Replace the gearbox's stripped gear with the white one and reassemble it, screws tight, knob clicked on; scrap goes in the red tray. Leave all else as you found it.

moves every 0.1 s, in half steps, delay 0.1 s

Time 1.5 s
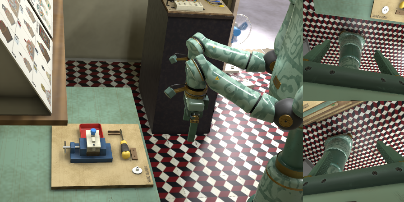C531 R564741673500600500495500600110e635687656 L555720580500600500495500600110e619679551

hold
L501492496502504501500
L500480490502508504493
L499460477507516507500
L498438462511528513493
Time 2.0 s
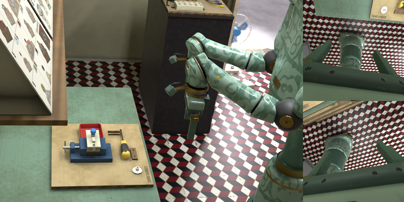C531 R564741673500600500495500600110e635687656 L554717579498600502500498600103e620679551

L498420452513536516500
L499408446514540518493e503502492
L497412449514540518500e482498436
L494424457511534515500e467490381
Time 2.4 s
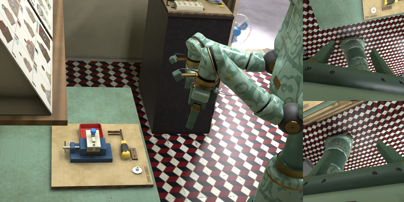C531 R564741673500600500495500600110e635687656 L554699569488598515527489596089e622681548

L497434459511530513500e464476368
R501498498 L499428457513532512493e466462368
L500412451516540516500e470446363
L501400447517544517493e476432365
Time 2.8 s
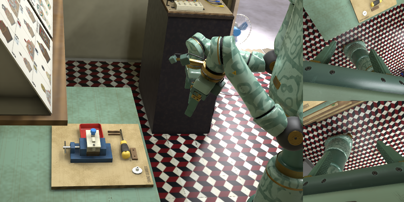C531 R564741673500600500495500600110e635687656 L553683559483595527551485585082e615676522

L501396444517544517500e484426378
L501398444519544518493e490434407
L502398442519546518500e496438426
L503398444518544520494e496436436
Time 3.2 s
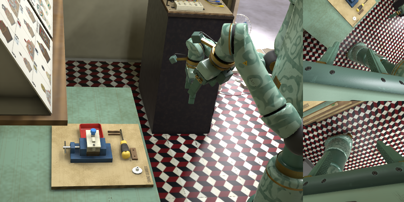C531 R564741673500600500495500600110e635687656 L553661547482587545578485560068e611662497

L502396445518544520500e496432440
L502398445516544519493e499428443
L504402446516542519500e500422448
L503412451516538516496e503430458
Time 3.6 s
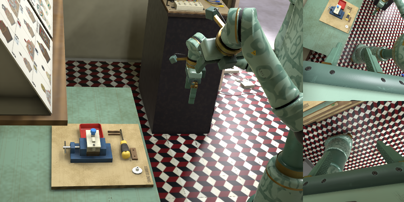C531 R565741673500600500495500600110e635687656 L553639535488578561595492530055e610647484

L505426459512532514500e500436468
L503444468509524511500e501450478
L502464480507516507500e502468487
L503480490502508504500
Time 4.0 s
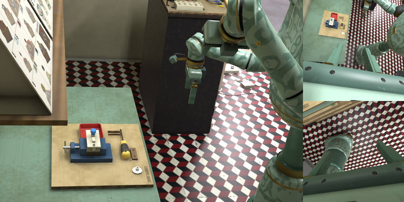C531 R565741673500600500495500600110e635687656 L554624526495571570600499508051e610633476

hold
L500498500500500500500
hold
hold
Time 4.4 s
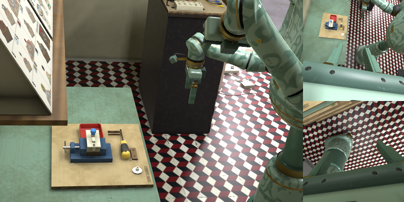C531 R564741673500600500495500600110e635687656 L554623525496571571600500505051e610631476

hold
R498498503504496501500
R494498505509492501500
R489496509515486503500
R484494513521480505500e503502507
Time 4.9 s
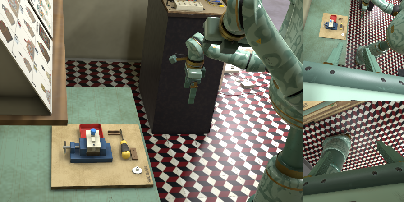C531 R564741673499600503492497600110e635687656 L554623525496571571600500505051e610631476

R478490514527474507500e505502511
R471486514533468509500e503502510
R464478513539462511500e504500508
R457472509542456513500e506500509
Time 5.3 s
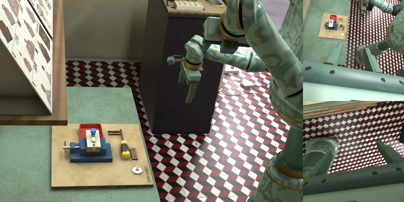C531 R559739676492597522474477594110e635687658 L554623526496571571600500505051e610631476

R450464498546450515500e506500512
R442456485552444517500e507502515
R436446466555438519500e507502515 L502500501
R431436441558430522500e507500515
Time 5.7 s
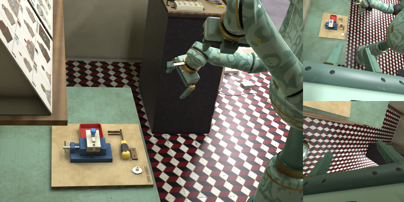C531 R548731676469583547448444564110e636687661 L554623526496571571600500505051e610631476

R424424407561420524500e501498516
R416408369566408528500e490498515
R412392334570400533500e475496511
R416378308569398537500e457490506
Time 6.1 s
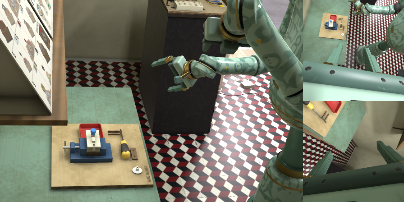C531 R531714656427549548442419496110e636687663 L554623526496571571600500505051e610631476

R426370297570404540500e440486501
R440362295574408545500e425480498
R460356295576412552500e415472496
R484354299577418560500e409462494
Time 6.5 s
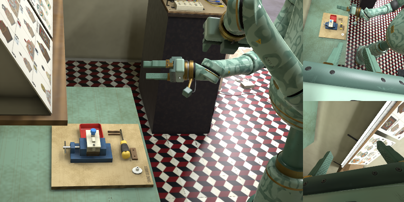C531 R514687614400509498495433426110e624684663 L554623526496571571600500505051e610631476

R511364309578424570500e407454493
R537376320577426577500e408446491
R561394335578430583500e410438492
R579418358575434588500
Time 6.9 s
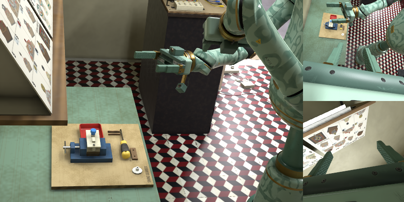C531 R516658571422481441561499420110e604675661 L554623526496571571600500505051e610631476

R589444382571436593500e421428490
R592468409569436596500e428422491
R590488436564436597500e435418491
R582506465561436597500e441414490
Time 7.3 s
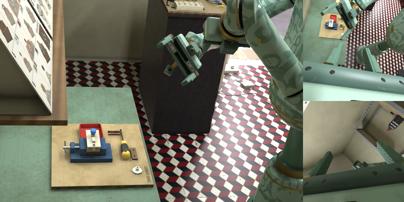C531 R534647545472490405559576474110e587660659 L554623526496571571600500505051e610631476

R567520492556438594500e447412492
R550528513554438590500e454408492
R532532535553436584500e461408489
R513528554550436578500e469408492
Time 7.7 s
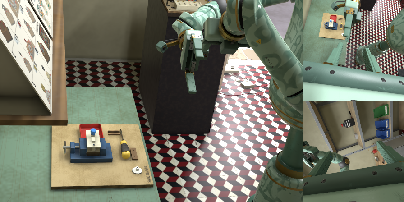C531 R549652541512529405493596528110e576642658 L554623526496571571600500505051e610631476

R498522568548438571500e476414493
R484514577545442564500e482416494
R475504583544444556500e487420494
R467494587543446550500e492424494
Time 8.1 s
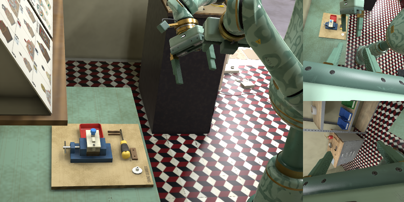C531 R549659555523570433432561540110e570624657 L554623525496571571600500505051e610631476

R464484585540450543500e495426494
R461476583539456535500
R463470577537460531500
R466466569533464526500
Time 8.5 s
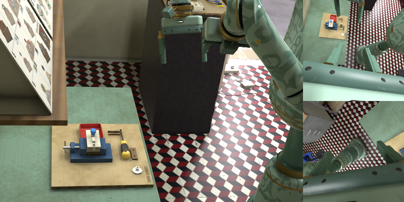C531 R541657575515593466405523522110e569609656 L554623526496571571600500505051e610631476

R470464562529470521500
R474466553526476516500e505456496
R480468542521480512500
R485476531516486509500
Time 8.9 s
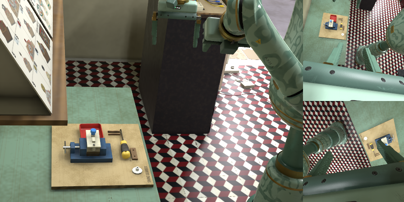C531 R534650589504599491400504503110e570600656 L554623526496571571600500505051e610631476

R491482523511490505500
R496490512506494502500
hold
R500498500
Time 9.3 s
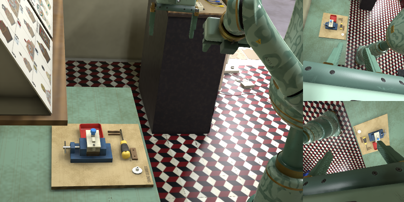C531 R531646594500600500400500495110e570596656 L554623526496571571600500505051e610631476

hold
hold
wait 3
R504498501
hold
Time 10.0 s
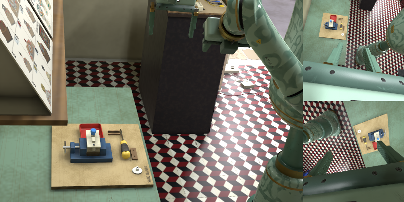C531 R531646594500600500400500495110e570596655 L554623526496571571600500505051e610631476

hold
hold
B501499500
B503496501
R499500502 B506491502
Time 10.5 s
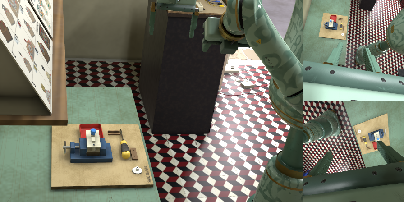C531 R531646594500600500400500495110e570596656 L554623526496571571600500505051e610631476

B509487503
B512483504
B515480505
B517476506
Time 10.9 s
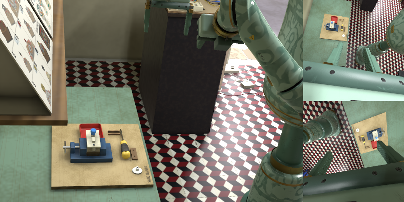C531 R526646599500600500400500494110e566596660 L550623531495571571600500507051e607631480

B519473507
B521470508
B523468508
B524466508
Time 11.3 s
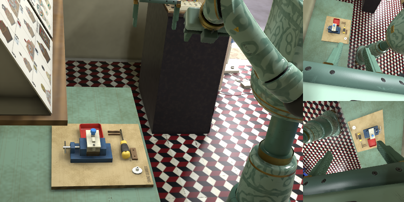C531 R517646608500600500400500491110e556596669 L542623540494571570600500509051e601631491

B526464508
B526464509
B526464509
B526463509
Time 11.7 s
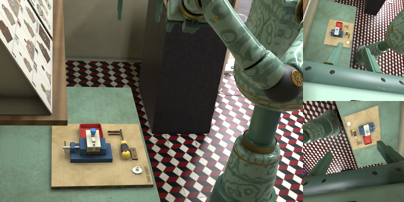C531 R505646619500600500401500489110e542596681 L531623552492571570599500511051e592631504

B526464509
B525465509
B524467508
B522469508
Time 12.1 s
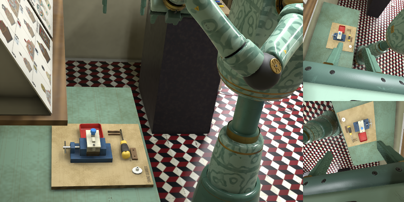C531 R492646630500600500401500486110e528596693 L520623564490571570599500514051e582631517

B521471507
B519474506
B516478505
B513481505
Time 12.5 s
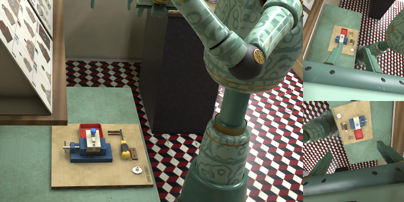C531 R482646639501600500401500484110e516596703 L512623573489571570599500516051e574631528

B511484504
B508489503
B505493502
hold
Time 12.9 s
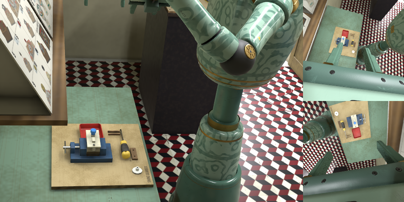C531 R477646643501600500401501483110e509596708 L507623577488571570599500517051e569631533

hold
hold
R503500500 L503500500
R500506503 L500506503
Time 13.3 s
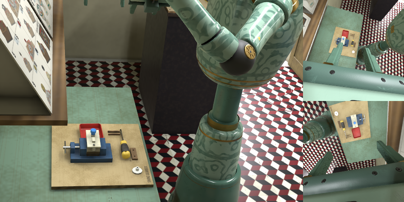C531 R477646642500600500401500483110e509596708 L508623577488571570599500517051e569631534

R499512502e500516500 L499512502e509500491
R499518502e500526500 L499518502e512502487
R503524500e500532500 L503524500e510510490
R503528500e500534500 L503528500e509520491
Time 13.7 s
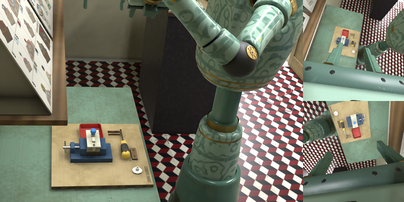C531 R477650643501600500401500483110e509599708 L507626577488571569599500517051e571631533

R502536501e500540500 L502536501e507526493
R499544502e498546499 L502542501e506534495
R500548500e497548500 L500546500e508536496
R502550501e497548500 L500550500e509536494
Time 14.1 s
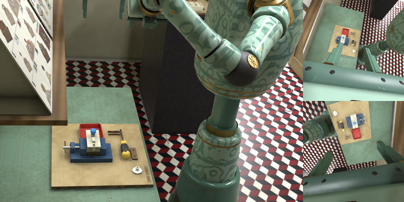C531 R477659643500600500401500483110e508608708 L507635577488571570599500517051e572637531

R502548501e497548500 L502548501e506538495
R502544501e497546500 L502544501e503538495
R502544501e497546500 L502544501e502540497
R500542500e497544500 L500542500e502540497
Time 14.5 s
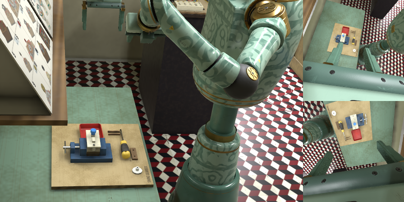C531 R477669643500600500401500483110e508618709 L507646577488571570598500517051e574645530

R500540500e498542499 L500540500e501538498
R500538500e497540500 L502538501e501534498
R502534501e497536500 L502534501e502530497
R502536501e497536500 L502536501e502532497
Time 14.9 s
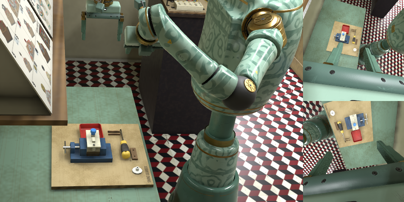C531 R477678643500600500401500483110e507628709 L507655577488571570599500517051e574654529

R502538501e497540500 L502538501e501536498
R500536500e497536500 L500534500e500532497
R500534500e497536500 L500534500e500534497
R502536501e496538502 L502536501e500536497
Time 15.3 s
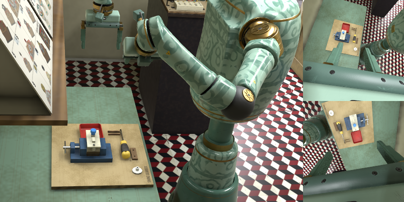C531 R477686643500600500401500483110e507636709 L507663577488571570598500517051e575661529

R502538501e496540502 L502538501e500536497
R502540501e494540501 L500538500e500536497
R500538500e494540501 L500540500e500536497
R500538500e494540501 L500540500e501536496
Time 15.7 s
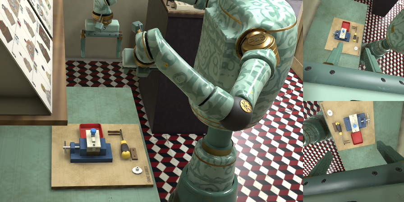C531 R477695643500600500401500483110e506644709 L507671577488571570598500517051e575669528

R502542501e494542501 L502542501e501540496
R502542501e493542503 L502540501e500542497
R500538500e494540501 L502538501e500538497
R500538500e494538501 L500538500e500536497
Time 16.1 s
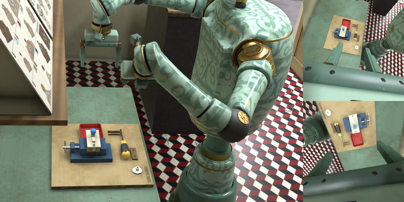C531 R477704643500600500401500483110e504654710 L507680577488571570598500517051e575678527

R502536501e494536501 L500536500e498534496
R502538501e493538503 L500538500e499536494
R502542501e492544501 L502542501e499540494
R500544500e492544501 L502544501e498542496
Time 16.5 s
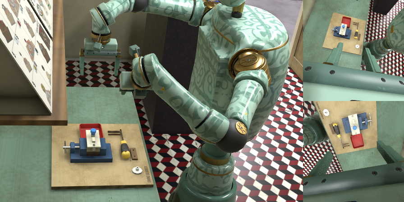C531 R477713643500600500401500483110e503662711 L507689577488571570598500517051e575686526

R500542500e492542501 L502542501e500540497
R502534501e492534501 L501536498e500534497
R502532501e492532501 L501532498e498530496
R500536500e492536501 L502534501e498534496
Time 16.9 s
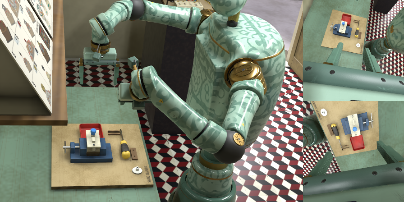C531 R477721643500600500401500483110e501671711 L507698577488571570598500517051e575694526

R500536500e492536501 L500536503e498534496
R502534501e492534501 L500536500e498534496
R502534501e490534503 L502534501e499532494
R502540501e489538502 L502538501e499536494
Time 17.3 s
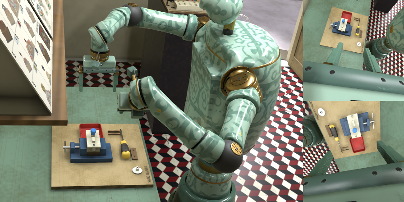C531 R477729643500600500401500483110e499678712 L507706577488571570598500517051e575702525

R500540500e489538502 L500538500e499538494
R500540500e489538502 L500540500e499538494
R502538501e489538502 L502540501e499538494
R502536501e489536502 L504538501e499538494
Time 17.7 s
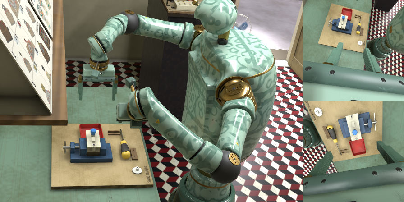C531 R477738642500600500401500483110e497687713 L507714577488571570598500517051e575710523

R502534501e489534502 L504534501e497536493
R502528501e489530502 L502528501e493534495
R502520501e492522501 L502520501e495524497
R503514500 L502514501e500514497
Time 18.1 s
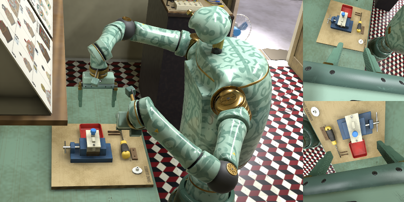C531 R477745643500600500401500483110e494694713 L507721577488571570598500517051e575718522

L503508500e501506498
hold
L502500501
hold
hold
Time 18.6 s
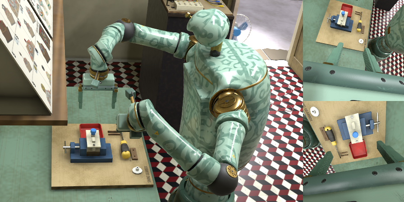C531 R477746642500600500401500483110e494696714 L507723577488571570598500517051e575720522

hold
R502508501e499500502 L500508500e498506499
R500522500e496506502 L499520502e498516499
R500530500e493516503 L497530500e498524496
R500524500e493514503 L500526500e501522496
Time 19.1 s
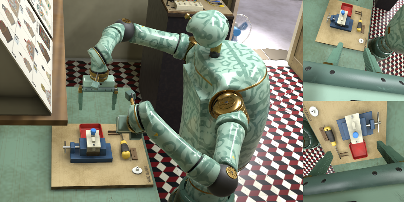C531 R477749643500600500401500483110e493696714 L507725577488571570598500517051e575722522

R502508501 L504510501e502512497
hold
hold
hold
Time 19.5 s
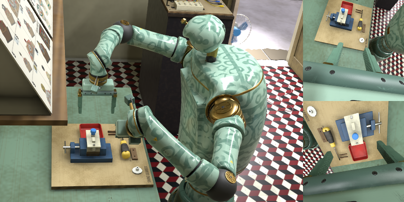C531 R477751643500600500401500483110e493698714 L507728577488571570598500517051e575724521

hold
R500514497500500500483
R498530496500500500460
R494556491500500500460
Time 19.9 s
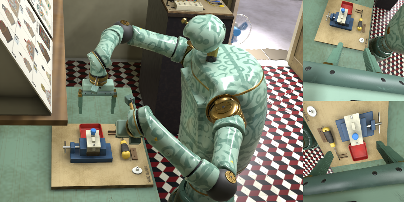C531 R477752642500600500401500483093e492699714 L507728577488571570598500517051e575724521

R492574487500502500470
R494576491
R498566496
R500548500
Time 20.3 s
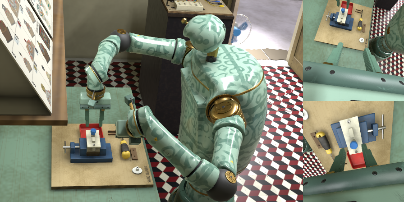C531 R475767640501600500401501484040e491708711 L507728577488571570598500517051e575724521

R502530501
R502514501
hold
hold
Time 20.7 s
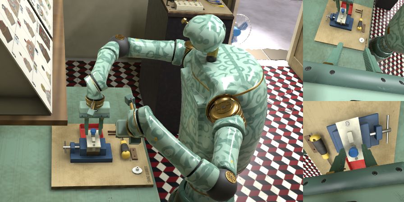C531 R475774640501600500401501484040e491713711 L507728577488571570598500517051e575724521

R500500500500500500460
hold
hold
hold
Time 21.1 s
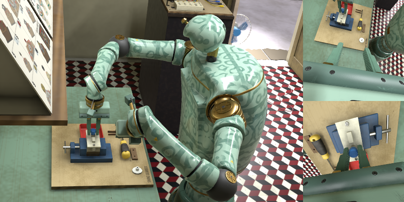C531 R475774640501600500401501484020e491713711 L507728577488571570598500517051e575724521

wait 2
R502492501
R502484501
R502476501
R503464500
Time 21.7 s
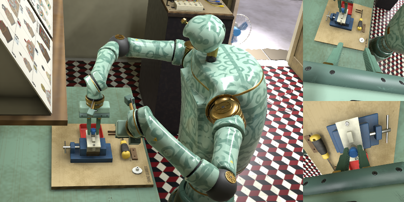C531 R475773640501600500401501484020e491713711 L507728577488571570598500517051e575724521

R510462497
R517460490
R541476477
R568496463
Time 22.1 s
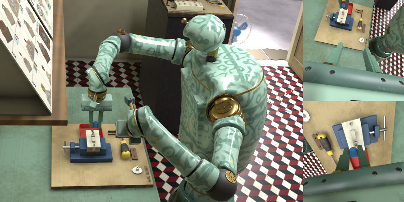C531 R478765639500600500401500484020e491707711 L507728577488571570598500517051e575724521

R588510452
R596520448
R587538454
R571554462
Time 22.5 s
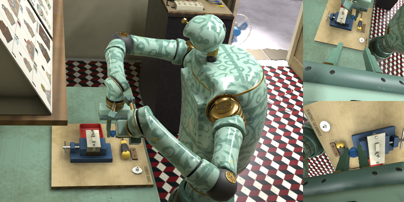C531 R496768628500600500401500484020e493705702 L507728577488571570598500517051e575724521

R546572476
R523582489500500500500
R507580497
R500570500
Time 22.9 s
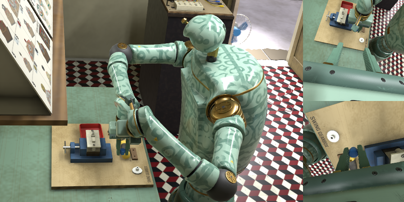C531 R505784623500600501401500484020e494714694 L507728577488571570598500517051e575724521

R502552501
R502530501
R502512501
hold
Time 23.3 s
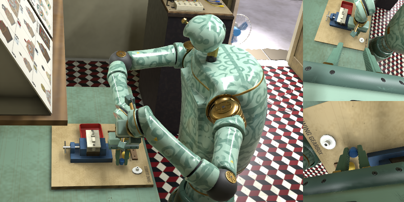C531 R505794623500600500401500484020e494722693 L507728577488571570598500517051e575724521

R500500500
hold
hold
R500504503
R500510503
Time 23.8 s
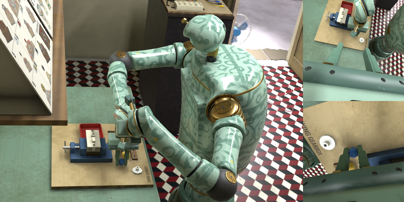C531 R505795623500600500401500484020e494722693 L507728577488571570598500517051e575724521

R499512502
R499510502
hold
R500500500500500500519
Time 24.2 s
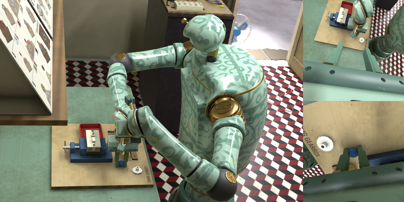C531 R504797624500600500401500484020e494724693 L507728577488571570598500517051e575724521

hold
hold
hold
R502496501
R502484501
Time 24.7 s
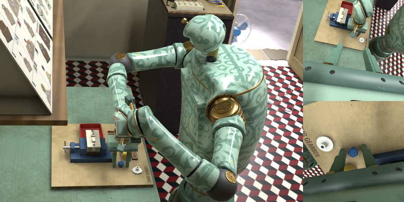C531 R504797623500600500401500484039e494724693 L507728577488571570598500517051e575724521

R500464500
R500432500
R501406506
R502404528
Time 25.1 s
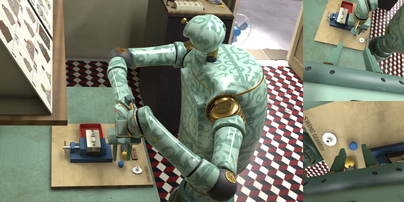C531 R504786624500600500401500484039e494718694 L507728577488571570598500517051e575724521

R501422557500502500500
R499458590500506500500
R500490610501506498500
R501506609501504498500
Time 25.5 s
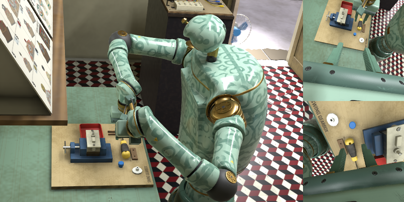C531 R504773638500600499401500486039e492706706 L507728577488571570598500517051e575724521

R501510592501504498500
R502508563503504500500
R502506538
R502504518
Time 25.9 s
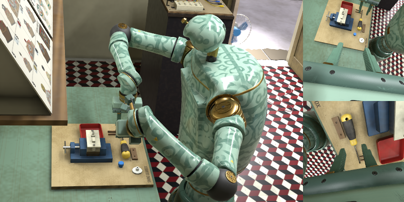C531 R505774655500600500401500489039e491706725 L507728577488571570598500517051e575724521

hold
R499500502
hold
R500500500
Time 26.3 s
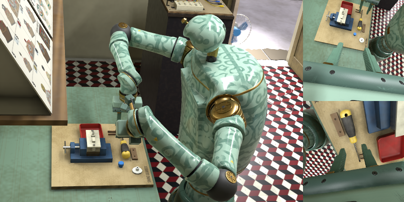C531 R505775656500600500401500489039e492706727 L507728577488571570598500517051e575724521

R502512501
R502528501500498500497
R502552501500494500500
R502572501500492500500
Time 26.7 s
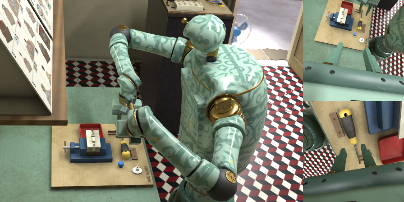C531 R505779656500600501401500488036e491708726 L507728577488571570598500517051e575724521

R502574501
R503564500499498502500
R502546501
R502526501
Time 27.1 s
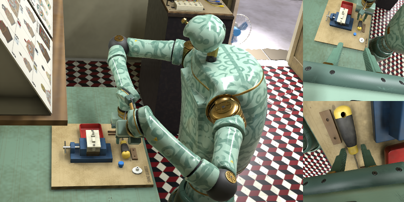C531 R505794656500600501401500484036e491719725 L507728577488571570598500517051e575724521

R502512501
hold
hold
R500498500500500500464
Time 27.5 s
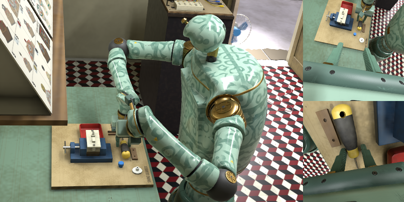C531 R505797656500600500401500484036e491722725 L507728577488571570598500517051e575724521

hold
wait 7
R499498502
hold
hold
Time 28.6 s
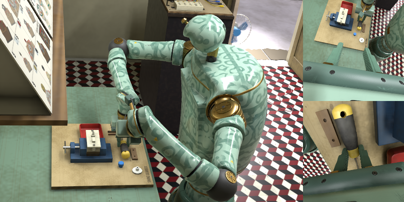C531 R505797656500600500401500484026e491722725 L507728577488571570598500517051e575724521

hold
R500484500
R501464498
R503434500e500460507
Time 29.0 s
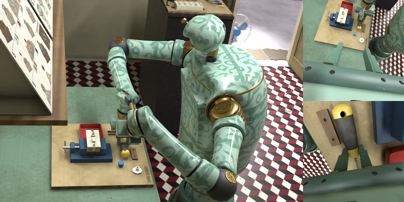C531 R505794657500600500401500484026e491721725 L507728577488571570598500517051e575724521

R503408500498500499500 L500498503
R501390496494500498500 L500500517
R500388490488500496500 L500500537500498497500
R497408476470500494500 L497500569497496493500
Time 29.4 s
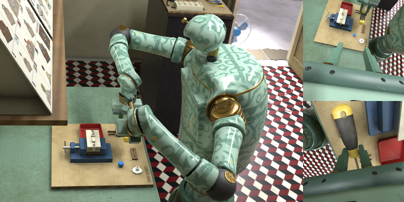C531 R505774656500600497401500484026e492709728 L507728580488571570598500518051e574724521

R496432465450500491500 L495500600497492493500
R493450458437500489500 L493502620497492493500
R491460454432500488500 L493502623497492490500
R493468458438500490500 L494500611499492492500
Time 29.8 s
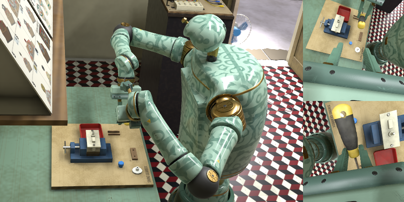C531 R504760648507592460401501484026e494711740 L506729602489573567597495522051e563727525

R492472467447500492500 L495500593499494494500
R496480478463500493500 L499498563501496496500
R498488486478500497500 L499498539500496497500
R500494493488500499500 L500500517
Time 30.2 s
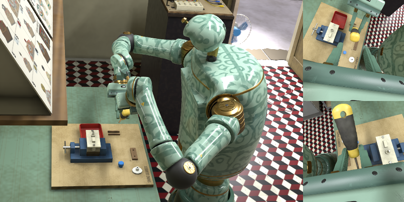C531 R502755641512573432401501483026e499725750 L506729619490575566596490527051e548726532

hold
hold
hold
L498510513503500500500
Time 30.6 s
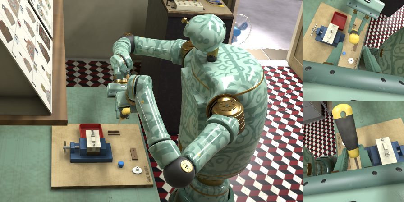C531 R502755641512571430401500483026e499727751 L506729620489575565596490527051e546726533

L495524528503498500500
L492544546501498498500
L490560559501498498500
L489564563e468552538
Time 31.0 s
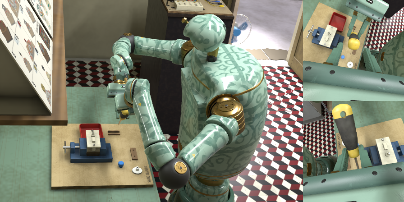C531 R502755641512571430401500483026e499727751 L504736628489574566595489528051e543730536

L491560557e472550539
L495546541e484536530
L497528525
L499512512
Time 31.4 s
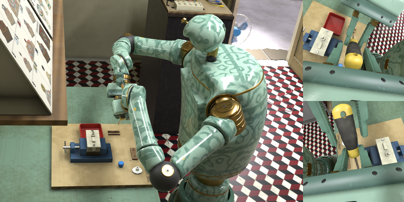C531 R502755641512571430401500483026e499727751 L503748639489574566595488529051e537740544

hold
hold
L503498500500500500460
L503500500500500500460
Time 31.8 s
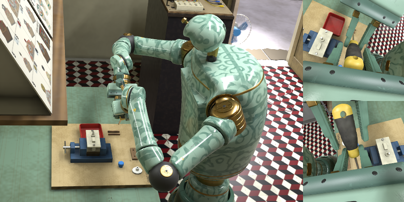C531 R502755641512571430401500483026e499727751 L502749639489574566595488529051e537741545

L500500500500500500460
L500500500500500500490
L502498501500500500490
L502498501500500500490
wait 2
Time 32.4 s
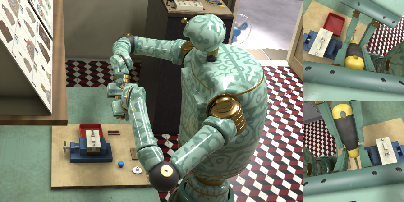C531 R502755641512571430401500483026e499727751 L502749639489574566595488529031e537741545

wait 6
R500498500500500500520
hold
hold
R503500500
R501494506
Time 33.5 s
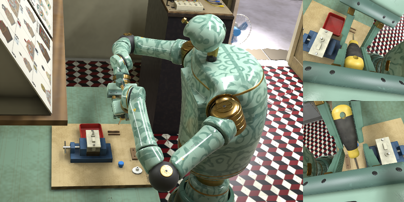C531 R502755641512571430401500483046e499727751 L502749640489574566595488529031e537741545

R500486514
R494472533502500501500 L502498501
R486456554504500501500
R472462573513500502496 L500494500497506505500
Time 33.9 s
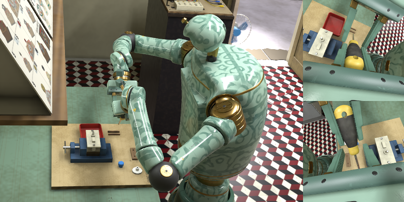C531 R501752644512571431401500483046e501725754 L502749640489574566595488529031e537741545

R453488590527500504500 L497488500491516509500
R438510598537500507497 L490478500482534519500
R431520600541500507500 L482464497471558531500
R431522603541500507496 L476452495462574539500
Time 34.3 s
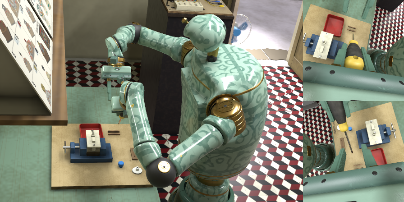C531 R492748663509582444401500484039e506717763 L501746640492578562599498516031e533737547

R430520605544500507500 L472448495460584543500e443426555
R430520605544500507497 L470454494458592541500e450434560
R430520602543500509500 L470464491462596537500e459446557
R438518594540500509500 L468476490467600528500
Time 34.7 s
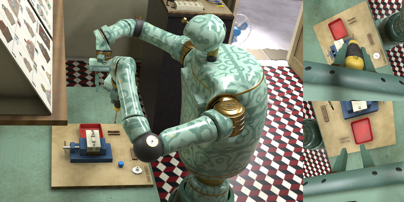C531 R477752685505596471401501484032e507712765 L495736638499591540585522452031e522722558

R448514580534500507500 L469488488469604522500e477456545
R460510560527500504500 L470496486472606519500e487444535
R475506539518500503500 L470498486474606516500e494434530
R488502521510500503497 L472500485477606515500e498448520
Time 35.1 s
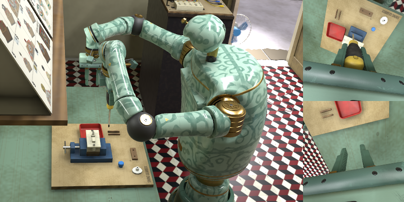C531 R466755703501600495401501483032e507709764 L488733636504598517520516403031e516711569

L474504484482608514500e498468516
R499500502 L478510482489608509500e501484506
L484514481494610505500e501498498
L488516482498600503500e500512493
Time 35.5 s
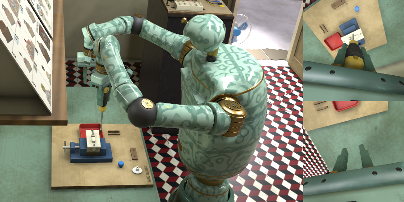C531 R464756705501600500401500483029e507709764 L482735633501600501443502418031e516703572

L492514484499586502500e501514491
L495512489500566500500e500518493
L497506493500544500500
L501504496500522500500
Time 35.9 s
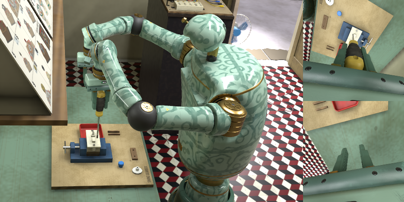C531 R464756705500600500401500483029e507709764 L480738629500600500405500469031e516706571

L501500498500508500500
L503498500500502500500
L502498501
hold
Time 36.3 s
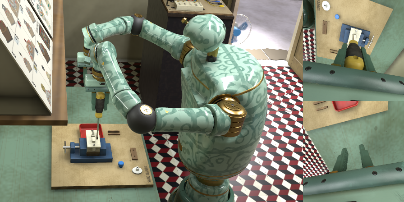C531 R464756705500600500401500483029e507709764 L480739629500600500402500479031e516707571

L500500497
L495504489
L492508487497500500500
L492508487
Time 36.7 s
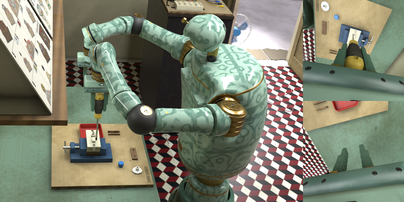C531 R464756705500600500401500483029e507709764 L479739627500600500402500479031e516708570

L496508492
L498510496
L501510498
L502510501
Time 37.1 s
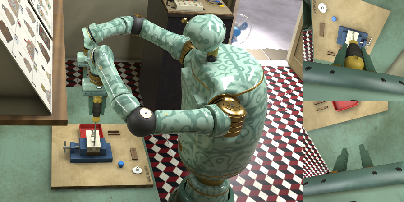C531 R464756705500600500401500483029e507709764 L478742626500600499402500479031e516710570

L502512501
L502512501
L502512501
hold
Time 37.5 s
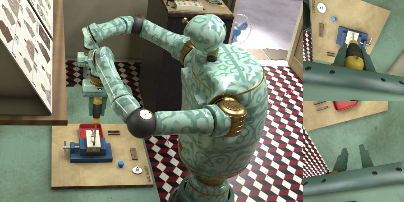C531 R464756705500600500401500483029e507709764 L478743626499600498402499479031e516711570

L500512500
hold
hold
L500510500500450500500
L500510500501400498500
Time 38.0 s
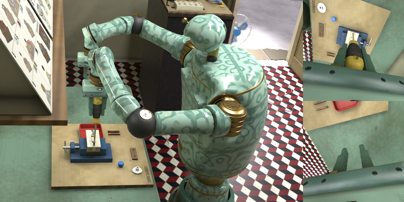C531 R464756705500600500401500483029e507709764 L478743626500600498402499479031e516711570

L500508500501382498500
L502508501501380498500
L502508501501380498500
L502508501500380497500
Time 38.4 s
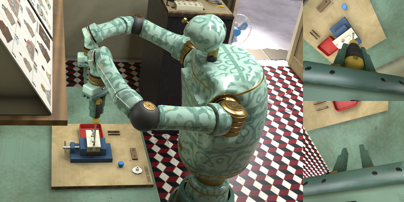C531 R464756705500600500401500483029e507709764 L478743626501600499447500415031e518702568

L502508501500380497500
L502508501501380498500
L503508502501378498500
L503508502501378498500
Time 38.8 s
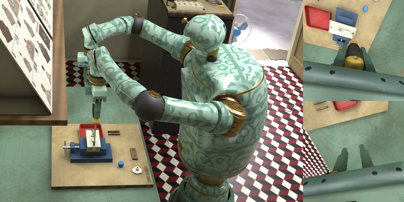C531 R464756705500600500401500483029e507709764 L478743626501600500533500406031e520693568

L503508502501380498500
L502510501502380497500
L500510503502380497500
L500510503501380498500e516456519
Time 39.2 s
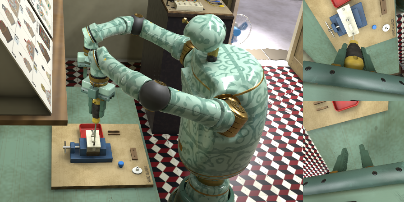C531 R464756705500600500401500483029e507709764 L478743626500600501594500467031e523684570

L502510501501380498500e517456522
L502510501501378498500e509478511
L502510501501378498500e502494504
L502510501501380498500e502498501
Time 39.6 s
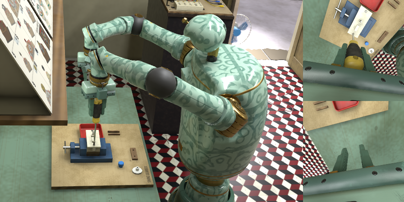C531 R464756706500600500401500483029e507709764 L478743626499600501584500554031e526676573

L503510500503380500500e497506498
L503510500503380500500e497506498
L500510500504380498500e497504500
L502510501503386500500e496504502
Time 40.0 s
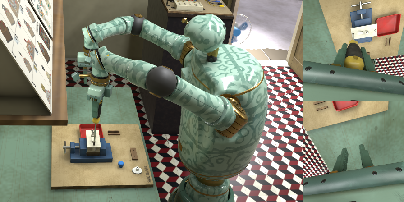C531 R464756705500600500401500483029e507709764 L478743626498600500511500599031e527675574

L502510501501428498500e497504500
Le497506498
hold
hold
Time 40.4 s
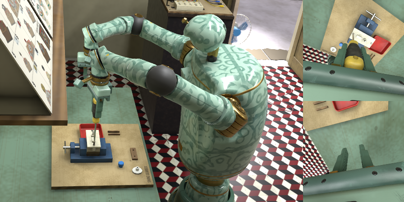C531 R464756705500600500401500483029e507709764 L477743626498600499458500591031e527675574

L502498501
L502488501503508500500
L502486501503548500500
R503498500 L503492500500594500500
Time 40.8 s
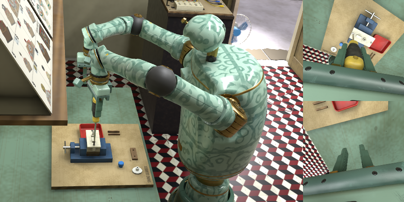C531 R464756705501600500401501483029e507709764 L477741626498600500465499594031e527675574

L502498501500616500500
L500498500500618500500
L500498500500618500500
L502498501499618502500
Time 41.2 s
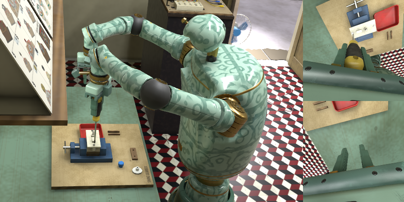C531 R464756705500600500401500483029e507709764 L477741626499600502548499588031e524683569

L502500501499618502500
L501500498500618500500
L501500498498618499500
L502500501500618500500
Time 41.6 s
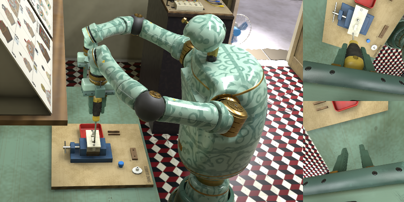C531 R464756705500600500401500483029e507709764 L478741626501600502598499518031e521693567

L503500502500618500500
L503500500499618502500
L501498498499618502500
L500498500500618500500
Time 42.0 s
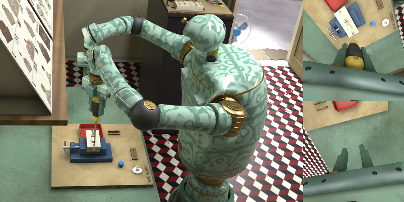C531 R464756705500600500401500483029e507709764 L478741626502600501575499434031e518702568

L502500501500618500500
L503500500500620500500e497512505
L501500498499618502500e500492500
L500498500499618502500e500492500
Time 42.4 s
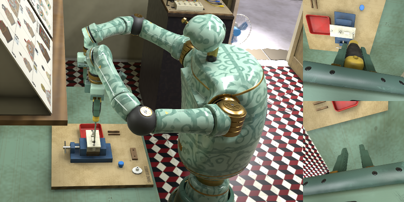C531 R464756705500600500401500483029e507709764 L478741626502600499495500400031e516708570

L502498501500618500500e499500502
L500498500500618500500e500500500
L501498498500618500500e501500498
L503500500500610500500
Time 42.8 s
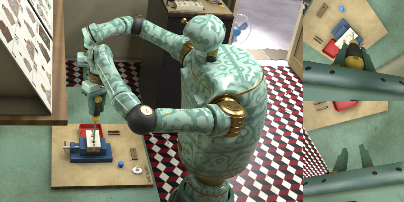C531 R464756705500600500401500483029e507709764 L478741626501600498419500441031e516708570

L502508501500570500500
L502518501500516500500
L500514500500454500500
L502506501500406500500
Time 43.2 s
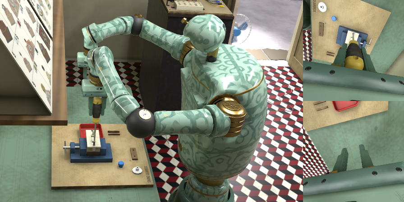C531 R464756705500600500401500483029e507709764 L478743626500600498404500472031e516711570

L500506500500384500500
L500506500500378500500
L501506498501378498500
L503506500501378498500
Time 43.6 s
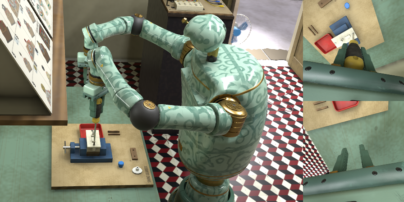C531 R464756705500600500401500483029e507709764 L478743626501600499457499410031e518703569

L502506501501380498500
L502506501500380497500
L502506501500378497500
L503506502501378498500
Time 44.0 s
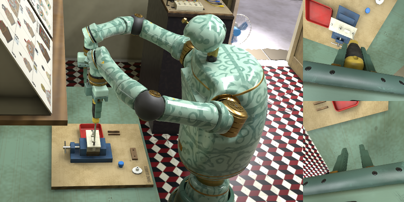C531 R464756705500600500401500483029e507709764 L478743626501600500544500410031e520693568

L503506502501378498500
L503506502501378498500
L500506503502378497500
L502506501502378497500
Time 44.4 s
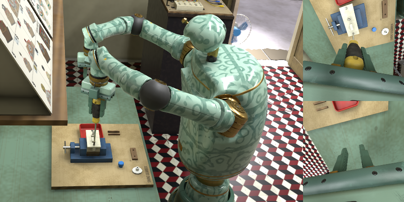C531 R464756705500600500401500483029e507709764 L478743626500600501598500478031e523684570

L502506501503380500500
L502506501501378498500
L502506501501378498500e505484511
L502506501501378498500e500500500
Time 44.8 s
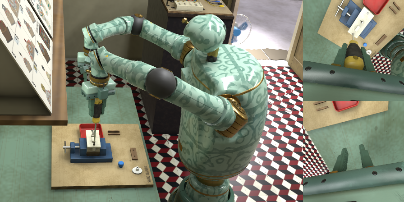C531 R464756705500600500401500483029e507709764 L478743626499600501578500563031e526676573

L500506500503378500500e498504499
L500506500503378500500e500498503
L502506501503380500500e499500502
L502506501503386500500e499500502
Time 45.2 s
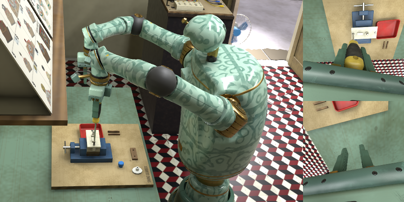C531 R464756705500600500401500483029e507709764 L477743626498600500499500600031e527675574

L502506501503428500500
L502506501503472500500
L502506501
hold
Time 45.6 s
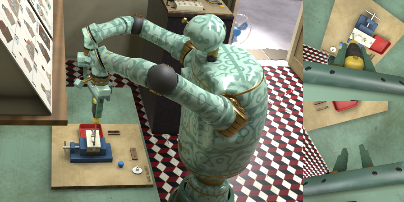C531 R464756705500600500401500483029e507709764 L478743626498600499458500591031e527674575

L502504501
L502496501
L502488501501506498500
L502486501501548498500
L502492501501594498500
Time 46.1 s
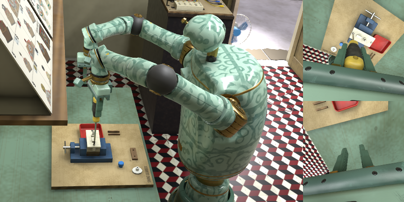C531 R464756705501600500401500483029e507709764 L478741626498600500464500593031e527674575

L500498500500614500500
L498500499500618500500
L500498500500620500500
L502498501500618500500
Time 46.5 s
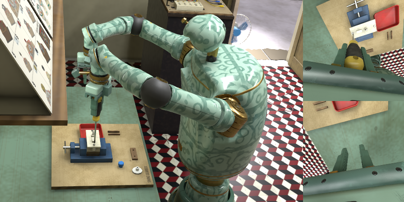C531 R464756705500600500401500483029e507709764 L478741626499600501547499588031e524683570

L503500500500618500500
L503500500500618500500
L500500500500618500500
L500500500499618502500
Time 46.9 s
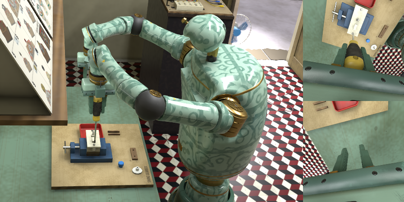C531 R464756705500600500401500483029e507709764 L478741626501600502598499518031e521693567

L503500500499618502500
L503498500500618500500
L502498501500620500500
L502500501500618500500
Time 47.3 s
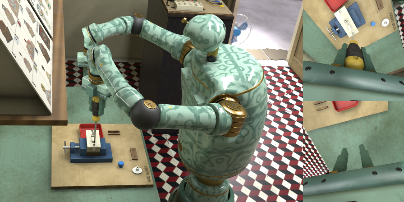C531 R464756705500600500401500483029e507709764 L478741626502600501576499434031e518702568

L501500498500618500500
L501498498500618500500e495514507
L500498500499620502500e499500502
L502498501499618502500e500496500
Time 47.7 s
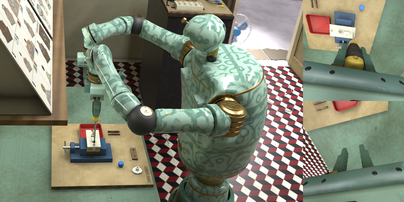C531 R464756705500600500401500483029e507709764 L478741626502600500496500400031e516708570

L502500501500618500500e500496500
L500498500500618500500e501498498
L501498498500620500500e501502498
L501500498500610500500e500510500
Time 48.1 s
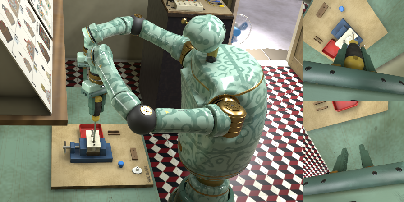C531 R464756705500600500401500483029e507709764 L478741626501600498419500441031e516708570

L502508501500570500500
L502518501500516500500
L502514501500454500500
L502508501500406500500
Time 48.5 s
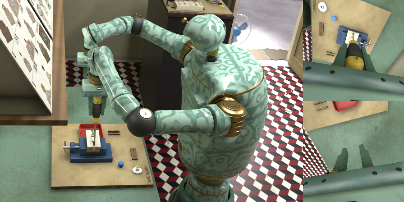C531 R464756705500600500401500483029e507709764 L478743626500600498404500472031e516710570

L500504500500384500500
L501504498500378500500
L503504500500378500500e508466496
L503506500501378498500
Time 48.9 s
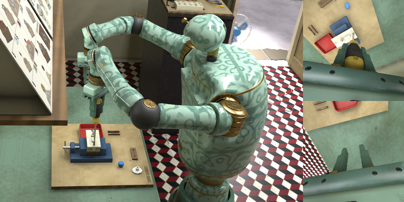C531 R464756705500600500401500483029e507709764 L478743626501600499457499410031e518702568

L502506501501378498500
L502506501501380498500
L502506501500378497500
L502506501501378498500
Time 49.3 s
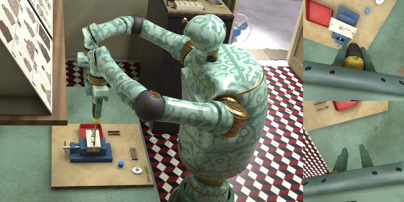C531 R464756705500600500401500483029e507709764 L478743626501600500543500410031e520694568

L503506502501378498500
L503506502501380498500
L500506503502378497500e516454516
L500506503502378497500
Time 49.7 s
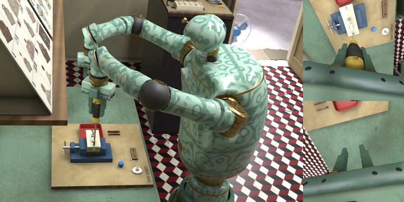C531 R464756705500600500401500483029e507709764 L478743626500600501597500478031e523685569

L502506501501378498500
L502506501501378498500e511474513
L503506500503378500500e503492502
L503506500501378498500e500500500
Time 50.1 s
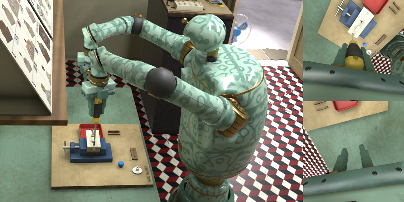C531 R464756705500600500401500483029e507709764 L477743626499600501578500563031e526676573

L500506500501378498500e500498503
L502506501501378498500e500498503
L503506500503380500500e499500502
L503506500503388500500e497506498
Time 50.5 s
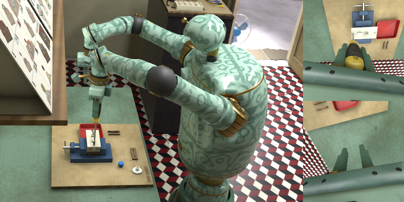C531 R464756705500600500401500483029e507709764 L477743626498600499499501600031e527675574

L502506501503428500500
L502506501501472498500
hold
hold
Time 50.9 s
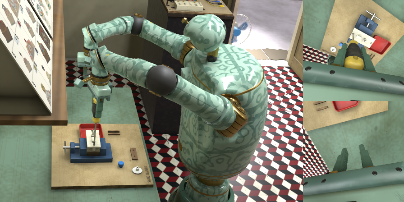C531 R464756705500600500401500483029e507709764 L478743626498600499458500591031e527674574

L500496500
L502488501503506500500
L502486501503548500500
L503492500500594500500
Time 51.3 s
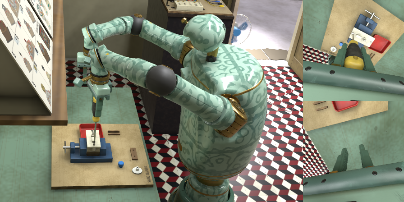C531 R464756705501600500401500483029e507709764 L477741626498600500465500594031e527674574

L501498498500614500500
L500500500500618500500
L500498500500618500500
L500498500500620500500
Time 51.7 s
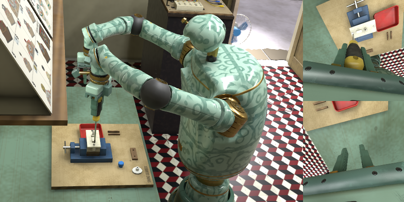C531 R464756705500600500401500483029e507709764 L478741626499600502547499588031e524683569

L502500501500618500500
L503500500499616502500
L503500500499618502500
L502498501500620500500
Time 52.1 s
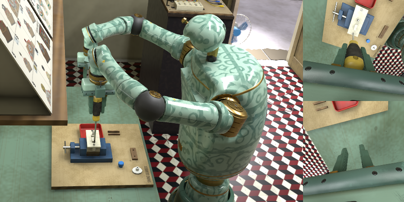C531 R464756705500600500401500483029e507709764 L478741626500600502598499519031e521693567

L500498500500620500500
L501500498499618502500
L503500500499618502500e487544511
L502500501499618502500
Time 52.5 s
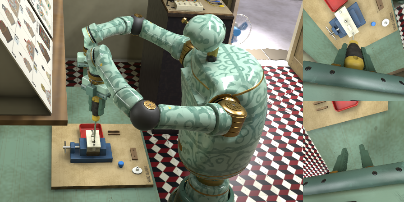C531 R464756705500600500401500483029e507709764 L478741626502600501575500434031e518702568

L502500501500618500500e493522510
L501500498498618499500e498502503
L501498498499620502500e499494502
L502498501500618500500e500500500
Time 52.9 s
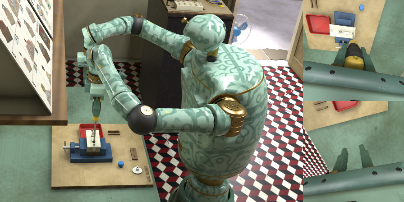C531 R464756705501600500401500483029e507709764 L478741626502600499496499400031e516708570

L502496501500618500500e499500502
L500498500500618500500e500500500
L500498500500618500500e501500498
L503500500500610500500
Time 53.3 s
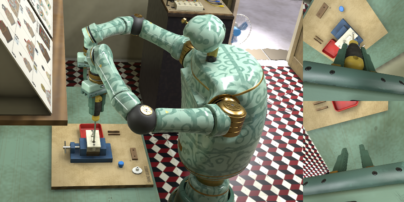C531 R464756705500600500401500483029e507709764 L477741626501600498419500441031e516707570

L503510500500568500500
L500518500500516500500
L500512500500454500500
L502508501500406500500
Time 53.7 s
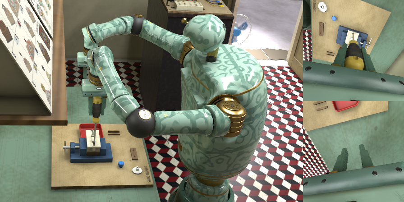C531 R464756705500600500401500483029e507709764 L478743626500600498404500472031e516711570

L502506501500384500500
L502504501500380500500
L503504500501380498500e509464494
L503506500501378498500
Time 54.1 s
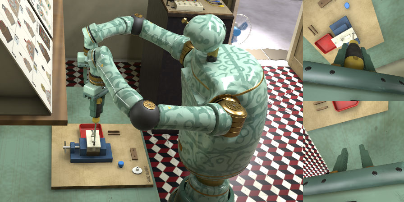C531 R464756705500600500401500483029e507709764 L478743626501600499457499410031e518703569

L502506501501378498500
L502506501500378497500
L502506501500380497500
L503506502501380498500
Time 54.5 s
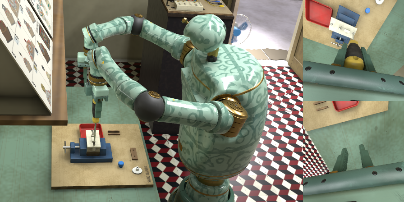C531 R464756705500600500401500483029e507709764 L478743626501600500544499410031e520694568

L503506502501380498500
L502506501502378497500
L500506503502378497500
L503506502501378498500e516456516
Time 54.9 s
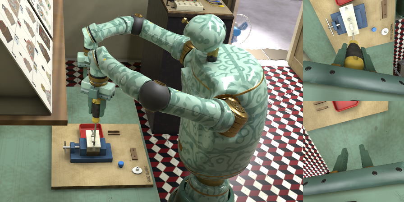C531 R464756705500600500401500483029e507709764 L478743626501600501598500478031e523685569

L503506502503378500500
L502506501503380500500
L500506500501380498500e506482512
L500506500501378498500e500498503
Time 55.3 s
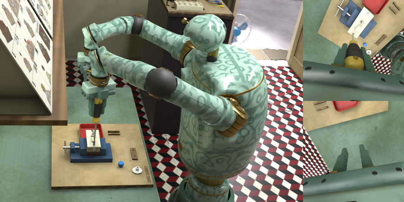C531 R464756705500600500401500483029e507709764 L478743626499600501578500563031e527676573

L502506501501380498500e497504500
L502506501503378500500e497506498
L502506501503378500500e499500502
L502506501503388500500e499500502
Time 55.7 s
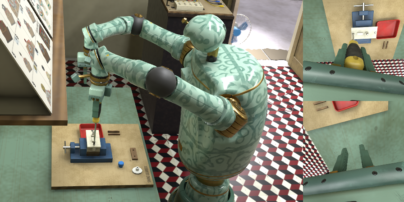C531 R464756705500600500401500483029e507709764 L477743626498600500499500600031e527675574

L502506501501430498500
L502506501503472500500
hold
hold
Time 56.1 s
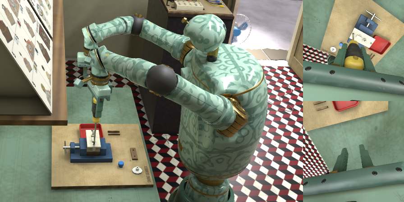C531 R464756705500600500401500483029e507709764 L478743626498600499458500591031e527674574

L502496501501500498500
L502486501501508498500
L502486501501550498500
L502492501500594500500
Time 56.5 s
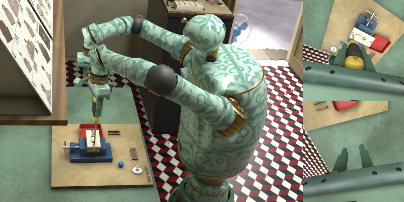C531 R464756705501600500401500483029e507709764 L477741626498600500465500593031e527674574

L500498500500614500500
L500500500500616500500
L500500500500618500500
L501498498500618500500
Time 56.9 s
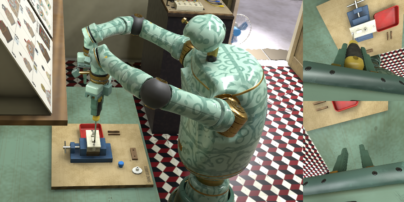C531 R464756705500600500401500483029e507709764 L478741626499600501547499588031e524683569

L503498500500618500500
L502500501500618500500
L502500501499620502500
L502500501499620502500
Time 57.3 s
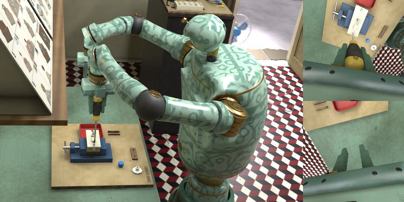C531 R464756705500600500401500483029e507709764 L478741626501600502598499518031e521693567

L503500500500618500500
L501498498498618499500
L501498498499618502500
L502500501500618500500
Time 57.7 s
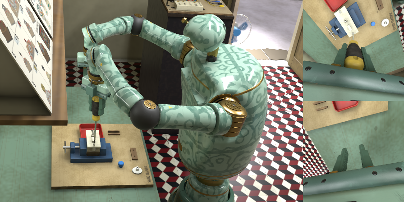C531 R464756705500600500401500483029e507709764 L478741626502600501576499435031e518702568

L502500501500620500500
L500498500500618500500e497514505
L501498498499618502500e500496500
L501498498499618502500e501492498
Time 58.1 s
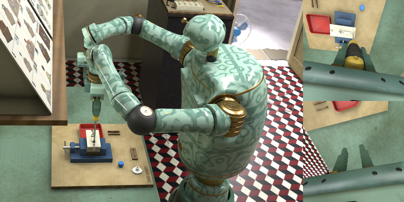C531 R464756705500600500401500483029e507709764 L478741626502600499496500400031e516708570

L503500500500620500500e500496500
L502498501500620500500e500498500
L500498500500618500500e500502500
L500500500500610500500
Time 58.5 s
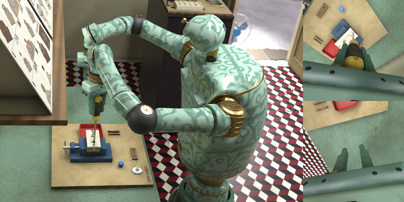C531 R464756705500600500401500483029e507709764 L478741626501600498419499441031e516707570

L502510501500570500500
L502518501500518500500
L503512500500454500500
L503508500500404500500
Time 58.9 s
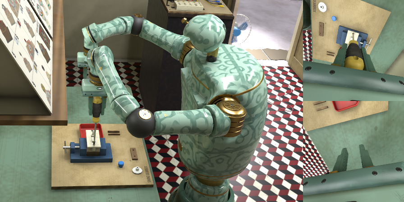C531 R464756705500600500401500483029e507709764 L478742626500600498404500473031e516711570

L500506500501384498500
L500504500501378498500
L502506501500380500500
L502506501500378500500
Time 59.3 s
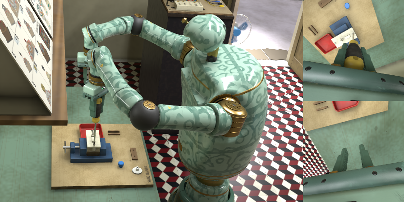C531 R464756705500600500401500483029e507709764 L478743626501600499457500410031e518703568

L502506501501378498500
L502506501501378498500
L502506501501380498500
L502506501501380498500
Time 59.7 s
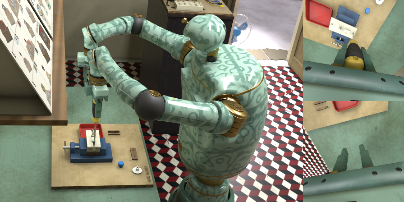C531 R464756705500600500401500483029e507709764 L478743626501600500544500410031e520693568

L502506501501378498500
L503506502501378498500
L502506504501378498500
L500506503501378498500
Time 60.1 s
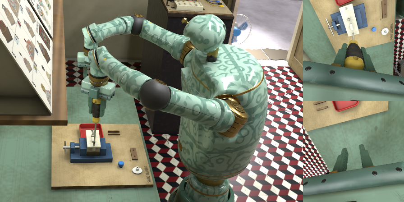C531 R464756705500600500401500483029e507709764 L478743626500600501598500478031e523684570

L502506501503378500500
L502506501503378500500
L500506500503378500500e507484507
L500506500501378498500e500498503
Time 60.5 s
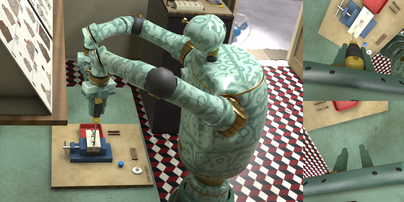C531 R464756705500600500401500483029e507709764 L478742626499600501578500563031e527676573

L500506500503378500500e497506498
L502506501503378500500e498502499
L502506501503380500500e500500500
L502506501503388500500e499500502
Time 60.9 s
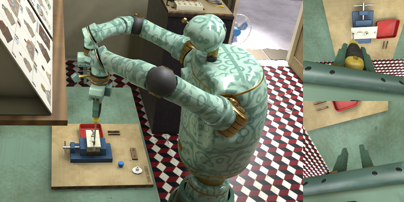C531 R464756705500600500401500483029e507709764 L478742626498600500500500600031e527675574

L500506500503428500500
L500506500503472500500
hold
L502506501
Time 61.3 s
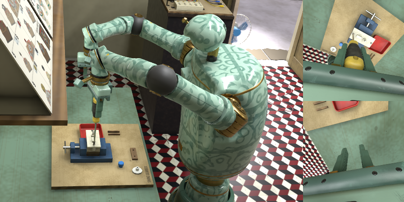C531 R464756705500600500401500483029e507709764 L478742626498600499458500591031e527674574

L502504501
L502496501
L502488501501506498500
L502486501501548498500
L502492501500594500500
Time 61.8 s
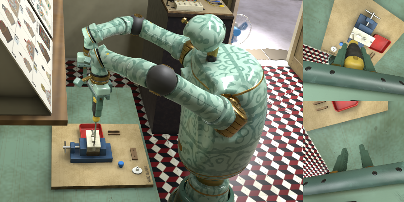C531 R464756705501600500401500483029e507709764 L478741626499600500465500594031e527674574

L500498500500614500500
L498500499500618500500
L500498500500618500500
L503498500500616500500
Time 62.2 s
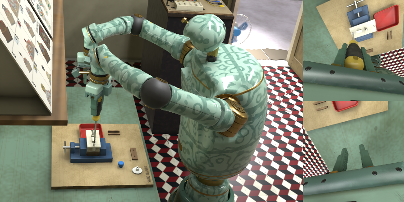C531 R464756705500600500401500483029e507709764 L477741626499600501548499588031e524683569

L503500500500618500500
L500500500499618502500
L500500500499618502500
L502498501500618500500
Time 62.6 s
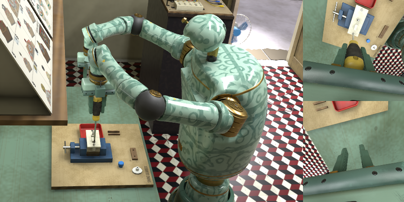C531 R464756705500600500401500483029e507709764 L478741626500600502598500518031e521693567

L503498500500618500500
L503500500500618500500
L503500500499618502500
L502500501499618502500
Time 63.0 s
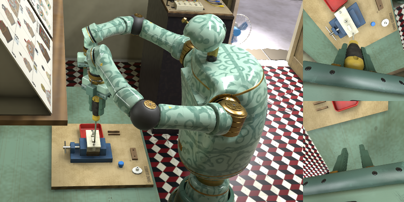C531 R464756705500600500401500483029e507709764 L478741626502600501576499435031e518702568

L500500500499620502500
L500498500500618500500e495512507
L503498500498618499500e499494502
L503498500499618502500e500490500
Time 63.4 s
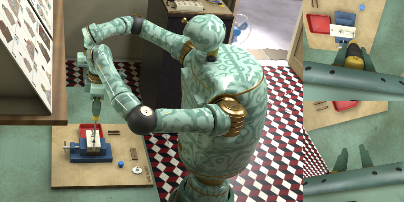C531 R464756705500600500401500483029e507709764 L478741626502600500496500400031e516708570

L500498500500618500500e500500500
L500498500500620500500e500502500
L500500500500620500500e500500500
L501500498500610500500
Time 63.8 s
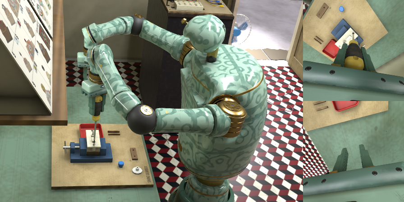C531 R464756705500600500401500483029e507709764 L478741626501600498419500441031e516707570

L503508500500568500500
L502518501500516500500
L500512500500454500500
L502508501500406500500
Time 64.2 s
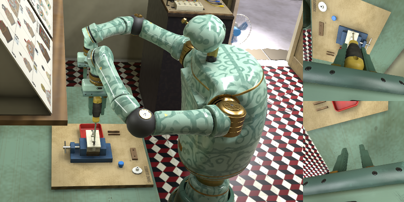C531 R464756705500600500401500483029e507709764 L478742626500600498404500472031e516711570

L503506500500384500500
L503506500500380500500
L500506500501378498500
L500506500500378497500
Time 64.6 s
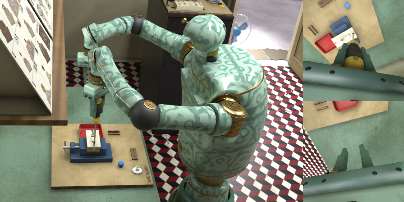C531 R464756705500600500401500483029e507709764 L478743626500600499457499410031e518702568

L502506501500378497500
L503506502501378498500
L503506502501378498500
L502506501501380498500
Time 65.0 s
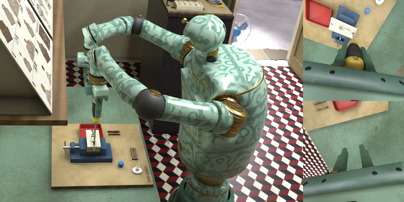C531 R464756705500600500401500483029e507709764 L478743626501600500544499410031e520693568

L502506501501380498500
L503506502501378498500
L503506502503378500500
L502506501503378500500
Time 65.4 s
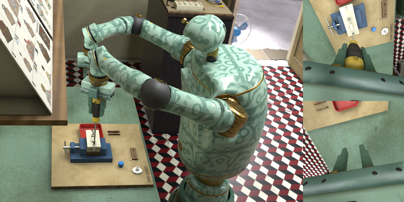C531 R464756705500600500401500483029e507709764 L478742626500600501598500478031e523684570

L502506501503378500500
L500506503501378498500e513468516
L500506503501378498500e504488508
L500506500503378500500e502496501
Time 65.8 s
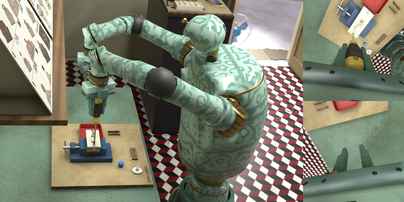C531 R464756705500600500401500483029e507709764 L478742626499600501578500563031e526676573

L500506500503380500500e501500498
L500506500502378501500e500500500
L502506501502378501500e500500500
L500506500502388501500e497506498
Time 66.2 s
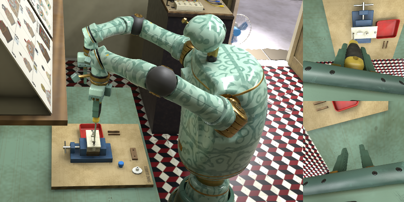C531 R464756705500600500401500483029e507709764 L478742626498600500499500600031e527675574

L500506500503430500500
L500506500503474500500
Le496508495
L500506500500498500500
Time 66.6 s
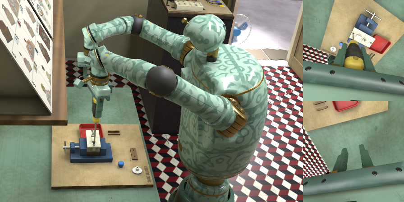C531 R464756705500600500401500483029e507709764 L478742626498600500458500591031e527675574

hold
L500504500
L500494500
L500486500500500500500
L502482501500512500500
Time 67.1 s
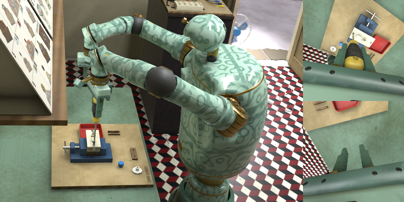C531 R464756705500600500401500483029e507709764 L478742626499600500458500591031e527675574

L502486504500532500500
L501488506500560500500
L499486509500586500500
L497482510500602500500
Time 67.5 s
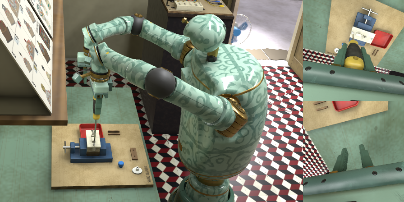C531 R464756705500600500401500483029e507709764 L478739627499600500482500598031e526677573

L499482512500608500500
L501484513500612500500
L500488514500614500500
L499492519500614500500
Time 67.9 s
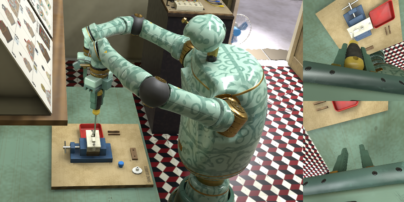C531 R464756705500600500401500483029e507709764 L477736629499600501558499581031e522684572

L498498523500612500500
L498500523499612502500
L498500523499614502500
L498498523500614500500
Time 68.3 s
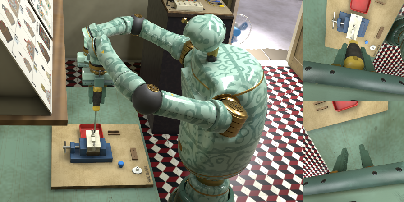C531 R464756705500600500401500483029e507709764 L477735634501600502600499509031e518693575

L498498523500612500500
L498500523500612500500
L499500522500612500500
L498500520500612500500e493518524
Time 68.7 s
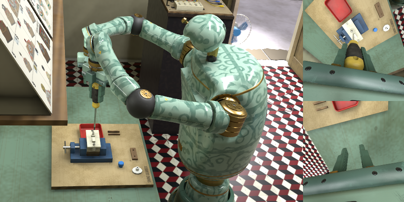C531 R464756705500600500401500483029e507709764 L476735639502600501572499430031e514701581

L498502520499614502500e494500525
L498504520499614502500e497502522
L499504519502612501500e497504515
L499506519500612500500e496506519
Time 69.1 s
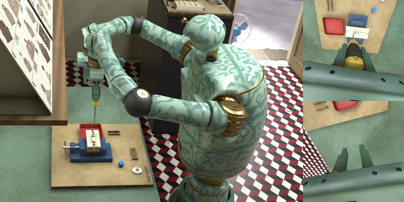C531 R464756705500600500401500483029e507709764 L475735643502600499494499400031e513703587

L498506516500610500500e496504519
L498504516500598500500e498506513
L501504513500580500500e497508510
L499500509500556500500e499506509
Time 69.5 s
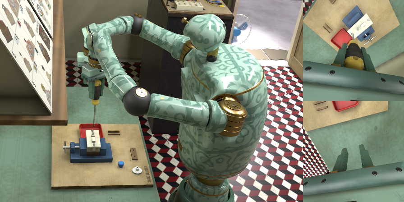C531 R464756705500600500401500483029e507709764 L475737647501600498424500435031e512704591

L501498506502534501500e499502504
L500500503500516500500
L500500500500506500500
hold
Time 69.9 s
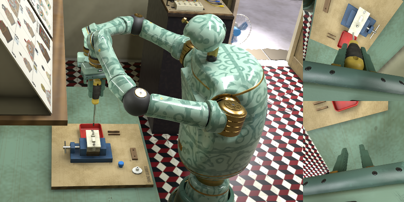C531 R464756705500600500401500483029e507709764 L475737649500600498408500460031e512705592

hold
L503498500
hold
L503498500
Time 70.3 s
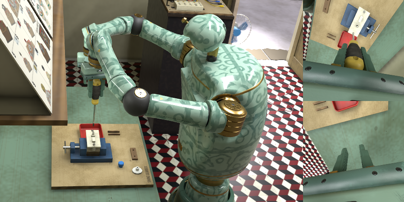C531 R464756705500600500401500483029e507709764 L474738649500600498408500461031e512705592

hold
hold
L500504500
L499512502
L499514502
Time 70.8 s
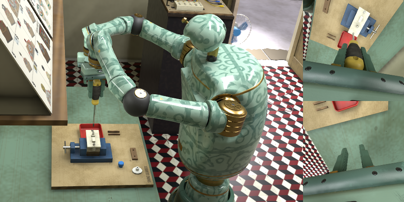C531 R464756705500600500401500483029e507709764 L474738649500600498408500460031e512706592

L499512502502500501500
L500512503
L502512501
L500512500
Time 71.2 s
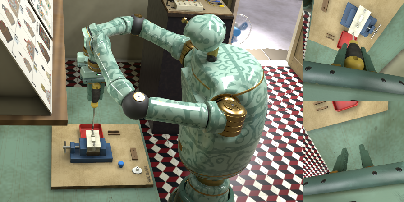C531 R464756705500600500401500483029e507709764 L474742649500600499408500460031e511709592

L500510500
L503510500
L503512500
hold
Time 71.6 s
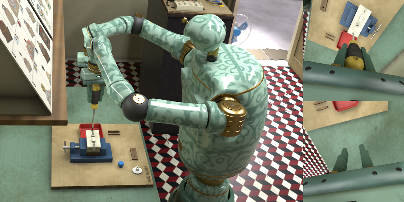C531 R464756705500600500401500483029e507709764 L474743649499600499408499461031e511710591

hold
L500510500500450497500
L500508500501400498500
L501508498501382498500
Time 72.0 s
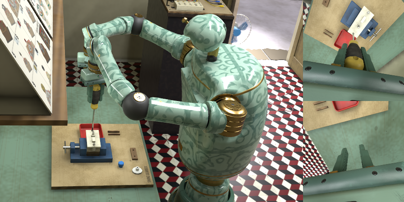C531 R464756705500600500401500483029e507709764 L474743649500600499421499439031e511709591

L500508500500380497500
L500508500500378497500
L502508501498380499500
L503508500498380499500
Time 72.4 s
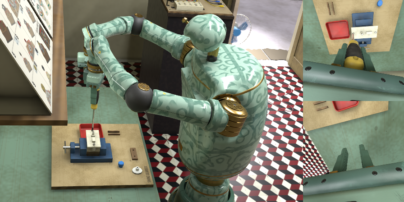C531 R464756705500600500401500483029e507709764 L474743649501600500498500400031e513700590

L503506500501380498500
L503506500501380498500
L502506501500380497500
L502506501500380497500e514456515
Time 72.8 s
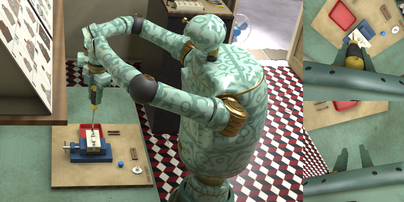C531 R464756705500600500401500483029e507709764 L474743649500600501577501436031e515691589

L502506501500380497500
L503506500500378497500e510472514
L503506500500378497500e504488508
L503506500500380497500e501496506
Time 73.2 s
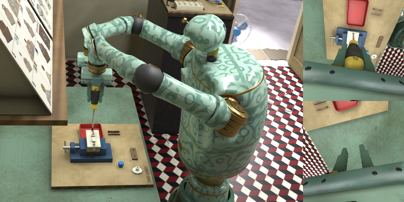C531 R464756705500600500401500483029e507709764 L474743649499600501598500521031e518683592

L503506500500382497500e502496504
L503506500500380497500e502496504
L503506500500380497500e500500503
L503506500500380497500e499504502
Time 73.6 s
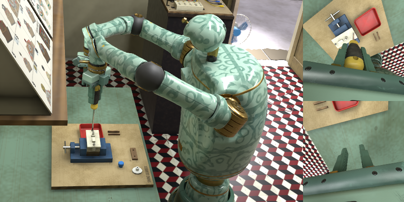C531 R464756705500600500401500483029e507709764 L474743649499600501545500589031e519681592

L503506500501380498500e498502503
L503506500501378498500e498502503
L503506500501388498500e498504499
L503506500500430497500
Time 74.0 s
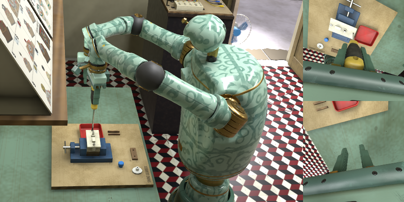C531 R464756705500600500401500483029e507709764 L474743649498600500459499591031e519681593

L503506500500474497500
hold
hold
L503496500
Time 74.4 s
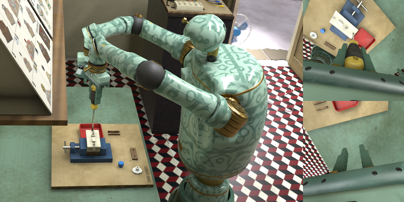C531 R464756705500600500401500483029e507709764 L474743649499600500441499581031e519681593

L503486500500508497500
L503486500498550499500
L503492500500594500500
L500498500500614500500
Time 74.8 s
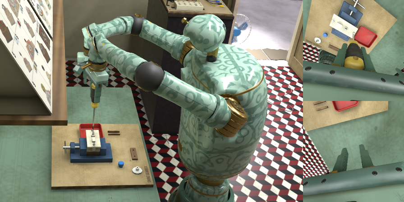C531 R464756705500600500401500483029e507709764 L474741649499600500463500593031e519681593

L500498500500618500500
L500498500500618500500
L502500501500618500500
L503500500500618500500
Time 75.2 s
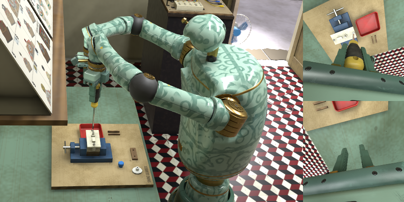C531 R464756705500600500401500483029e507709764 L474741649500600501549499587031e515691590

L501500498500618500500
L500500500500618500500
L502498501499618502500
L502498501499618502500e491546509
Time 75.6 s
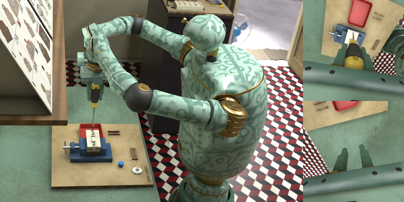C531 R464756705500600500401500483029e507709764 L474741649501600501599499516031e513700589

L503500500500618500500
L501500498500618500500
L500498500499620502500e498516506
L502500501499620502500e499504504
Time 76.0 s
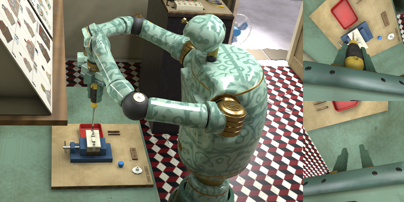C531 R464756705500600500401500483029e507709764 L474741649501600501574500432031e511709591

L502498501500618500500e500498503
L503498500500616500500e500498500
L501498498500618500500e500498500
L501498498500620500500e500500500
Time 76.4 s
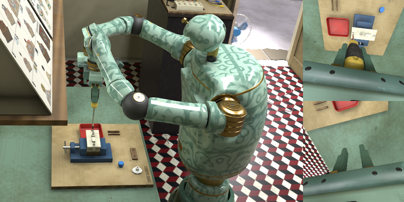C531 R464756705500600500401500483029e507709764 L474741649501600500494500400031e511709592

L502498501500620500500e501500498
L502500501500620500500e500502500
L500500500500610500500
L501508498500568500500
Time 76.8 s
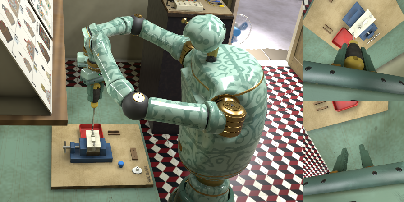C531 R464756705500600500401500483029e507709764 L474741649501600499418500442031e511709592

L503518500500516500500
L502514501500454500500
L503506500500406500500
L501504498500384500500e504470488
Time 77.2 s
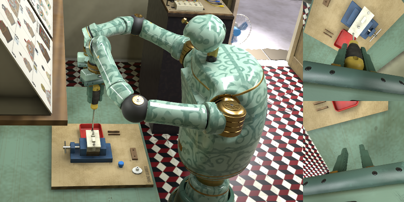C531 R464756705500600500401500483029e507709764 L474743649500600499421500439031e511712592

L500504500500380497500
L500504500500378497500
L503504500498378499500
L503504500498378499500
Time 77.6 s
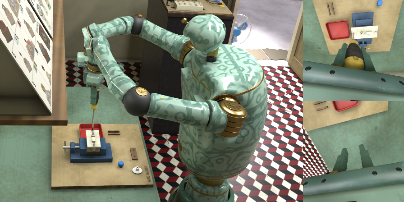C531 R464756705500600500401500483029e507709764 L474743649501600500498500400031e512704590

L502504501500378497500
L502506501500378497500
L503506500498378499500
L503506500498378499500
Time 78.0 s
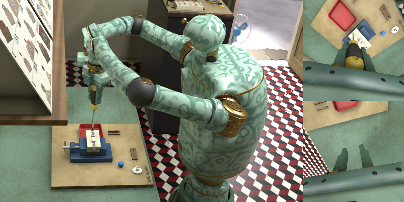C531 R464756705500600500401500483029e507709764 L474743649500600501577500436031e514695589

L503506500500378497500
L502506501500380497500
L503506500500378497500
L503506500500378497500
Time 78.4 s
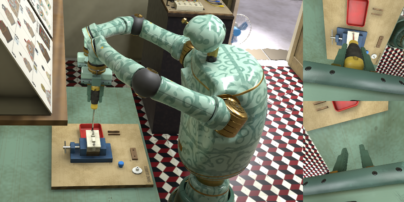C531 R464756705500600500401500483029e507709764 L474743649500600501598500520031e517686591

L503506500500378497500e505486511
L503506500500378497500e499502502
L503506500501380498500e499500502
L503506500501380498500e500498503
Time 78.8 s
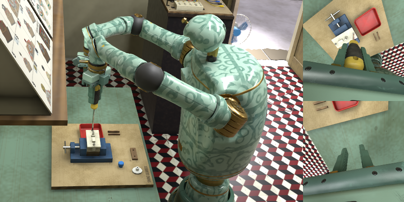C531 R464756705500600500401500483029e507709764 L474743649499600501545500589031e519682592

L503506500500380497500e499504502
L503506500500378497500e498504503
L503506500501386498500e501496506
L503506500500428500500
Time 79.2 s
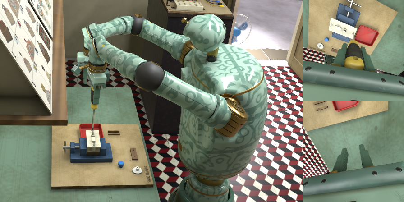C531 R464756705500600500401500483029e507709764 L474743649499600500459499591031e519681592

hold
L500506500500494497500
hold
L503506500
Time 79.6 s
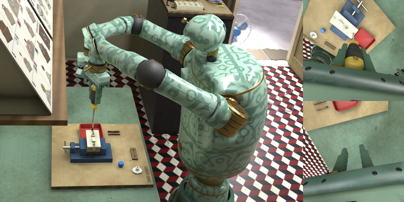C531 R464756705500600500401500483029e507709764 L474743649499600500440500580031e520680593

L503504500
L503496500e497506498
L503486500498508499500e495512494
L503486500500550500500e488524489
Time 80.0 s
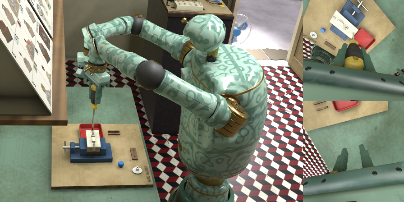C531 R464756705501600500401500483029e507709764 L474743649499600500441500581031e519680593

L502492501500594500500e483540486
L500498500500614500500e482544487
L498498499500618500500
L501498498500618500500
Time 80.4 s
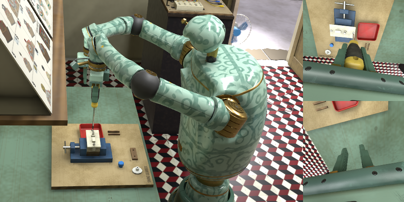C531 R464756705500600500401500483029e507709764 L474741649499600500506500600031e516688590

L503498500500618500500
L502500501500618500500
L502500501498618499500
L500500500499618502500
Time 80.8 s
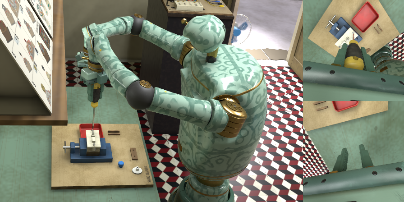C531 R464756705500600500401500483029e507709764 L474741649500600501582499557031e514697589

L502500501499620502500
L503500500500620500500
L503500500500618500500
L500500500499618502500
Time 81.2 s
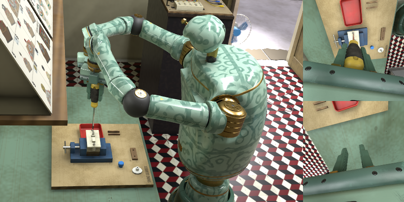C531 R464756705500600500401500483029e507709764 L474741649501600501596499471031e512705590

L500498500499618502500e499512509
L503498500500618500500e500500503
L503498500500618500500e500498503
L503500500500620500500e500498500
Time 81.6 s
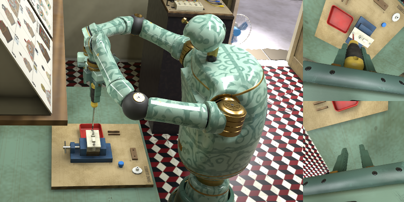C531 R464756705500600500401500483029e507709764 L474741649501600500538500407031e511709592

L500500500499620502500e500494500
L500498500500618500500e500500500
L503496500500618500500e500500500
L503498500500620500500e500500500
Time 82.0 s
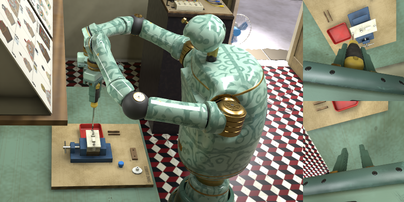C531 R464756705500600500401500483029e507709764 L474741649501600499451500413031e511709592

L500500500500610500500
L500510500500570500500
L500518500500518500500
L503512500500454500500
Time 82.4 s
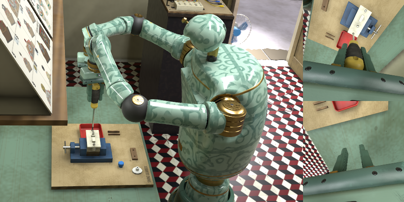C531 R464756705500600500401500483029e507709764 L474743649500600499409500459031e511712593

L503506500500406500500
L503504500500384500500
L500504500500378497500
L500504500500378497500
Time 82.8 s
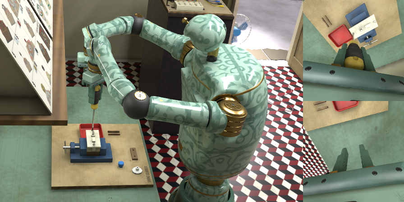C531 R464756705500600500401500483029e507709764 L474743649500600500455500411031e512707590

L502504501498380499500
L503504500498380499500
L503504500500380500500
L503504500501380498500
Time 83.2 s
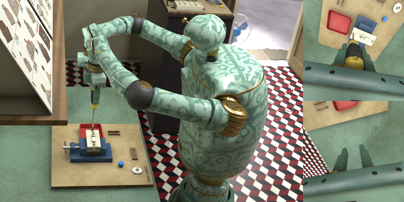C531 R464756705500600500401500483029e507709764 L474743649500600500542500409031e513698589

L502504501500380497500
L502504501500378497500
L502504501500378497500
L503506500501380498500
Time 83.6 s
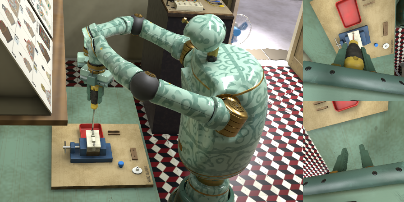C531 R464756705500600500401500483029e507709764 L474743649500600501597500476031e516689590

L503506500501378498500
L502506501500378497500e511476513
L502506501500380497500e505488511
L502506501500380497500e500500503
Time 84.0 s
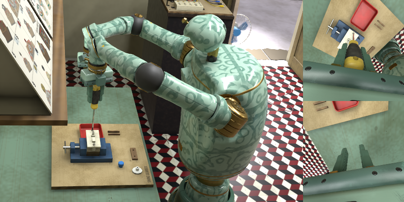C531 R464756705500600500401500483029e507709764 L474743649499600501579500561031e519682592

L503506500501378498500e497504500
L503506500501380498500e497504500
L503506500501380498500e497504500
L503506500500378497500e501498506
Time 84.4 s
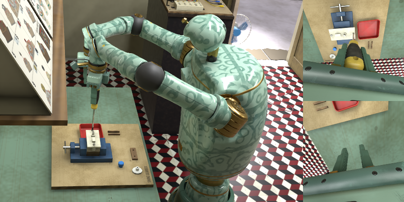C531 R464756705500600500401500483029e507709764 L474743649499600501502499600031e519681592

L503504500500386497500e496508502
L503506500498428499500
L503506500500474500500
hold
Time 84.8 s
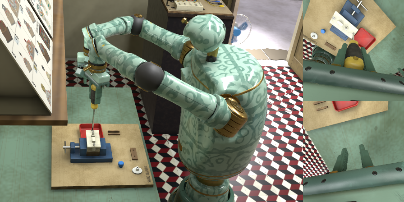C531 R464756705500600500401500483029e507709764 L474743649499600500441500581031e519682593

hold
L500496500
L500486500500508497500
L503486500498548499500
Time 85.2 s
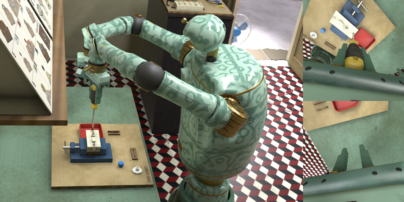C531 R464756705501600500401501483029e507709764 L474742649499600500441500581031e519681592

L503492500500592500500
L500498500500614500500
L498500499500618500500
L500500500500618500500
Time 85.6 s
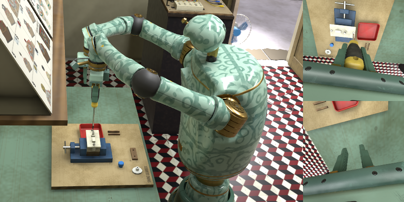C531 R464756705500600500401500483029e507709764 L474741649499600500506500600031e517687591

L503498500500618500500
L503498500500618500500
L502500501500620500500
L502500501499620502500
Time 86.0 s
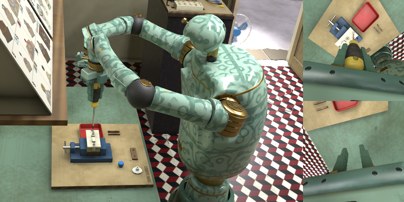C531 R464756705500600500401500483029e507709764 L474741649500600501582499558031e514696589

L502500501499618502500
L503498500500618500500e491544509
L501498498500620500500
L500500500499618502500
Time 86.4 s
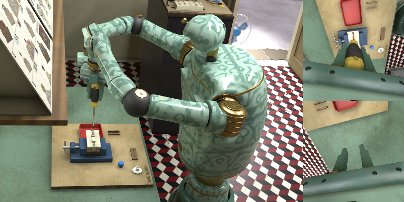C531 R464756705500600500401500483029e507709764 L474741649501600501596499471031e512705590

L502500501499618502500e497512510
L502500501500618500500e499500504
L501498498500618500500e500496500
L501498498499618502500e500496500
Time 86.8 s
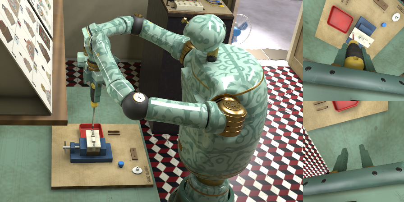C531 R464756705500600500401500483029e507709764 L474741649501600500537500407031e511709592

L501498498499618502500e500494500
L503498500500618500500e500500500
L502498501500618500500e500502500
L500498500500618500500e500498500
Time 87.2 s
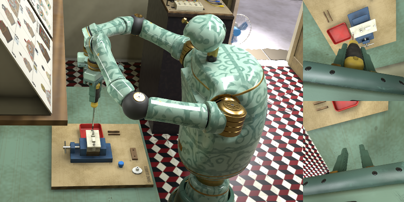C531 R464756705500600500401500483029e507709764 L474741649501600499451500413031e511709592

L500500500500612500500e500504500
L503508500500570500500
L503518500500518500500
L500514500500454500500
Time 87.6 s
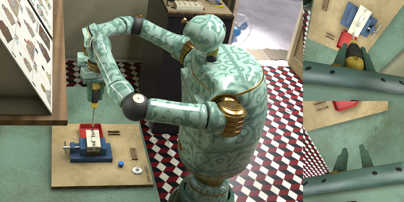C531 R464756705500600500401500483029e507709764 L474742649500600499409500459031e511710592

L502506501500406500500
L503504500500384500500
L500504500500378497500e506464495
L500504500500378497500
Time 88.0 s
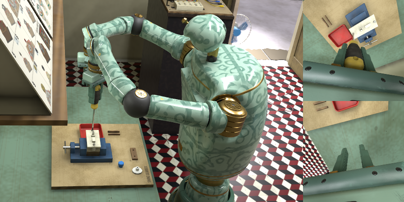C531 R464756705500600500401500483029e507709764 L474743649500600500455500411031e512706590

L502504501498380499500
L503504500500380500500
L503504500500378500500
L502504501500378497500
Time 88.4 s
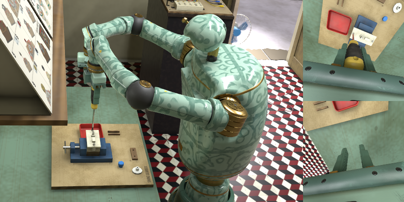C531 R464756705500600500401500483029e507709764 L474743649500600501541501409031e514697589

L502506501500378497500
L502506501500380497500
L503506500500380497500
L503506500500380497500
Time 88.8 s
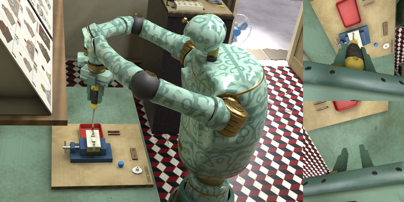C531 R464756705500600500401500483029e507709764 L474743649500600501597500476031e516689590

L503506500500378497500
L502506501498378499500e509480511
L502506501498380499500e504492508
L503506500501378498500e499500502
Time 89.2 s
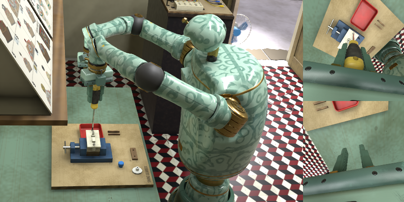C531 R464756705500600500401500483029e507709764 L474743649499600501579500561031e519682592

L501506498501378498500e498504499
L503506500501378498500e499502502
L503506500501380498500e499498504
L503506500500380497500e497504505
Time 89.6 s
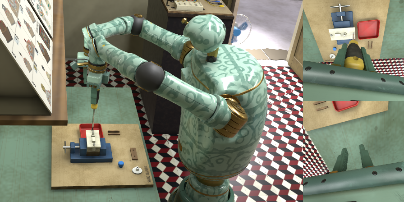C531 R464756705500600500401500483029e507709764 L474743649499600501501499600031e519681592

L503506500500388497500e495508504
L503506500500430500500
L503506500500472500500
hold
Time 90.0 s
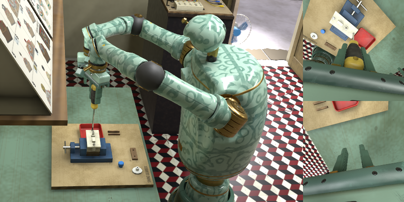C531 R464756705500600500401500483029e507709764 L474743649498600500441499581031e519681593

hold
L502496501
L502486501498508499500
L503486500498550499500
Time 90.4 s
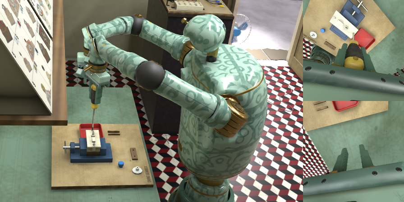C531 R464756705501600500401500483029e507709764 L474742649499600500441499581031e519681593

L503492500500594500500
L500498500500614500500
L498500499500618500500
L500500500500618500500
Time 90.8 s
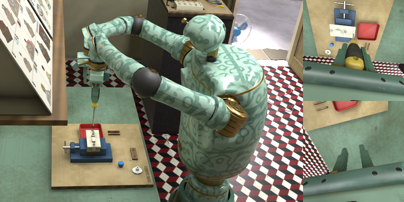C531 R464756705500600500401500483029e507709764 L474741649499600500506500600031e517686591

L502498501500620500500
L501498498500618500500
L501500498500620500500
L502500501499618502500
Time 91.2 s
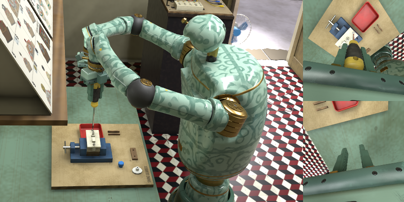C531 R464756705500600500401500483029e507709764 L474741649500600501582499557031e514695589

L502498501499618502500
L502498501497618500500
L503500500498618499500e492546514
L503500500500618500500
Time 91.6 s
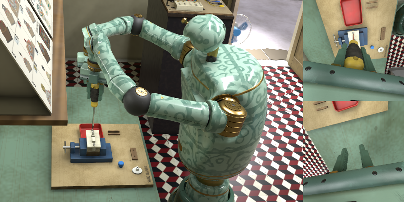C531 R464756705500600500401500483029e507709764 L474741649501600500596499471031e512704590

L500500500500618500500e498518506
L500498500499618502500e501496498
L503498500500618500500e500498500
L503498500500618500500e500500500
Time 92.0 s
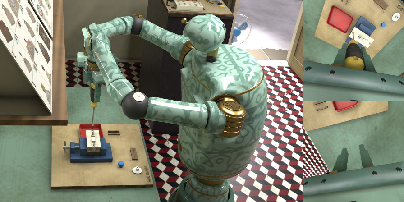C531 R464756705500600500401500483029e507709764 L474741649501600500537499407031e511709592

L500498500500618500500e500498503
L500498500500620500500e500498503
L503500500500620500500e500502500
L503500500500620500500e500500497
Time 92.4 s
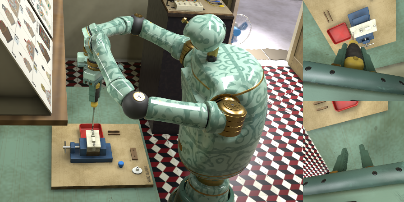C531 R464756705500600500401500483029e507709764 L474741649501600499451500413031e511709592

L500500500500610500500e501500496
L500508500500568500500
L503516500500516500500
L503512500500456500500
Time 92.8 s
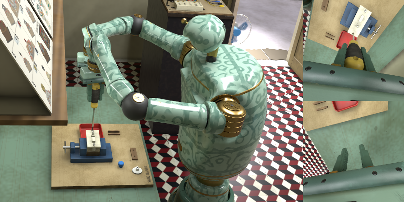C531 R464756705500600500401500483029e507709764 L474743649500600499409500459031e511710592

L501506498500406500500
L500504500500384497500
L500504500500378497500e506468495
L503504500498378499500
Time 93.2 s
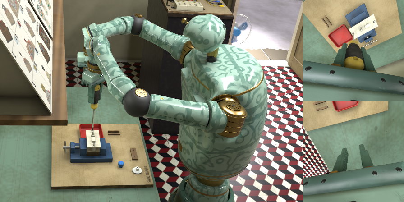C531 R464756705500600500401500483029e507709764 L474743649501600500455500411031e512705590

L503504500500380500500
L503504500500380500500
L502504501500378497500
L502506501500378497500
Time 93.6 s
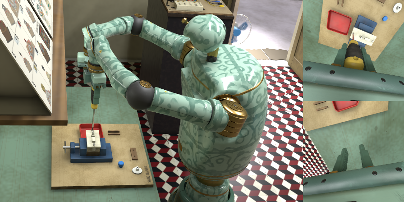C531 R464756705500600500401500483029e507709764 L474743649500600501542501409031e514697589

L502506501498378499500
L502506501498378499500
L502506501500380497500e515458513
L503506500501380498500
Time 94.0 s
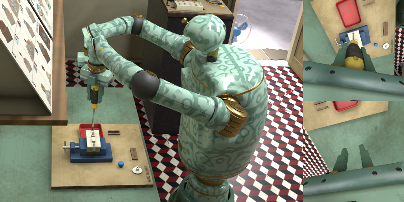C531 R464756705500600500401500483029e507709764 L474743649500600501597500476031e516688590

L503506500501380498500e511470513
L503506500500378497500e503490510
L502506501500378497500e500500503
L503506500500378497500e497506500
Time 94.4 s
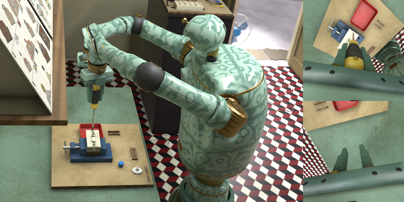C531 R464756705500600500401500483029e507709764 L474743649499600501579500561031e519682592

L503506500501380498500e498502503
L503506500501380498500e500498503
L503506500500378497500e500498507
L503506500500380497500e498504503
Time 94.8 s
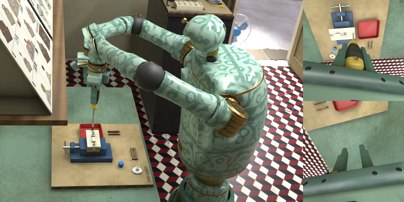C531 R464756705500600500401500483029e507709764 L474743649499600501502499600031e519681592

L503506500501388498500e498502503
L503506500501428498500
L503506500498472499500
hold
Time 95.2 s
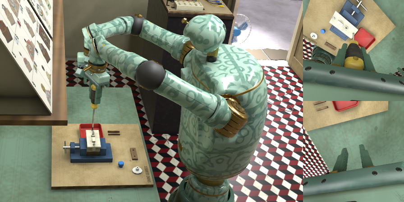C531 R464756705500600500401500483029e507709764 L474743649499600500441499581031e520680593

hold
L503496500
L503486500500508497500e496510495
L503486500500550497500e487532484
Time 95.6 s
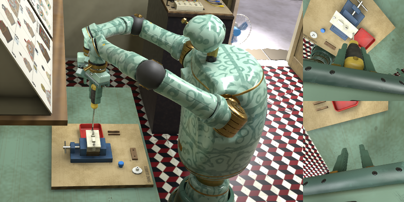C531 R464756705501600500401500483029e507709764 L474742649499600500441500581031e520680593

L500494500500594500500
L500498500500614500500
L500498500500616500500
L500498500500618500500
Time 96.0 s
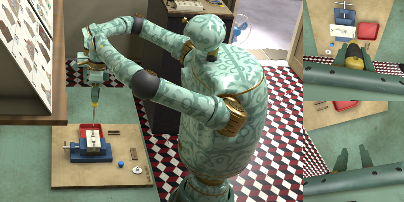C531 R464756705500600500401500483029e507709764 L474741649500600500507500600031e516688590

L503500500500618500500
L503500500500618500500
L502500501500618500500
L502500501499620502500
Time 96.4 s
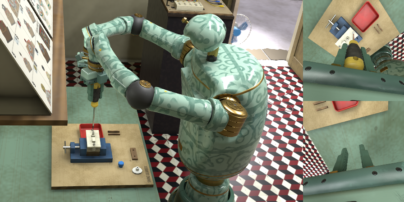C531 R464756705500600500401500483029e507709764 L474741649500600501582499558031e514697589

L502498501499620502500
L501498498500618500500
L501500498500618500500
L500500500500618500500
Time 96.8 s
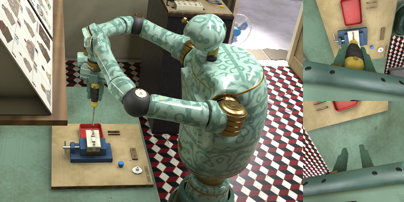C531 R464756705500600500401500483029e507709764 L474741649501600501596499472031e512705590

L502498501499618502500e497514508
L502498501499618502500e500498500
L501498498500620500500e500492500
L501498498500620500500e500498500
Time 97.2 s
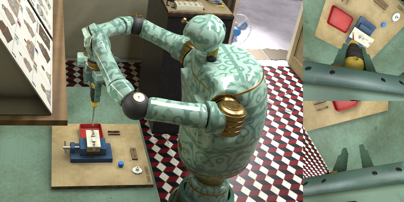C531 R464756705500600500401500483029e507709764 L474741649501600500537499407031e511709592

L503498500500618500500e500500500
L502500501500618500500e500500500
L500498500500620500500e500498500
L501498498500620500500e500502500
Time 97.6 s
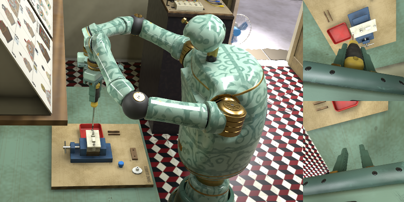C531 R464756705500600500401500483029e507709764 L474741649501600499451500413031e511709592

L503500500500612500500
L502510501500568500500
L502518501500516500500
L500512500500454500500
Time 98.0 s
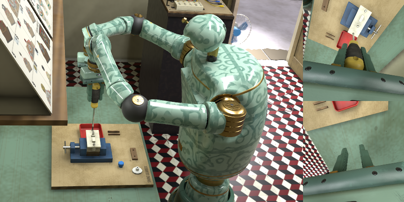C531 R464756705500600500401500483029e507709764 L474742649500600499409500459031e511712593

L501506498500406500500
L503504500500384500500
L502504501498378499500
L500504500498378499500
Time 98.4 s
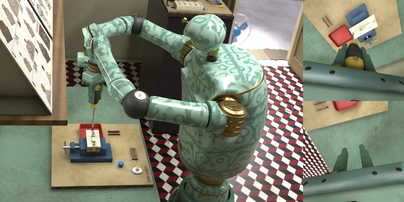C531 R464756705500600500401500483029e507709764 L474743649500600500455500411031e512707591

L501504498501378498500
L501504498500378500500
L502504501498378499500
L502504501498380499500
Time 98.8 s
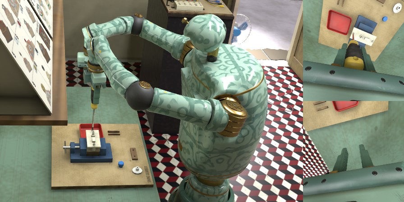C531 R464756705500600500401500483029e507709764 L474743649500600501542500409031e513698589

L503506500498380499500
L501506498501378498500
L501506498501378498500
L502506501500380497500
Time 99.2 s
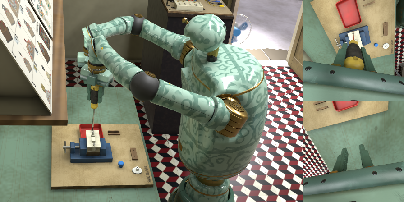C531 R464756705500600500401500483029e507709764 L474743649500600502597501476031e516689590

L502506501500380497500
L502506501500378497500e510478510
L503506500501378498500e503490507
L503506500501378498500e502496501
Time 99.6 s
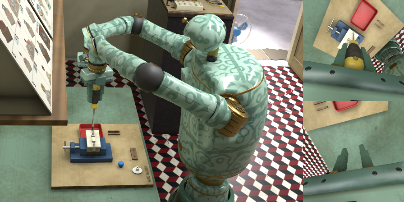C531 R464756705500600500401500483029e507709764 L474743649499600501579500561031e519682592

L501506498501378498500e497504500
L501506498500378497500e498504503
L502506501501378498500e499500504
L503506500500378500500e498502503
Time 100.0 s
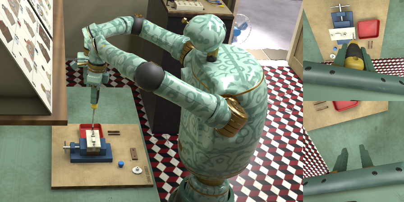C531 R464756705500600500401500483029e507709764 L474743649499600500502500600031e519681592

L503506500500388500500e498502503
L501506498501428498500
hold
hold
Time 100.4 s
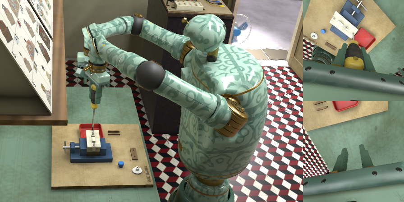C531 R464756705500600500401500483029e507709764 L474743649499600500441499581031e519681593

hold
L502494501
L502484501e498504499
L503472500e499504494
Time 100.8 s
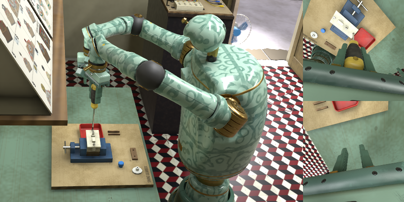C531 R464756705501600500401500483029e507709764 L474742649499600500441500581031e519680593

L502466494500498500500e502498494
L507462476
L516464453
L525474424
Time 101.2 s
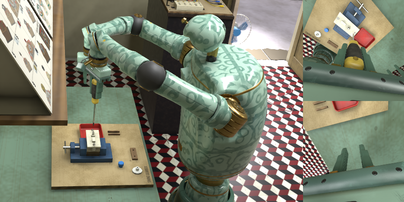C531 R464756706500600500401500483029e507709764 L475735646499600500440500580031e520680590

R502500497 L532488403
R503502485 L535496392
R506504470 L537498389
R512506445 L537496386498500499500
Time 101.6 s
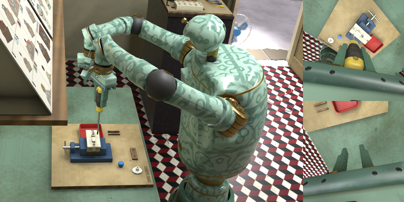C531 R464756703500600500401500483029e506709763 L481732625499600500440499580031e527677571

R515510420 L537496386
R518514402 L537498386
R519516394 L536498388
R522514390 L536498388
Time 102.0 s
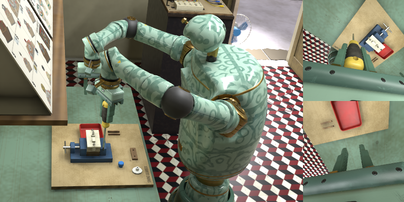C531 R467759685500600500401500483029e500708753 L488732600499600500440499580031e539678551

R523514389 L536496388
R523516389 L537496386
R522516390 L537496386
R521514392 L536498391
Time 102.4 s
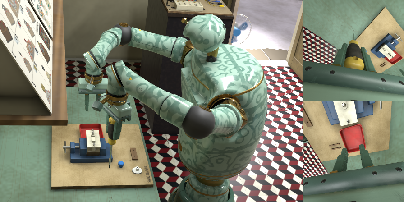C531 R471763661500600500401500484029e493708733 L495731576499600500440499580031e553683536

R519514398 L535498395
R517512411 L532498407
R515510427 L525496424
R509506453 L516496450
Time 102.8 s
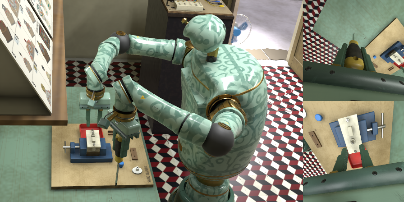C531 R475766639500600501401500483029e491709713 L502731554499600501440499580031e567690527

R505504472 L511498471
L505500486
R501500496
R500498500500500500500 L502498501
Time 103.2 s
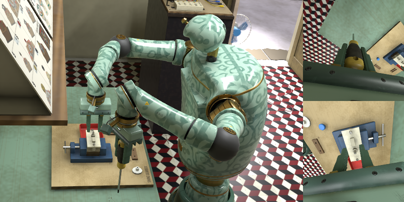C531 R476767634500600500401500483029e491710705 L504731549499600500441500580031e571692525

hold
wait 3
L499498502
hold
hold
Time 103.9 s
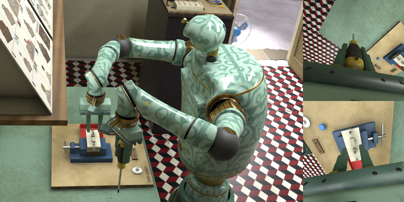C531 R476767634500600500401500483029e491710705 L503731549499600500440500580031e570692525

hold
R502510501
R502522501
R500538500
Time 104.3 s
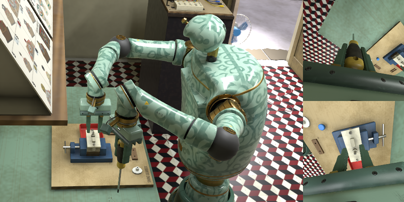C531 R476768634500600500401500483029e491711705 L503731549499600500440500580031e570692525

R500546500
R502538501
R502522501
R502510501
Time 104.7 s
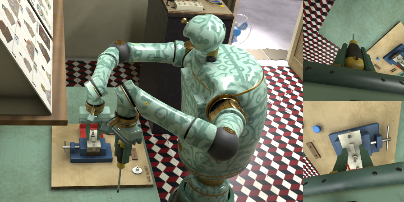C531 R476777634500600500401500483029e491716705 L503731549499600500440500580031e570692525

hold
hold
R500500500500500500471
hold
hold
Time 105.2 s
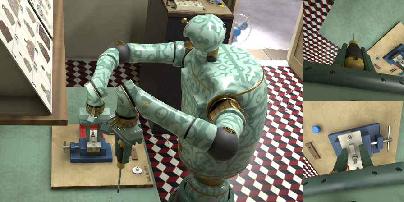C531 R476777634500600500401500483025e491717705 L503731549499600500440500580031e570692525

R502500501
R502498501
R502492501
R500486500
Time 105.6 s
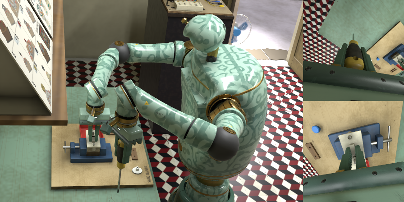C531 R476777634500600500401500483011e491717705 L503731549499600500440500580031e570692525

hold
hold
hold
hold
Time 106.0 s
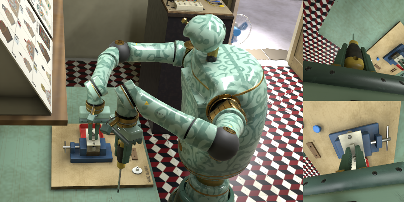C531 R476776634500600500401500483011e491716705 L503731549499600500440500580031e570692525

hold
R502482501
R502466501
R497450505500504500500
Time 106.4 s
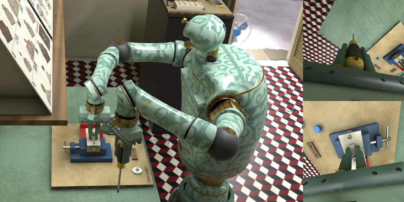C531 R476774634500600500401500483011e491715705 L503731549499600500440500580031e570692525

R487446515500508500500
R463464538500522500500
R440486560500536500500
R421506576500544500500
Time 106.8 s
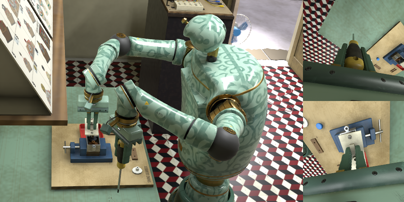C531 R472765638500600500400500492011e491709708 L503731549499600500440499580031e570692525

R416522583500544500500
R418536581500544500500
R423546577502540501500
R423556577502538501500
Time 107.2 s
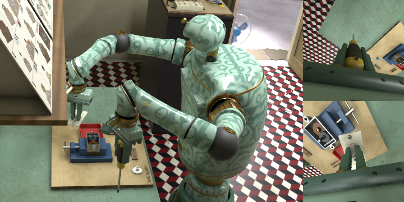C531 R455769655501600500403501524011e491711719 L503731549499600500440500580031e570692525

R425560574502536501500
R429562572502534501500
R438562564500530503500
R458562541500520503500
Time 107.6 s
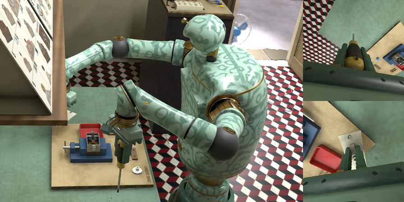C531 R439782671501600500413501550011e491720721 L503731549499600500440500580031e570692525

R481558516
R496542502499502502500
R500526500
R503516500
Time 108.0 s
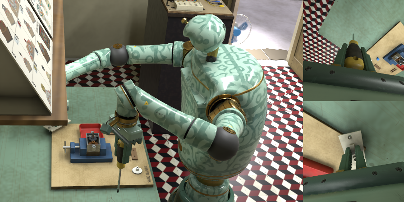C531 R433794677501600500419500558011e491727719 L503731549499600500440500580031e570692525

R501512498
R501506498
L500500500
hold
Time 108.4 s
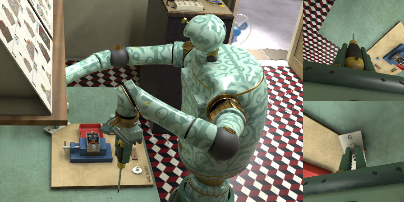C531 R433796677500600500419500558011e491728719 L504731549499600500440500580031e570692525

hold
hold
R503500500500500500517
hold
hold
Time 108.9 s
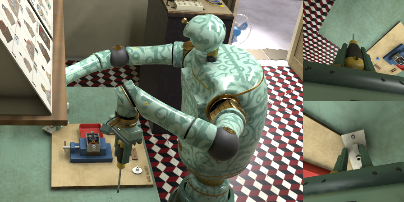C531 R433796677500600500419500558028e491728719 L503731549499600500440500580031e570692525

hold
R500498500
R500486500
R503470500
R506442495500496500500 L502498501
R513418489500492500500e495450514
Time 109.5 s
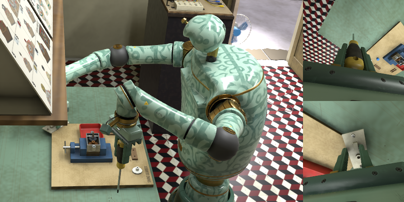C531 R433794677500600500419500558028e491727720 L503731549499600500440500580031e570692525

R534414473500480500500
R554420455500468500500
R568432443501462498500
R576448434501458498500
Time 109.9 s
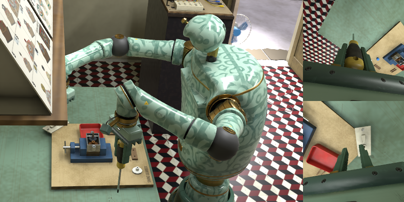C531 R440776671499600500411499546028e491716723 L503731549499600500440500580031e570692525

R584466427498456499500
R588480425498456499497
R587490427501456498500
R586496428501458498500
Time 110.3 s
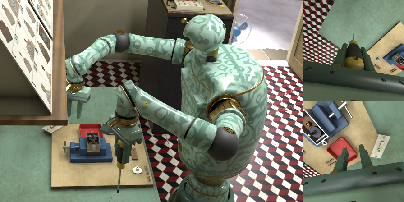C531 R457768656499600500401499516025e491712721 L503731549499600500440500580031e570692525

R573498439498466499500
R558500453498474499500
R540500467498480499500
R524500480500488500500
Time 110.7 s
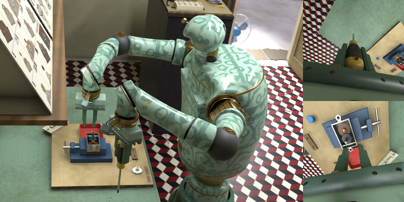C531 R472768643500600500401500489025e491712713 L503731549499600500440500580031e570692525

R511498491
R504498498
hold
hold
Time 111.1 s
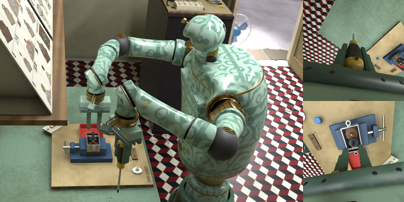C531 R475768640500600500401500484025e491712711 L503731549499600500440500580031e570692525

R502508501
R502520501
R500530503
R500534503
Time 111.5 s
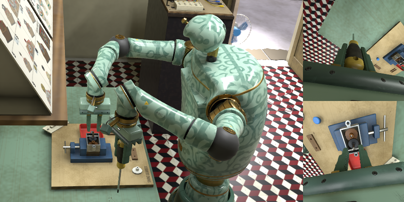C531 R475771640500600500401500484025e491713711 L503731549499600500440500580031e570692525

R500530503
R500520503
hold
hold
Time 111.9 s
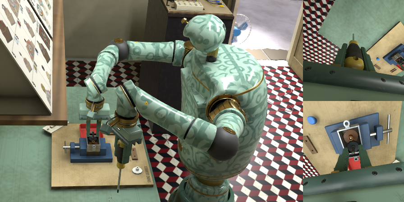C531 R475777640500600500401500484025e491717711 L503731549499600500440500580031e570692525

hold
R501498498500498500475
hold
hold
hold
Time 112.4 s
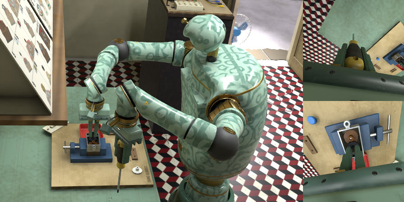C531 R475777640500600500401500483006e491717711 L503731549499600500440500580031e570692525

hold
hold
R502490501
R502478501
R500462500
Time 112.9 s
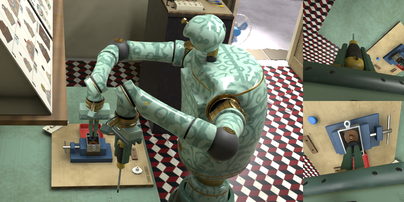C531 R475775640500600500401500483005e491717711 L503731549499600500440500580031e570692525

R499452502
R491456513
R479468527
R455484549
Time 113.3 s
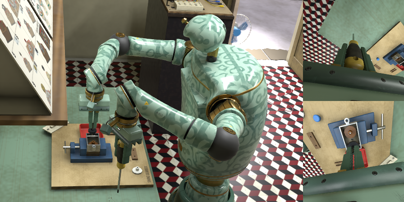C531 R474766642500600500401500483005e491711712 L503731549499600500440500580031e570692525

R435500567
R427512578
R424516583
R422522585
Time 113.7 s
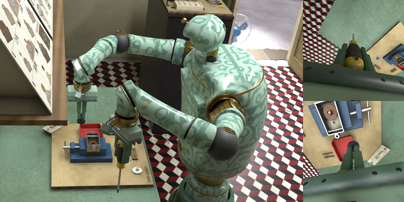C531 R460767657501600500401501483005e491713721 L503731549499600500440500580031e570692525

R424532583
R427538578
R431544573
R443548560
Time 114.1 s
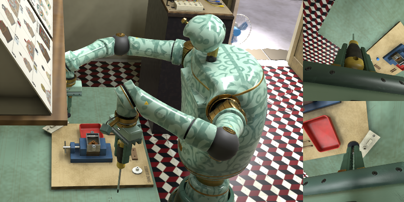C531 R443774674501600500401501483005e491719729 L503731549499600500440500580031e570692525

R461546541
R480536520
R495526507
R503514500
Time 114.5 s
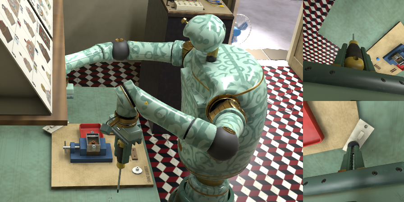C531 R436783682501600500401501483005e492725729 L503731549499600500440500580031e570692525

hold
hold
R500498500
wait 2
R498500503
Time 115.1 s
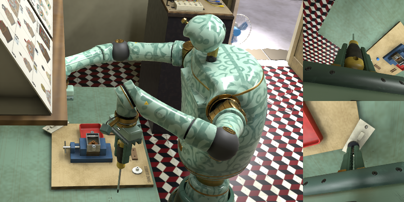C531 R436785682500600500401500483005e492726729 L503731549499600500440500580031e570692525

R494500505
R494500505
R495504504
R499508502
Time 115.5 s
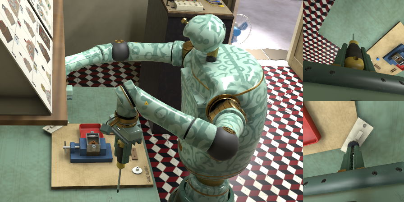C531 R435785683500600500401501483005e492726728 L503731549499600500440500580031e570692525

R502510501
R502510501
R500508503
hold
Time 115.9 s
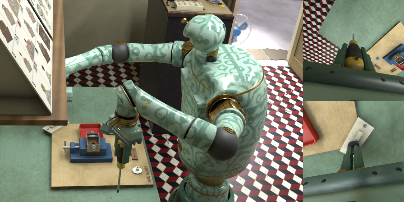C531 R435787683500600500401501483005e492727728 L503731549499600500440500580031e570692525

hold
hold
R501500498500502500519
hold
hold
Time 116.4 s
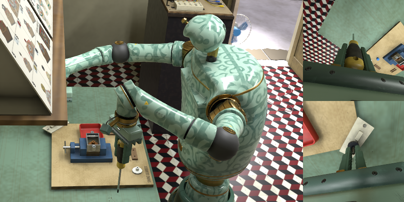C531 R435788683500600500401500484024e492727728 L503731549499600500440500580031e570692525

hold
R502496501
R502484501
R503468500
R507448493
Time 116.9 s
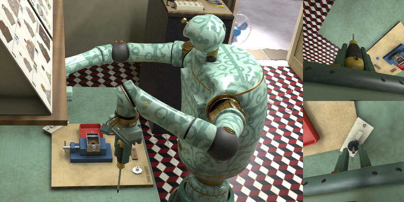C531 R435785683500600500401500484024e492727728 L503731549499600500440500580031e570692525

R516438482
R539452456e497468498
R560476433e499476492
R572488416
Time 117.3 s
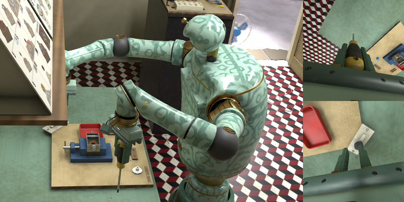C531 R441775676500600500401500484024e491721729 L503731549499600500440500580031e570692525

R579492409
R579492409
R579492409498498499497
R579494409
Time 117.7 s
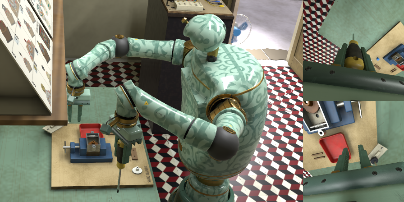C531 R457773657500600501401500484024e491718723 L503731549499600500440500580031e570692525

R576498414498500499497
R566502424
R556502439
R537502458
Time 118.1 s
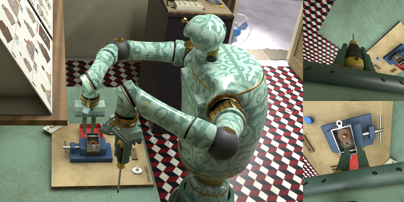C531 R472774639500600500401500483018e491716711 L503731549499600500440500580031e570692525

R523502475
R510500490
hold
hold
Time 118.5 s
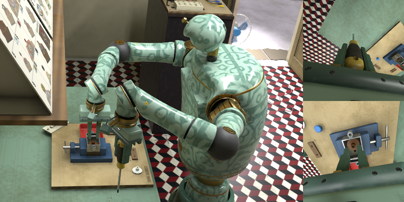C531 R476774634500600500401500483018e491716705 L503731549499600500440500580031e570692525

hold
R502516501
R502532501
R500534503
R500530503
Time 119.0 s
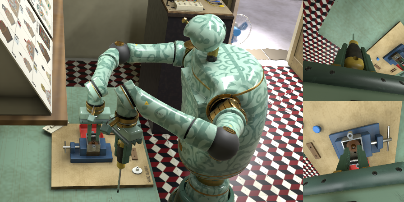C531 R476777634500600500401500483018e491718705 L503731549499600500440500580031e570692525

R502518501
hold
hold
R500498500500500500481
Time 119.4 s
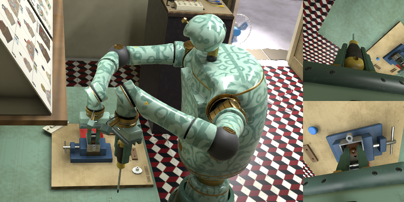C531 R476782634500600500401500483018e492721705 L503731549499600500440500580031e570692525

hold
hold
R502498501
hold
hold
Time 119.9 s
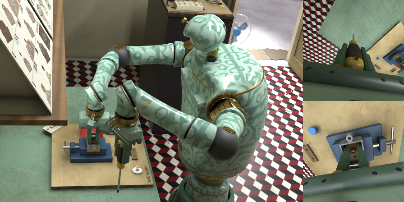C531 R476782634500600500401500483018e492721705 L503731549499600500440500580031e570692525

hold
hold
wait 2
R500486500
R500470500
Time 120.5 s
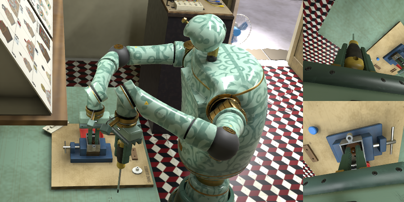C531 R476781634500600500401500483012e492721705 L503731549499600500440500580031e570692525

R502456501
R500452507
R497462528
R495478555
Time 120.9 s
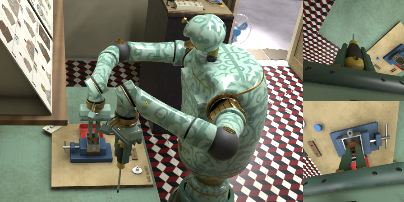C531 R476772635500600499401500483012e491716706 L503731549499600500440500580031e570692525

R492492587
R489502608
R488520610
R489538598503500500500
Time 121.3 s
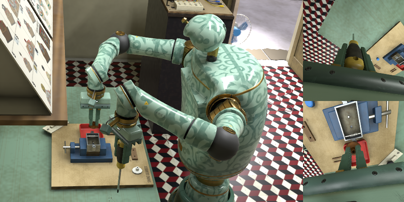C531 R474772654500600499401500484012e491714723 L503731549499600500440499580031e570692525

R492554573
R496560547
R497548528
R498530516
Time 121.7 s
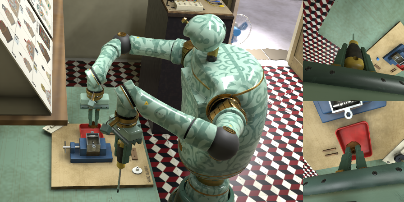C531 R473783668500600500401501484012e493721737 L503731549499600500440500580031e570692525

hold
R500502503
hold
hold
R502510501
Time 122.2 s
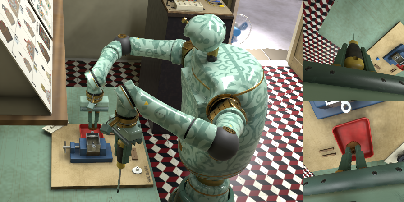C531 R472786670500600500401500483012e494724739 L503731549499600500440500580031e570692525

R500522500
R500532500
R497534500
R499528502
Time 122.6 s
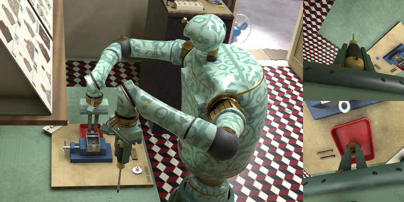C531 R472790670500600500401500483012e494726739 L503731549499600500440500580031e570692525

R500518500
R502508501
R502502501500500500518
hold
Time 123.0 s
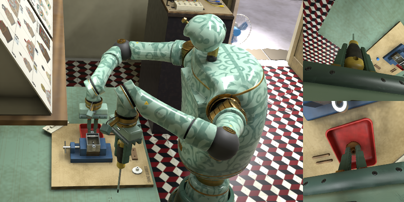C531 R472795670500600500401500483012e495729738 L503731549499600500440500580031e570692525

hold
hold
R501496498
R500484500
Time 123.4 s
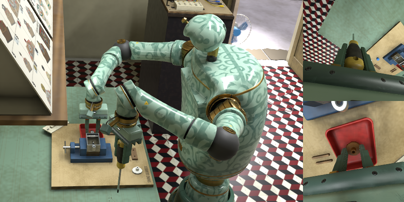C531 R472795670500600500401500483030e495729738 L503731549499600500440500580031e570692525

R500468500
R506444495
R514424488
R536428464
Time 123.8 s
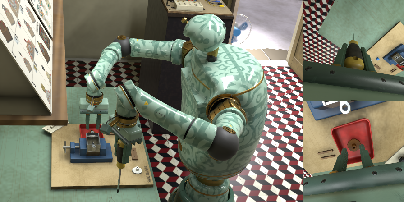C531 R473786669500600500401500484030e494725739 L503731549499600500440500580031e570692525

R559446441
R573464425
R580476419
R581488418
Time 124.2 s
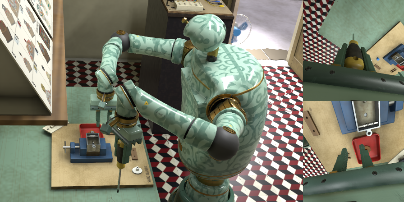C531 R485775656500600500401500484030e492716730 L503731549499600500440500580031e570692525

R582496416
R582500416
R582506416
R579518421498500499500
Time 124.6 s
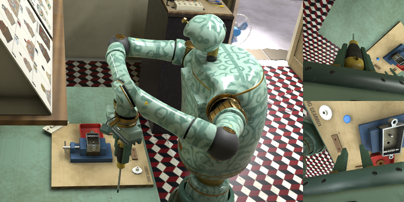C531 R503775637500600501401500484030e491712711 L503731549499600500440500580031e570692525

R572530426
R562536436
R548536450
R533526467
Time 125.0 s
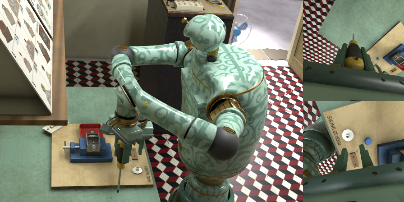C531 R517782622500600501401500484030e495715692 L503731549499600500440500580031e570692525

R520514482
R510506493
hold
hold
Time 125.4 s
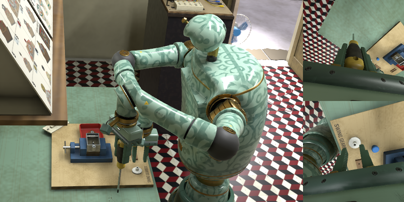C531 R521785618500600500401500484030e497717686 L503731549499600500440500580031e570692525

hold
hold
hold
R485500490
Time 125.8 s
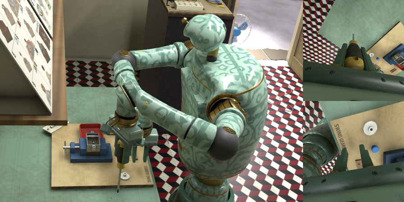C531 R521785618500600500401500484030e497717686 L503731549499600500440500580031e570692525

R473500479e504514491
R473500476
R478500479
R485498490
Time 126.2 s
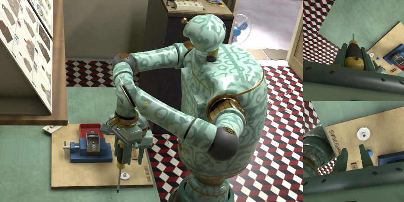C531 R516785614500600500401500484030e498720684 L503731549499600500440500580031e570692525

hold
hold
hold
R489500492
R476500483
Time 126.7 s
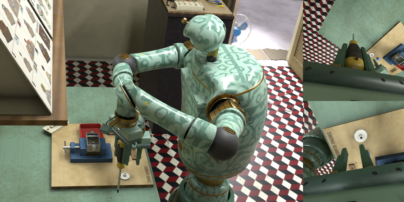C531 R514785613500600500401500484030e498720683 L503731549499600500440500580031e570692525

R472498480
R477498484
R487500491
R497500498
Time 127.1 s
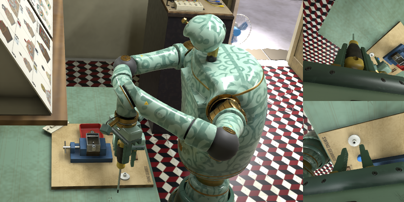C531 R509785609500600500401500484030e499721681 L503731549499600500440500580031e570692525

hold
hold
R502510501
R503522500
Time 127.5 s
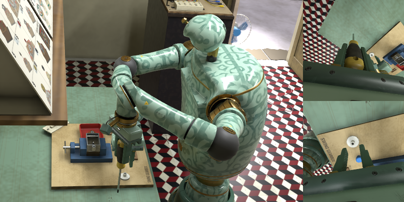C531 R508785609500600500401500484030e499721681 L503731549499600500440500580031e570692525

R504536498
R503544500
R502538501
R500524500
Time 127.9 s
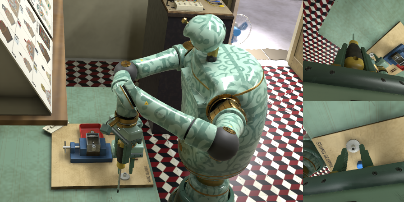C531 R509793609500600500401500483030e500726680 L503731549499600500440500580031e570692525

R500510500
R502502501
hold
R502500501500500500470
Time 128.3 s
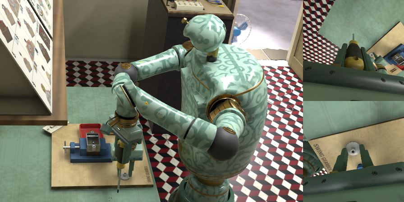C531 R509795608500600500401500484030e501728680 L503731549499600500440500580031e570692525

hold
hold
hold
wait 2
R500484500
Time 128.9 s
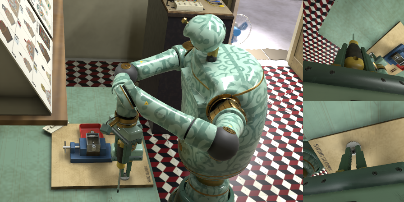C531 R509795608500600500401500484012e501728680 L503731549499600500440500580031e570692525

R500466500
R498436503
R493414507
R476412520
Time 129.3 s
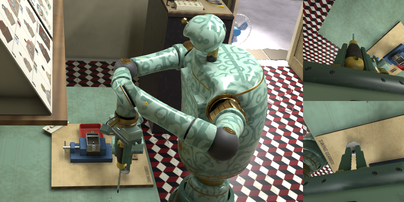C531 R508785609500600500401500483012e500723681 L503731549499600500440500580031e570692525

R454426536
R430456553
R414484566
R407498571
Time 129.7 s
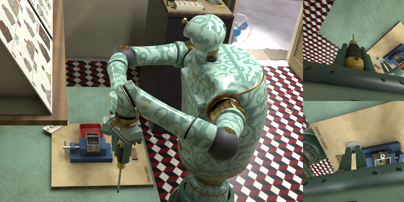C531 R496773618500600500401500484012e496714689 L503731549499600500440499580031e570692525

R414500566
R428500557
R444502544
R467510526
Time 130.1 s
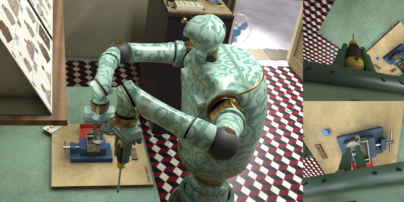C531 R479773632501600500401501484012e492715702 L503731549499600500440500580031e570692525

R487516511
R498510503
hold
hold
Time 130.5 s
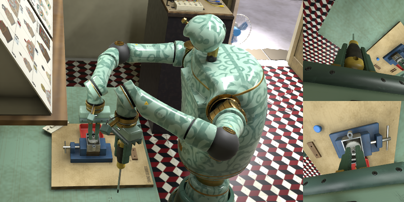C531 R476775634500600500401501484012e491717705 L503731549499600500440500580031e570692525

R500500503
R499504504
R500510503
R502514501
R502518501
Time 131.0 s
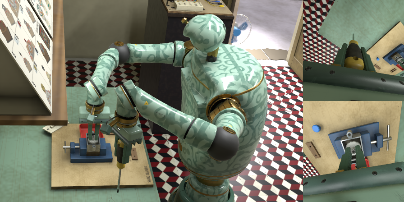C531 R476777634501600500401501484012e491718706 L503731549499600500440500580031e570692525

R502520501
R499522502
R499518502
hold
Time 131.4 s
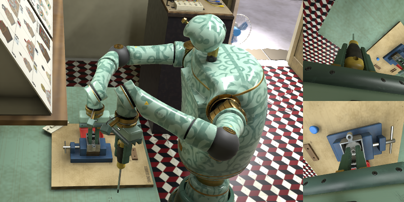C531 R476781634501600500401501483012e491721705 L503731549499600500440500580031e570692525

hold
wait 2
R499502502500500500510
R499502502500500500505
hold
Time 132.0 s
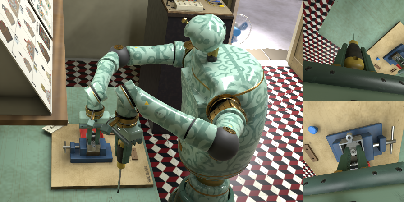C531 R476782634501600500401501484020e491721705 L503731549499600500440500580031e570692525

hold
R503494500
R503482500
R499470502
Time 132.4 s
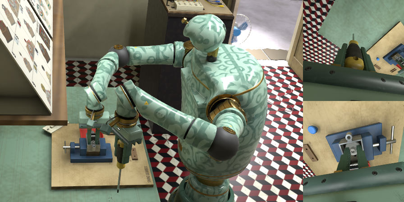C531 R476781634501600500401501484017e491721706 L503731549499600500440500580031e570692525

R492460511
R480456525
R460472550
R440490570
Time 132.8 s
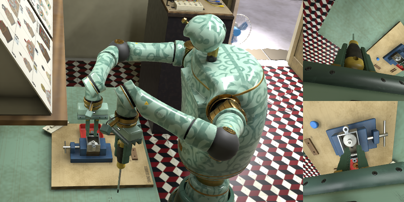C531 R473773638500600500401500483017e491717708 L503731549499600500440499580031e570692525

R428500584
R425502589
R423504590
R423506590500500503504
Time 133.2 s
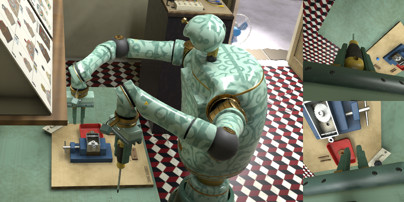C531 R457773657501600500401501484017e491718720 L503731549499600500440500580031e570692525

R423514590
R428520584502500501506
R439526572
R451524558
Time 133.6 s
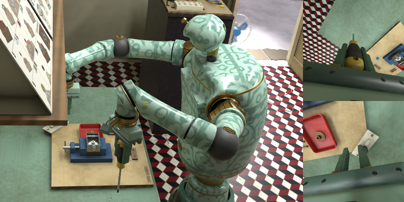C531 R441777676501600500401501483023e491721728 L503731549499600500440500580031e570692525

R468518538
R482510522
R493504510
hold
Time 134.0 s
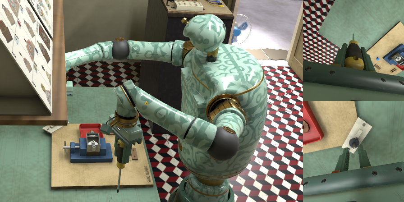C531 R435780683501600500401501483023e492724728 L503731549499600500440500580031e570692525

hold
hold
R500514500
R499528502
R500532500
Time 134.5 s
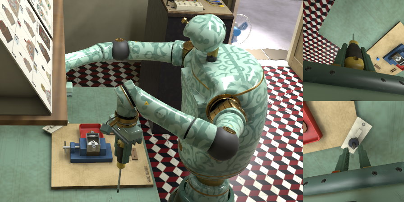C531 R435783683501600501401501483023e492724728 L503731549499600500440500580031e570692525

R500526500
R502516501
hold
hold
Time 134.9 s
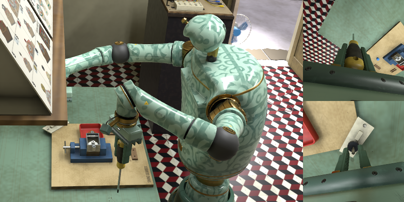C531 R435787683501600501401501483023e492728728 L503731549499600500440500580031e570692525

hold
R500498500499500502477
hold
hold
hold
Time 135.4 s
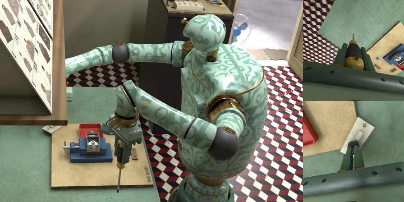C531 R435787683500600500401500483005e492728728 L503731549499600500440500580031e570692525

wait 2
R502486501
R503472500
R506454495
R516442484
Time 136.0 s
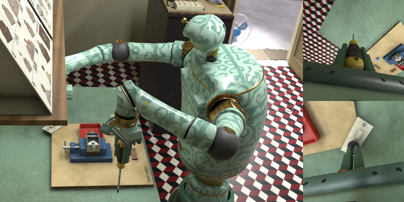C531 R435783683500600500401500483005e492726729 L503731549499600500440500580031e570692525

R538442461
R564450435
R577458423500500497500
R582462416
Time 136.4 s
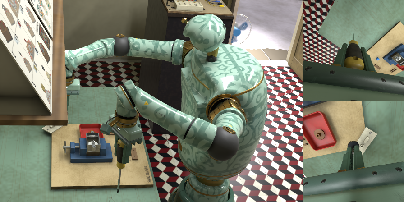C531 R444772673499600500401499484005e492720729 L503731549499600500440500580031e570692525

R584474413
R585484411
R587492412
R580496419
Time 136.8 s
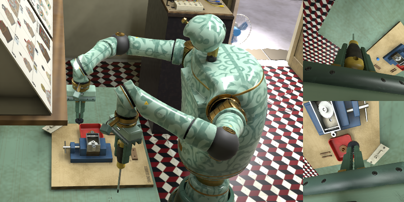C531 R462767654500600500401500484005e491715722 L503731549499600500440500580031e570692525

R566502432
R549508449
R527520473
R510532493
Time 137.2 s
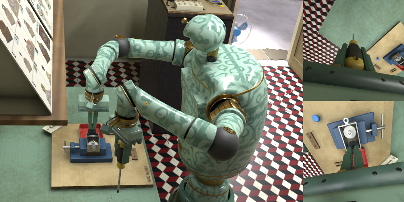C531 R475768640500600500401500484005e491714712 L503731549499600500440500580031e570692525

R502532501500500500500
R502524501
R502512501
hold
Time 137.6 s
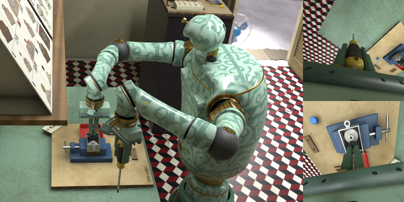C531 R475775640500600500401500484005e491718711 L503731549499600500440500580031e570692525

hold
R500498500
hold
R500502500
R500506503
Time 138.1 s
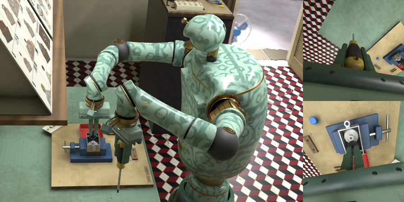C531 R475775640500600500401500484005e491718711 L503731549499600500440500580031e570692525

R500508503
R500510500
R500504500
hold
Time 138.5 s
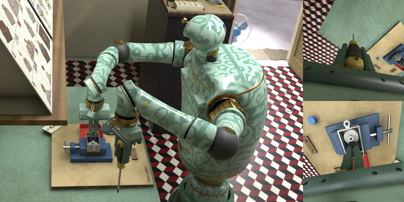C531 R475776640500600500401500484005e491719711 L503731549499600500440500580031e570692525

hold
hold
R500500500500500500519
hold
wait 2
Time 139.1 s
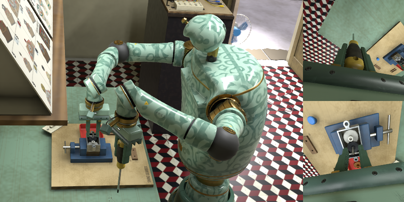C531 R475777640500600500401500484024e491719711 L503731549499600500440500580031e570692525

R502496501
R502484501
R499472502
R491462509500504500500
R482462519500512500500
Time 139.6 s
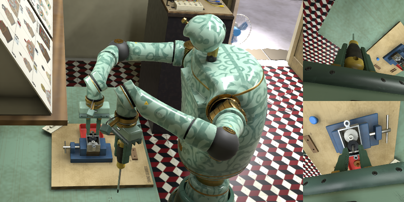C531 R475774640500600500401500484024e491717711 L503731549499600500440500580031e570692525

R456476537500522500500
R432496557500532500500
R418506570500540500500
R415510574500542500500
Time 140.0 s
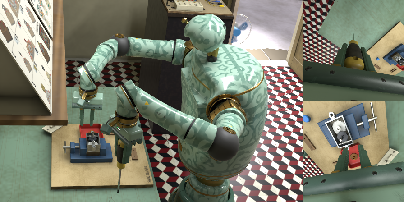C531 R466769648500600500400500499024e490714717 L503731549499600500440499580031e570692525

R415516574500542500500
R416526573502542501500
R420542568502540501500
R426554563502538501503
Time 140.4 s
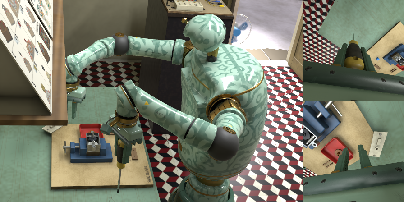C531 R447773664501600500405501531024e491716723 L503731549499600500440500580031e570692525

R438552552500530503500
R454546541500524503500
R470532525499516502500
R482520514499508502500
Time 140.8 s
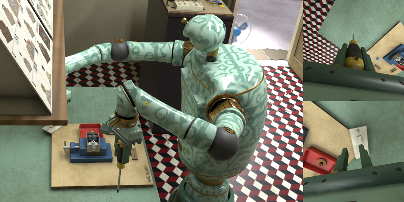C531 R434784676501600500415501553027e491722721 L503731549499600500440500580031e570692525

R493508507502504501500
hold
hold
hold
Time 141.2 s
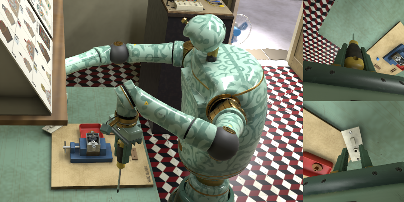C531 R431786678501600500417500556027e491724719 L503731549499600500440500580031e570692525

R500510500499498502500
R498522499499496502500
R498534499500496500500
R500542500500496500500
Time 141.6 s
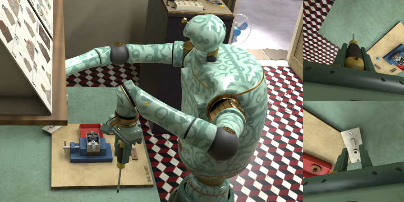C531 R431789678500600500417500555027e491725719 L503731549499600500440500580031e570692525

R500534500
R502522501
R502508501
hold
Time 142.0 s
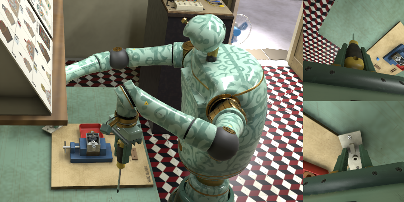C531 R431796678500600500416500554027e492729717 L503731549499600500440500580031e570692525

hold
R500500500500500500473
hold
hold
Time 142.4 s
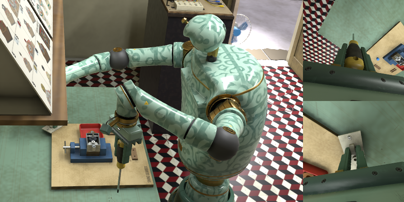C531 R431796678500600500416500554011e492730716 L503731549499600500440500580031e570692525

hold
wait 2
R502482501
R503462500
R513436489500494500500e494460518
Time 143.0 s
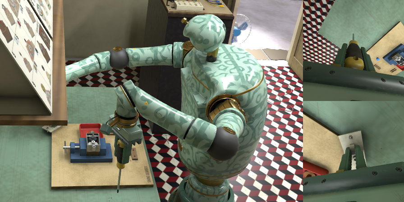C531 R431794678500600500416500553011e492729717 L503731549499600500440500580031e570692525

R527418475500484500500
R550418454500470500500
R569424434500458497500
R581434425500454497500
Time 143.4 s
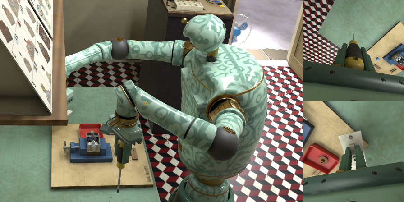C531 R438778671499600500408499539011e491720722 L503731549499600500440500580031e570692525

R586440421500454500500
R588458418500458500500
R592472413501462498500
R592486413501466498500
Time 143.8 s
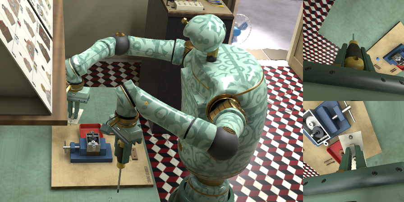C531 R456767653499600500400499508011e490714719 L503731549499600500440500580031e570692525

R590496415498468499500
R576502431498474499500
R559504449498482499500
R534512470498490499500
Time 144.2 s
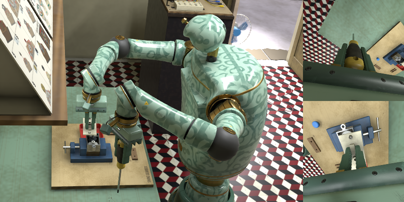C531 R473767636500600500401500486011e491713708 L503731549499600500440500580031e570692525

R513520489500496500500
R503516500
hold
hold
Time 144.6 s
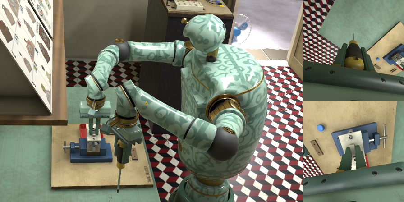C531 R476770634500600500401500483011e491715705 L503731549499600500440500580031e570692525

hold
R500504503
R500510503
R500514500
R500516500
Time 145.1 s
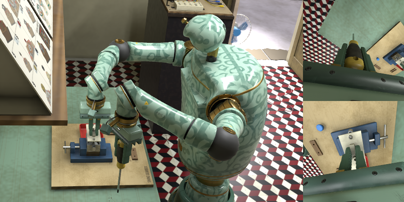C531 R476771634500600500401500483011e491716705 L503731549499600500440500580031e570692525

R500514500
R502510501
R502510501
R502512501
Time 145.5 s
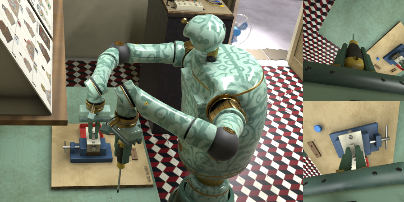C531 R476774634500600500401500483011e491718705 L503731549499600500440500580031e570692525

R502512501
R502512501
hold
hold
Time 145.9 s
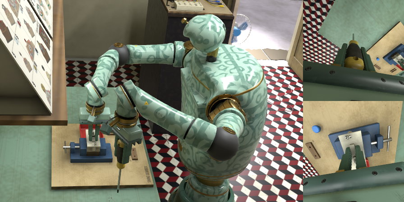C531 R476777634500600500401500483011e491720705 L503731549499600500440500580031e570692525

hold
hold
hold
R500500500500498500517
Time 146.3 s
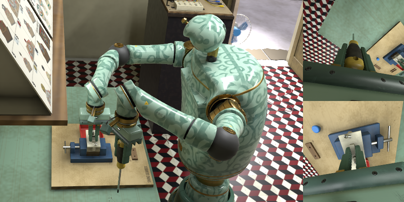C531 R476777634500600500401500483011e491720705 L503731549499600500440500580031e570692525

hold
R500498500500500500500
hold
R502496501
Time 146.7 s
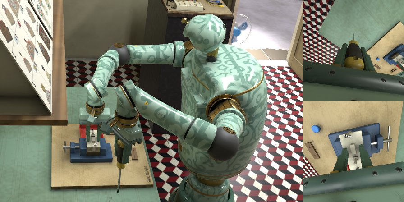C531 R476777634500600500402500483028e491720705 L503731549499600500440500580031e570692525

R502484501
R501466506 L500498503
R497446525 L496498517
R491438550 L489498536
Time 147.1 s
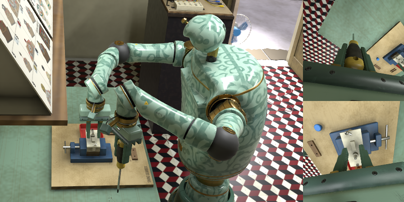C531 R476772635500600500402500483028e491717706 L503731549499600500440499580031e570692525

R484450584 L477496567
R480470611 L467496594
R478480624 L460498611
R478482624 L457498619
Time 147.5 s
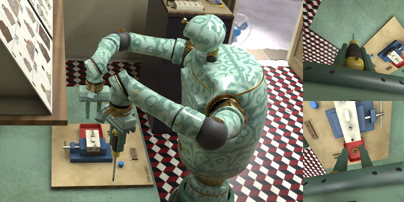C531 R472763654500600500402500483028e491711722 L497731565500600499440500580031e562687530

R479482623 L458500620
R479482623 L458502620502498501500
R478482624 L457502622
R480484621 L457504622
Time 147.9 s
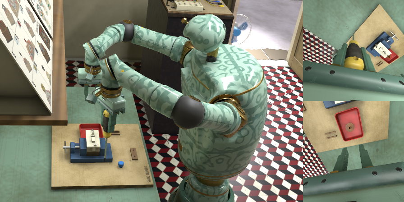C531 R468759681500600500402500483028e496710745 L489731591500600499440501580031e546680543

R483486606 L457508622
R486488586 L458510617
R489490561 L462516601502498501500
R493494537 L469520581
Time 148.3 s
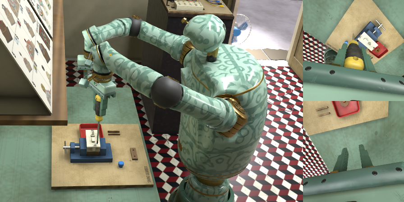C531 R465756702500600500402500483028e504710761 L480733617500600499439501580031e531677562

R498496516 L479518557
L488510533
L495504514
hold
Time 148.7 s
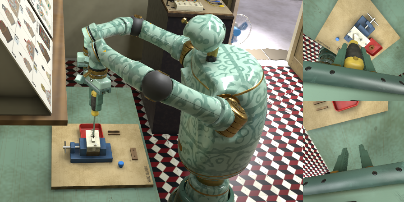C531 R464756705501600500402501483028e506710764 L476737628500600500439500579031e524679574

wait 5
L501498498
hold
L503498500
hold
L499498502
L489500505
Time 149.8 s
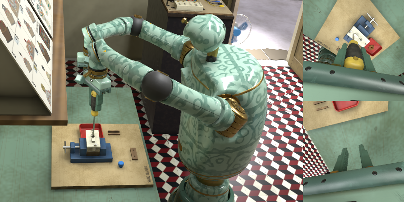C531 R464756705501600500402501483028e506710764 L476737628500600500439500579031e524679574

L477504511
L467516518
L464528519
L476538513
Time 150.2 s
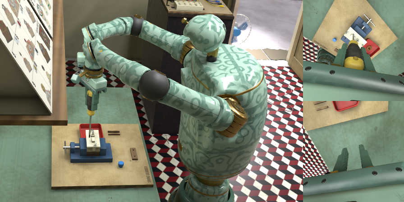C531 R464756705501600500402501483028e506710763 L471739630500600500439500579031e522681578

L492542504
L504530501
L510514500
L510504500
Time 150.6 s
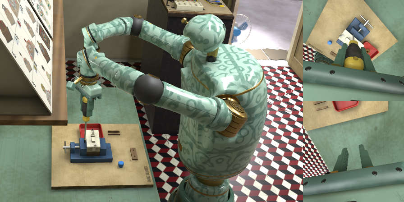C531 R464756705501600500402501483028e506710763 L468747632500600500439500579031e519686580

L507500500
L504498501
hold
hold
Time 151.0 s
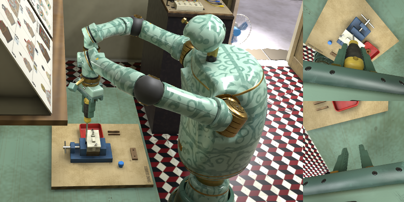C531 R464756705501600500402501483028e506710764 L469748632499600500439500579031e519686579

L497490500
L494478501
L496460499
L506448495
L526456484
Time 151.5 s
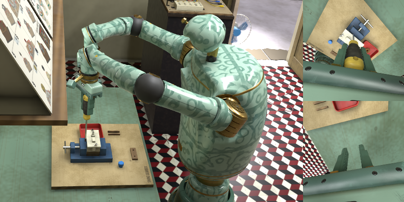C531 R464756705501600500402501483028e506710764 L468743632500600500439500579031e519684580

L545474475
L553490467
L554498465
L540512475
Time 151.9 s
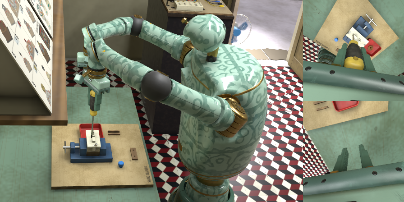C531 R464756705501600500402501483028e506710764 L476737627499600500439499579031e525679573

L524524487
L511528495
L503522500
hold
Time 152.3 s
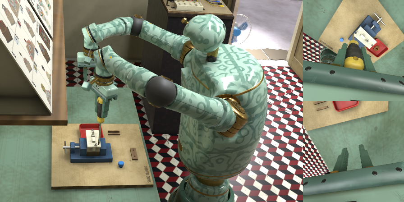C531 R464756705501600500402501483028e506710764 L482741623500600500439500579031e527680567

hold
hold
L498500499
L496502499
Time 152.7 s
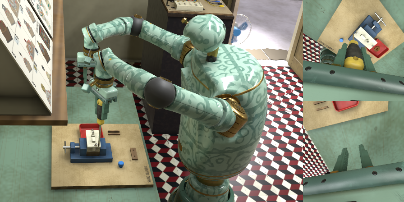C531 R464756705501600500402501483028e506710764 L482743623500600500439500579031e526680567

L496502502
L496500502
L496498502
L498498503
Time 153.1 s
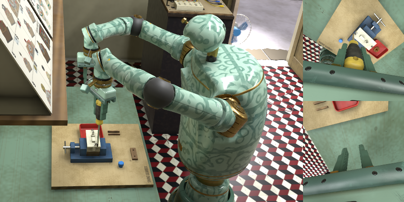C531 R464756705501600500402501483028e506710764 L481743624500600500439500579031e526681567

L498498503
L498498503
L498498503
L496498502
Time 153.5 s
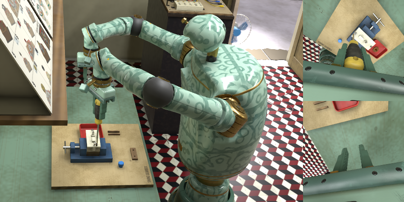C531 R464756705501600500402501483028e506710764 L480743624500600500439500579031e525681568

L496498502
hold
hold
L502498501
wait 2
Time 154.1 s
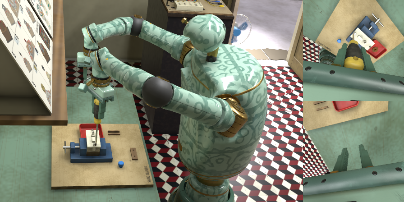C531 R464756705501600500402501483028e506710764 L479743625500600500439500579031e525681569

L500486500
L500476500500502500500
L502478501500510500500
L502486501500524500500
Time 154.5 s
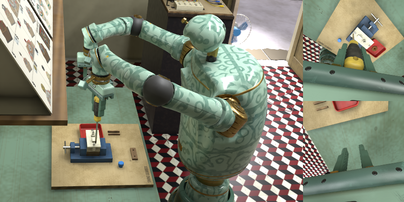C531 R464756705501600500402501483028e506710764 L479740625500600500440500580031e525680569

L494488505500540500500
L489486509500548500500
L487488511500540500500
L491494509500526500500
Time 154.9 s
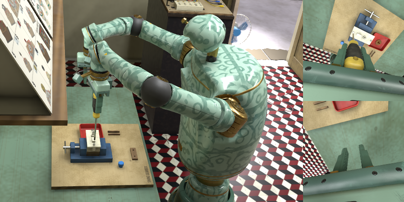C531 R464756705501600500402501483028e506710764 L477738626500600500466500594031e524682570

L497496505500512500500
hold
hold
hold
L502504497
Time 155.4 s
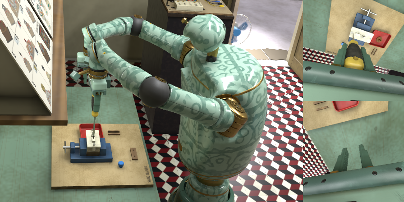C531 R464756705501600500402501483028e506710764 L476737627500600500474500597031e523683572

L505510493
L506512495
L505512496499502502500
L504512498
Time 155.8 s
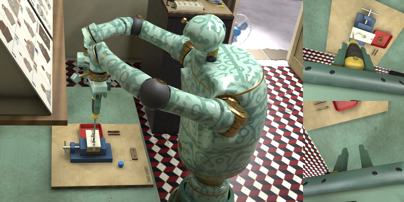C531 R464756705501600500402501483028e506710764 L477739626500600500474500597031e523684570

L503512500500500500500
L501512498
L501510498
L503510500
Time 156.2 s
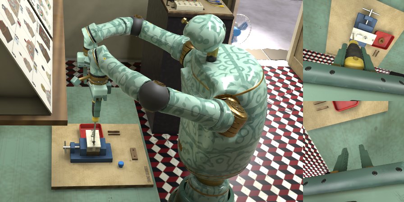C531 R464756705501600500402501483028e506710764 L477742626500600500474500597031e523686569

L500512500
hold
hold
L500510500500550500500
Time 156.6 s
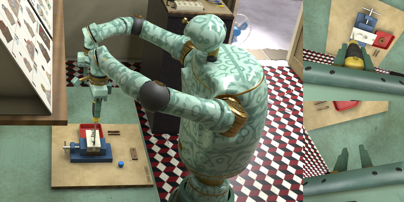C531 R464756705500600500402500483028e506710763 L477742626500600500474500597031e522686569

L501508498500600500500
L501508498502618501500e487556484
L501506498500620500500e485560490
L500506500500620500500
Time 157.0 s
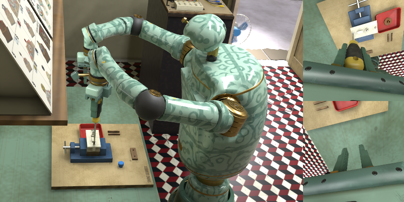C531 R464755705500600500402501483028e506710764 L478743626500600500543500590031e521693568

L498506499500620500500
L500506500500620500500
L501506498499618502500
L501506498499620502500e490552507
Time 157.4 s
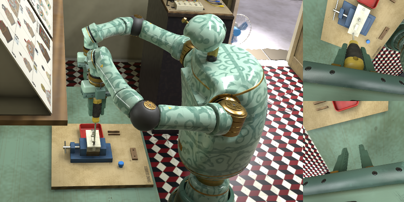C531 R464756705500600500402501483028e506710763 L478743626501600501597499524031e518702568

R500500500 L498506499500622500500
L498506499500620500500e494526505
L500506500502620501500e497512500
L500506500500620503500e500508500
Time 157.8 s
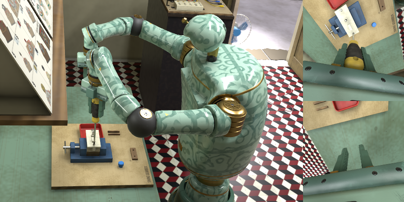C531 R464756705501600500402501483028e506710763 L478743626501600501579499439031e516710569

L500506500499622502500e500504500
L500506500499622502500e500502500
L500506500499620502500e500504500
L500506500500620500500e500506500
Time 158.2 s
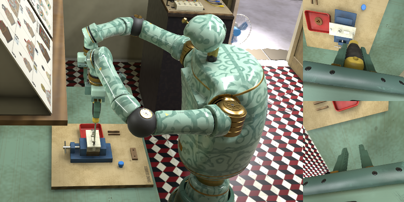C531 R464756705500600500402501483028e506710763 L478743626501600500501500400031e516710569

L500506500499622502500e500504500
L500506500499622502500e500504500
L498506499500620500500e500508500
L498506499500620500500e498508499
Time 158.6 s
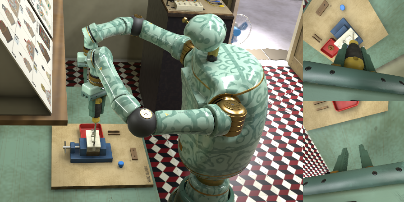C531 R464756705500600500402501483028e506710763 L478743626501600500422500437031e516710569

L500506500499612502500
L500506500499572502500
hold
hold
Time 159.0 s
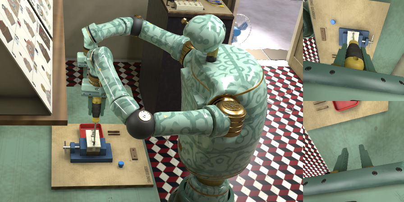C531 R464756705500600500402501483028e506710764 L478743626501600499400501496031e516712570

hold
L498496499
L500486500499492502500
L501486498499452502500
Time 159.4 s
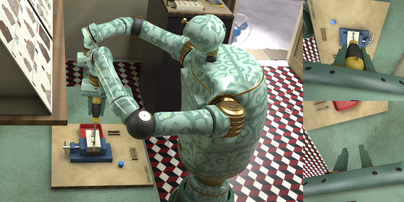C531 R464756705501600500402501483028e506710764 L477742626501600500400501496031e516712570

L503492500499406502500
L502496501500386500500
L502498501502382501500
L500498500502382501500
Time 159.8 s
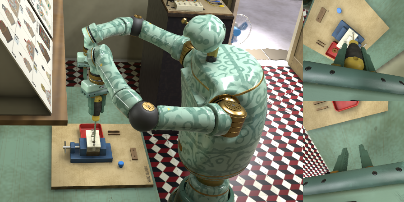C531 R464756705501600500402501483028e506710764 L477741626501600499426500433031e517704569

L503498500502382501500
L503498500500382500500
L502498501500382500500
L502498501500382500500
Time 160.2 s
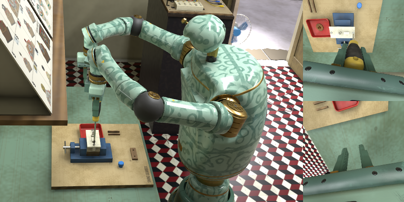C531 R464756705501600500402501483028e506710764 L477741626501600500506500400031e520695568

L502498501500382500500
L502498501500382500500
L502498501500382500500
L503498500502382501500
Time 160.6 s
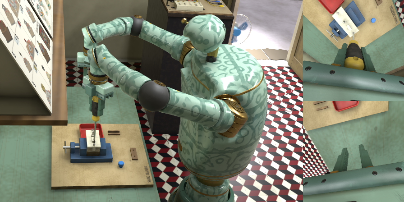C531 R464756705501600500402501483028e506710764 L477741626501600500582499443031e523685570

L501498498500382500500e519452518
L500498500500382500500
L502498501500382500500e508478513
L502498501500382500500e500500500
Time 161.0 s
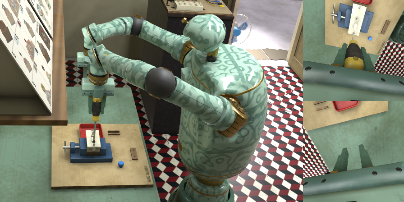C531 R464756705501600500402501483028e506710763 L477741626500600501596500528031e526676573

L501498498500382500500e500500500
L501498498500380500500e500500500
L502498501500382500500e502498501
L500498500502382501500e502496501
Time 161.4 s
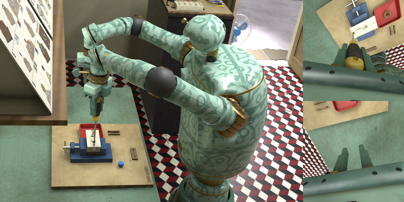C531 R464756705501600500402501483028e506710763 L477741626500600500538500592031e527675574

L500500500502388501500e502496501
L503510500500430500500
L503518500500484500500
L502512501500546500500
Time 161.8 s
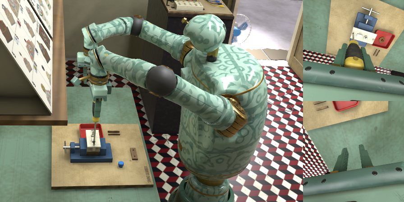C531 R464756705501600500402501483028e506710764 L477743626499600500476500597031e527675574

L500506500500594500500
L500506500500616500500
L501506498500620500500
L501506498500622500500
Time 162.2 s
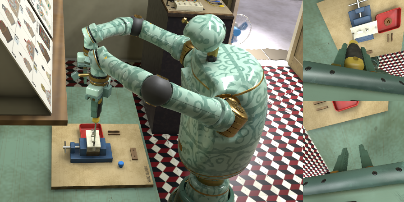C531 R464756705501600500402501483028e506710764 L478743626500600500542500591031e524681571

L498506499500622500500
L498506499500622500500
L498506499500620500500
L500506497502620501500
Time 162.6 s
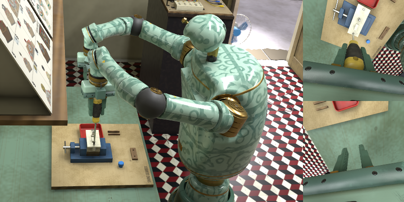C531 R464756705500600500402501483028e506710764 L478743626501600500597499523031e521691568

L501506498502620501500
L500506500500622500500
L500506500499622502500
L500506500502622501500
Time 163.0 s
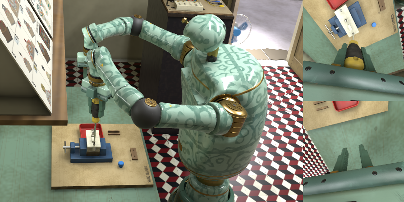C531 R464756705501600500402501483028e506710764 L478743626502600500579499439031e518700568

L500506497502622501500
L500506497502622501500
L500506500502620501500e495532504
L500506500499620502500e499514502
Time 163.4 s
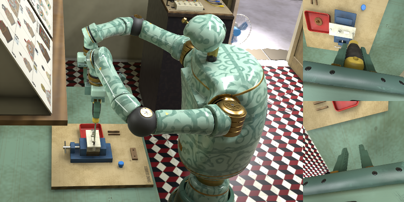C531 R464756705501600500402501483028e506710764 L478743626501600500501500400031e516709569

L500506500499622502500e500508500
L498506499500622500500e500508500
L498506499500622500500e500504497
L500506500500622500500e498510499
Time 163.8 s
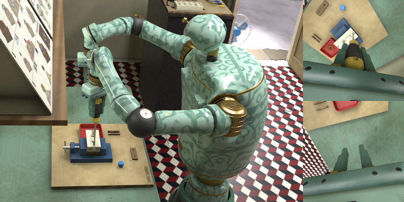C531 R464756705500600500402501483028e506710763 L478743626501600499423500436031e516710570

L500506500499614502500
L500506500500572500500
L500506497502526501500
hold
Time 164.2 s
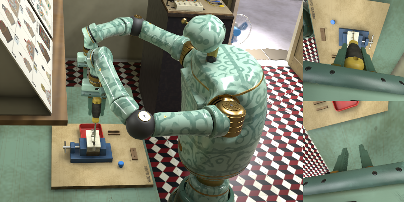C531 R464756705500600500402501483028e506710764 L478743626500600499400500496031e516713570

hold
L500496500
L500486500499494502500
L500486500500452500500
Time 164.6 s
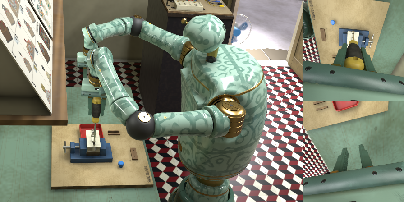C531 R464756705501600500402501483028e506710764 L477743626500600499400500496031e516713570

L502492501500406500500
L502496501500386500500
L503498500500382500500
L501498498502382501500
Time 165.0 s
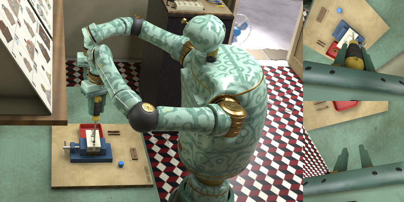C531 R464756705501600500402501483028e506710764 L477741626501600499426500433031e517705569

L501498498502382501500
L502498501500382500500
L502498501500382500500
L502498501500384500500
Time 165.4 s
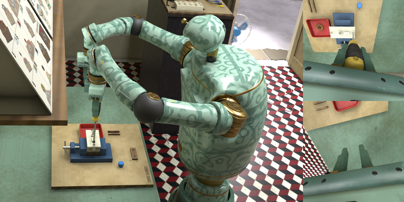C531 R464756705501600500402501483028e506710764 L477741626501600500506500400031e520695568

L503498500500382500500
L502498501500382500500
L502498501500382500500
L502498501500382500500e516454516
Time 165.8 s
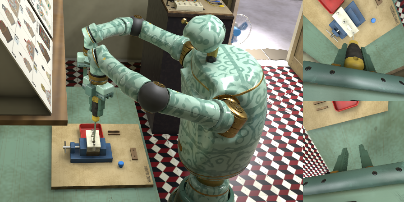C531 R464756705501600500402501483028e506710764 L477741626501600500582500443031e522686569

L503498500500382500500
L503498500500382500500
L500498500500382500500e511476513
L500498500500382500500e505488506
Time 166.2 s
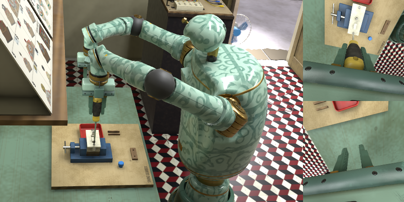C531 R464756705501600500402501483028e506710763 L478741626500600500596500528031e526677573

L500498500500380500500e503494502
L503498500500380500500e502496501
L503498500500382500500e500500500
L500498500500382500500e498504499
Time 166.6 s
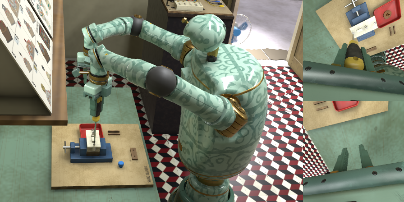C531 R464756705501600500402501483028e506710763 L478741626500600500537500593031e527675574

L500500500502390501500e498502499
L502510501502432501500
L503516500500484500500
L502512501500546500500
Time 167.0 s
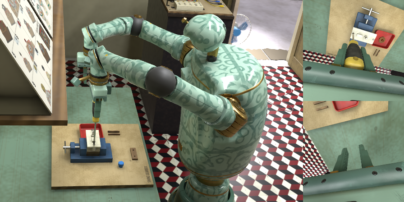C531 R464756705501600500402501483028e506710763 L477743626499600500476500597031e527675574

L500506500500594500500
L500506500500616500500
L501506498500622500500
L501506498500622500500
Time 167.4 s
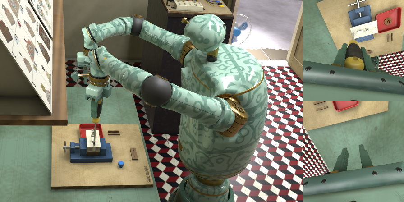C531 R464756705501600500402501483028e506710763 L478743626500600500542500591031e524682571

L500506497500622500500
L498506499500620500500
L498506499500620500500
L498506499502622501500
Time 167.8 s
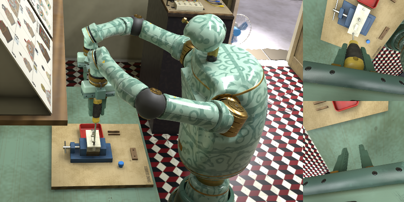C531 R464756705500600500402501483028e506710764 L478743626501600500597499523031e521692568

L501506498502620501500
L501506498502620501500
L500506500502622501500
L500506500500622500500
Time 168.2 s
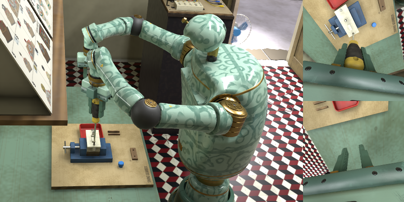C531 R464756705501600500402501483028e506710763 L478743626501600500579499439031e518701568

L500506500502620501500
L501506498502620501500
L501506498502622501500e496532502
L500506500502622501500e497516500
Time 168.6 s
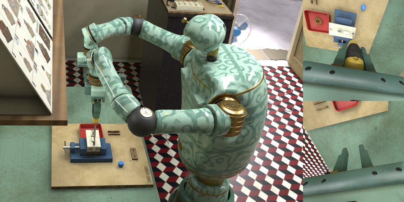C531 R464756705501600500402501483028e506710764 L478743626501600500502500400031e516709569

L500506500500622500500e500506500
L500506500500622500500e501502498
L500506500500622500500e500506500
L500506500500622500500e499514502
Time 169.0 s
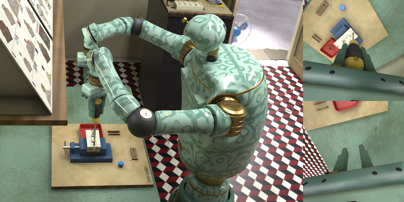C531 R464756705500600500402501483028e506710763 L478743626501600499423500436031e516710569

L500506500500614500500
L501506498500572500500
hold
L501506498500506500500
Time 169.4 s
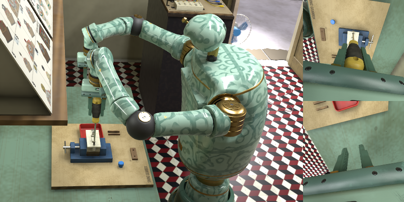C531 R464756705501600500402501483028e506710764 L478743626500600499400500496031e516713570

hold
L500504500
L500496500
L501486498500492500500
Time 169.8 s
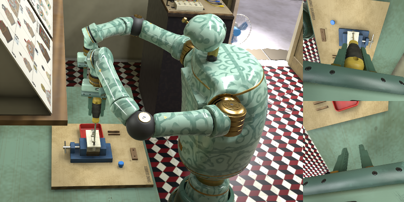C531 R464756705501600500402501483028e506710763 L478743626500600499400500497031e516713570

L501486498500450500500
L503492500500406500500
L502496501500388500500
L500498500500384503500
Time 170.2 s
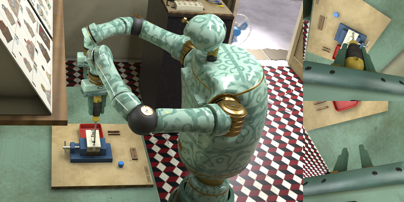C531 R464756705501600500402501483028e506710763 L478741626501600499413500451031e517708569

L500498500500382503500
L503498500500382500500
L503498500501380498500
L502498501500380500500
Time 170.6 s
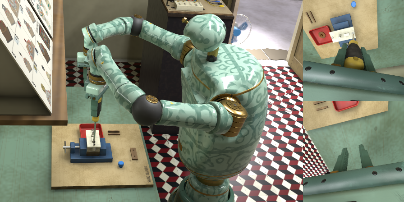C531 R464756705501600500402501483028e506710763 L477742626501600499483500401031e519698568

L502498501500382500500
L502498501500382500500
L502498501500382500500
L502498501500382500500
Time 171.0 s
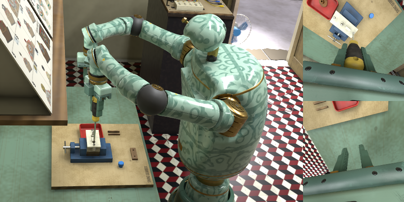C531 R464756705501600500402501483028e506710763 L477742626501600500567499426031e522688569

L503498500500382500500
L503498500500382500500
L500498500500382500500e520450524
L500498500500382500500e514466518
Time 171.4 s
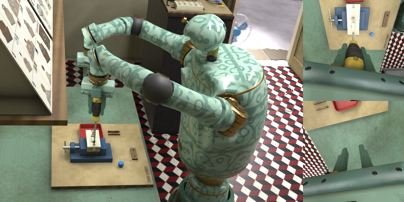C531 R464756705501600500402501483028e506710763 L478742626501600501600499506031e525680571

L500496500500382500500e507488505
L503498500500382500500e502496501
L503498500500380500500e500500500
L502500501500380500500e500500500
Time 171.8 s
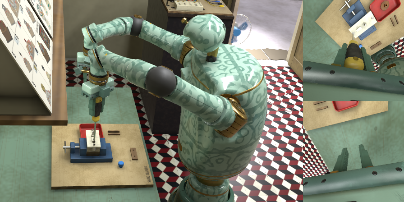C531 R464756705501600500402501483028e506710764 L477741626500600501558500582031e527675574

L500498500500382500500e500500500
L500500500500390500500e498504499
L503510500500432500500
L501516498500484500500
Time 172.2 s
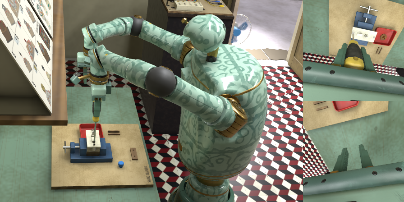C531 R464756705501600500402501483028e506710764 L477742626500600500479500598031e527675574

L502512501500546500500
L500506500499594502500
L500506500500616500500
L498506499501622498500
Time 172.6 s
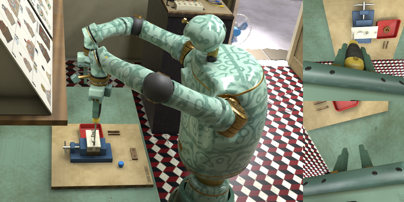C531 R464756705500600500402501483028e506710764 L478743626499600500521500598031e525679572

L501506498500622500500
L501506498502620501500
L500506497502620501500
L498506499500622500500
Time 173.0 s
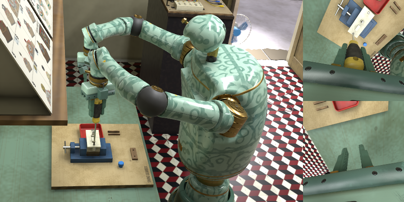C531 R464756705500600500402501483028e506710764 L478743626500600501589500545031e521690568

L500506500500622500500
L500506500500620503500
L501506498502620501500
L500506500500622500500
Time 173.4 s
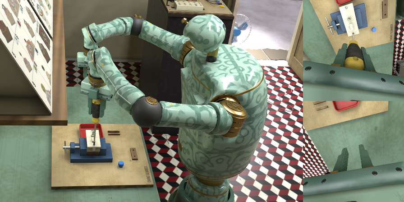C531 R464756705500600500402501483028e506710764 L478743626501600500591499458031e519699567

L500506500500622500500
L501506498502622501500
L501506498502622501500
L501506498500622500500e497528505
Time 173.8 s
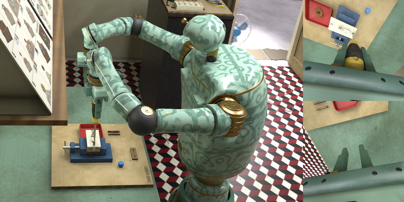C531 R464756705501600500402501483028e506710764 L478743626501600500524500403031e517708569

L500506500500622500500e500510500
L500506500500622500500e500506500
L498506499500622500500e500506500
L498506499500620500500e501504498
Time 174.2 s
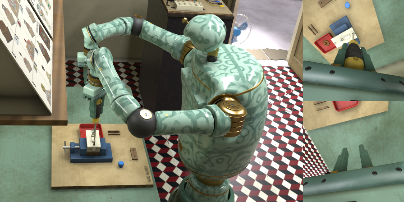C531 R464756705500600500402501483028e506710763 L478743626501600500439500421031e516711569

L501506498499622502500
L500506500499614502500
L500506500500572500500
hold
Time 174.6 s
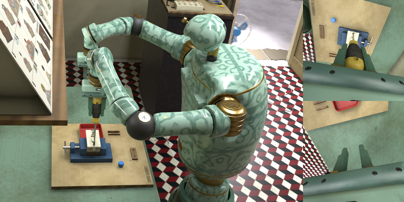C531 R464756705501600500402501483028e506710764 L477743626501600499400501492031e516713570

hold
L500506500500502500500
L500504500
L500496500
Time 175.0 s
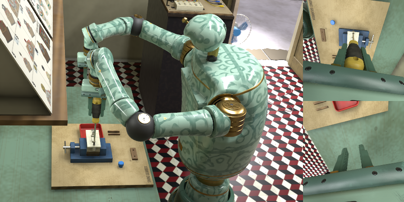C531 R464756705500600500402501483028e506710763 L478743626500600499400500497031e516715571

L501486498500492500500
L501486498499452502500
L502492501499406502500
L502496501502386501500
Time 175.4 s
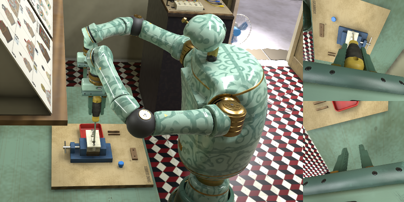C531 R464756705501600500402501483028e506710763 L477742626500600499404500472031e516711570

L500498500502382501500
L503498500502382501500
L503498500500382500500
L502498501500382500500
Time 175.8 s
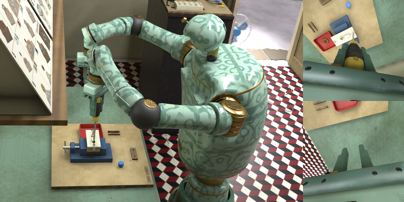C531 R464756705501600500402501483028e506710763 L478742626501600500462500408031e518701568

L502498501500380500500
L502498501500382500500
L503498500502382501500
L502498501502382501500
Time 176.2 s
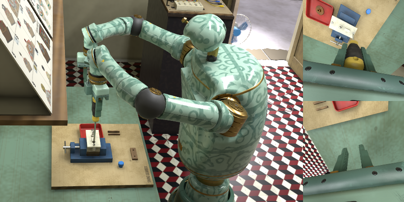C531 R464756705501600500402501483028e506710763 L477742626501600500549500413031e521692568

L500498500500382500500
L500498500500382500500e517450517
L502498501500382500500
L503498500500382500500
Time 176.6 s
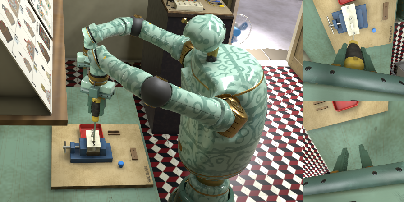C531 R464756705501600500402501483028e506710763 L477742626500600501599500484031e524682570

L503496500500382500500e511470515
L503498500500382500500e507484507
L500498500500382500500e503494502
L500498500500382500500e500500500
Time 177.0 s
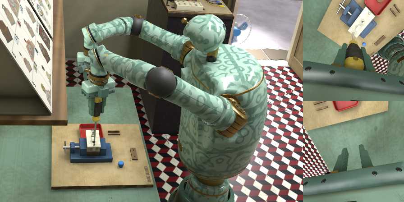C531 R464756705501600500402501483028e506710764 L478742626500600500574500567031e527675573

L500498500502380501500e502496501
L503500500502382501500e500500500
L503500500500390500500e500500500
L500510500500430500500e494510498
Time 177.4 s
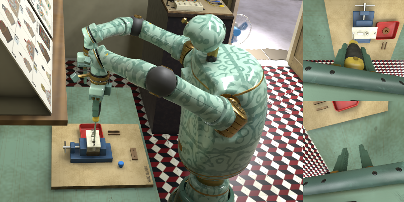C531 R464756705501600500402501483028e506710763 L477742626499600500495500600031e527675574

L502516501500484500500e493516493
L502512501500546500500e489530485
L501506498500594500500
L501506498501616498500
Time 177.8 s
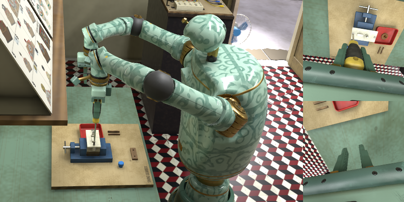C531 R464756705500600500402501483028e506710764 L477743626499600500499500600031e525678572

L501506498501620498500
L500506500500620500500
L500506500500622500500
L501506498500622500500
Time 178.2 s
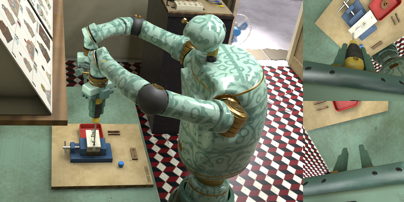C531 R464756705500600500402501483028e506710764 L478743626500600500577500563031e522688569

L500506497500622500500
L500506497500622500500
L500506497500620500500
L501506498499622502500
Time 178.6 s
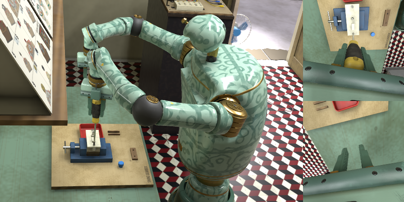C531 R464756705501600500402501483028e506710764 L478743626501600501598499479031e519698567

L501506498499622502500
L500506500500622500500
L498506499500622500500
L500506497502622501500e495536504
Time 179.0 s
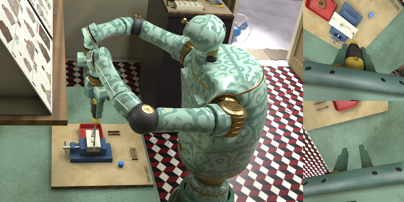C531 R464756705501600500402501483028e506710764 L478744626502600500545499411031e517706569

L501506498502622501500e497526500
L501506498500622503500e498514499
L500506500499622502500e500504500
L498506499500620500500e500502500
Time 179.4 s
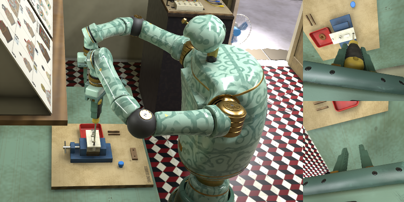C531 R464756705501600500402501483028e506710763 L478744626501600500458500409031e516711569

L498506499500622500500e500506500
L500506500499622502500
L500506500499614502500
L500506500499574502500
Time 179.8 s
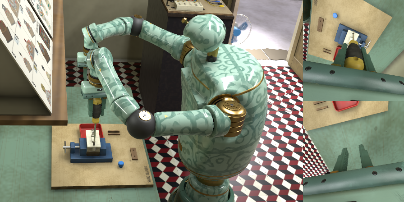C531 R464756705501600500402501483028e506710764 L478744626500600499403500476031e516712570

hold
hold
hold
L498496499500502500500
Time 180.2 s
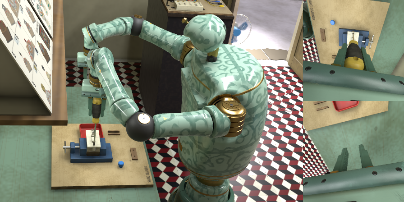C531 R464756705500600500402501483028e506710763 L478744626500600499400500496031e516715571

L498486499500494500500
L501486498502452501500
L503492500502406501500
L503496500500384500500
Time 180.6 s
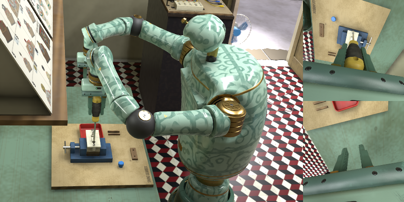C531 R464756705501600500402501483028e506710764 L477742626500600500404500472031e516712570

L502498501500382500500
L502498501500382500500
L502498501500382500500
L502498501500382500500
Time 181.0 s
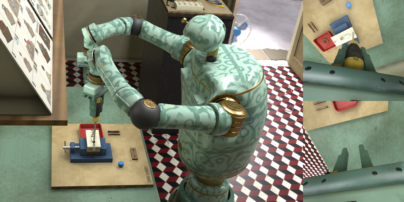C531 R464756705501600500402501483028e506710764 L477742626501600499462500407031e518702568

L503498500500382500500
L503498500500382500500
L502498501500382500500
L502498501500382500500
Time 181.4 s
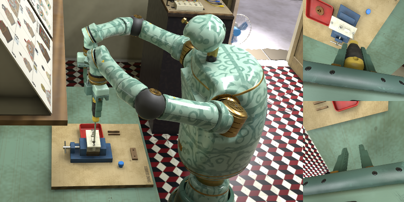C531 R464756705501600500402501483028e506710764 L478742626501600500549500413031e521692568

L502498501500382500500
L500498500500382500500
L501498498500382500500e517452517
L503498500500382500500
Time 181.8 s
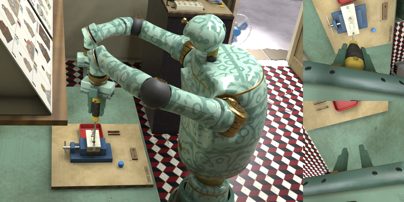C531 R464756705501600500402501483028e506710764 L477742626501600501599499483031e523683570

L502498501500382500500e514464518
L500498500500382500500e506484509
L500498500500380500500e502494504
L501498498500382500500e502496501
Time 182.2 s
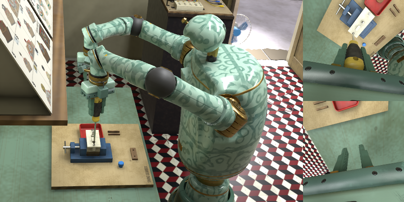C531 R464756705501600500402501483028e506710764 L477742626500600501574499567031e526676573

L502498501500382500500e500500500
L502498501500382500500e500500500
L502500501500390500500e498504499
L503508500500430500500
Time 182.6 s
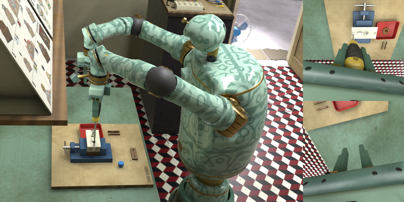C531 R464756705501600500402501483028e506710763 L477742626500600500495500600031e527675574

L501516498500482500500e493516493
L500512500500538500500e489530485
L500506500500580500500
L501506498500598500500
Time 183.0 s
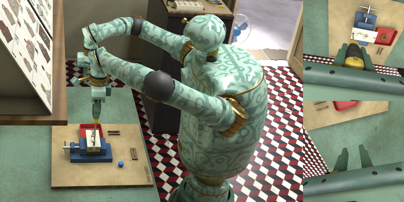C531 R464756705500600500402501483028e506710764 L477744626499600500495500600031e525678572

L501506498500602500500
L501506498500602500500
L500506500500602500500
L500506500500602500500
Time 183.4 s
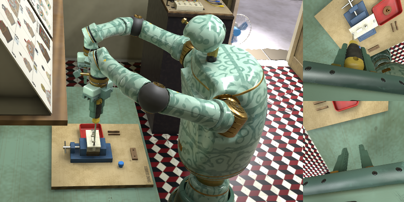C531 R464756705500600500402501483028e506710764 L478744626500600500564500576031e522687569

L501506498500602500500
L500506497500602500500
L500506497500602500500
L500506497500602500500
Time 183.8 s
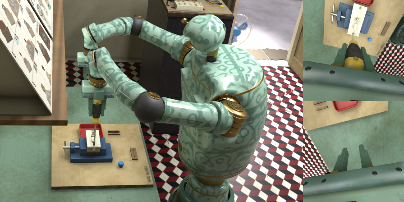C531 R464756705501600500402501483028e506710764 L478744626501600501599499511031e520695567

L500506500499596502500
L500506500499562502500
hold
hold
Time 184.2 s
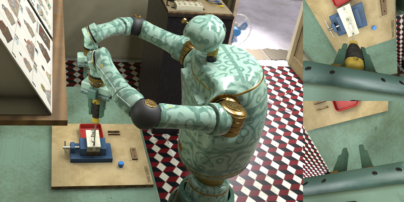C531 R464756705500600500402501483028e506710764 L478744626501600500591499458031e518701568

hold
L498506499500494500500
L498504499500488500500
L501496498
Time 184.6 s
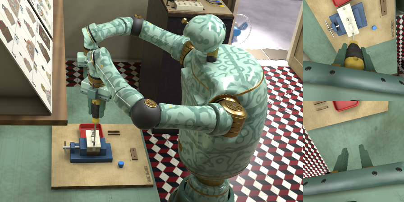C531 R464756705501600500402501483028e506710764 L478744626501600501592499461031e518701568

L500486500500494503500
L500482503499486502500
L501484506500472500500
L500480510500448500500
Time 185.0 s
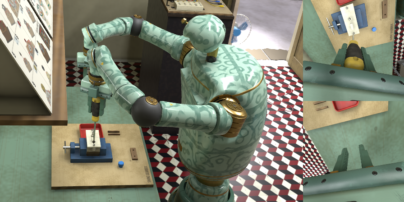C531 R464756705501600500402501483028e506710764 L477741626500600500596500470031e519699568

L498474513500422500500
L496474519500406500500
L497478525500398500500
L495486531500394500500
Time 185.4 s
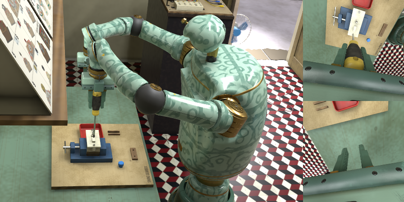C531 R464756705501600500402501483028e506710764 L477737630500600500595499530031e520690571

L494494533502394501500
L494498535502392501500
L493498537500394500500
L492498536500394500500e499484543
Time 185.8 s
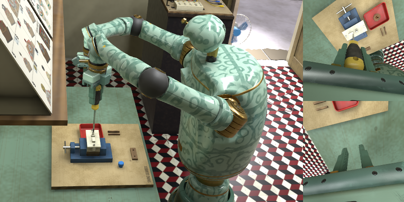C531 R464756705501600500402501483028e506710764 L475736637500600500544500590031e522680580

L493500534499394502500e494498535
L495504531500396500500e490510527
L495506528502398501500e488514523
L497506525502410501500e492508521
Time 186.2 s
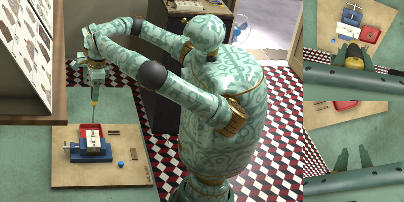C531 R464756705501600500402501483028e506710763 L474736644500600500467500594031e521678589

L498504520500426500500e494508518
L500500514500450500500e500500514
L500500510502470501500
L500500503500486503500
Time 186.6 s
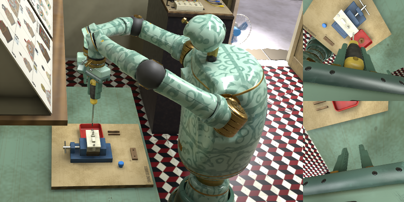C531 R464756705501600500402501483028e506710763 L473737649500600500427500568031e520680593

hold
L501498498500500500500
hold
hold
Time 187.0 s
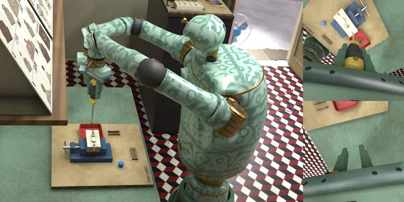C531 R464756705501600500402501483028e506710764 L473737649499600500424500565031e520679593

L503504502
L505510503
L506512502
L504510501
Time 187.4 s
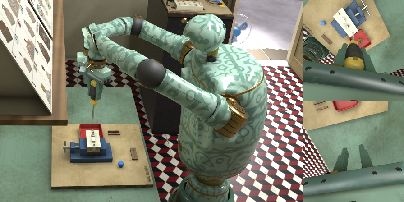C531 R464756705501600500402501483028e506710764 L473739649499600500424500565031e520680594

L503510500
L503512500
L502512501
L502510501
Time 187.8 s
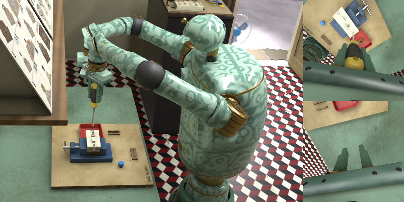C531 R464756705501600500402501483028e506710764 L474742649499600500424500565031e519681593

L500510500
L501510498
L501512498
L500512500500500497500
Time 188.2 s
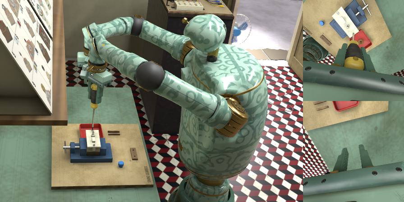C531 R464756705500600500402500483028e506710764 L474742649499600500424499565031e519681593

hold
hold
L502510501500550500500
L502508501500600500500
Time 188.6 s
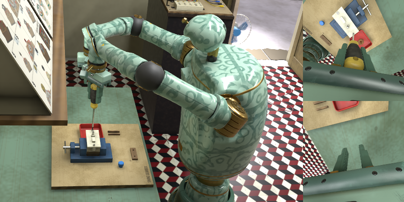C531 R464756705500600500402501483028e506710763 L474742649499600500427500568031e519681593

L500506500500618497500
L500506500500620497500
L500506500500620500500
L501506498500620500500
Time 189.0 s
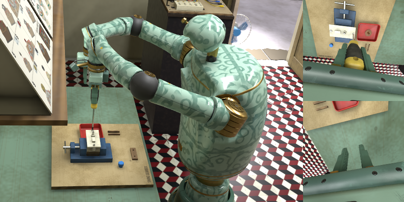C531 R464756705501600500402501483028e506710764 L474743650500600500506500600031e516689591

L501506498501620498500
L500506500500622500500
L500504500500620500500
L500504500500620500500
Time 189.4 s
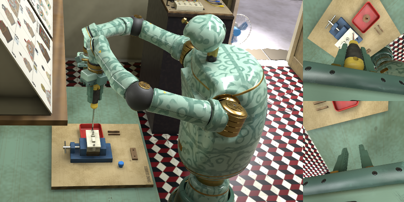C531 R464756705501600500402501483028e506710764 L474743650500600500581500558031e513698589

L500504500500622500500
L501504498500622500500e494552505
L501504498502620501500
L498504499502620501500e496536509
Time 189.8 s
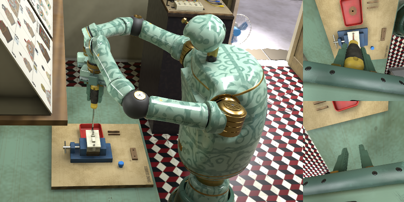C531 R464756705501600500402501483028e506710764 L474743650501600500596499472031e512707591

L500504500500620500500e499514504
L500504500500620503500e500506497
L500504500500620503500e500506497
L500504500500620500500e500504500
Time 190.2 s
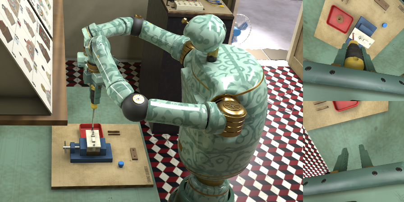C531 R464756705500600500402501483028e506710763 L474743649501600500538500408031e511711592

L500504500500622500500e500506500
L500504500500620500500e501506498
L500504500502622501500e500502497
L500504500502612501500e500506497
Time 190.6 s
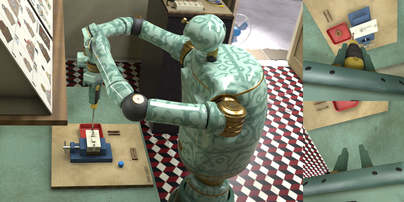C531 R464756705500600500402501483028e506710764 L474743649501600499451500413031e511711593

L500504500500570500500
L500504500500526500500
hold
hold
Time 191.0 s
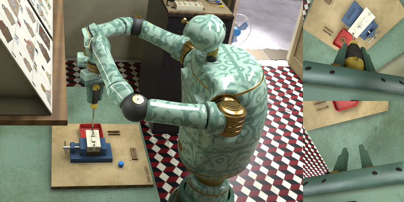C531 R464756705501600500402501483028e506710764 L474743649501600499420500440031e511711593

L500494500
L500486500500492500500e502476497
L502486501500452500500e506458492
L503494500500406500500
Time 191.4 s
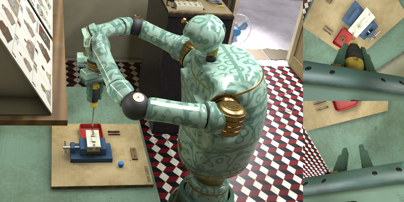C531 R464756705501600500402501483028e506710764 L474742649501600499424500435031e511709592

L500498500502386501500
L500498500502382501500e505468493
L503498500500380500500
L503498500500382500500
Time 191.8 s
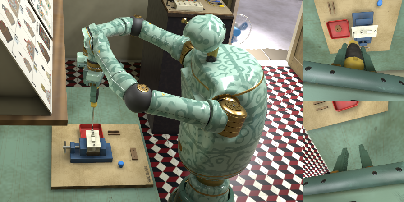C531 R464756705501600500402501483028e506710764 L474742649501600500499500400031e513701590

L502496501500382500500
L502498501500382500500
L502498501500382500500
L501498498500382500500
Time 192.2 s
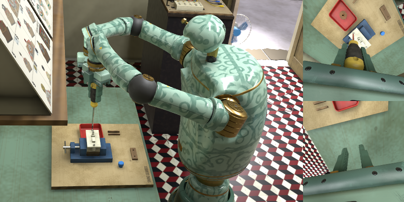C531 R464756705501600500402501483028e506710764 L474741650500600500578500437031e515692590

L503498500500382500500e519454508
L502498501500382500500
L502498501500382500500e511476508
L500498500502382501500e501498498
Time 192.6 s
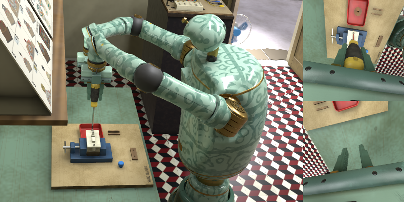C531 R464756705501600500402501483028e506710763 L474741650500600500598500521031e518683593

L500498497502382501500e498500499
L503498500501382498500e503496500
L504498501501380498500e499500502
L502498501500380500500e500498503
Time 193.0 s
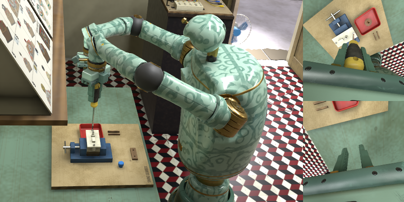C531 R464756705501600500402501483028e506710763 L474741649500600501545500589031e519682593

L500500500500380500500e502498501
L500498500500382500500e499502502
L501498498500382500500e500500500
L503500500500388500500e500500500
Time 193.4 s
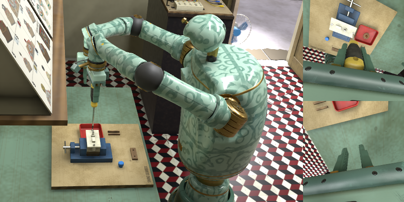C531 R464756705501600500402501483028e506710763 L473741649500600500458500591031e519682593

L502508501500430500500
L502518501500484500500
L501512498499546502500
L503506500500594500500
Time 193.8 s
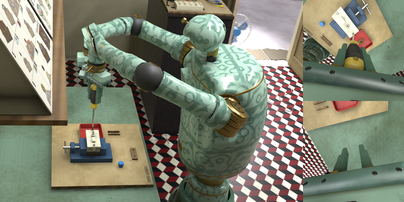C531 R464756705501600500402501483028e506710764 L473743650500600499429500570031e518682593

L500506500501616498500
L500506500501620498500
L500506500500622500500
L500506500500622500500
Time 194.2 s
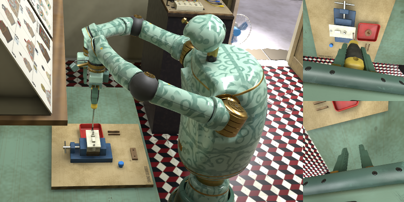C531 R464756705501600500402501483028e506710764 L474743650499600500506500600031e516690590

L498506499500622500500
L498506499500622500500
L501506498500620500500
L500506500502620501500
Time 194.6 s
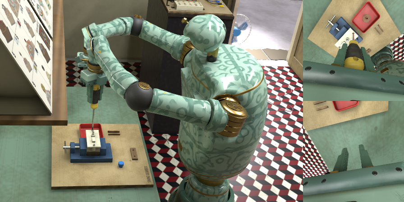C531 R464756705500600500402501483028e506710764 L474743650500600500582500558031e513699590

L498506499500622500500
L498506499500622500500
L500506500502620501500
L500506500502622501500
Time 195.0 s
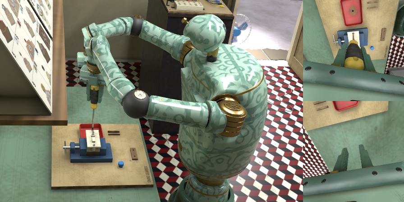C531 R464756705501600500402501483028e506710764 L474743650501600500596499472031e512707591

L500506500502622501500e498524503
L500506500502622501500e500510497
L500506500502620501500e500508497
L500506500500622500500e500506500
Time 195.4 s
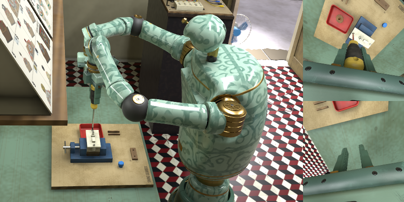C531 R464756705500600500402501483028e506710763 L474743649501600500538500407031e511711592

L500506500500622500500e500506500
L500506500502620501500e500508497
L500506500502620501500e500506497
L500506500500614500500e501504496
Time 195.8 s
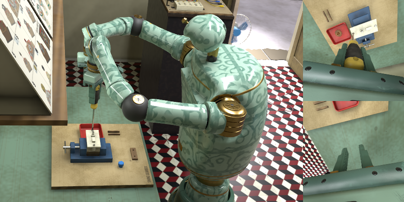C531 R464756705500600500402501483028e506710764 L474743649500600499452500412031e511711592

L500506500500574500500
hold
hold
hold
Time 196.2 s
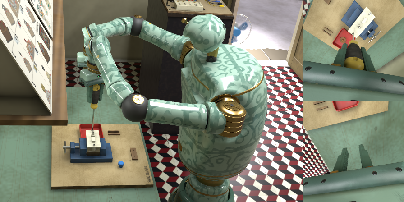C531 R464756705501600500402501483028e506710764 L474743649500600499420500440031e511711592

L500496500
L500486500500494500500
L500486500500452500500
L503492500500406500500
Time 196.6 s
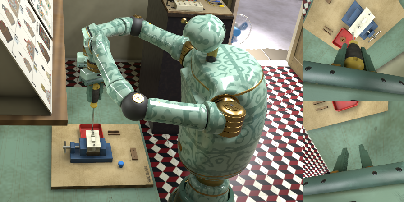C531 R464756705501600500402501483028e506710764 L474742650501600499424500435031e511710592

L503496500502384501500
L500498500502382501500
L500498500500382500500
L502498501500382500500
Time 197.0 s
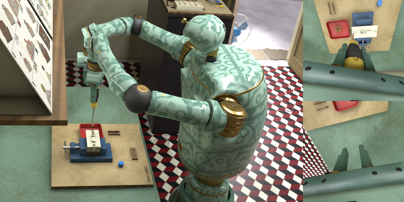C531 R464756705501600500402501483028e506710764 L473742649501600500499500400031e512701590

L503498500500382500500
L503498500500382500500
L502498501500382500500
L502498501500382500500
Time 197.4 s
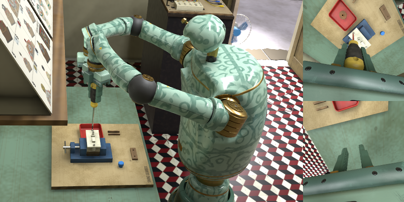C531 R464756705501600500402501483028e506710764 L474741649500600500577500436031e515692590

L502498501502380501500
L501498498502380501500
L501498498500382500500
L502498501501382498500e506484509
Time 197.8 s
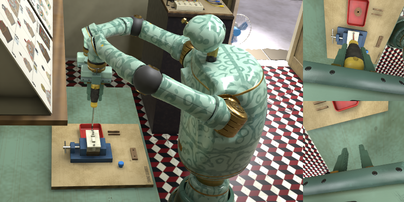C531 R464756705501600500402501483028e506710764 L473741649500600501598500521031e518684592

L502498501500382500500e501500498
L501500498500382500500e499500502
L501498498500382500500e501500498
L502498501500382500500e500502500
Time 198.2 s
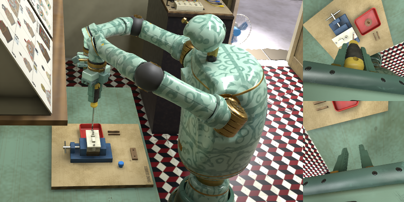C531 R464756705501600500402501483028e506710764 L473742649500600500544500590031e519682593

L502498501500380500500e503498500
L503498500500380500500e500500500
L501498498500380500500e501500498
L500502500502390501500e502496501
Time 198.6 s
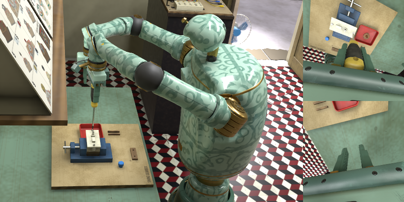C531 R464756705501600500402501483028e506710763 L474741649500600499458500591031e519682593

L500510500502430501500
L503516500500484500500
L503512500500546500500
L502506501500596500500
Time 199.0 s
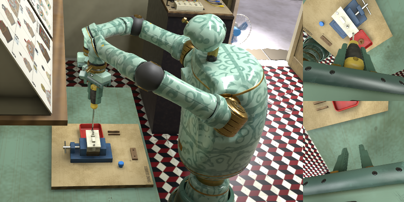C531 R464756705500600500402501483028e506710763 L474743649499600500429500570031e519682593

L500506500498618499500
L500506500500620500500
L501506498501620498500
L498506499500620500500
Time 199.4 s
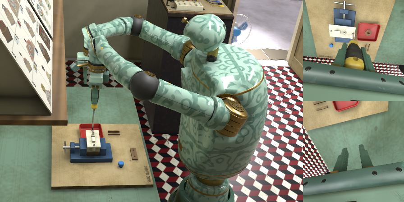C531 R464756705501600500402501483028e506710763 L474743650499600500506500600031e516689590

L498506499500622500500
L500506500500622500500
L500506500500622500500
L500506500500622500500
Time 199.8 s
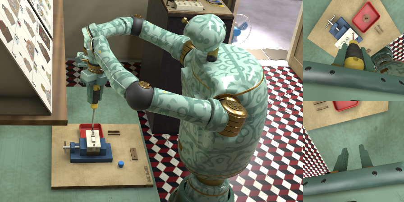C531 R464756705501600500402501483028e506710763 L474743650500600500582500558031e513698590

L498506499502620501500
L498506499502622501500
L500506500502622501500
L500506500502622501500
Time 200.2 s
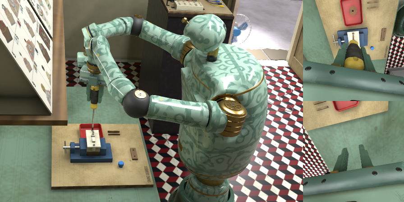C531 R464756705500600500402501483028e506710763 L474743649501600500596499472031e512706591

L500506500502620501500e497528505
L500506500502622501500e498520503
L500506500502622501500e498510499
L500506500502622501500e500504497
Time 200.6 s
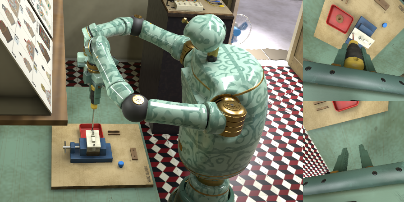C531 R464756705500600500402501483028e506710763 L474743649501600500538499407031e511711592

L500506500502622501500e500502497
L500506500500622500500e500506500
L500506500500622500500e500506497
L500506500500612500500e499510502
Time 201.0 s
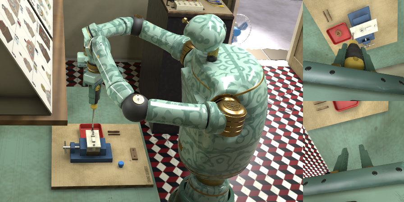C531 R464756705500600500402501483028e506710763 L474743649501600499451500413031e511711592

L500506500500570500500
L500506500500528500500
hold
hold
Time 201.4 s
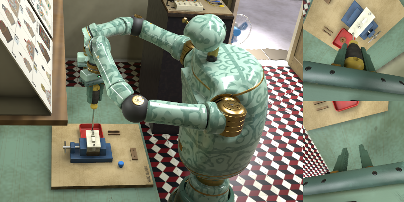C531 R464756705500600500402501483028e506710763 L474743649500600499420500440031e511712593

L500496500
L500486500500494500500
L502486501500452500500
L503492500502406501500
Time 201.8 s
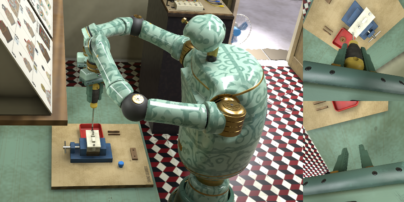C531 R464756705501600500402501483028e506710763 L473742649501600499424500435031e511711593

L503496500502384501500
L501498498500382500500
L502498501500382500500
L502498501500380500500
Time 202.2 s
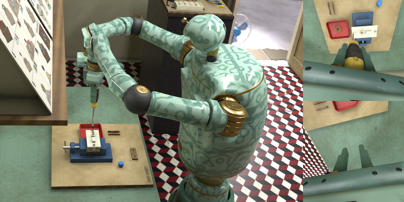C531 R464756705501600500402501483028e506710763 L474742649501600500499500400031e512702591

L503498500500382500500
L501498498500382500500
L500498500500382500500
L502498501500382500500
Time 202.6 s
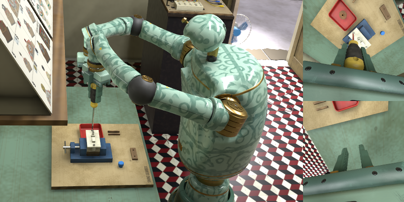C531 R464756705501600500402501483028e506710763 L474742649501600500578500437031e515693590

L502498501500382500500e516458509
L503498500502382501500
L501498498502382501500
L501498498500382500500e505486506
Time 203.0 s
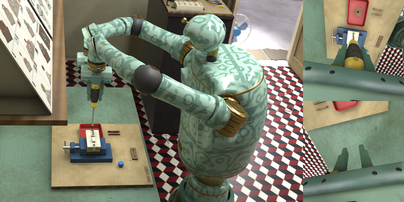C531 R464756705501600500402501483028e506710763 L474742649500600501598500521031e518684592

L502498501500380500500e499502502
L502500501500382500500e499502502
L502498501501382498500e500498503
L503496500500382500500e503494502
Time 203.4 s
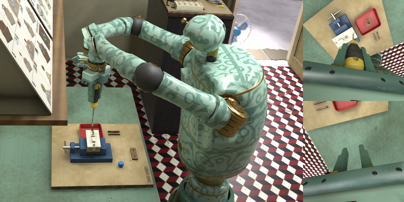C531 R464756705501600500402501483028e506710764 L473742649500600500544500590031e519682593

L501498498500382500500e500500500
L500500500502382501500e498502499
L500500500502380501500e498502499
L503500500500388500500e500498503
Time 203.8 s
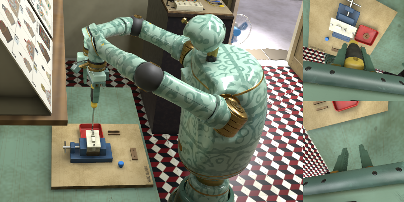C531 R464756705501600500402501483028e506710764 L473742649500600500458500591031e519682593

L503508500500432500500
L500516500500484500500
L500512500500546500500
L503506500500594500500
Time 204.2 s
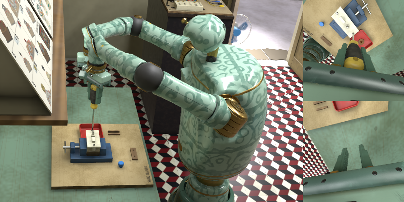C531 R464756705500600500402501483028e506710764 L473743649500600500429500571031e519682593

L501506498500616500500
L500506500500620500500
L500506500500620500500
L500506500500620500500
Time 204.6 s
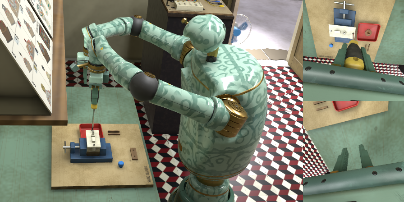C531 R464756705501600500402501483028e506710764 L474743650499600500505500600031e516690590

L498506499500622500500
L498506499500622500500
L498506499500622500500
L500506500500620500500
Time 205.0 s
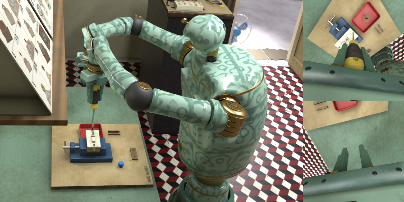C531 R464756705500600500402501483028e506710764 L474743650500600500582500558031e513699590

L500506500502620501500
L500506500502622501500
L500506500502622501500
L500506500502622501500
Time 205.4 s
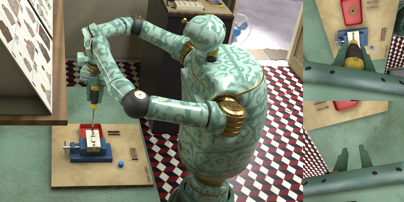C531 R464756705501600500402501483028e506710764 L474743649501600500596499472031e512707591

L500506500502622501500e499526502
L500506500502620501500e500512500
L500506500502622501500e501506496
L500506500500622500500e500506500
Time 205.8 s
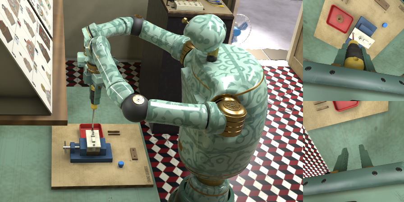C531 R464756705500600500402500483028e506710763 L474743649501600500538500408031e511711592

L499506502500622500500e500506500
L500506500500620500500e500506500
L500506500500620500500e499508502
L500506500500614500500e499510502
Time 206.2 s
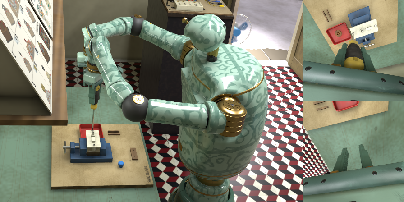C531 R464756705500600500402501483028e506710763 L474744649500600499452500412031e511711592

L500506500500572500500
L500506500500528500500
hold
hold
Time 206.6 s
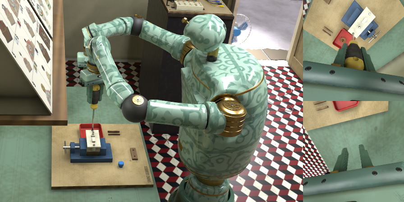C531 R464756705500600500402501483028e506710763 L474744650500600499419500441031e511712593

L500496500
L501486498500492500500
L501486498502450501500
L503492500502406501500
L502496501500386500500
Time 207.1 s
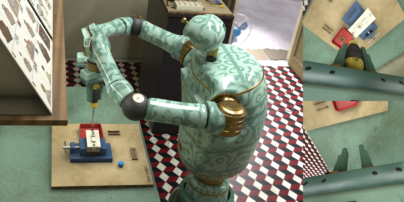C531 R464756705501600500402501483028e506710763 L474742649500600499430500429031e511709592

L502498501500382500500
L502498501500382500500
L501498498502382501500
L501498498502382501500
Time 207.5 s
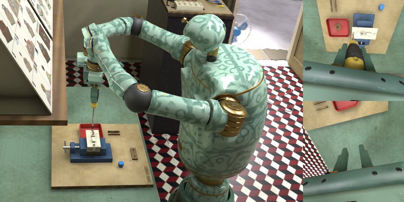C531 R464756705501600500402501483028e506710764 L474742650501600500510499401031e513700590

L502498501501382498500
L502498501501382498500
L502498501500382500500
L503498500500382500500
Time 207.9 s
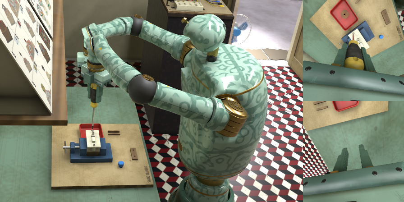C531 R464756705501600500402501483028e506710763 L474742650501600501584500446031e515691590

L503498500500382500500e517454514
L500498500500380500500e515466510
L500496500500382500500e507486505
L503498500500382500500e502494504
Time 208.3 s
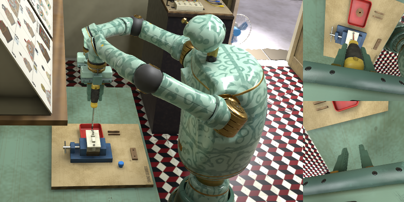C531 R464756705501600500402501483028e506710763 L473742649500600500595500532031e518683592

L503500500500380500500e503494502
L502498501500380500500e502498501
L502498501500382500500e500502500
L501500498500382500500e502498501
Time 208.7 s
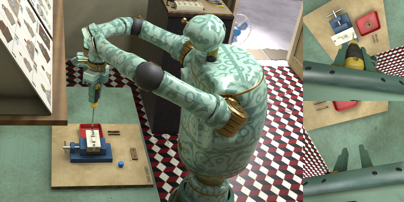C531 R464756705501600500402501483028e506710764 L474742650500600500534500594031e519682593

L501498498502382501500e500500497
L500498500502380501500e498502499
L501500498500388500500e499502502
L502508501500430500500
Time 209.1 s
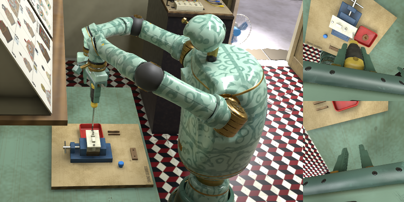C531 R464756705501600500402501483028e506710764 L473742649499600500448500586031e519682593

L502516501500484500500
L503512500500546500500
L501506498500594500500
L500506500501616498500
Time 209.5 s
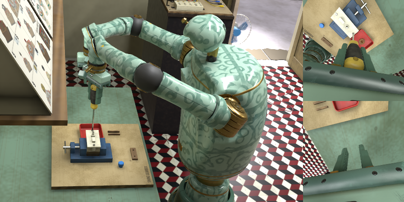C531 R464756705500600500402501483028e506710764 L474743650499600499435500576031e518684592

L500506500501622498500
L500506500500620500500
L500506500500622500500
L498506499500622500500
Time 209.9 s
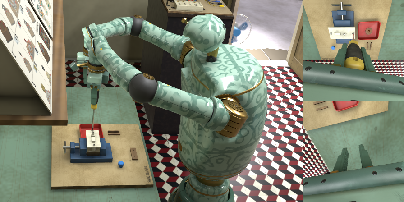C531 R464756705501600500402501483028e506710764 L474744650500600500517500599031e515692590

L498506499500622500500
L501506498502620501500
L500506500502622501500
L498506499500620500500
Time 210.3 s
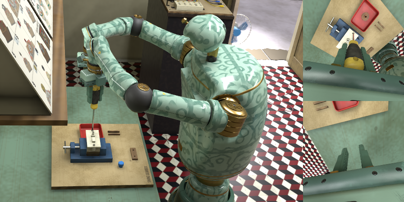C531 R464756705501600500402501483028e506710764 L474744650500600500588500548031e513701590

L500506500500622500500
L500506500502622501500
L500506500502622501500
L500506500502620501500e498528503
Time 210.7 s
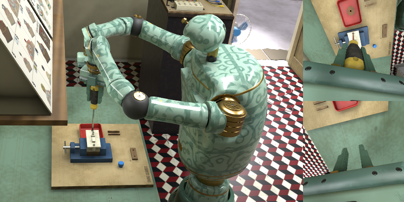C531 R464756705501600500402501483028e506710764 L474744649501600500592499461031e511709591

L500506500502620501500e499514502
L500506500502622501500e500506497
L500506500502622501500e500506497
L500506500500622500500e499506502
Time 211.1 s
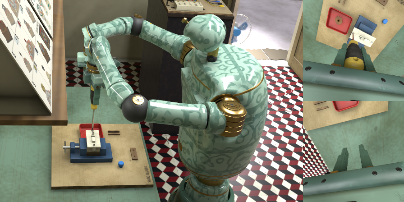C531 R464756705500600500402500483028e506710763 L474744649501600500528500404031e511712592

L500506500500622500500e500504500
L500506500500620500500e501504496
L500506500500614500500e499510502
L500506500500572500500
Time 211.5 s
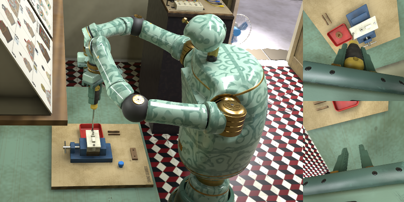C531 R464756705500600500402501483028e506710763 L474744649500600499442500419031e511711592

hold
hold
L500506500501502498500
hold
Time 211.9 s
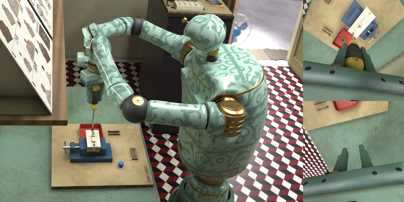C531 R464756705500600500402501483028e506710763 L474744649500600499420499440031e511713593

hold
L500496500
L500486500500494500500e503474492
L502486501500452500500e505454489
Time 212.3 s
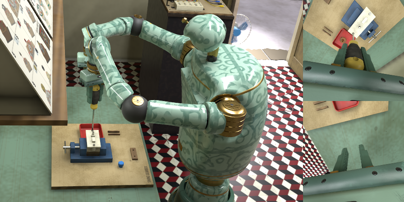C531 R464756705501600500402501483028e506710763 L474744649501600499420500441031e511712593

L503492500500406500500
L503496500502384501500e506462492
L502498501502382501500
L500498500500382500500
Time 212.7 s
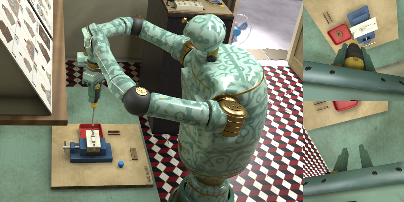C531 R464756705501600500402501483028e506710764 L474742650501600500466500406031e512703591

L501498498500382500500
L503498500500382500500
L503498500500382500500
L502498501500380500500
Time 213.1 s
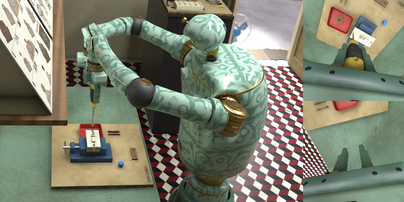C531 R464756705501600500402501483028e506710763 L474742649501600500552500415031e514695590

L502498501500380500500
L502498501500382500500
L501498498500382500500
L501498498500384500500e510474510
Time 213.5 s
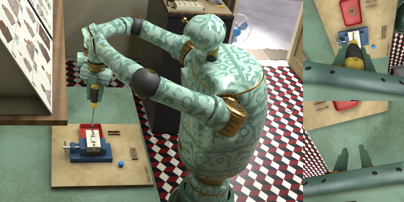C531 R464756705501600500402501483028e506710763 L474742650500600500599500488031e517686592

L502498501502382501500e508484503
L502498501502380501500e502492504
L501496498500382500500e500500500
L503498500501382498500e500500500
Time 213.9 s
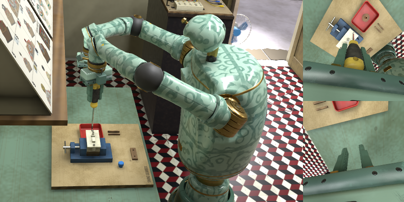C531 R464756705501600500402501483028e506710764 L473742650499600500571500570031e519682593

L500500500500380500500e502498501
L500500500500380500500e500498503
L503500500500382500500e500500500
L503498500500380500500e501500498
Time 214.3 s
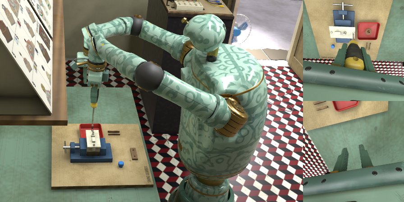C531 R464756705501600500402501483028e506710763 L473742650500600500490500600031e519682593

L501500498500388500500e498504499
L500508500500430500500
L500516500500484500500
L502512501500546500500
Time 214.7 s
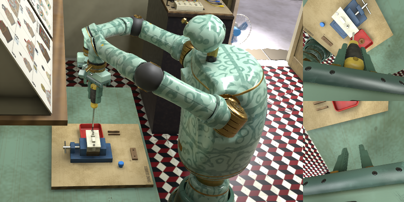C531 R464756705501600500402501483028e506710764 L473743649500600500425500567031e519682593

L503506500500594500500
L501506498500614500500
L501506498500620500500
L500506500500620500500
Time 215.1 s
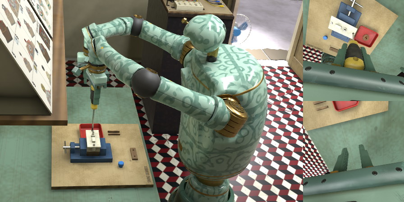C531 R464756705501600500402501483028e506710764 L474744650499600500472500596031e516688591

L500506500500620500500
L498506499500620500500
L498506499500620500500e488556496
L498506499500620500500
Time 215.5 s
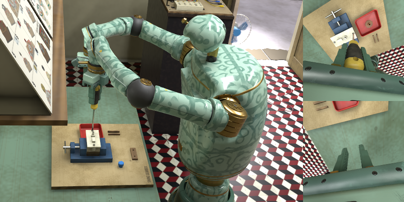C531 R464756705500600500402501483028e506710764 L474744650500600500557500582031e514697589

L500506500500620500500
L500506500502620501500
L500506500502612501500
L500506500502574501500
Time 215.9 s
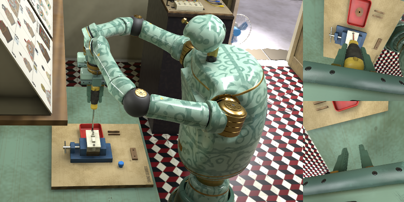C531 R464756705500600500402501483028e506710764 L474744649501600500600499509031e512706590

hold
hold
hold
L500506500499498502500
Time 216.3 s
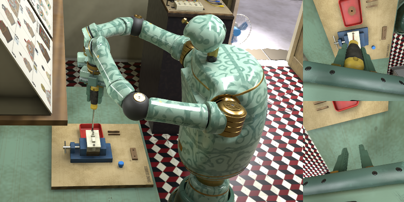C531 R464756705500600500402501483028e506710764 L474744649501600500598499478031e511709591

L500504500499490502500
L500496500
L500484500502496501500
L502472494502500501500
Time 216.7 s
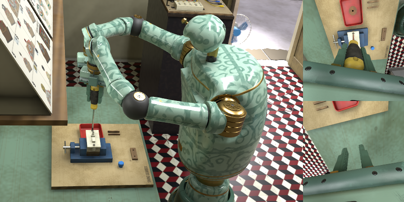C531 R464756705501600500402501483028e506710764 L474743649501600500599499483031e511708591

L506466482
L514468453500504500500
L518474427500504500500
L519488418500504500500
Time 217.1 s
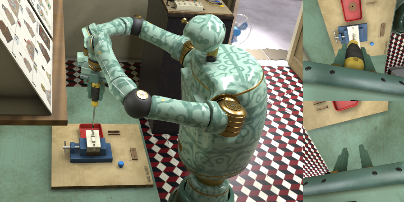C531 R464756705501600500402501483028e506710764 L475737642500600501598500481031e513704586

L520504423498504499500
L517510446
L509510467498502499500
L505506486
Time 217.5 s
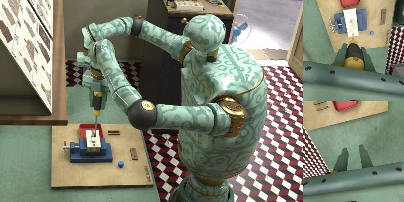C531 R464756705501600500402501483028e506710764 L478737628500600501598500479031e516704571

hold
L501498498
hold
hold
hold
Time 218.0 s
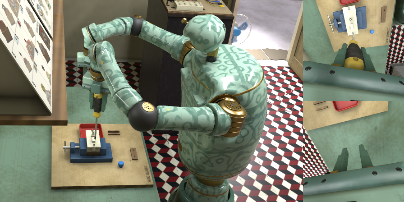C531 R464756705501600500402501483028e506710764 L478738627500600500598500479031e517704569

L501504498
L500512497
L498512496
L498510496
L500512497
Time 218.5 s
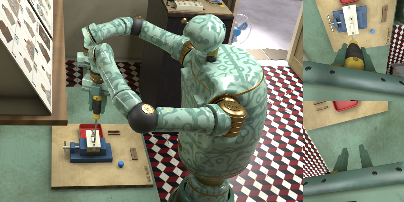C531 R464756705501600500402501483028e506710764 L478740627500600500598500479031e517706569

L501512498
L503510500
L502510501
L502510501
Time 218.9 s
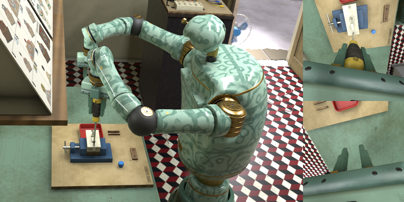C531 R464756705501600500402501483028e506710764 L478743626500600500598500479031e517708568

L502510501e499516502
L500510500
hold
hold
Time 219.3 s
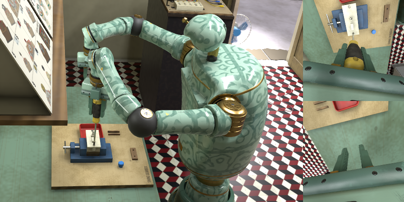C531 R464756705500600500402500483028e506710763 L478744626500600500598500479031e517710569

L500510500501536498500
L502508501500572500500e497520500
L502506501500584500500e499508502
L502506501500580500500e500504500
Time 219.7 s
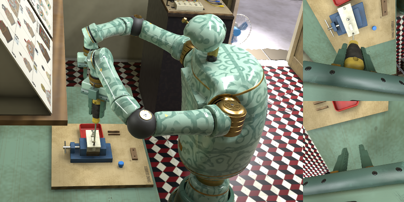C531 R464756705501600500402501483028e506710764 L478744626500600500589500455031e516711569

L502506501500552500500
hold
hold
hold
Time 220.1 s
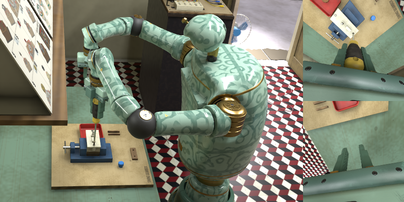C531 R464756705501600500402501483028e506710763 L478744626500600499567499426031e516711569

L502506501501496498500
L500504500501490498500
L502496501
R502498497499502502503 L502484501502494501500
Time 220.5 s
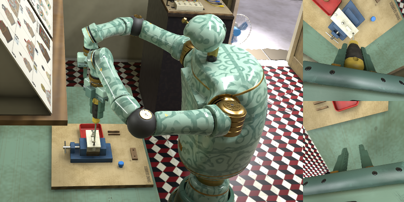C531 R464756705501600500402501483028e506710763 L478744626501600500570499428031e516711569

R509496487496502499500 L505474503503488500500
R520494475490500497500 L510468507506478499500
R537492448478500497503 L521466515513458499500
R552488424469500495506 L536466526521440498500
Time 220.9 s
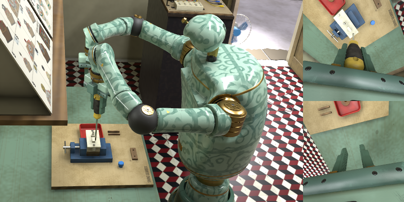C531 R467755701501600494401500483034e506710764 L479739627501600503579501438031e517707569

R563484408463500493500 L555484537533430494500
R569482400459500493503 L566506542546426491500
R572480396459500493500 L567530538556428486500
R572480396457500491504 L562544530560434484500
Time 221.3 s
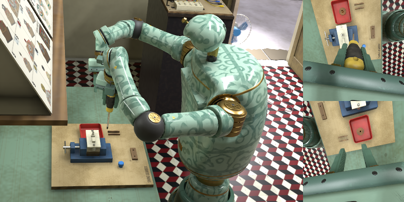C531 R480752680505594467401500484040e506713764 L491737635497595530599507489031e521707559

R572480396457500491500 L552548520556448483500e556606432
R570478402459500493500 L542544513546462486500e557596447
R559480417463500493500 L529532508531474490500e547568465
R549484432470500494500 L517518504519486494500
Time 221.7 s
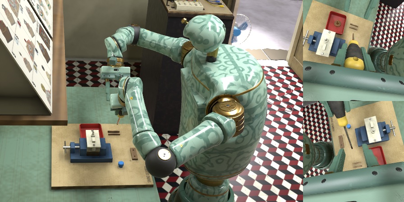C531 R495748659510580441401500484044e504720761 L501747639490579561597492525031e533727544

R534488453479500495500 L508510503510494497500
R520494472487500498503
R509496487
hold
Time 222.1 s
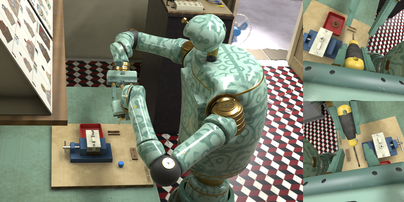C531 R501746650511571431401500484047e503724758 L502749639489575565595489529031e537733542

R503498500498500499500 L503498500
hold
hold
hold
R501508491
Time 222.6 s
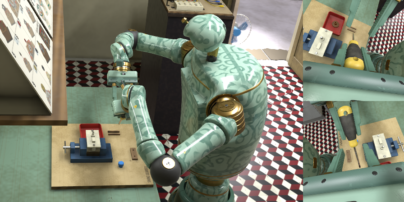C531 R501746649512571430401500484047e503725758 L503749639489575565595489529031e537733542

R504518481
R505528469
R507532463
R508526469
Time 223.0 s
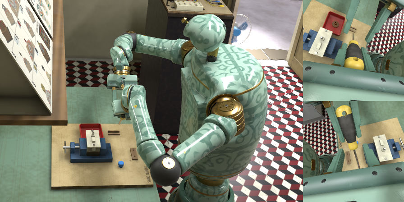C531 R501749645512571430401500484047e501727755 L503749639489575565595489529031e537732542

R507518480
R504508491
hold
hold
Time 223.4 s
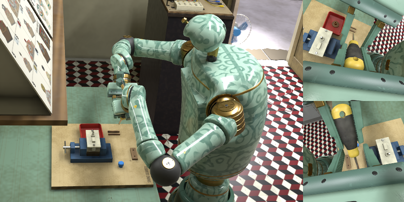C531 R502754640512571430401501484047e499730750 L503749639489575565595489529031e537732542

R502500501500500500460
R502500501500500500460
R500500500500500500470
hold
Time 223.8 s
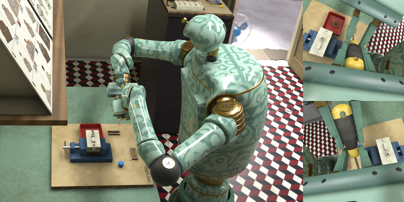C531 R502754640512571430401501484026e499730750 L503749639489575565595489529031e537733542

R500498500
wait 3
L502500501500500500518
hold
hold
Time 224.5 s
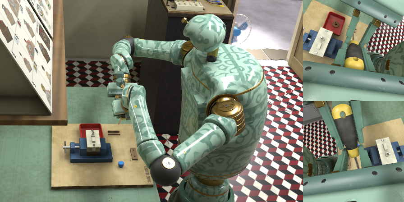C531 R502754640512571430401501484026e499730750 L503749639489575565595489529033e537733542

hold
L502492494
L503480485
L506462467
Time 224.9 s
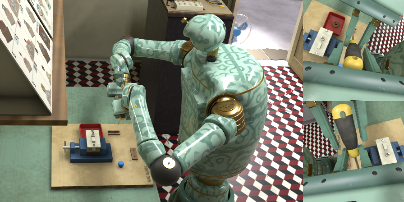C531 R502754640512571430401501484026e499730750 L503748638489575565595489529049e537732541

L511440447
L511434422496500499500
L505446403491500499500
R502502504504500501500 L495470386485500497500
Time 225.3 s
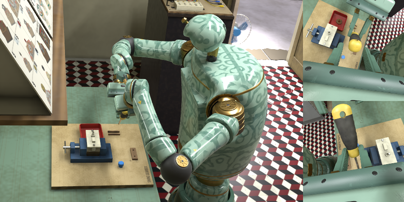C531 R502754640512571430401501484026e499730750 L504736625489576564595490529049e543724534

R501508508513500502500 L488496376479500495500
R504516518528502505500 L485512374477500494500
R508526530546502508500 L482518370476500495500
R508532540560504509500 L482518370475500494500
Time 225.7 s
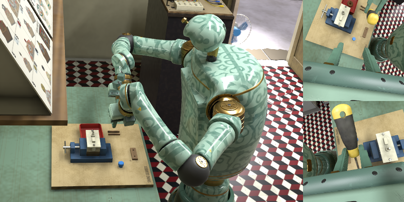C531 R503757643509581442401501485026e498726748 L501735598491585552595491531049e555719527

R509534546567504509500 L484516371475500494500
R509544546565504509500 L484514381476500495500
R507560542557504509500 L487514397480500498500
R504580532544502507500 L490510421482500497500
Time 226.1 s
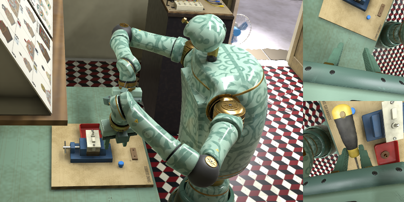C531 R505766653503599484401501488026e493710736 L497738572494592538595493532049e561716524

R503600517524502505500 L493506448487500498500
R503602507 L495504472
R502588504500500500500
R503566502
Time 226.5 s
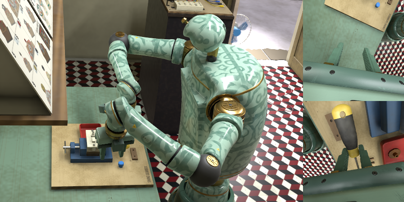C531 R505787656500600500401500489026e491716726 L495740562495595532595494532049e562715524

R503544500
R501526498
R500518500
R502512501
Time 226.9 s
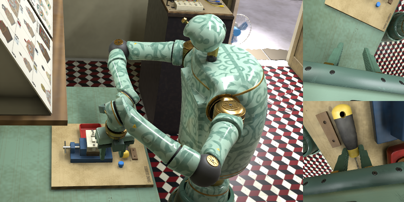C531 R505796656500600500401500489026e491724726 L495740562495595531595495532049e562715524

hold
hold
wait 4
L499500502
hold
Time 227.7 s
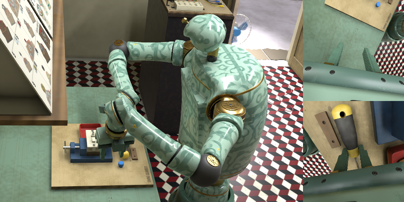C531 R505796656500600500401500489026e492725726 L495740562495595531595495532049e562715524

hold
hold
R502506501501500498510
hold
R502504501500500500500
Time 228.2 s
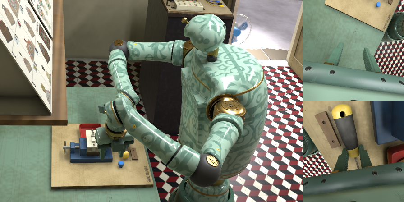C531 R505796656500600500401500489028e492725726 L495740563495595531595495532049e562715524

hold
R500488500
R500474500
R500446500
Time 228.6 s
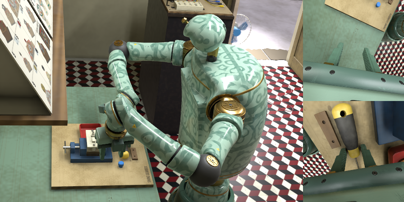C531 R505796656500600500401500489036e492724726 L495740563495595531595495532049e562715524

R501414498
R502400487
R502404467500498500500
R500430434500496500503e501458437
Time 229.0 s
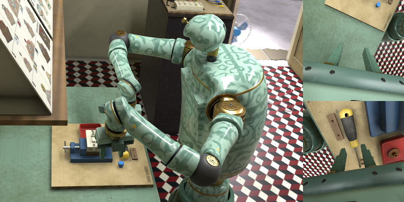C531 R505780655500600500401500489036e491712726 L495740563495595531595495532049e562715524

R500464400501494498500
R500494382501494498500
R501512385500494500500
R504534412
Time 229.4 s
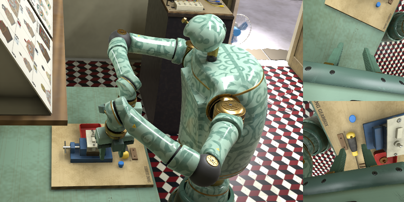C531 R505771636501600501401501485039e492707707 L495740563495595531595495532049e562715524

R502560452
R500566483497498500500
R500550497
R500530500
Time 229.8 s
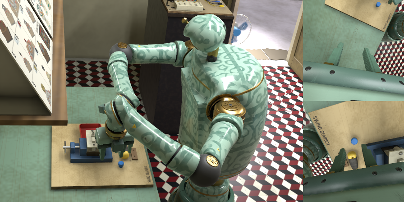C531 R505781623501600501401501483039e494715694 L495740563495595531595495532049e561715524

hold
hold
hold
R500512503
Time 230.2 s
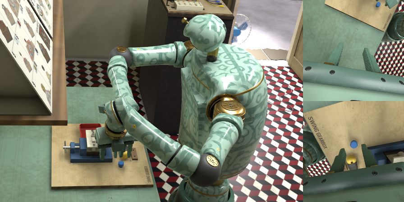C531 R505785623501600500401501483039e494718694 L495740563495595531595495532049e562715524

R499526504
R498540503
R499548504
R500540503
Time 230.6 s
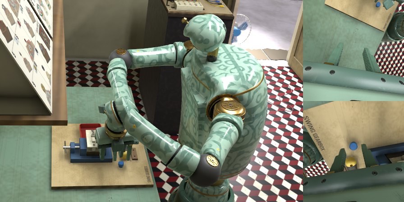C531 R504790624501600500401501483039e494721694 L495740563495595531595495532049e562715524

R500526500
hold
R502502501
hold
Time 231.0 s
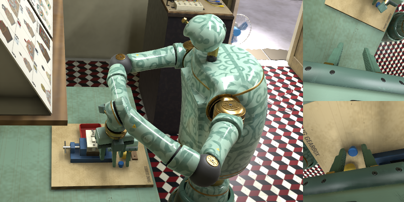C531 R504797624501600500401501483039e494726694 L495740563495595531595495532049e562715524

R500500500500500500461
hold
hold
R502498501
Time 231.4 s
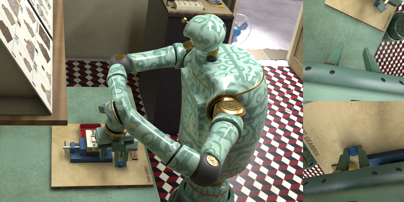C531 R504797624501600500401501483021e494726694 L495740563495595531595495532049e562715524

hold
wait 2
R500486500
R499466502
R499436502
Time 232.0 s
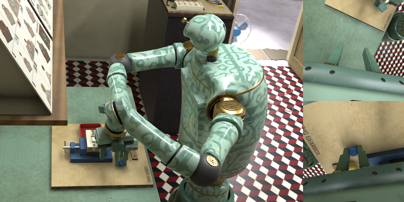C531 R504795624501600500401501483020e494725694 L495740563495595531595495532049e562715524

R496412502
R492394504
R483390510
R458410524500500500500
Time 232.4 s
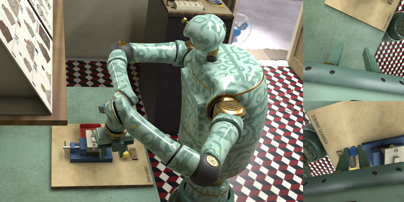C531 R502775625500600500401500483020e493713696 L495740563495595531595495532049e562715524

R431438539
R412468548
R407490551
R419500545
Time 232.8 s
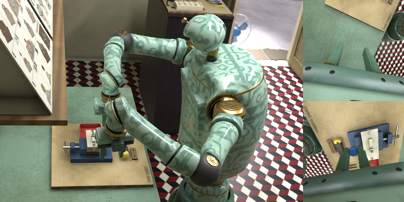C531 R487764633501600500401501483020e492705705 L495740563495595531595495532049e562715524

R437502534
R463508520
R483512510
R496508502
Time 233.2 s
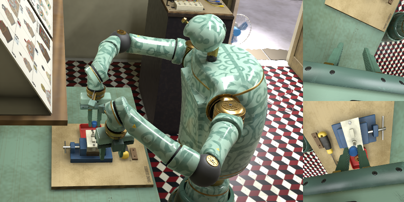C531 R475765640501600500401501483020e491707711 L495740563495595531595495532049e562715524

hold
hold
R502500501
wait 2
R500500503
R499504504
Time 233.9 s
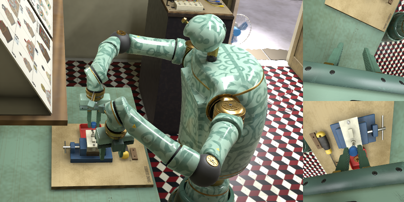C531 R475766640501600500401501483020e491708711 L495740563495595531595495532049e562715524

R499514504
R500522503
R502524501
R503520500e498520499
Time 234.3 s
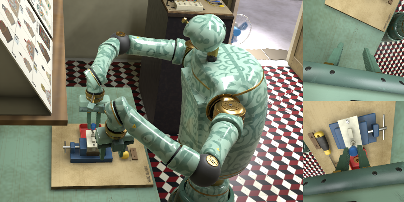C531 R475769641501600500401501483020e491710712 L495740563495595531595495532049e562715524

R503516500
R500514500
R500512500
R502510501
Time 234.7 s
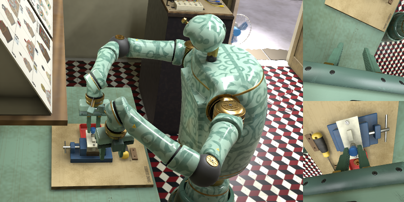C531 R475773640501600500401501483020e491714712 L495740563495595531595495532049e562715524

hold
R499506502
hold
hold
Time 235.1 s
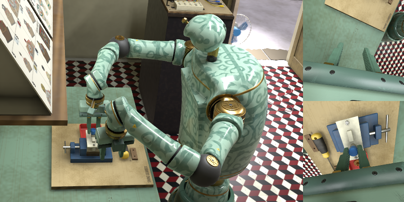C531 R475773640501600500401501483020e491714712 L495740563495595531595495532049e562715524

R500514500
R500522500
R500528503
R500530503
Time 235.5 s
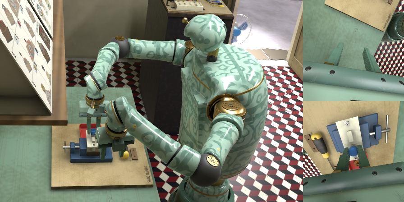C531 R475774640500600500401500483020e491714711 L495740563495595531595495532049e562715524

R500524503
R500512503
R500504503
R500498503
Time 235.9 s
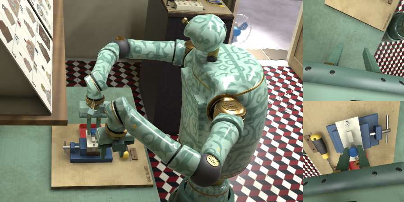C531 R475774640500600499401500483020e491715712 L495740563495595531595495532049e562716524

R500496503502500501500
hold
hold
hold
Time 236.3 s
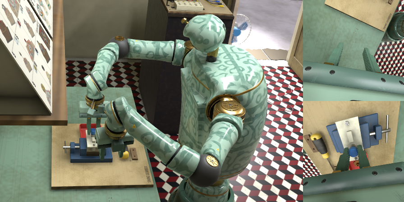C531 R475774640500600500401500483020e491715712 L495740563495595531595495532049e562715524

R499496502
R500494503
hold
L502498501
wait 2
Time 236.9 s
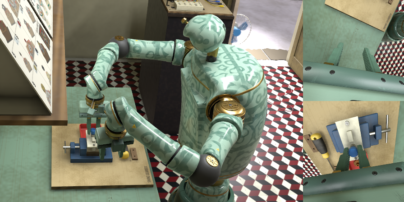C531 R475774640500600500401500483020e491714712 L495740563495595531595495532049e562715524

R499496502
R499500502500500500524
hold
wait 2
R503496500
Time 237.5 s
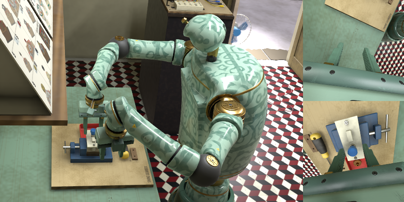C531 R475774641500600500401500483044e491715712 L495740563495595531595495532049e561715524

R503486500
R502470501
R503444507
R507420515
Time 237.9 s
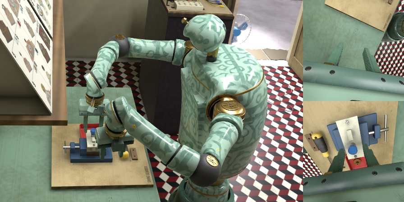C531 R475771641500600500401500483044e491712712 L495740563495595531595495532049e561715524

R512408531
R516408543
R515420545
R514436539
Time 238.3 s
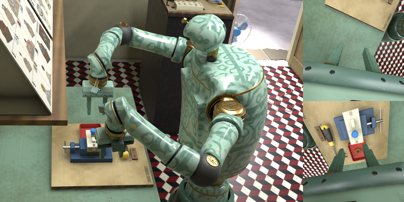C531 R477752647500600500401500483044e492700718 L495740563495595531595495532049e562715524

R510458527
R507476517
R503488510
hold
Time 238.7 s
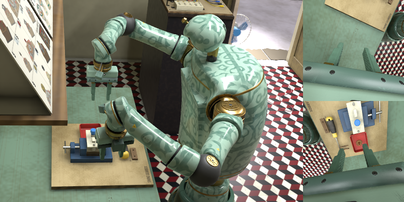C531 R479742653500600500401500483044e494693724 L495740563495595531595495532049e562715524

hold
hold
hold
hold
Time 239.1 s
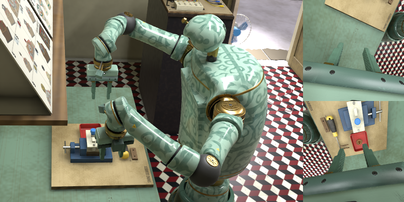C531 R479742653500600500401500483044e494693724 L495740563495595531595495532049e562715524

hold
hold
hold
hold
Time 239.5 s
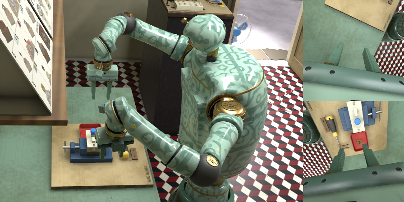C531 R479742653500600500401500483044e494693724 L495740563495595531595495532049e562715524

done
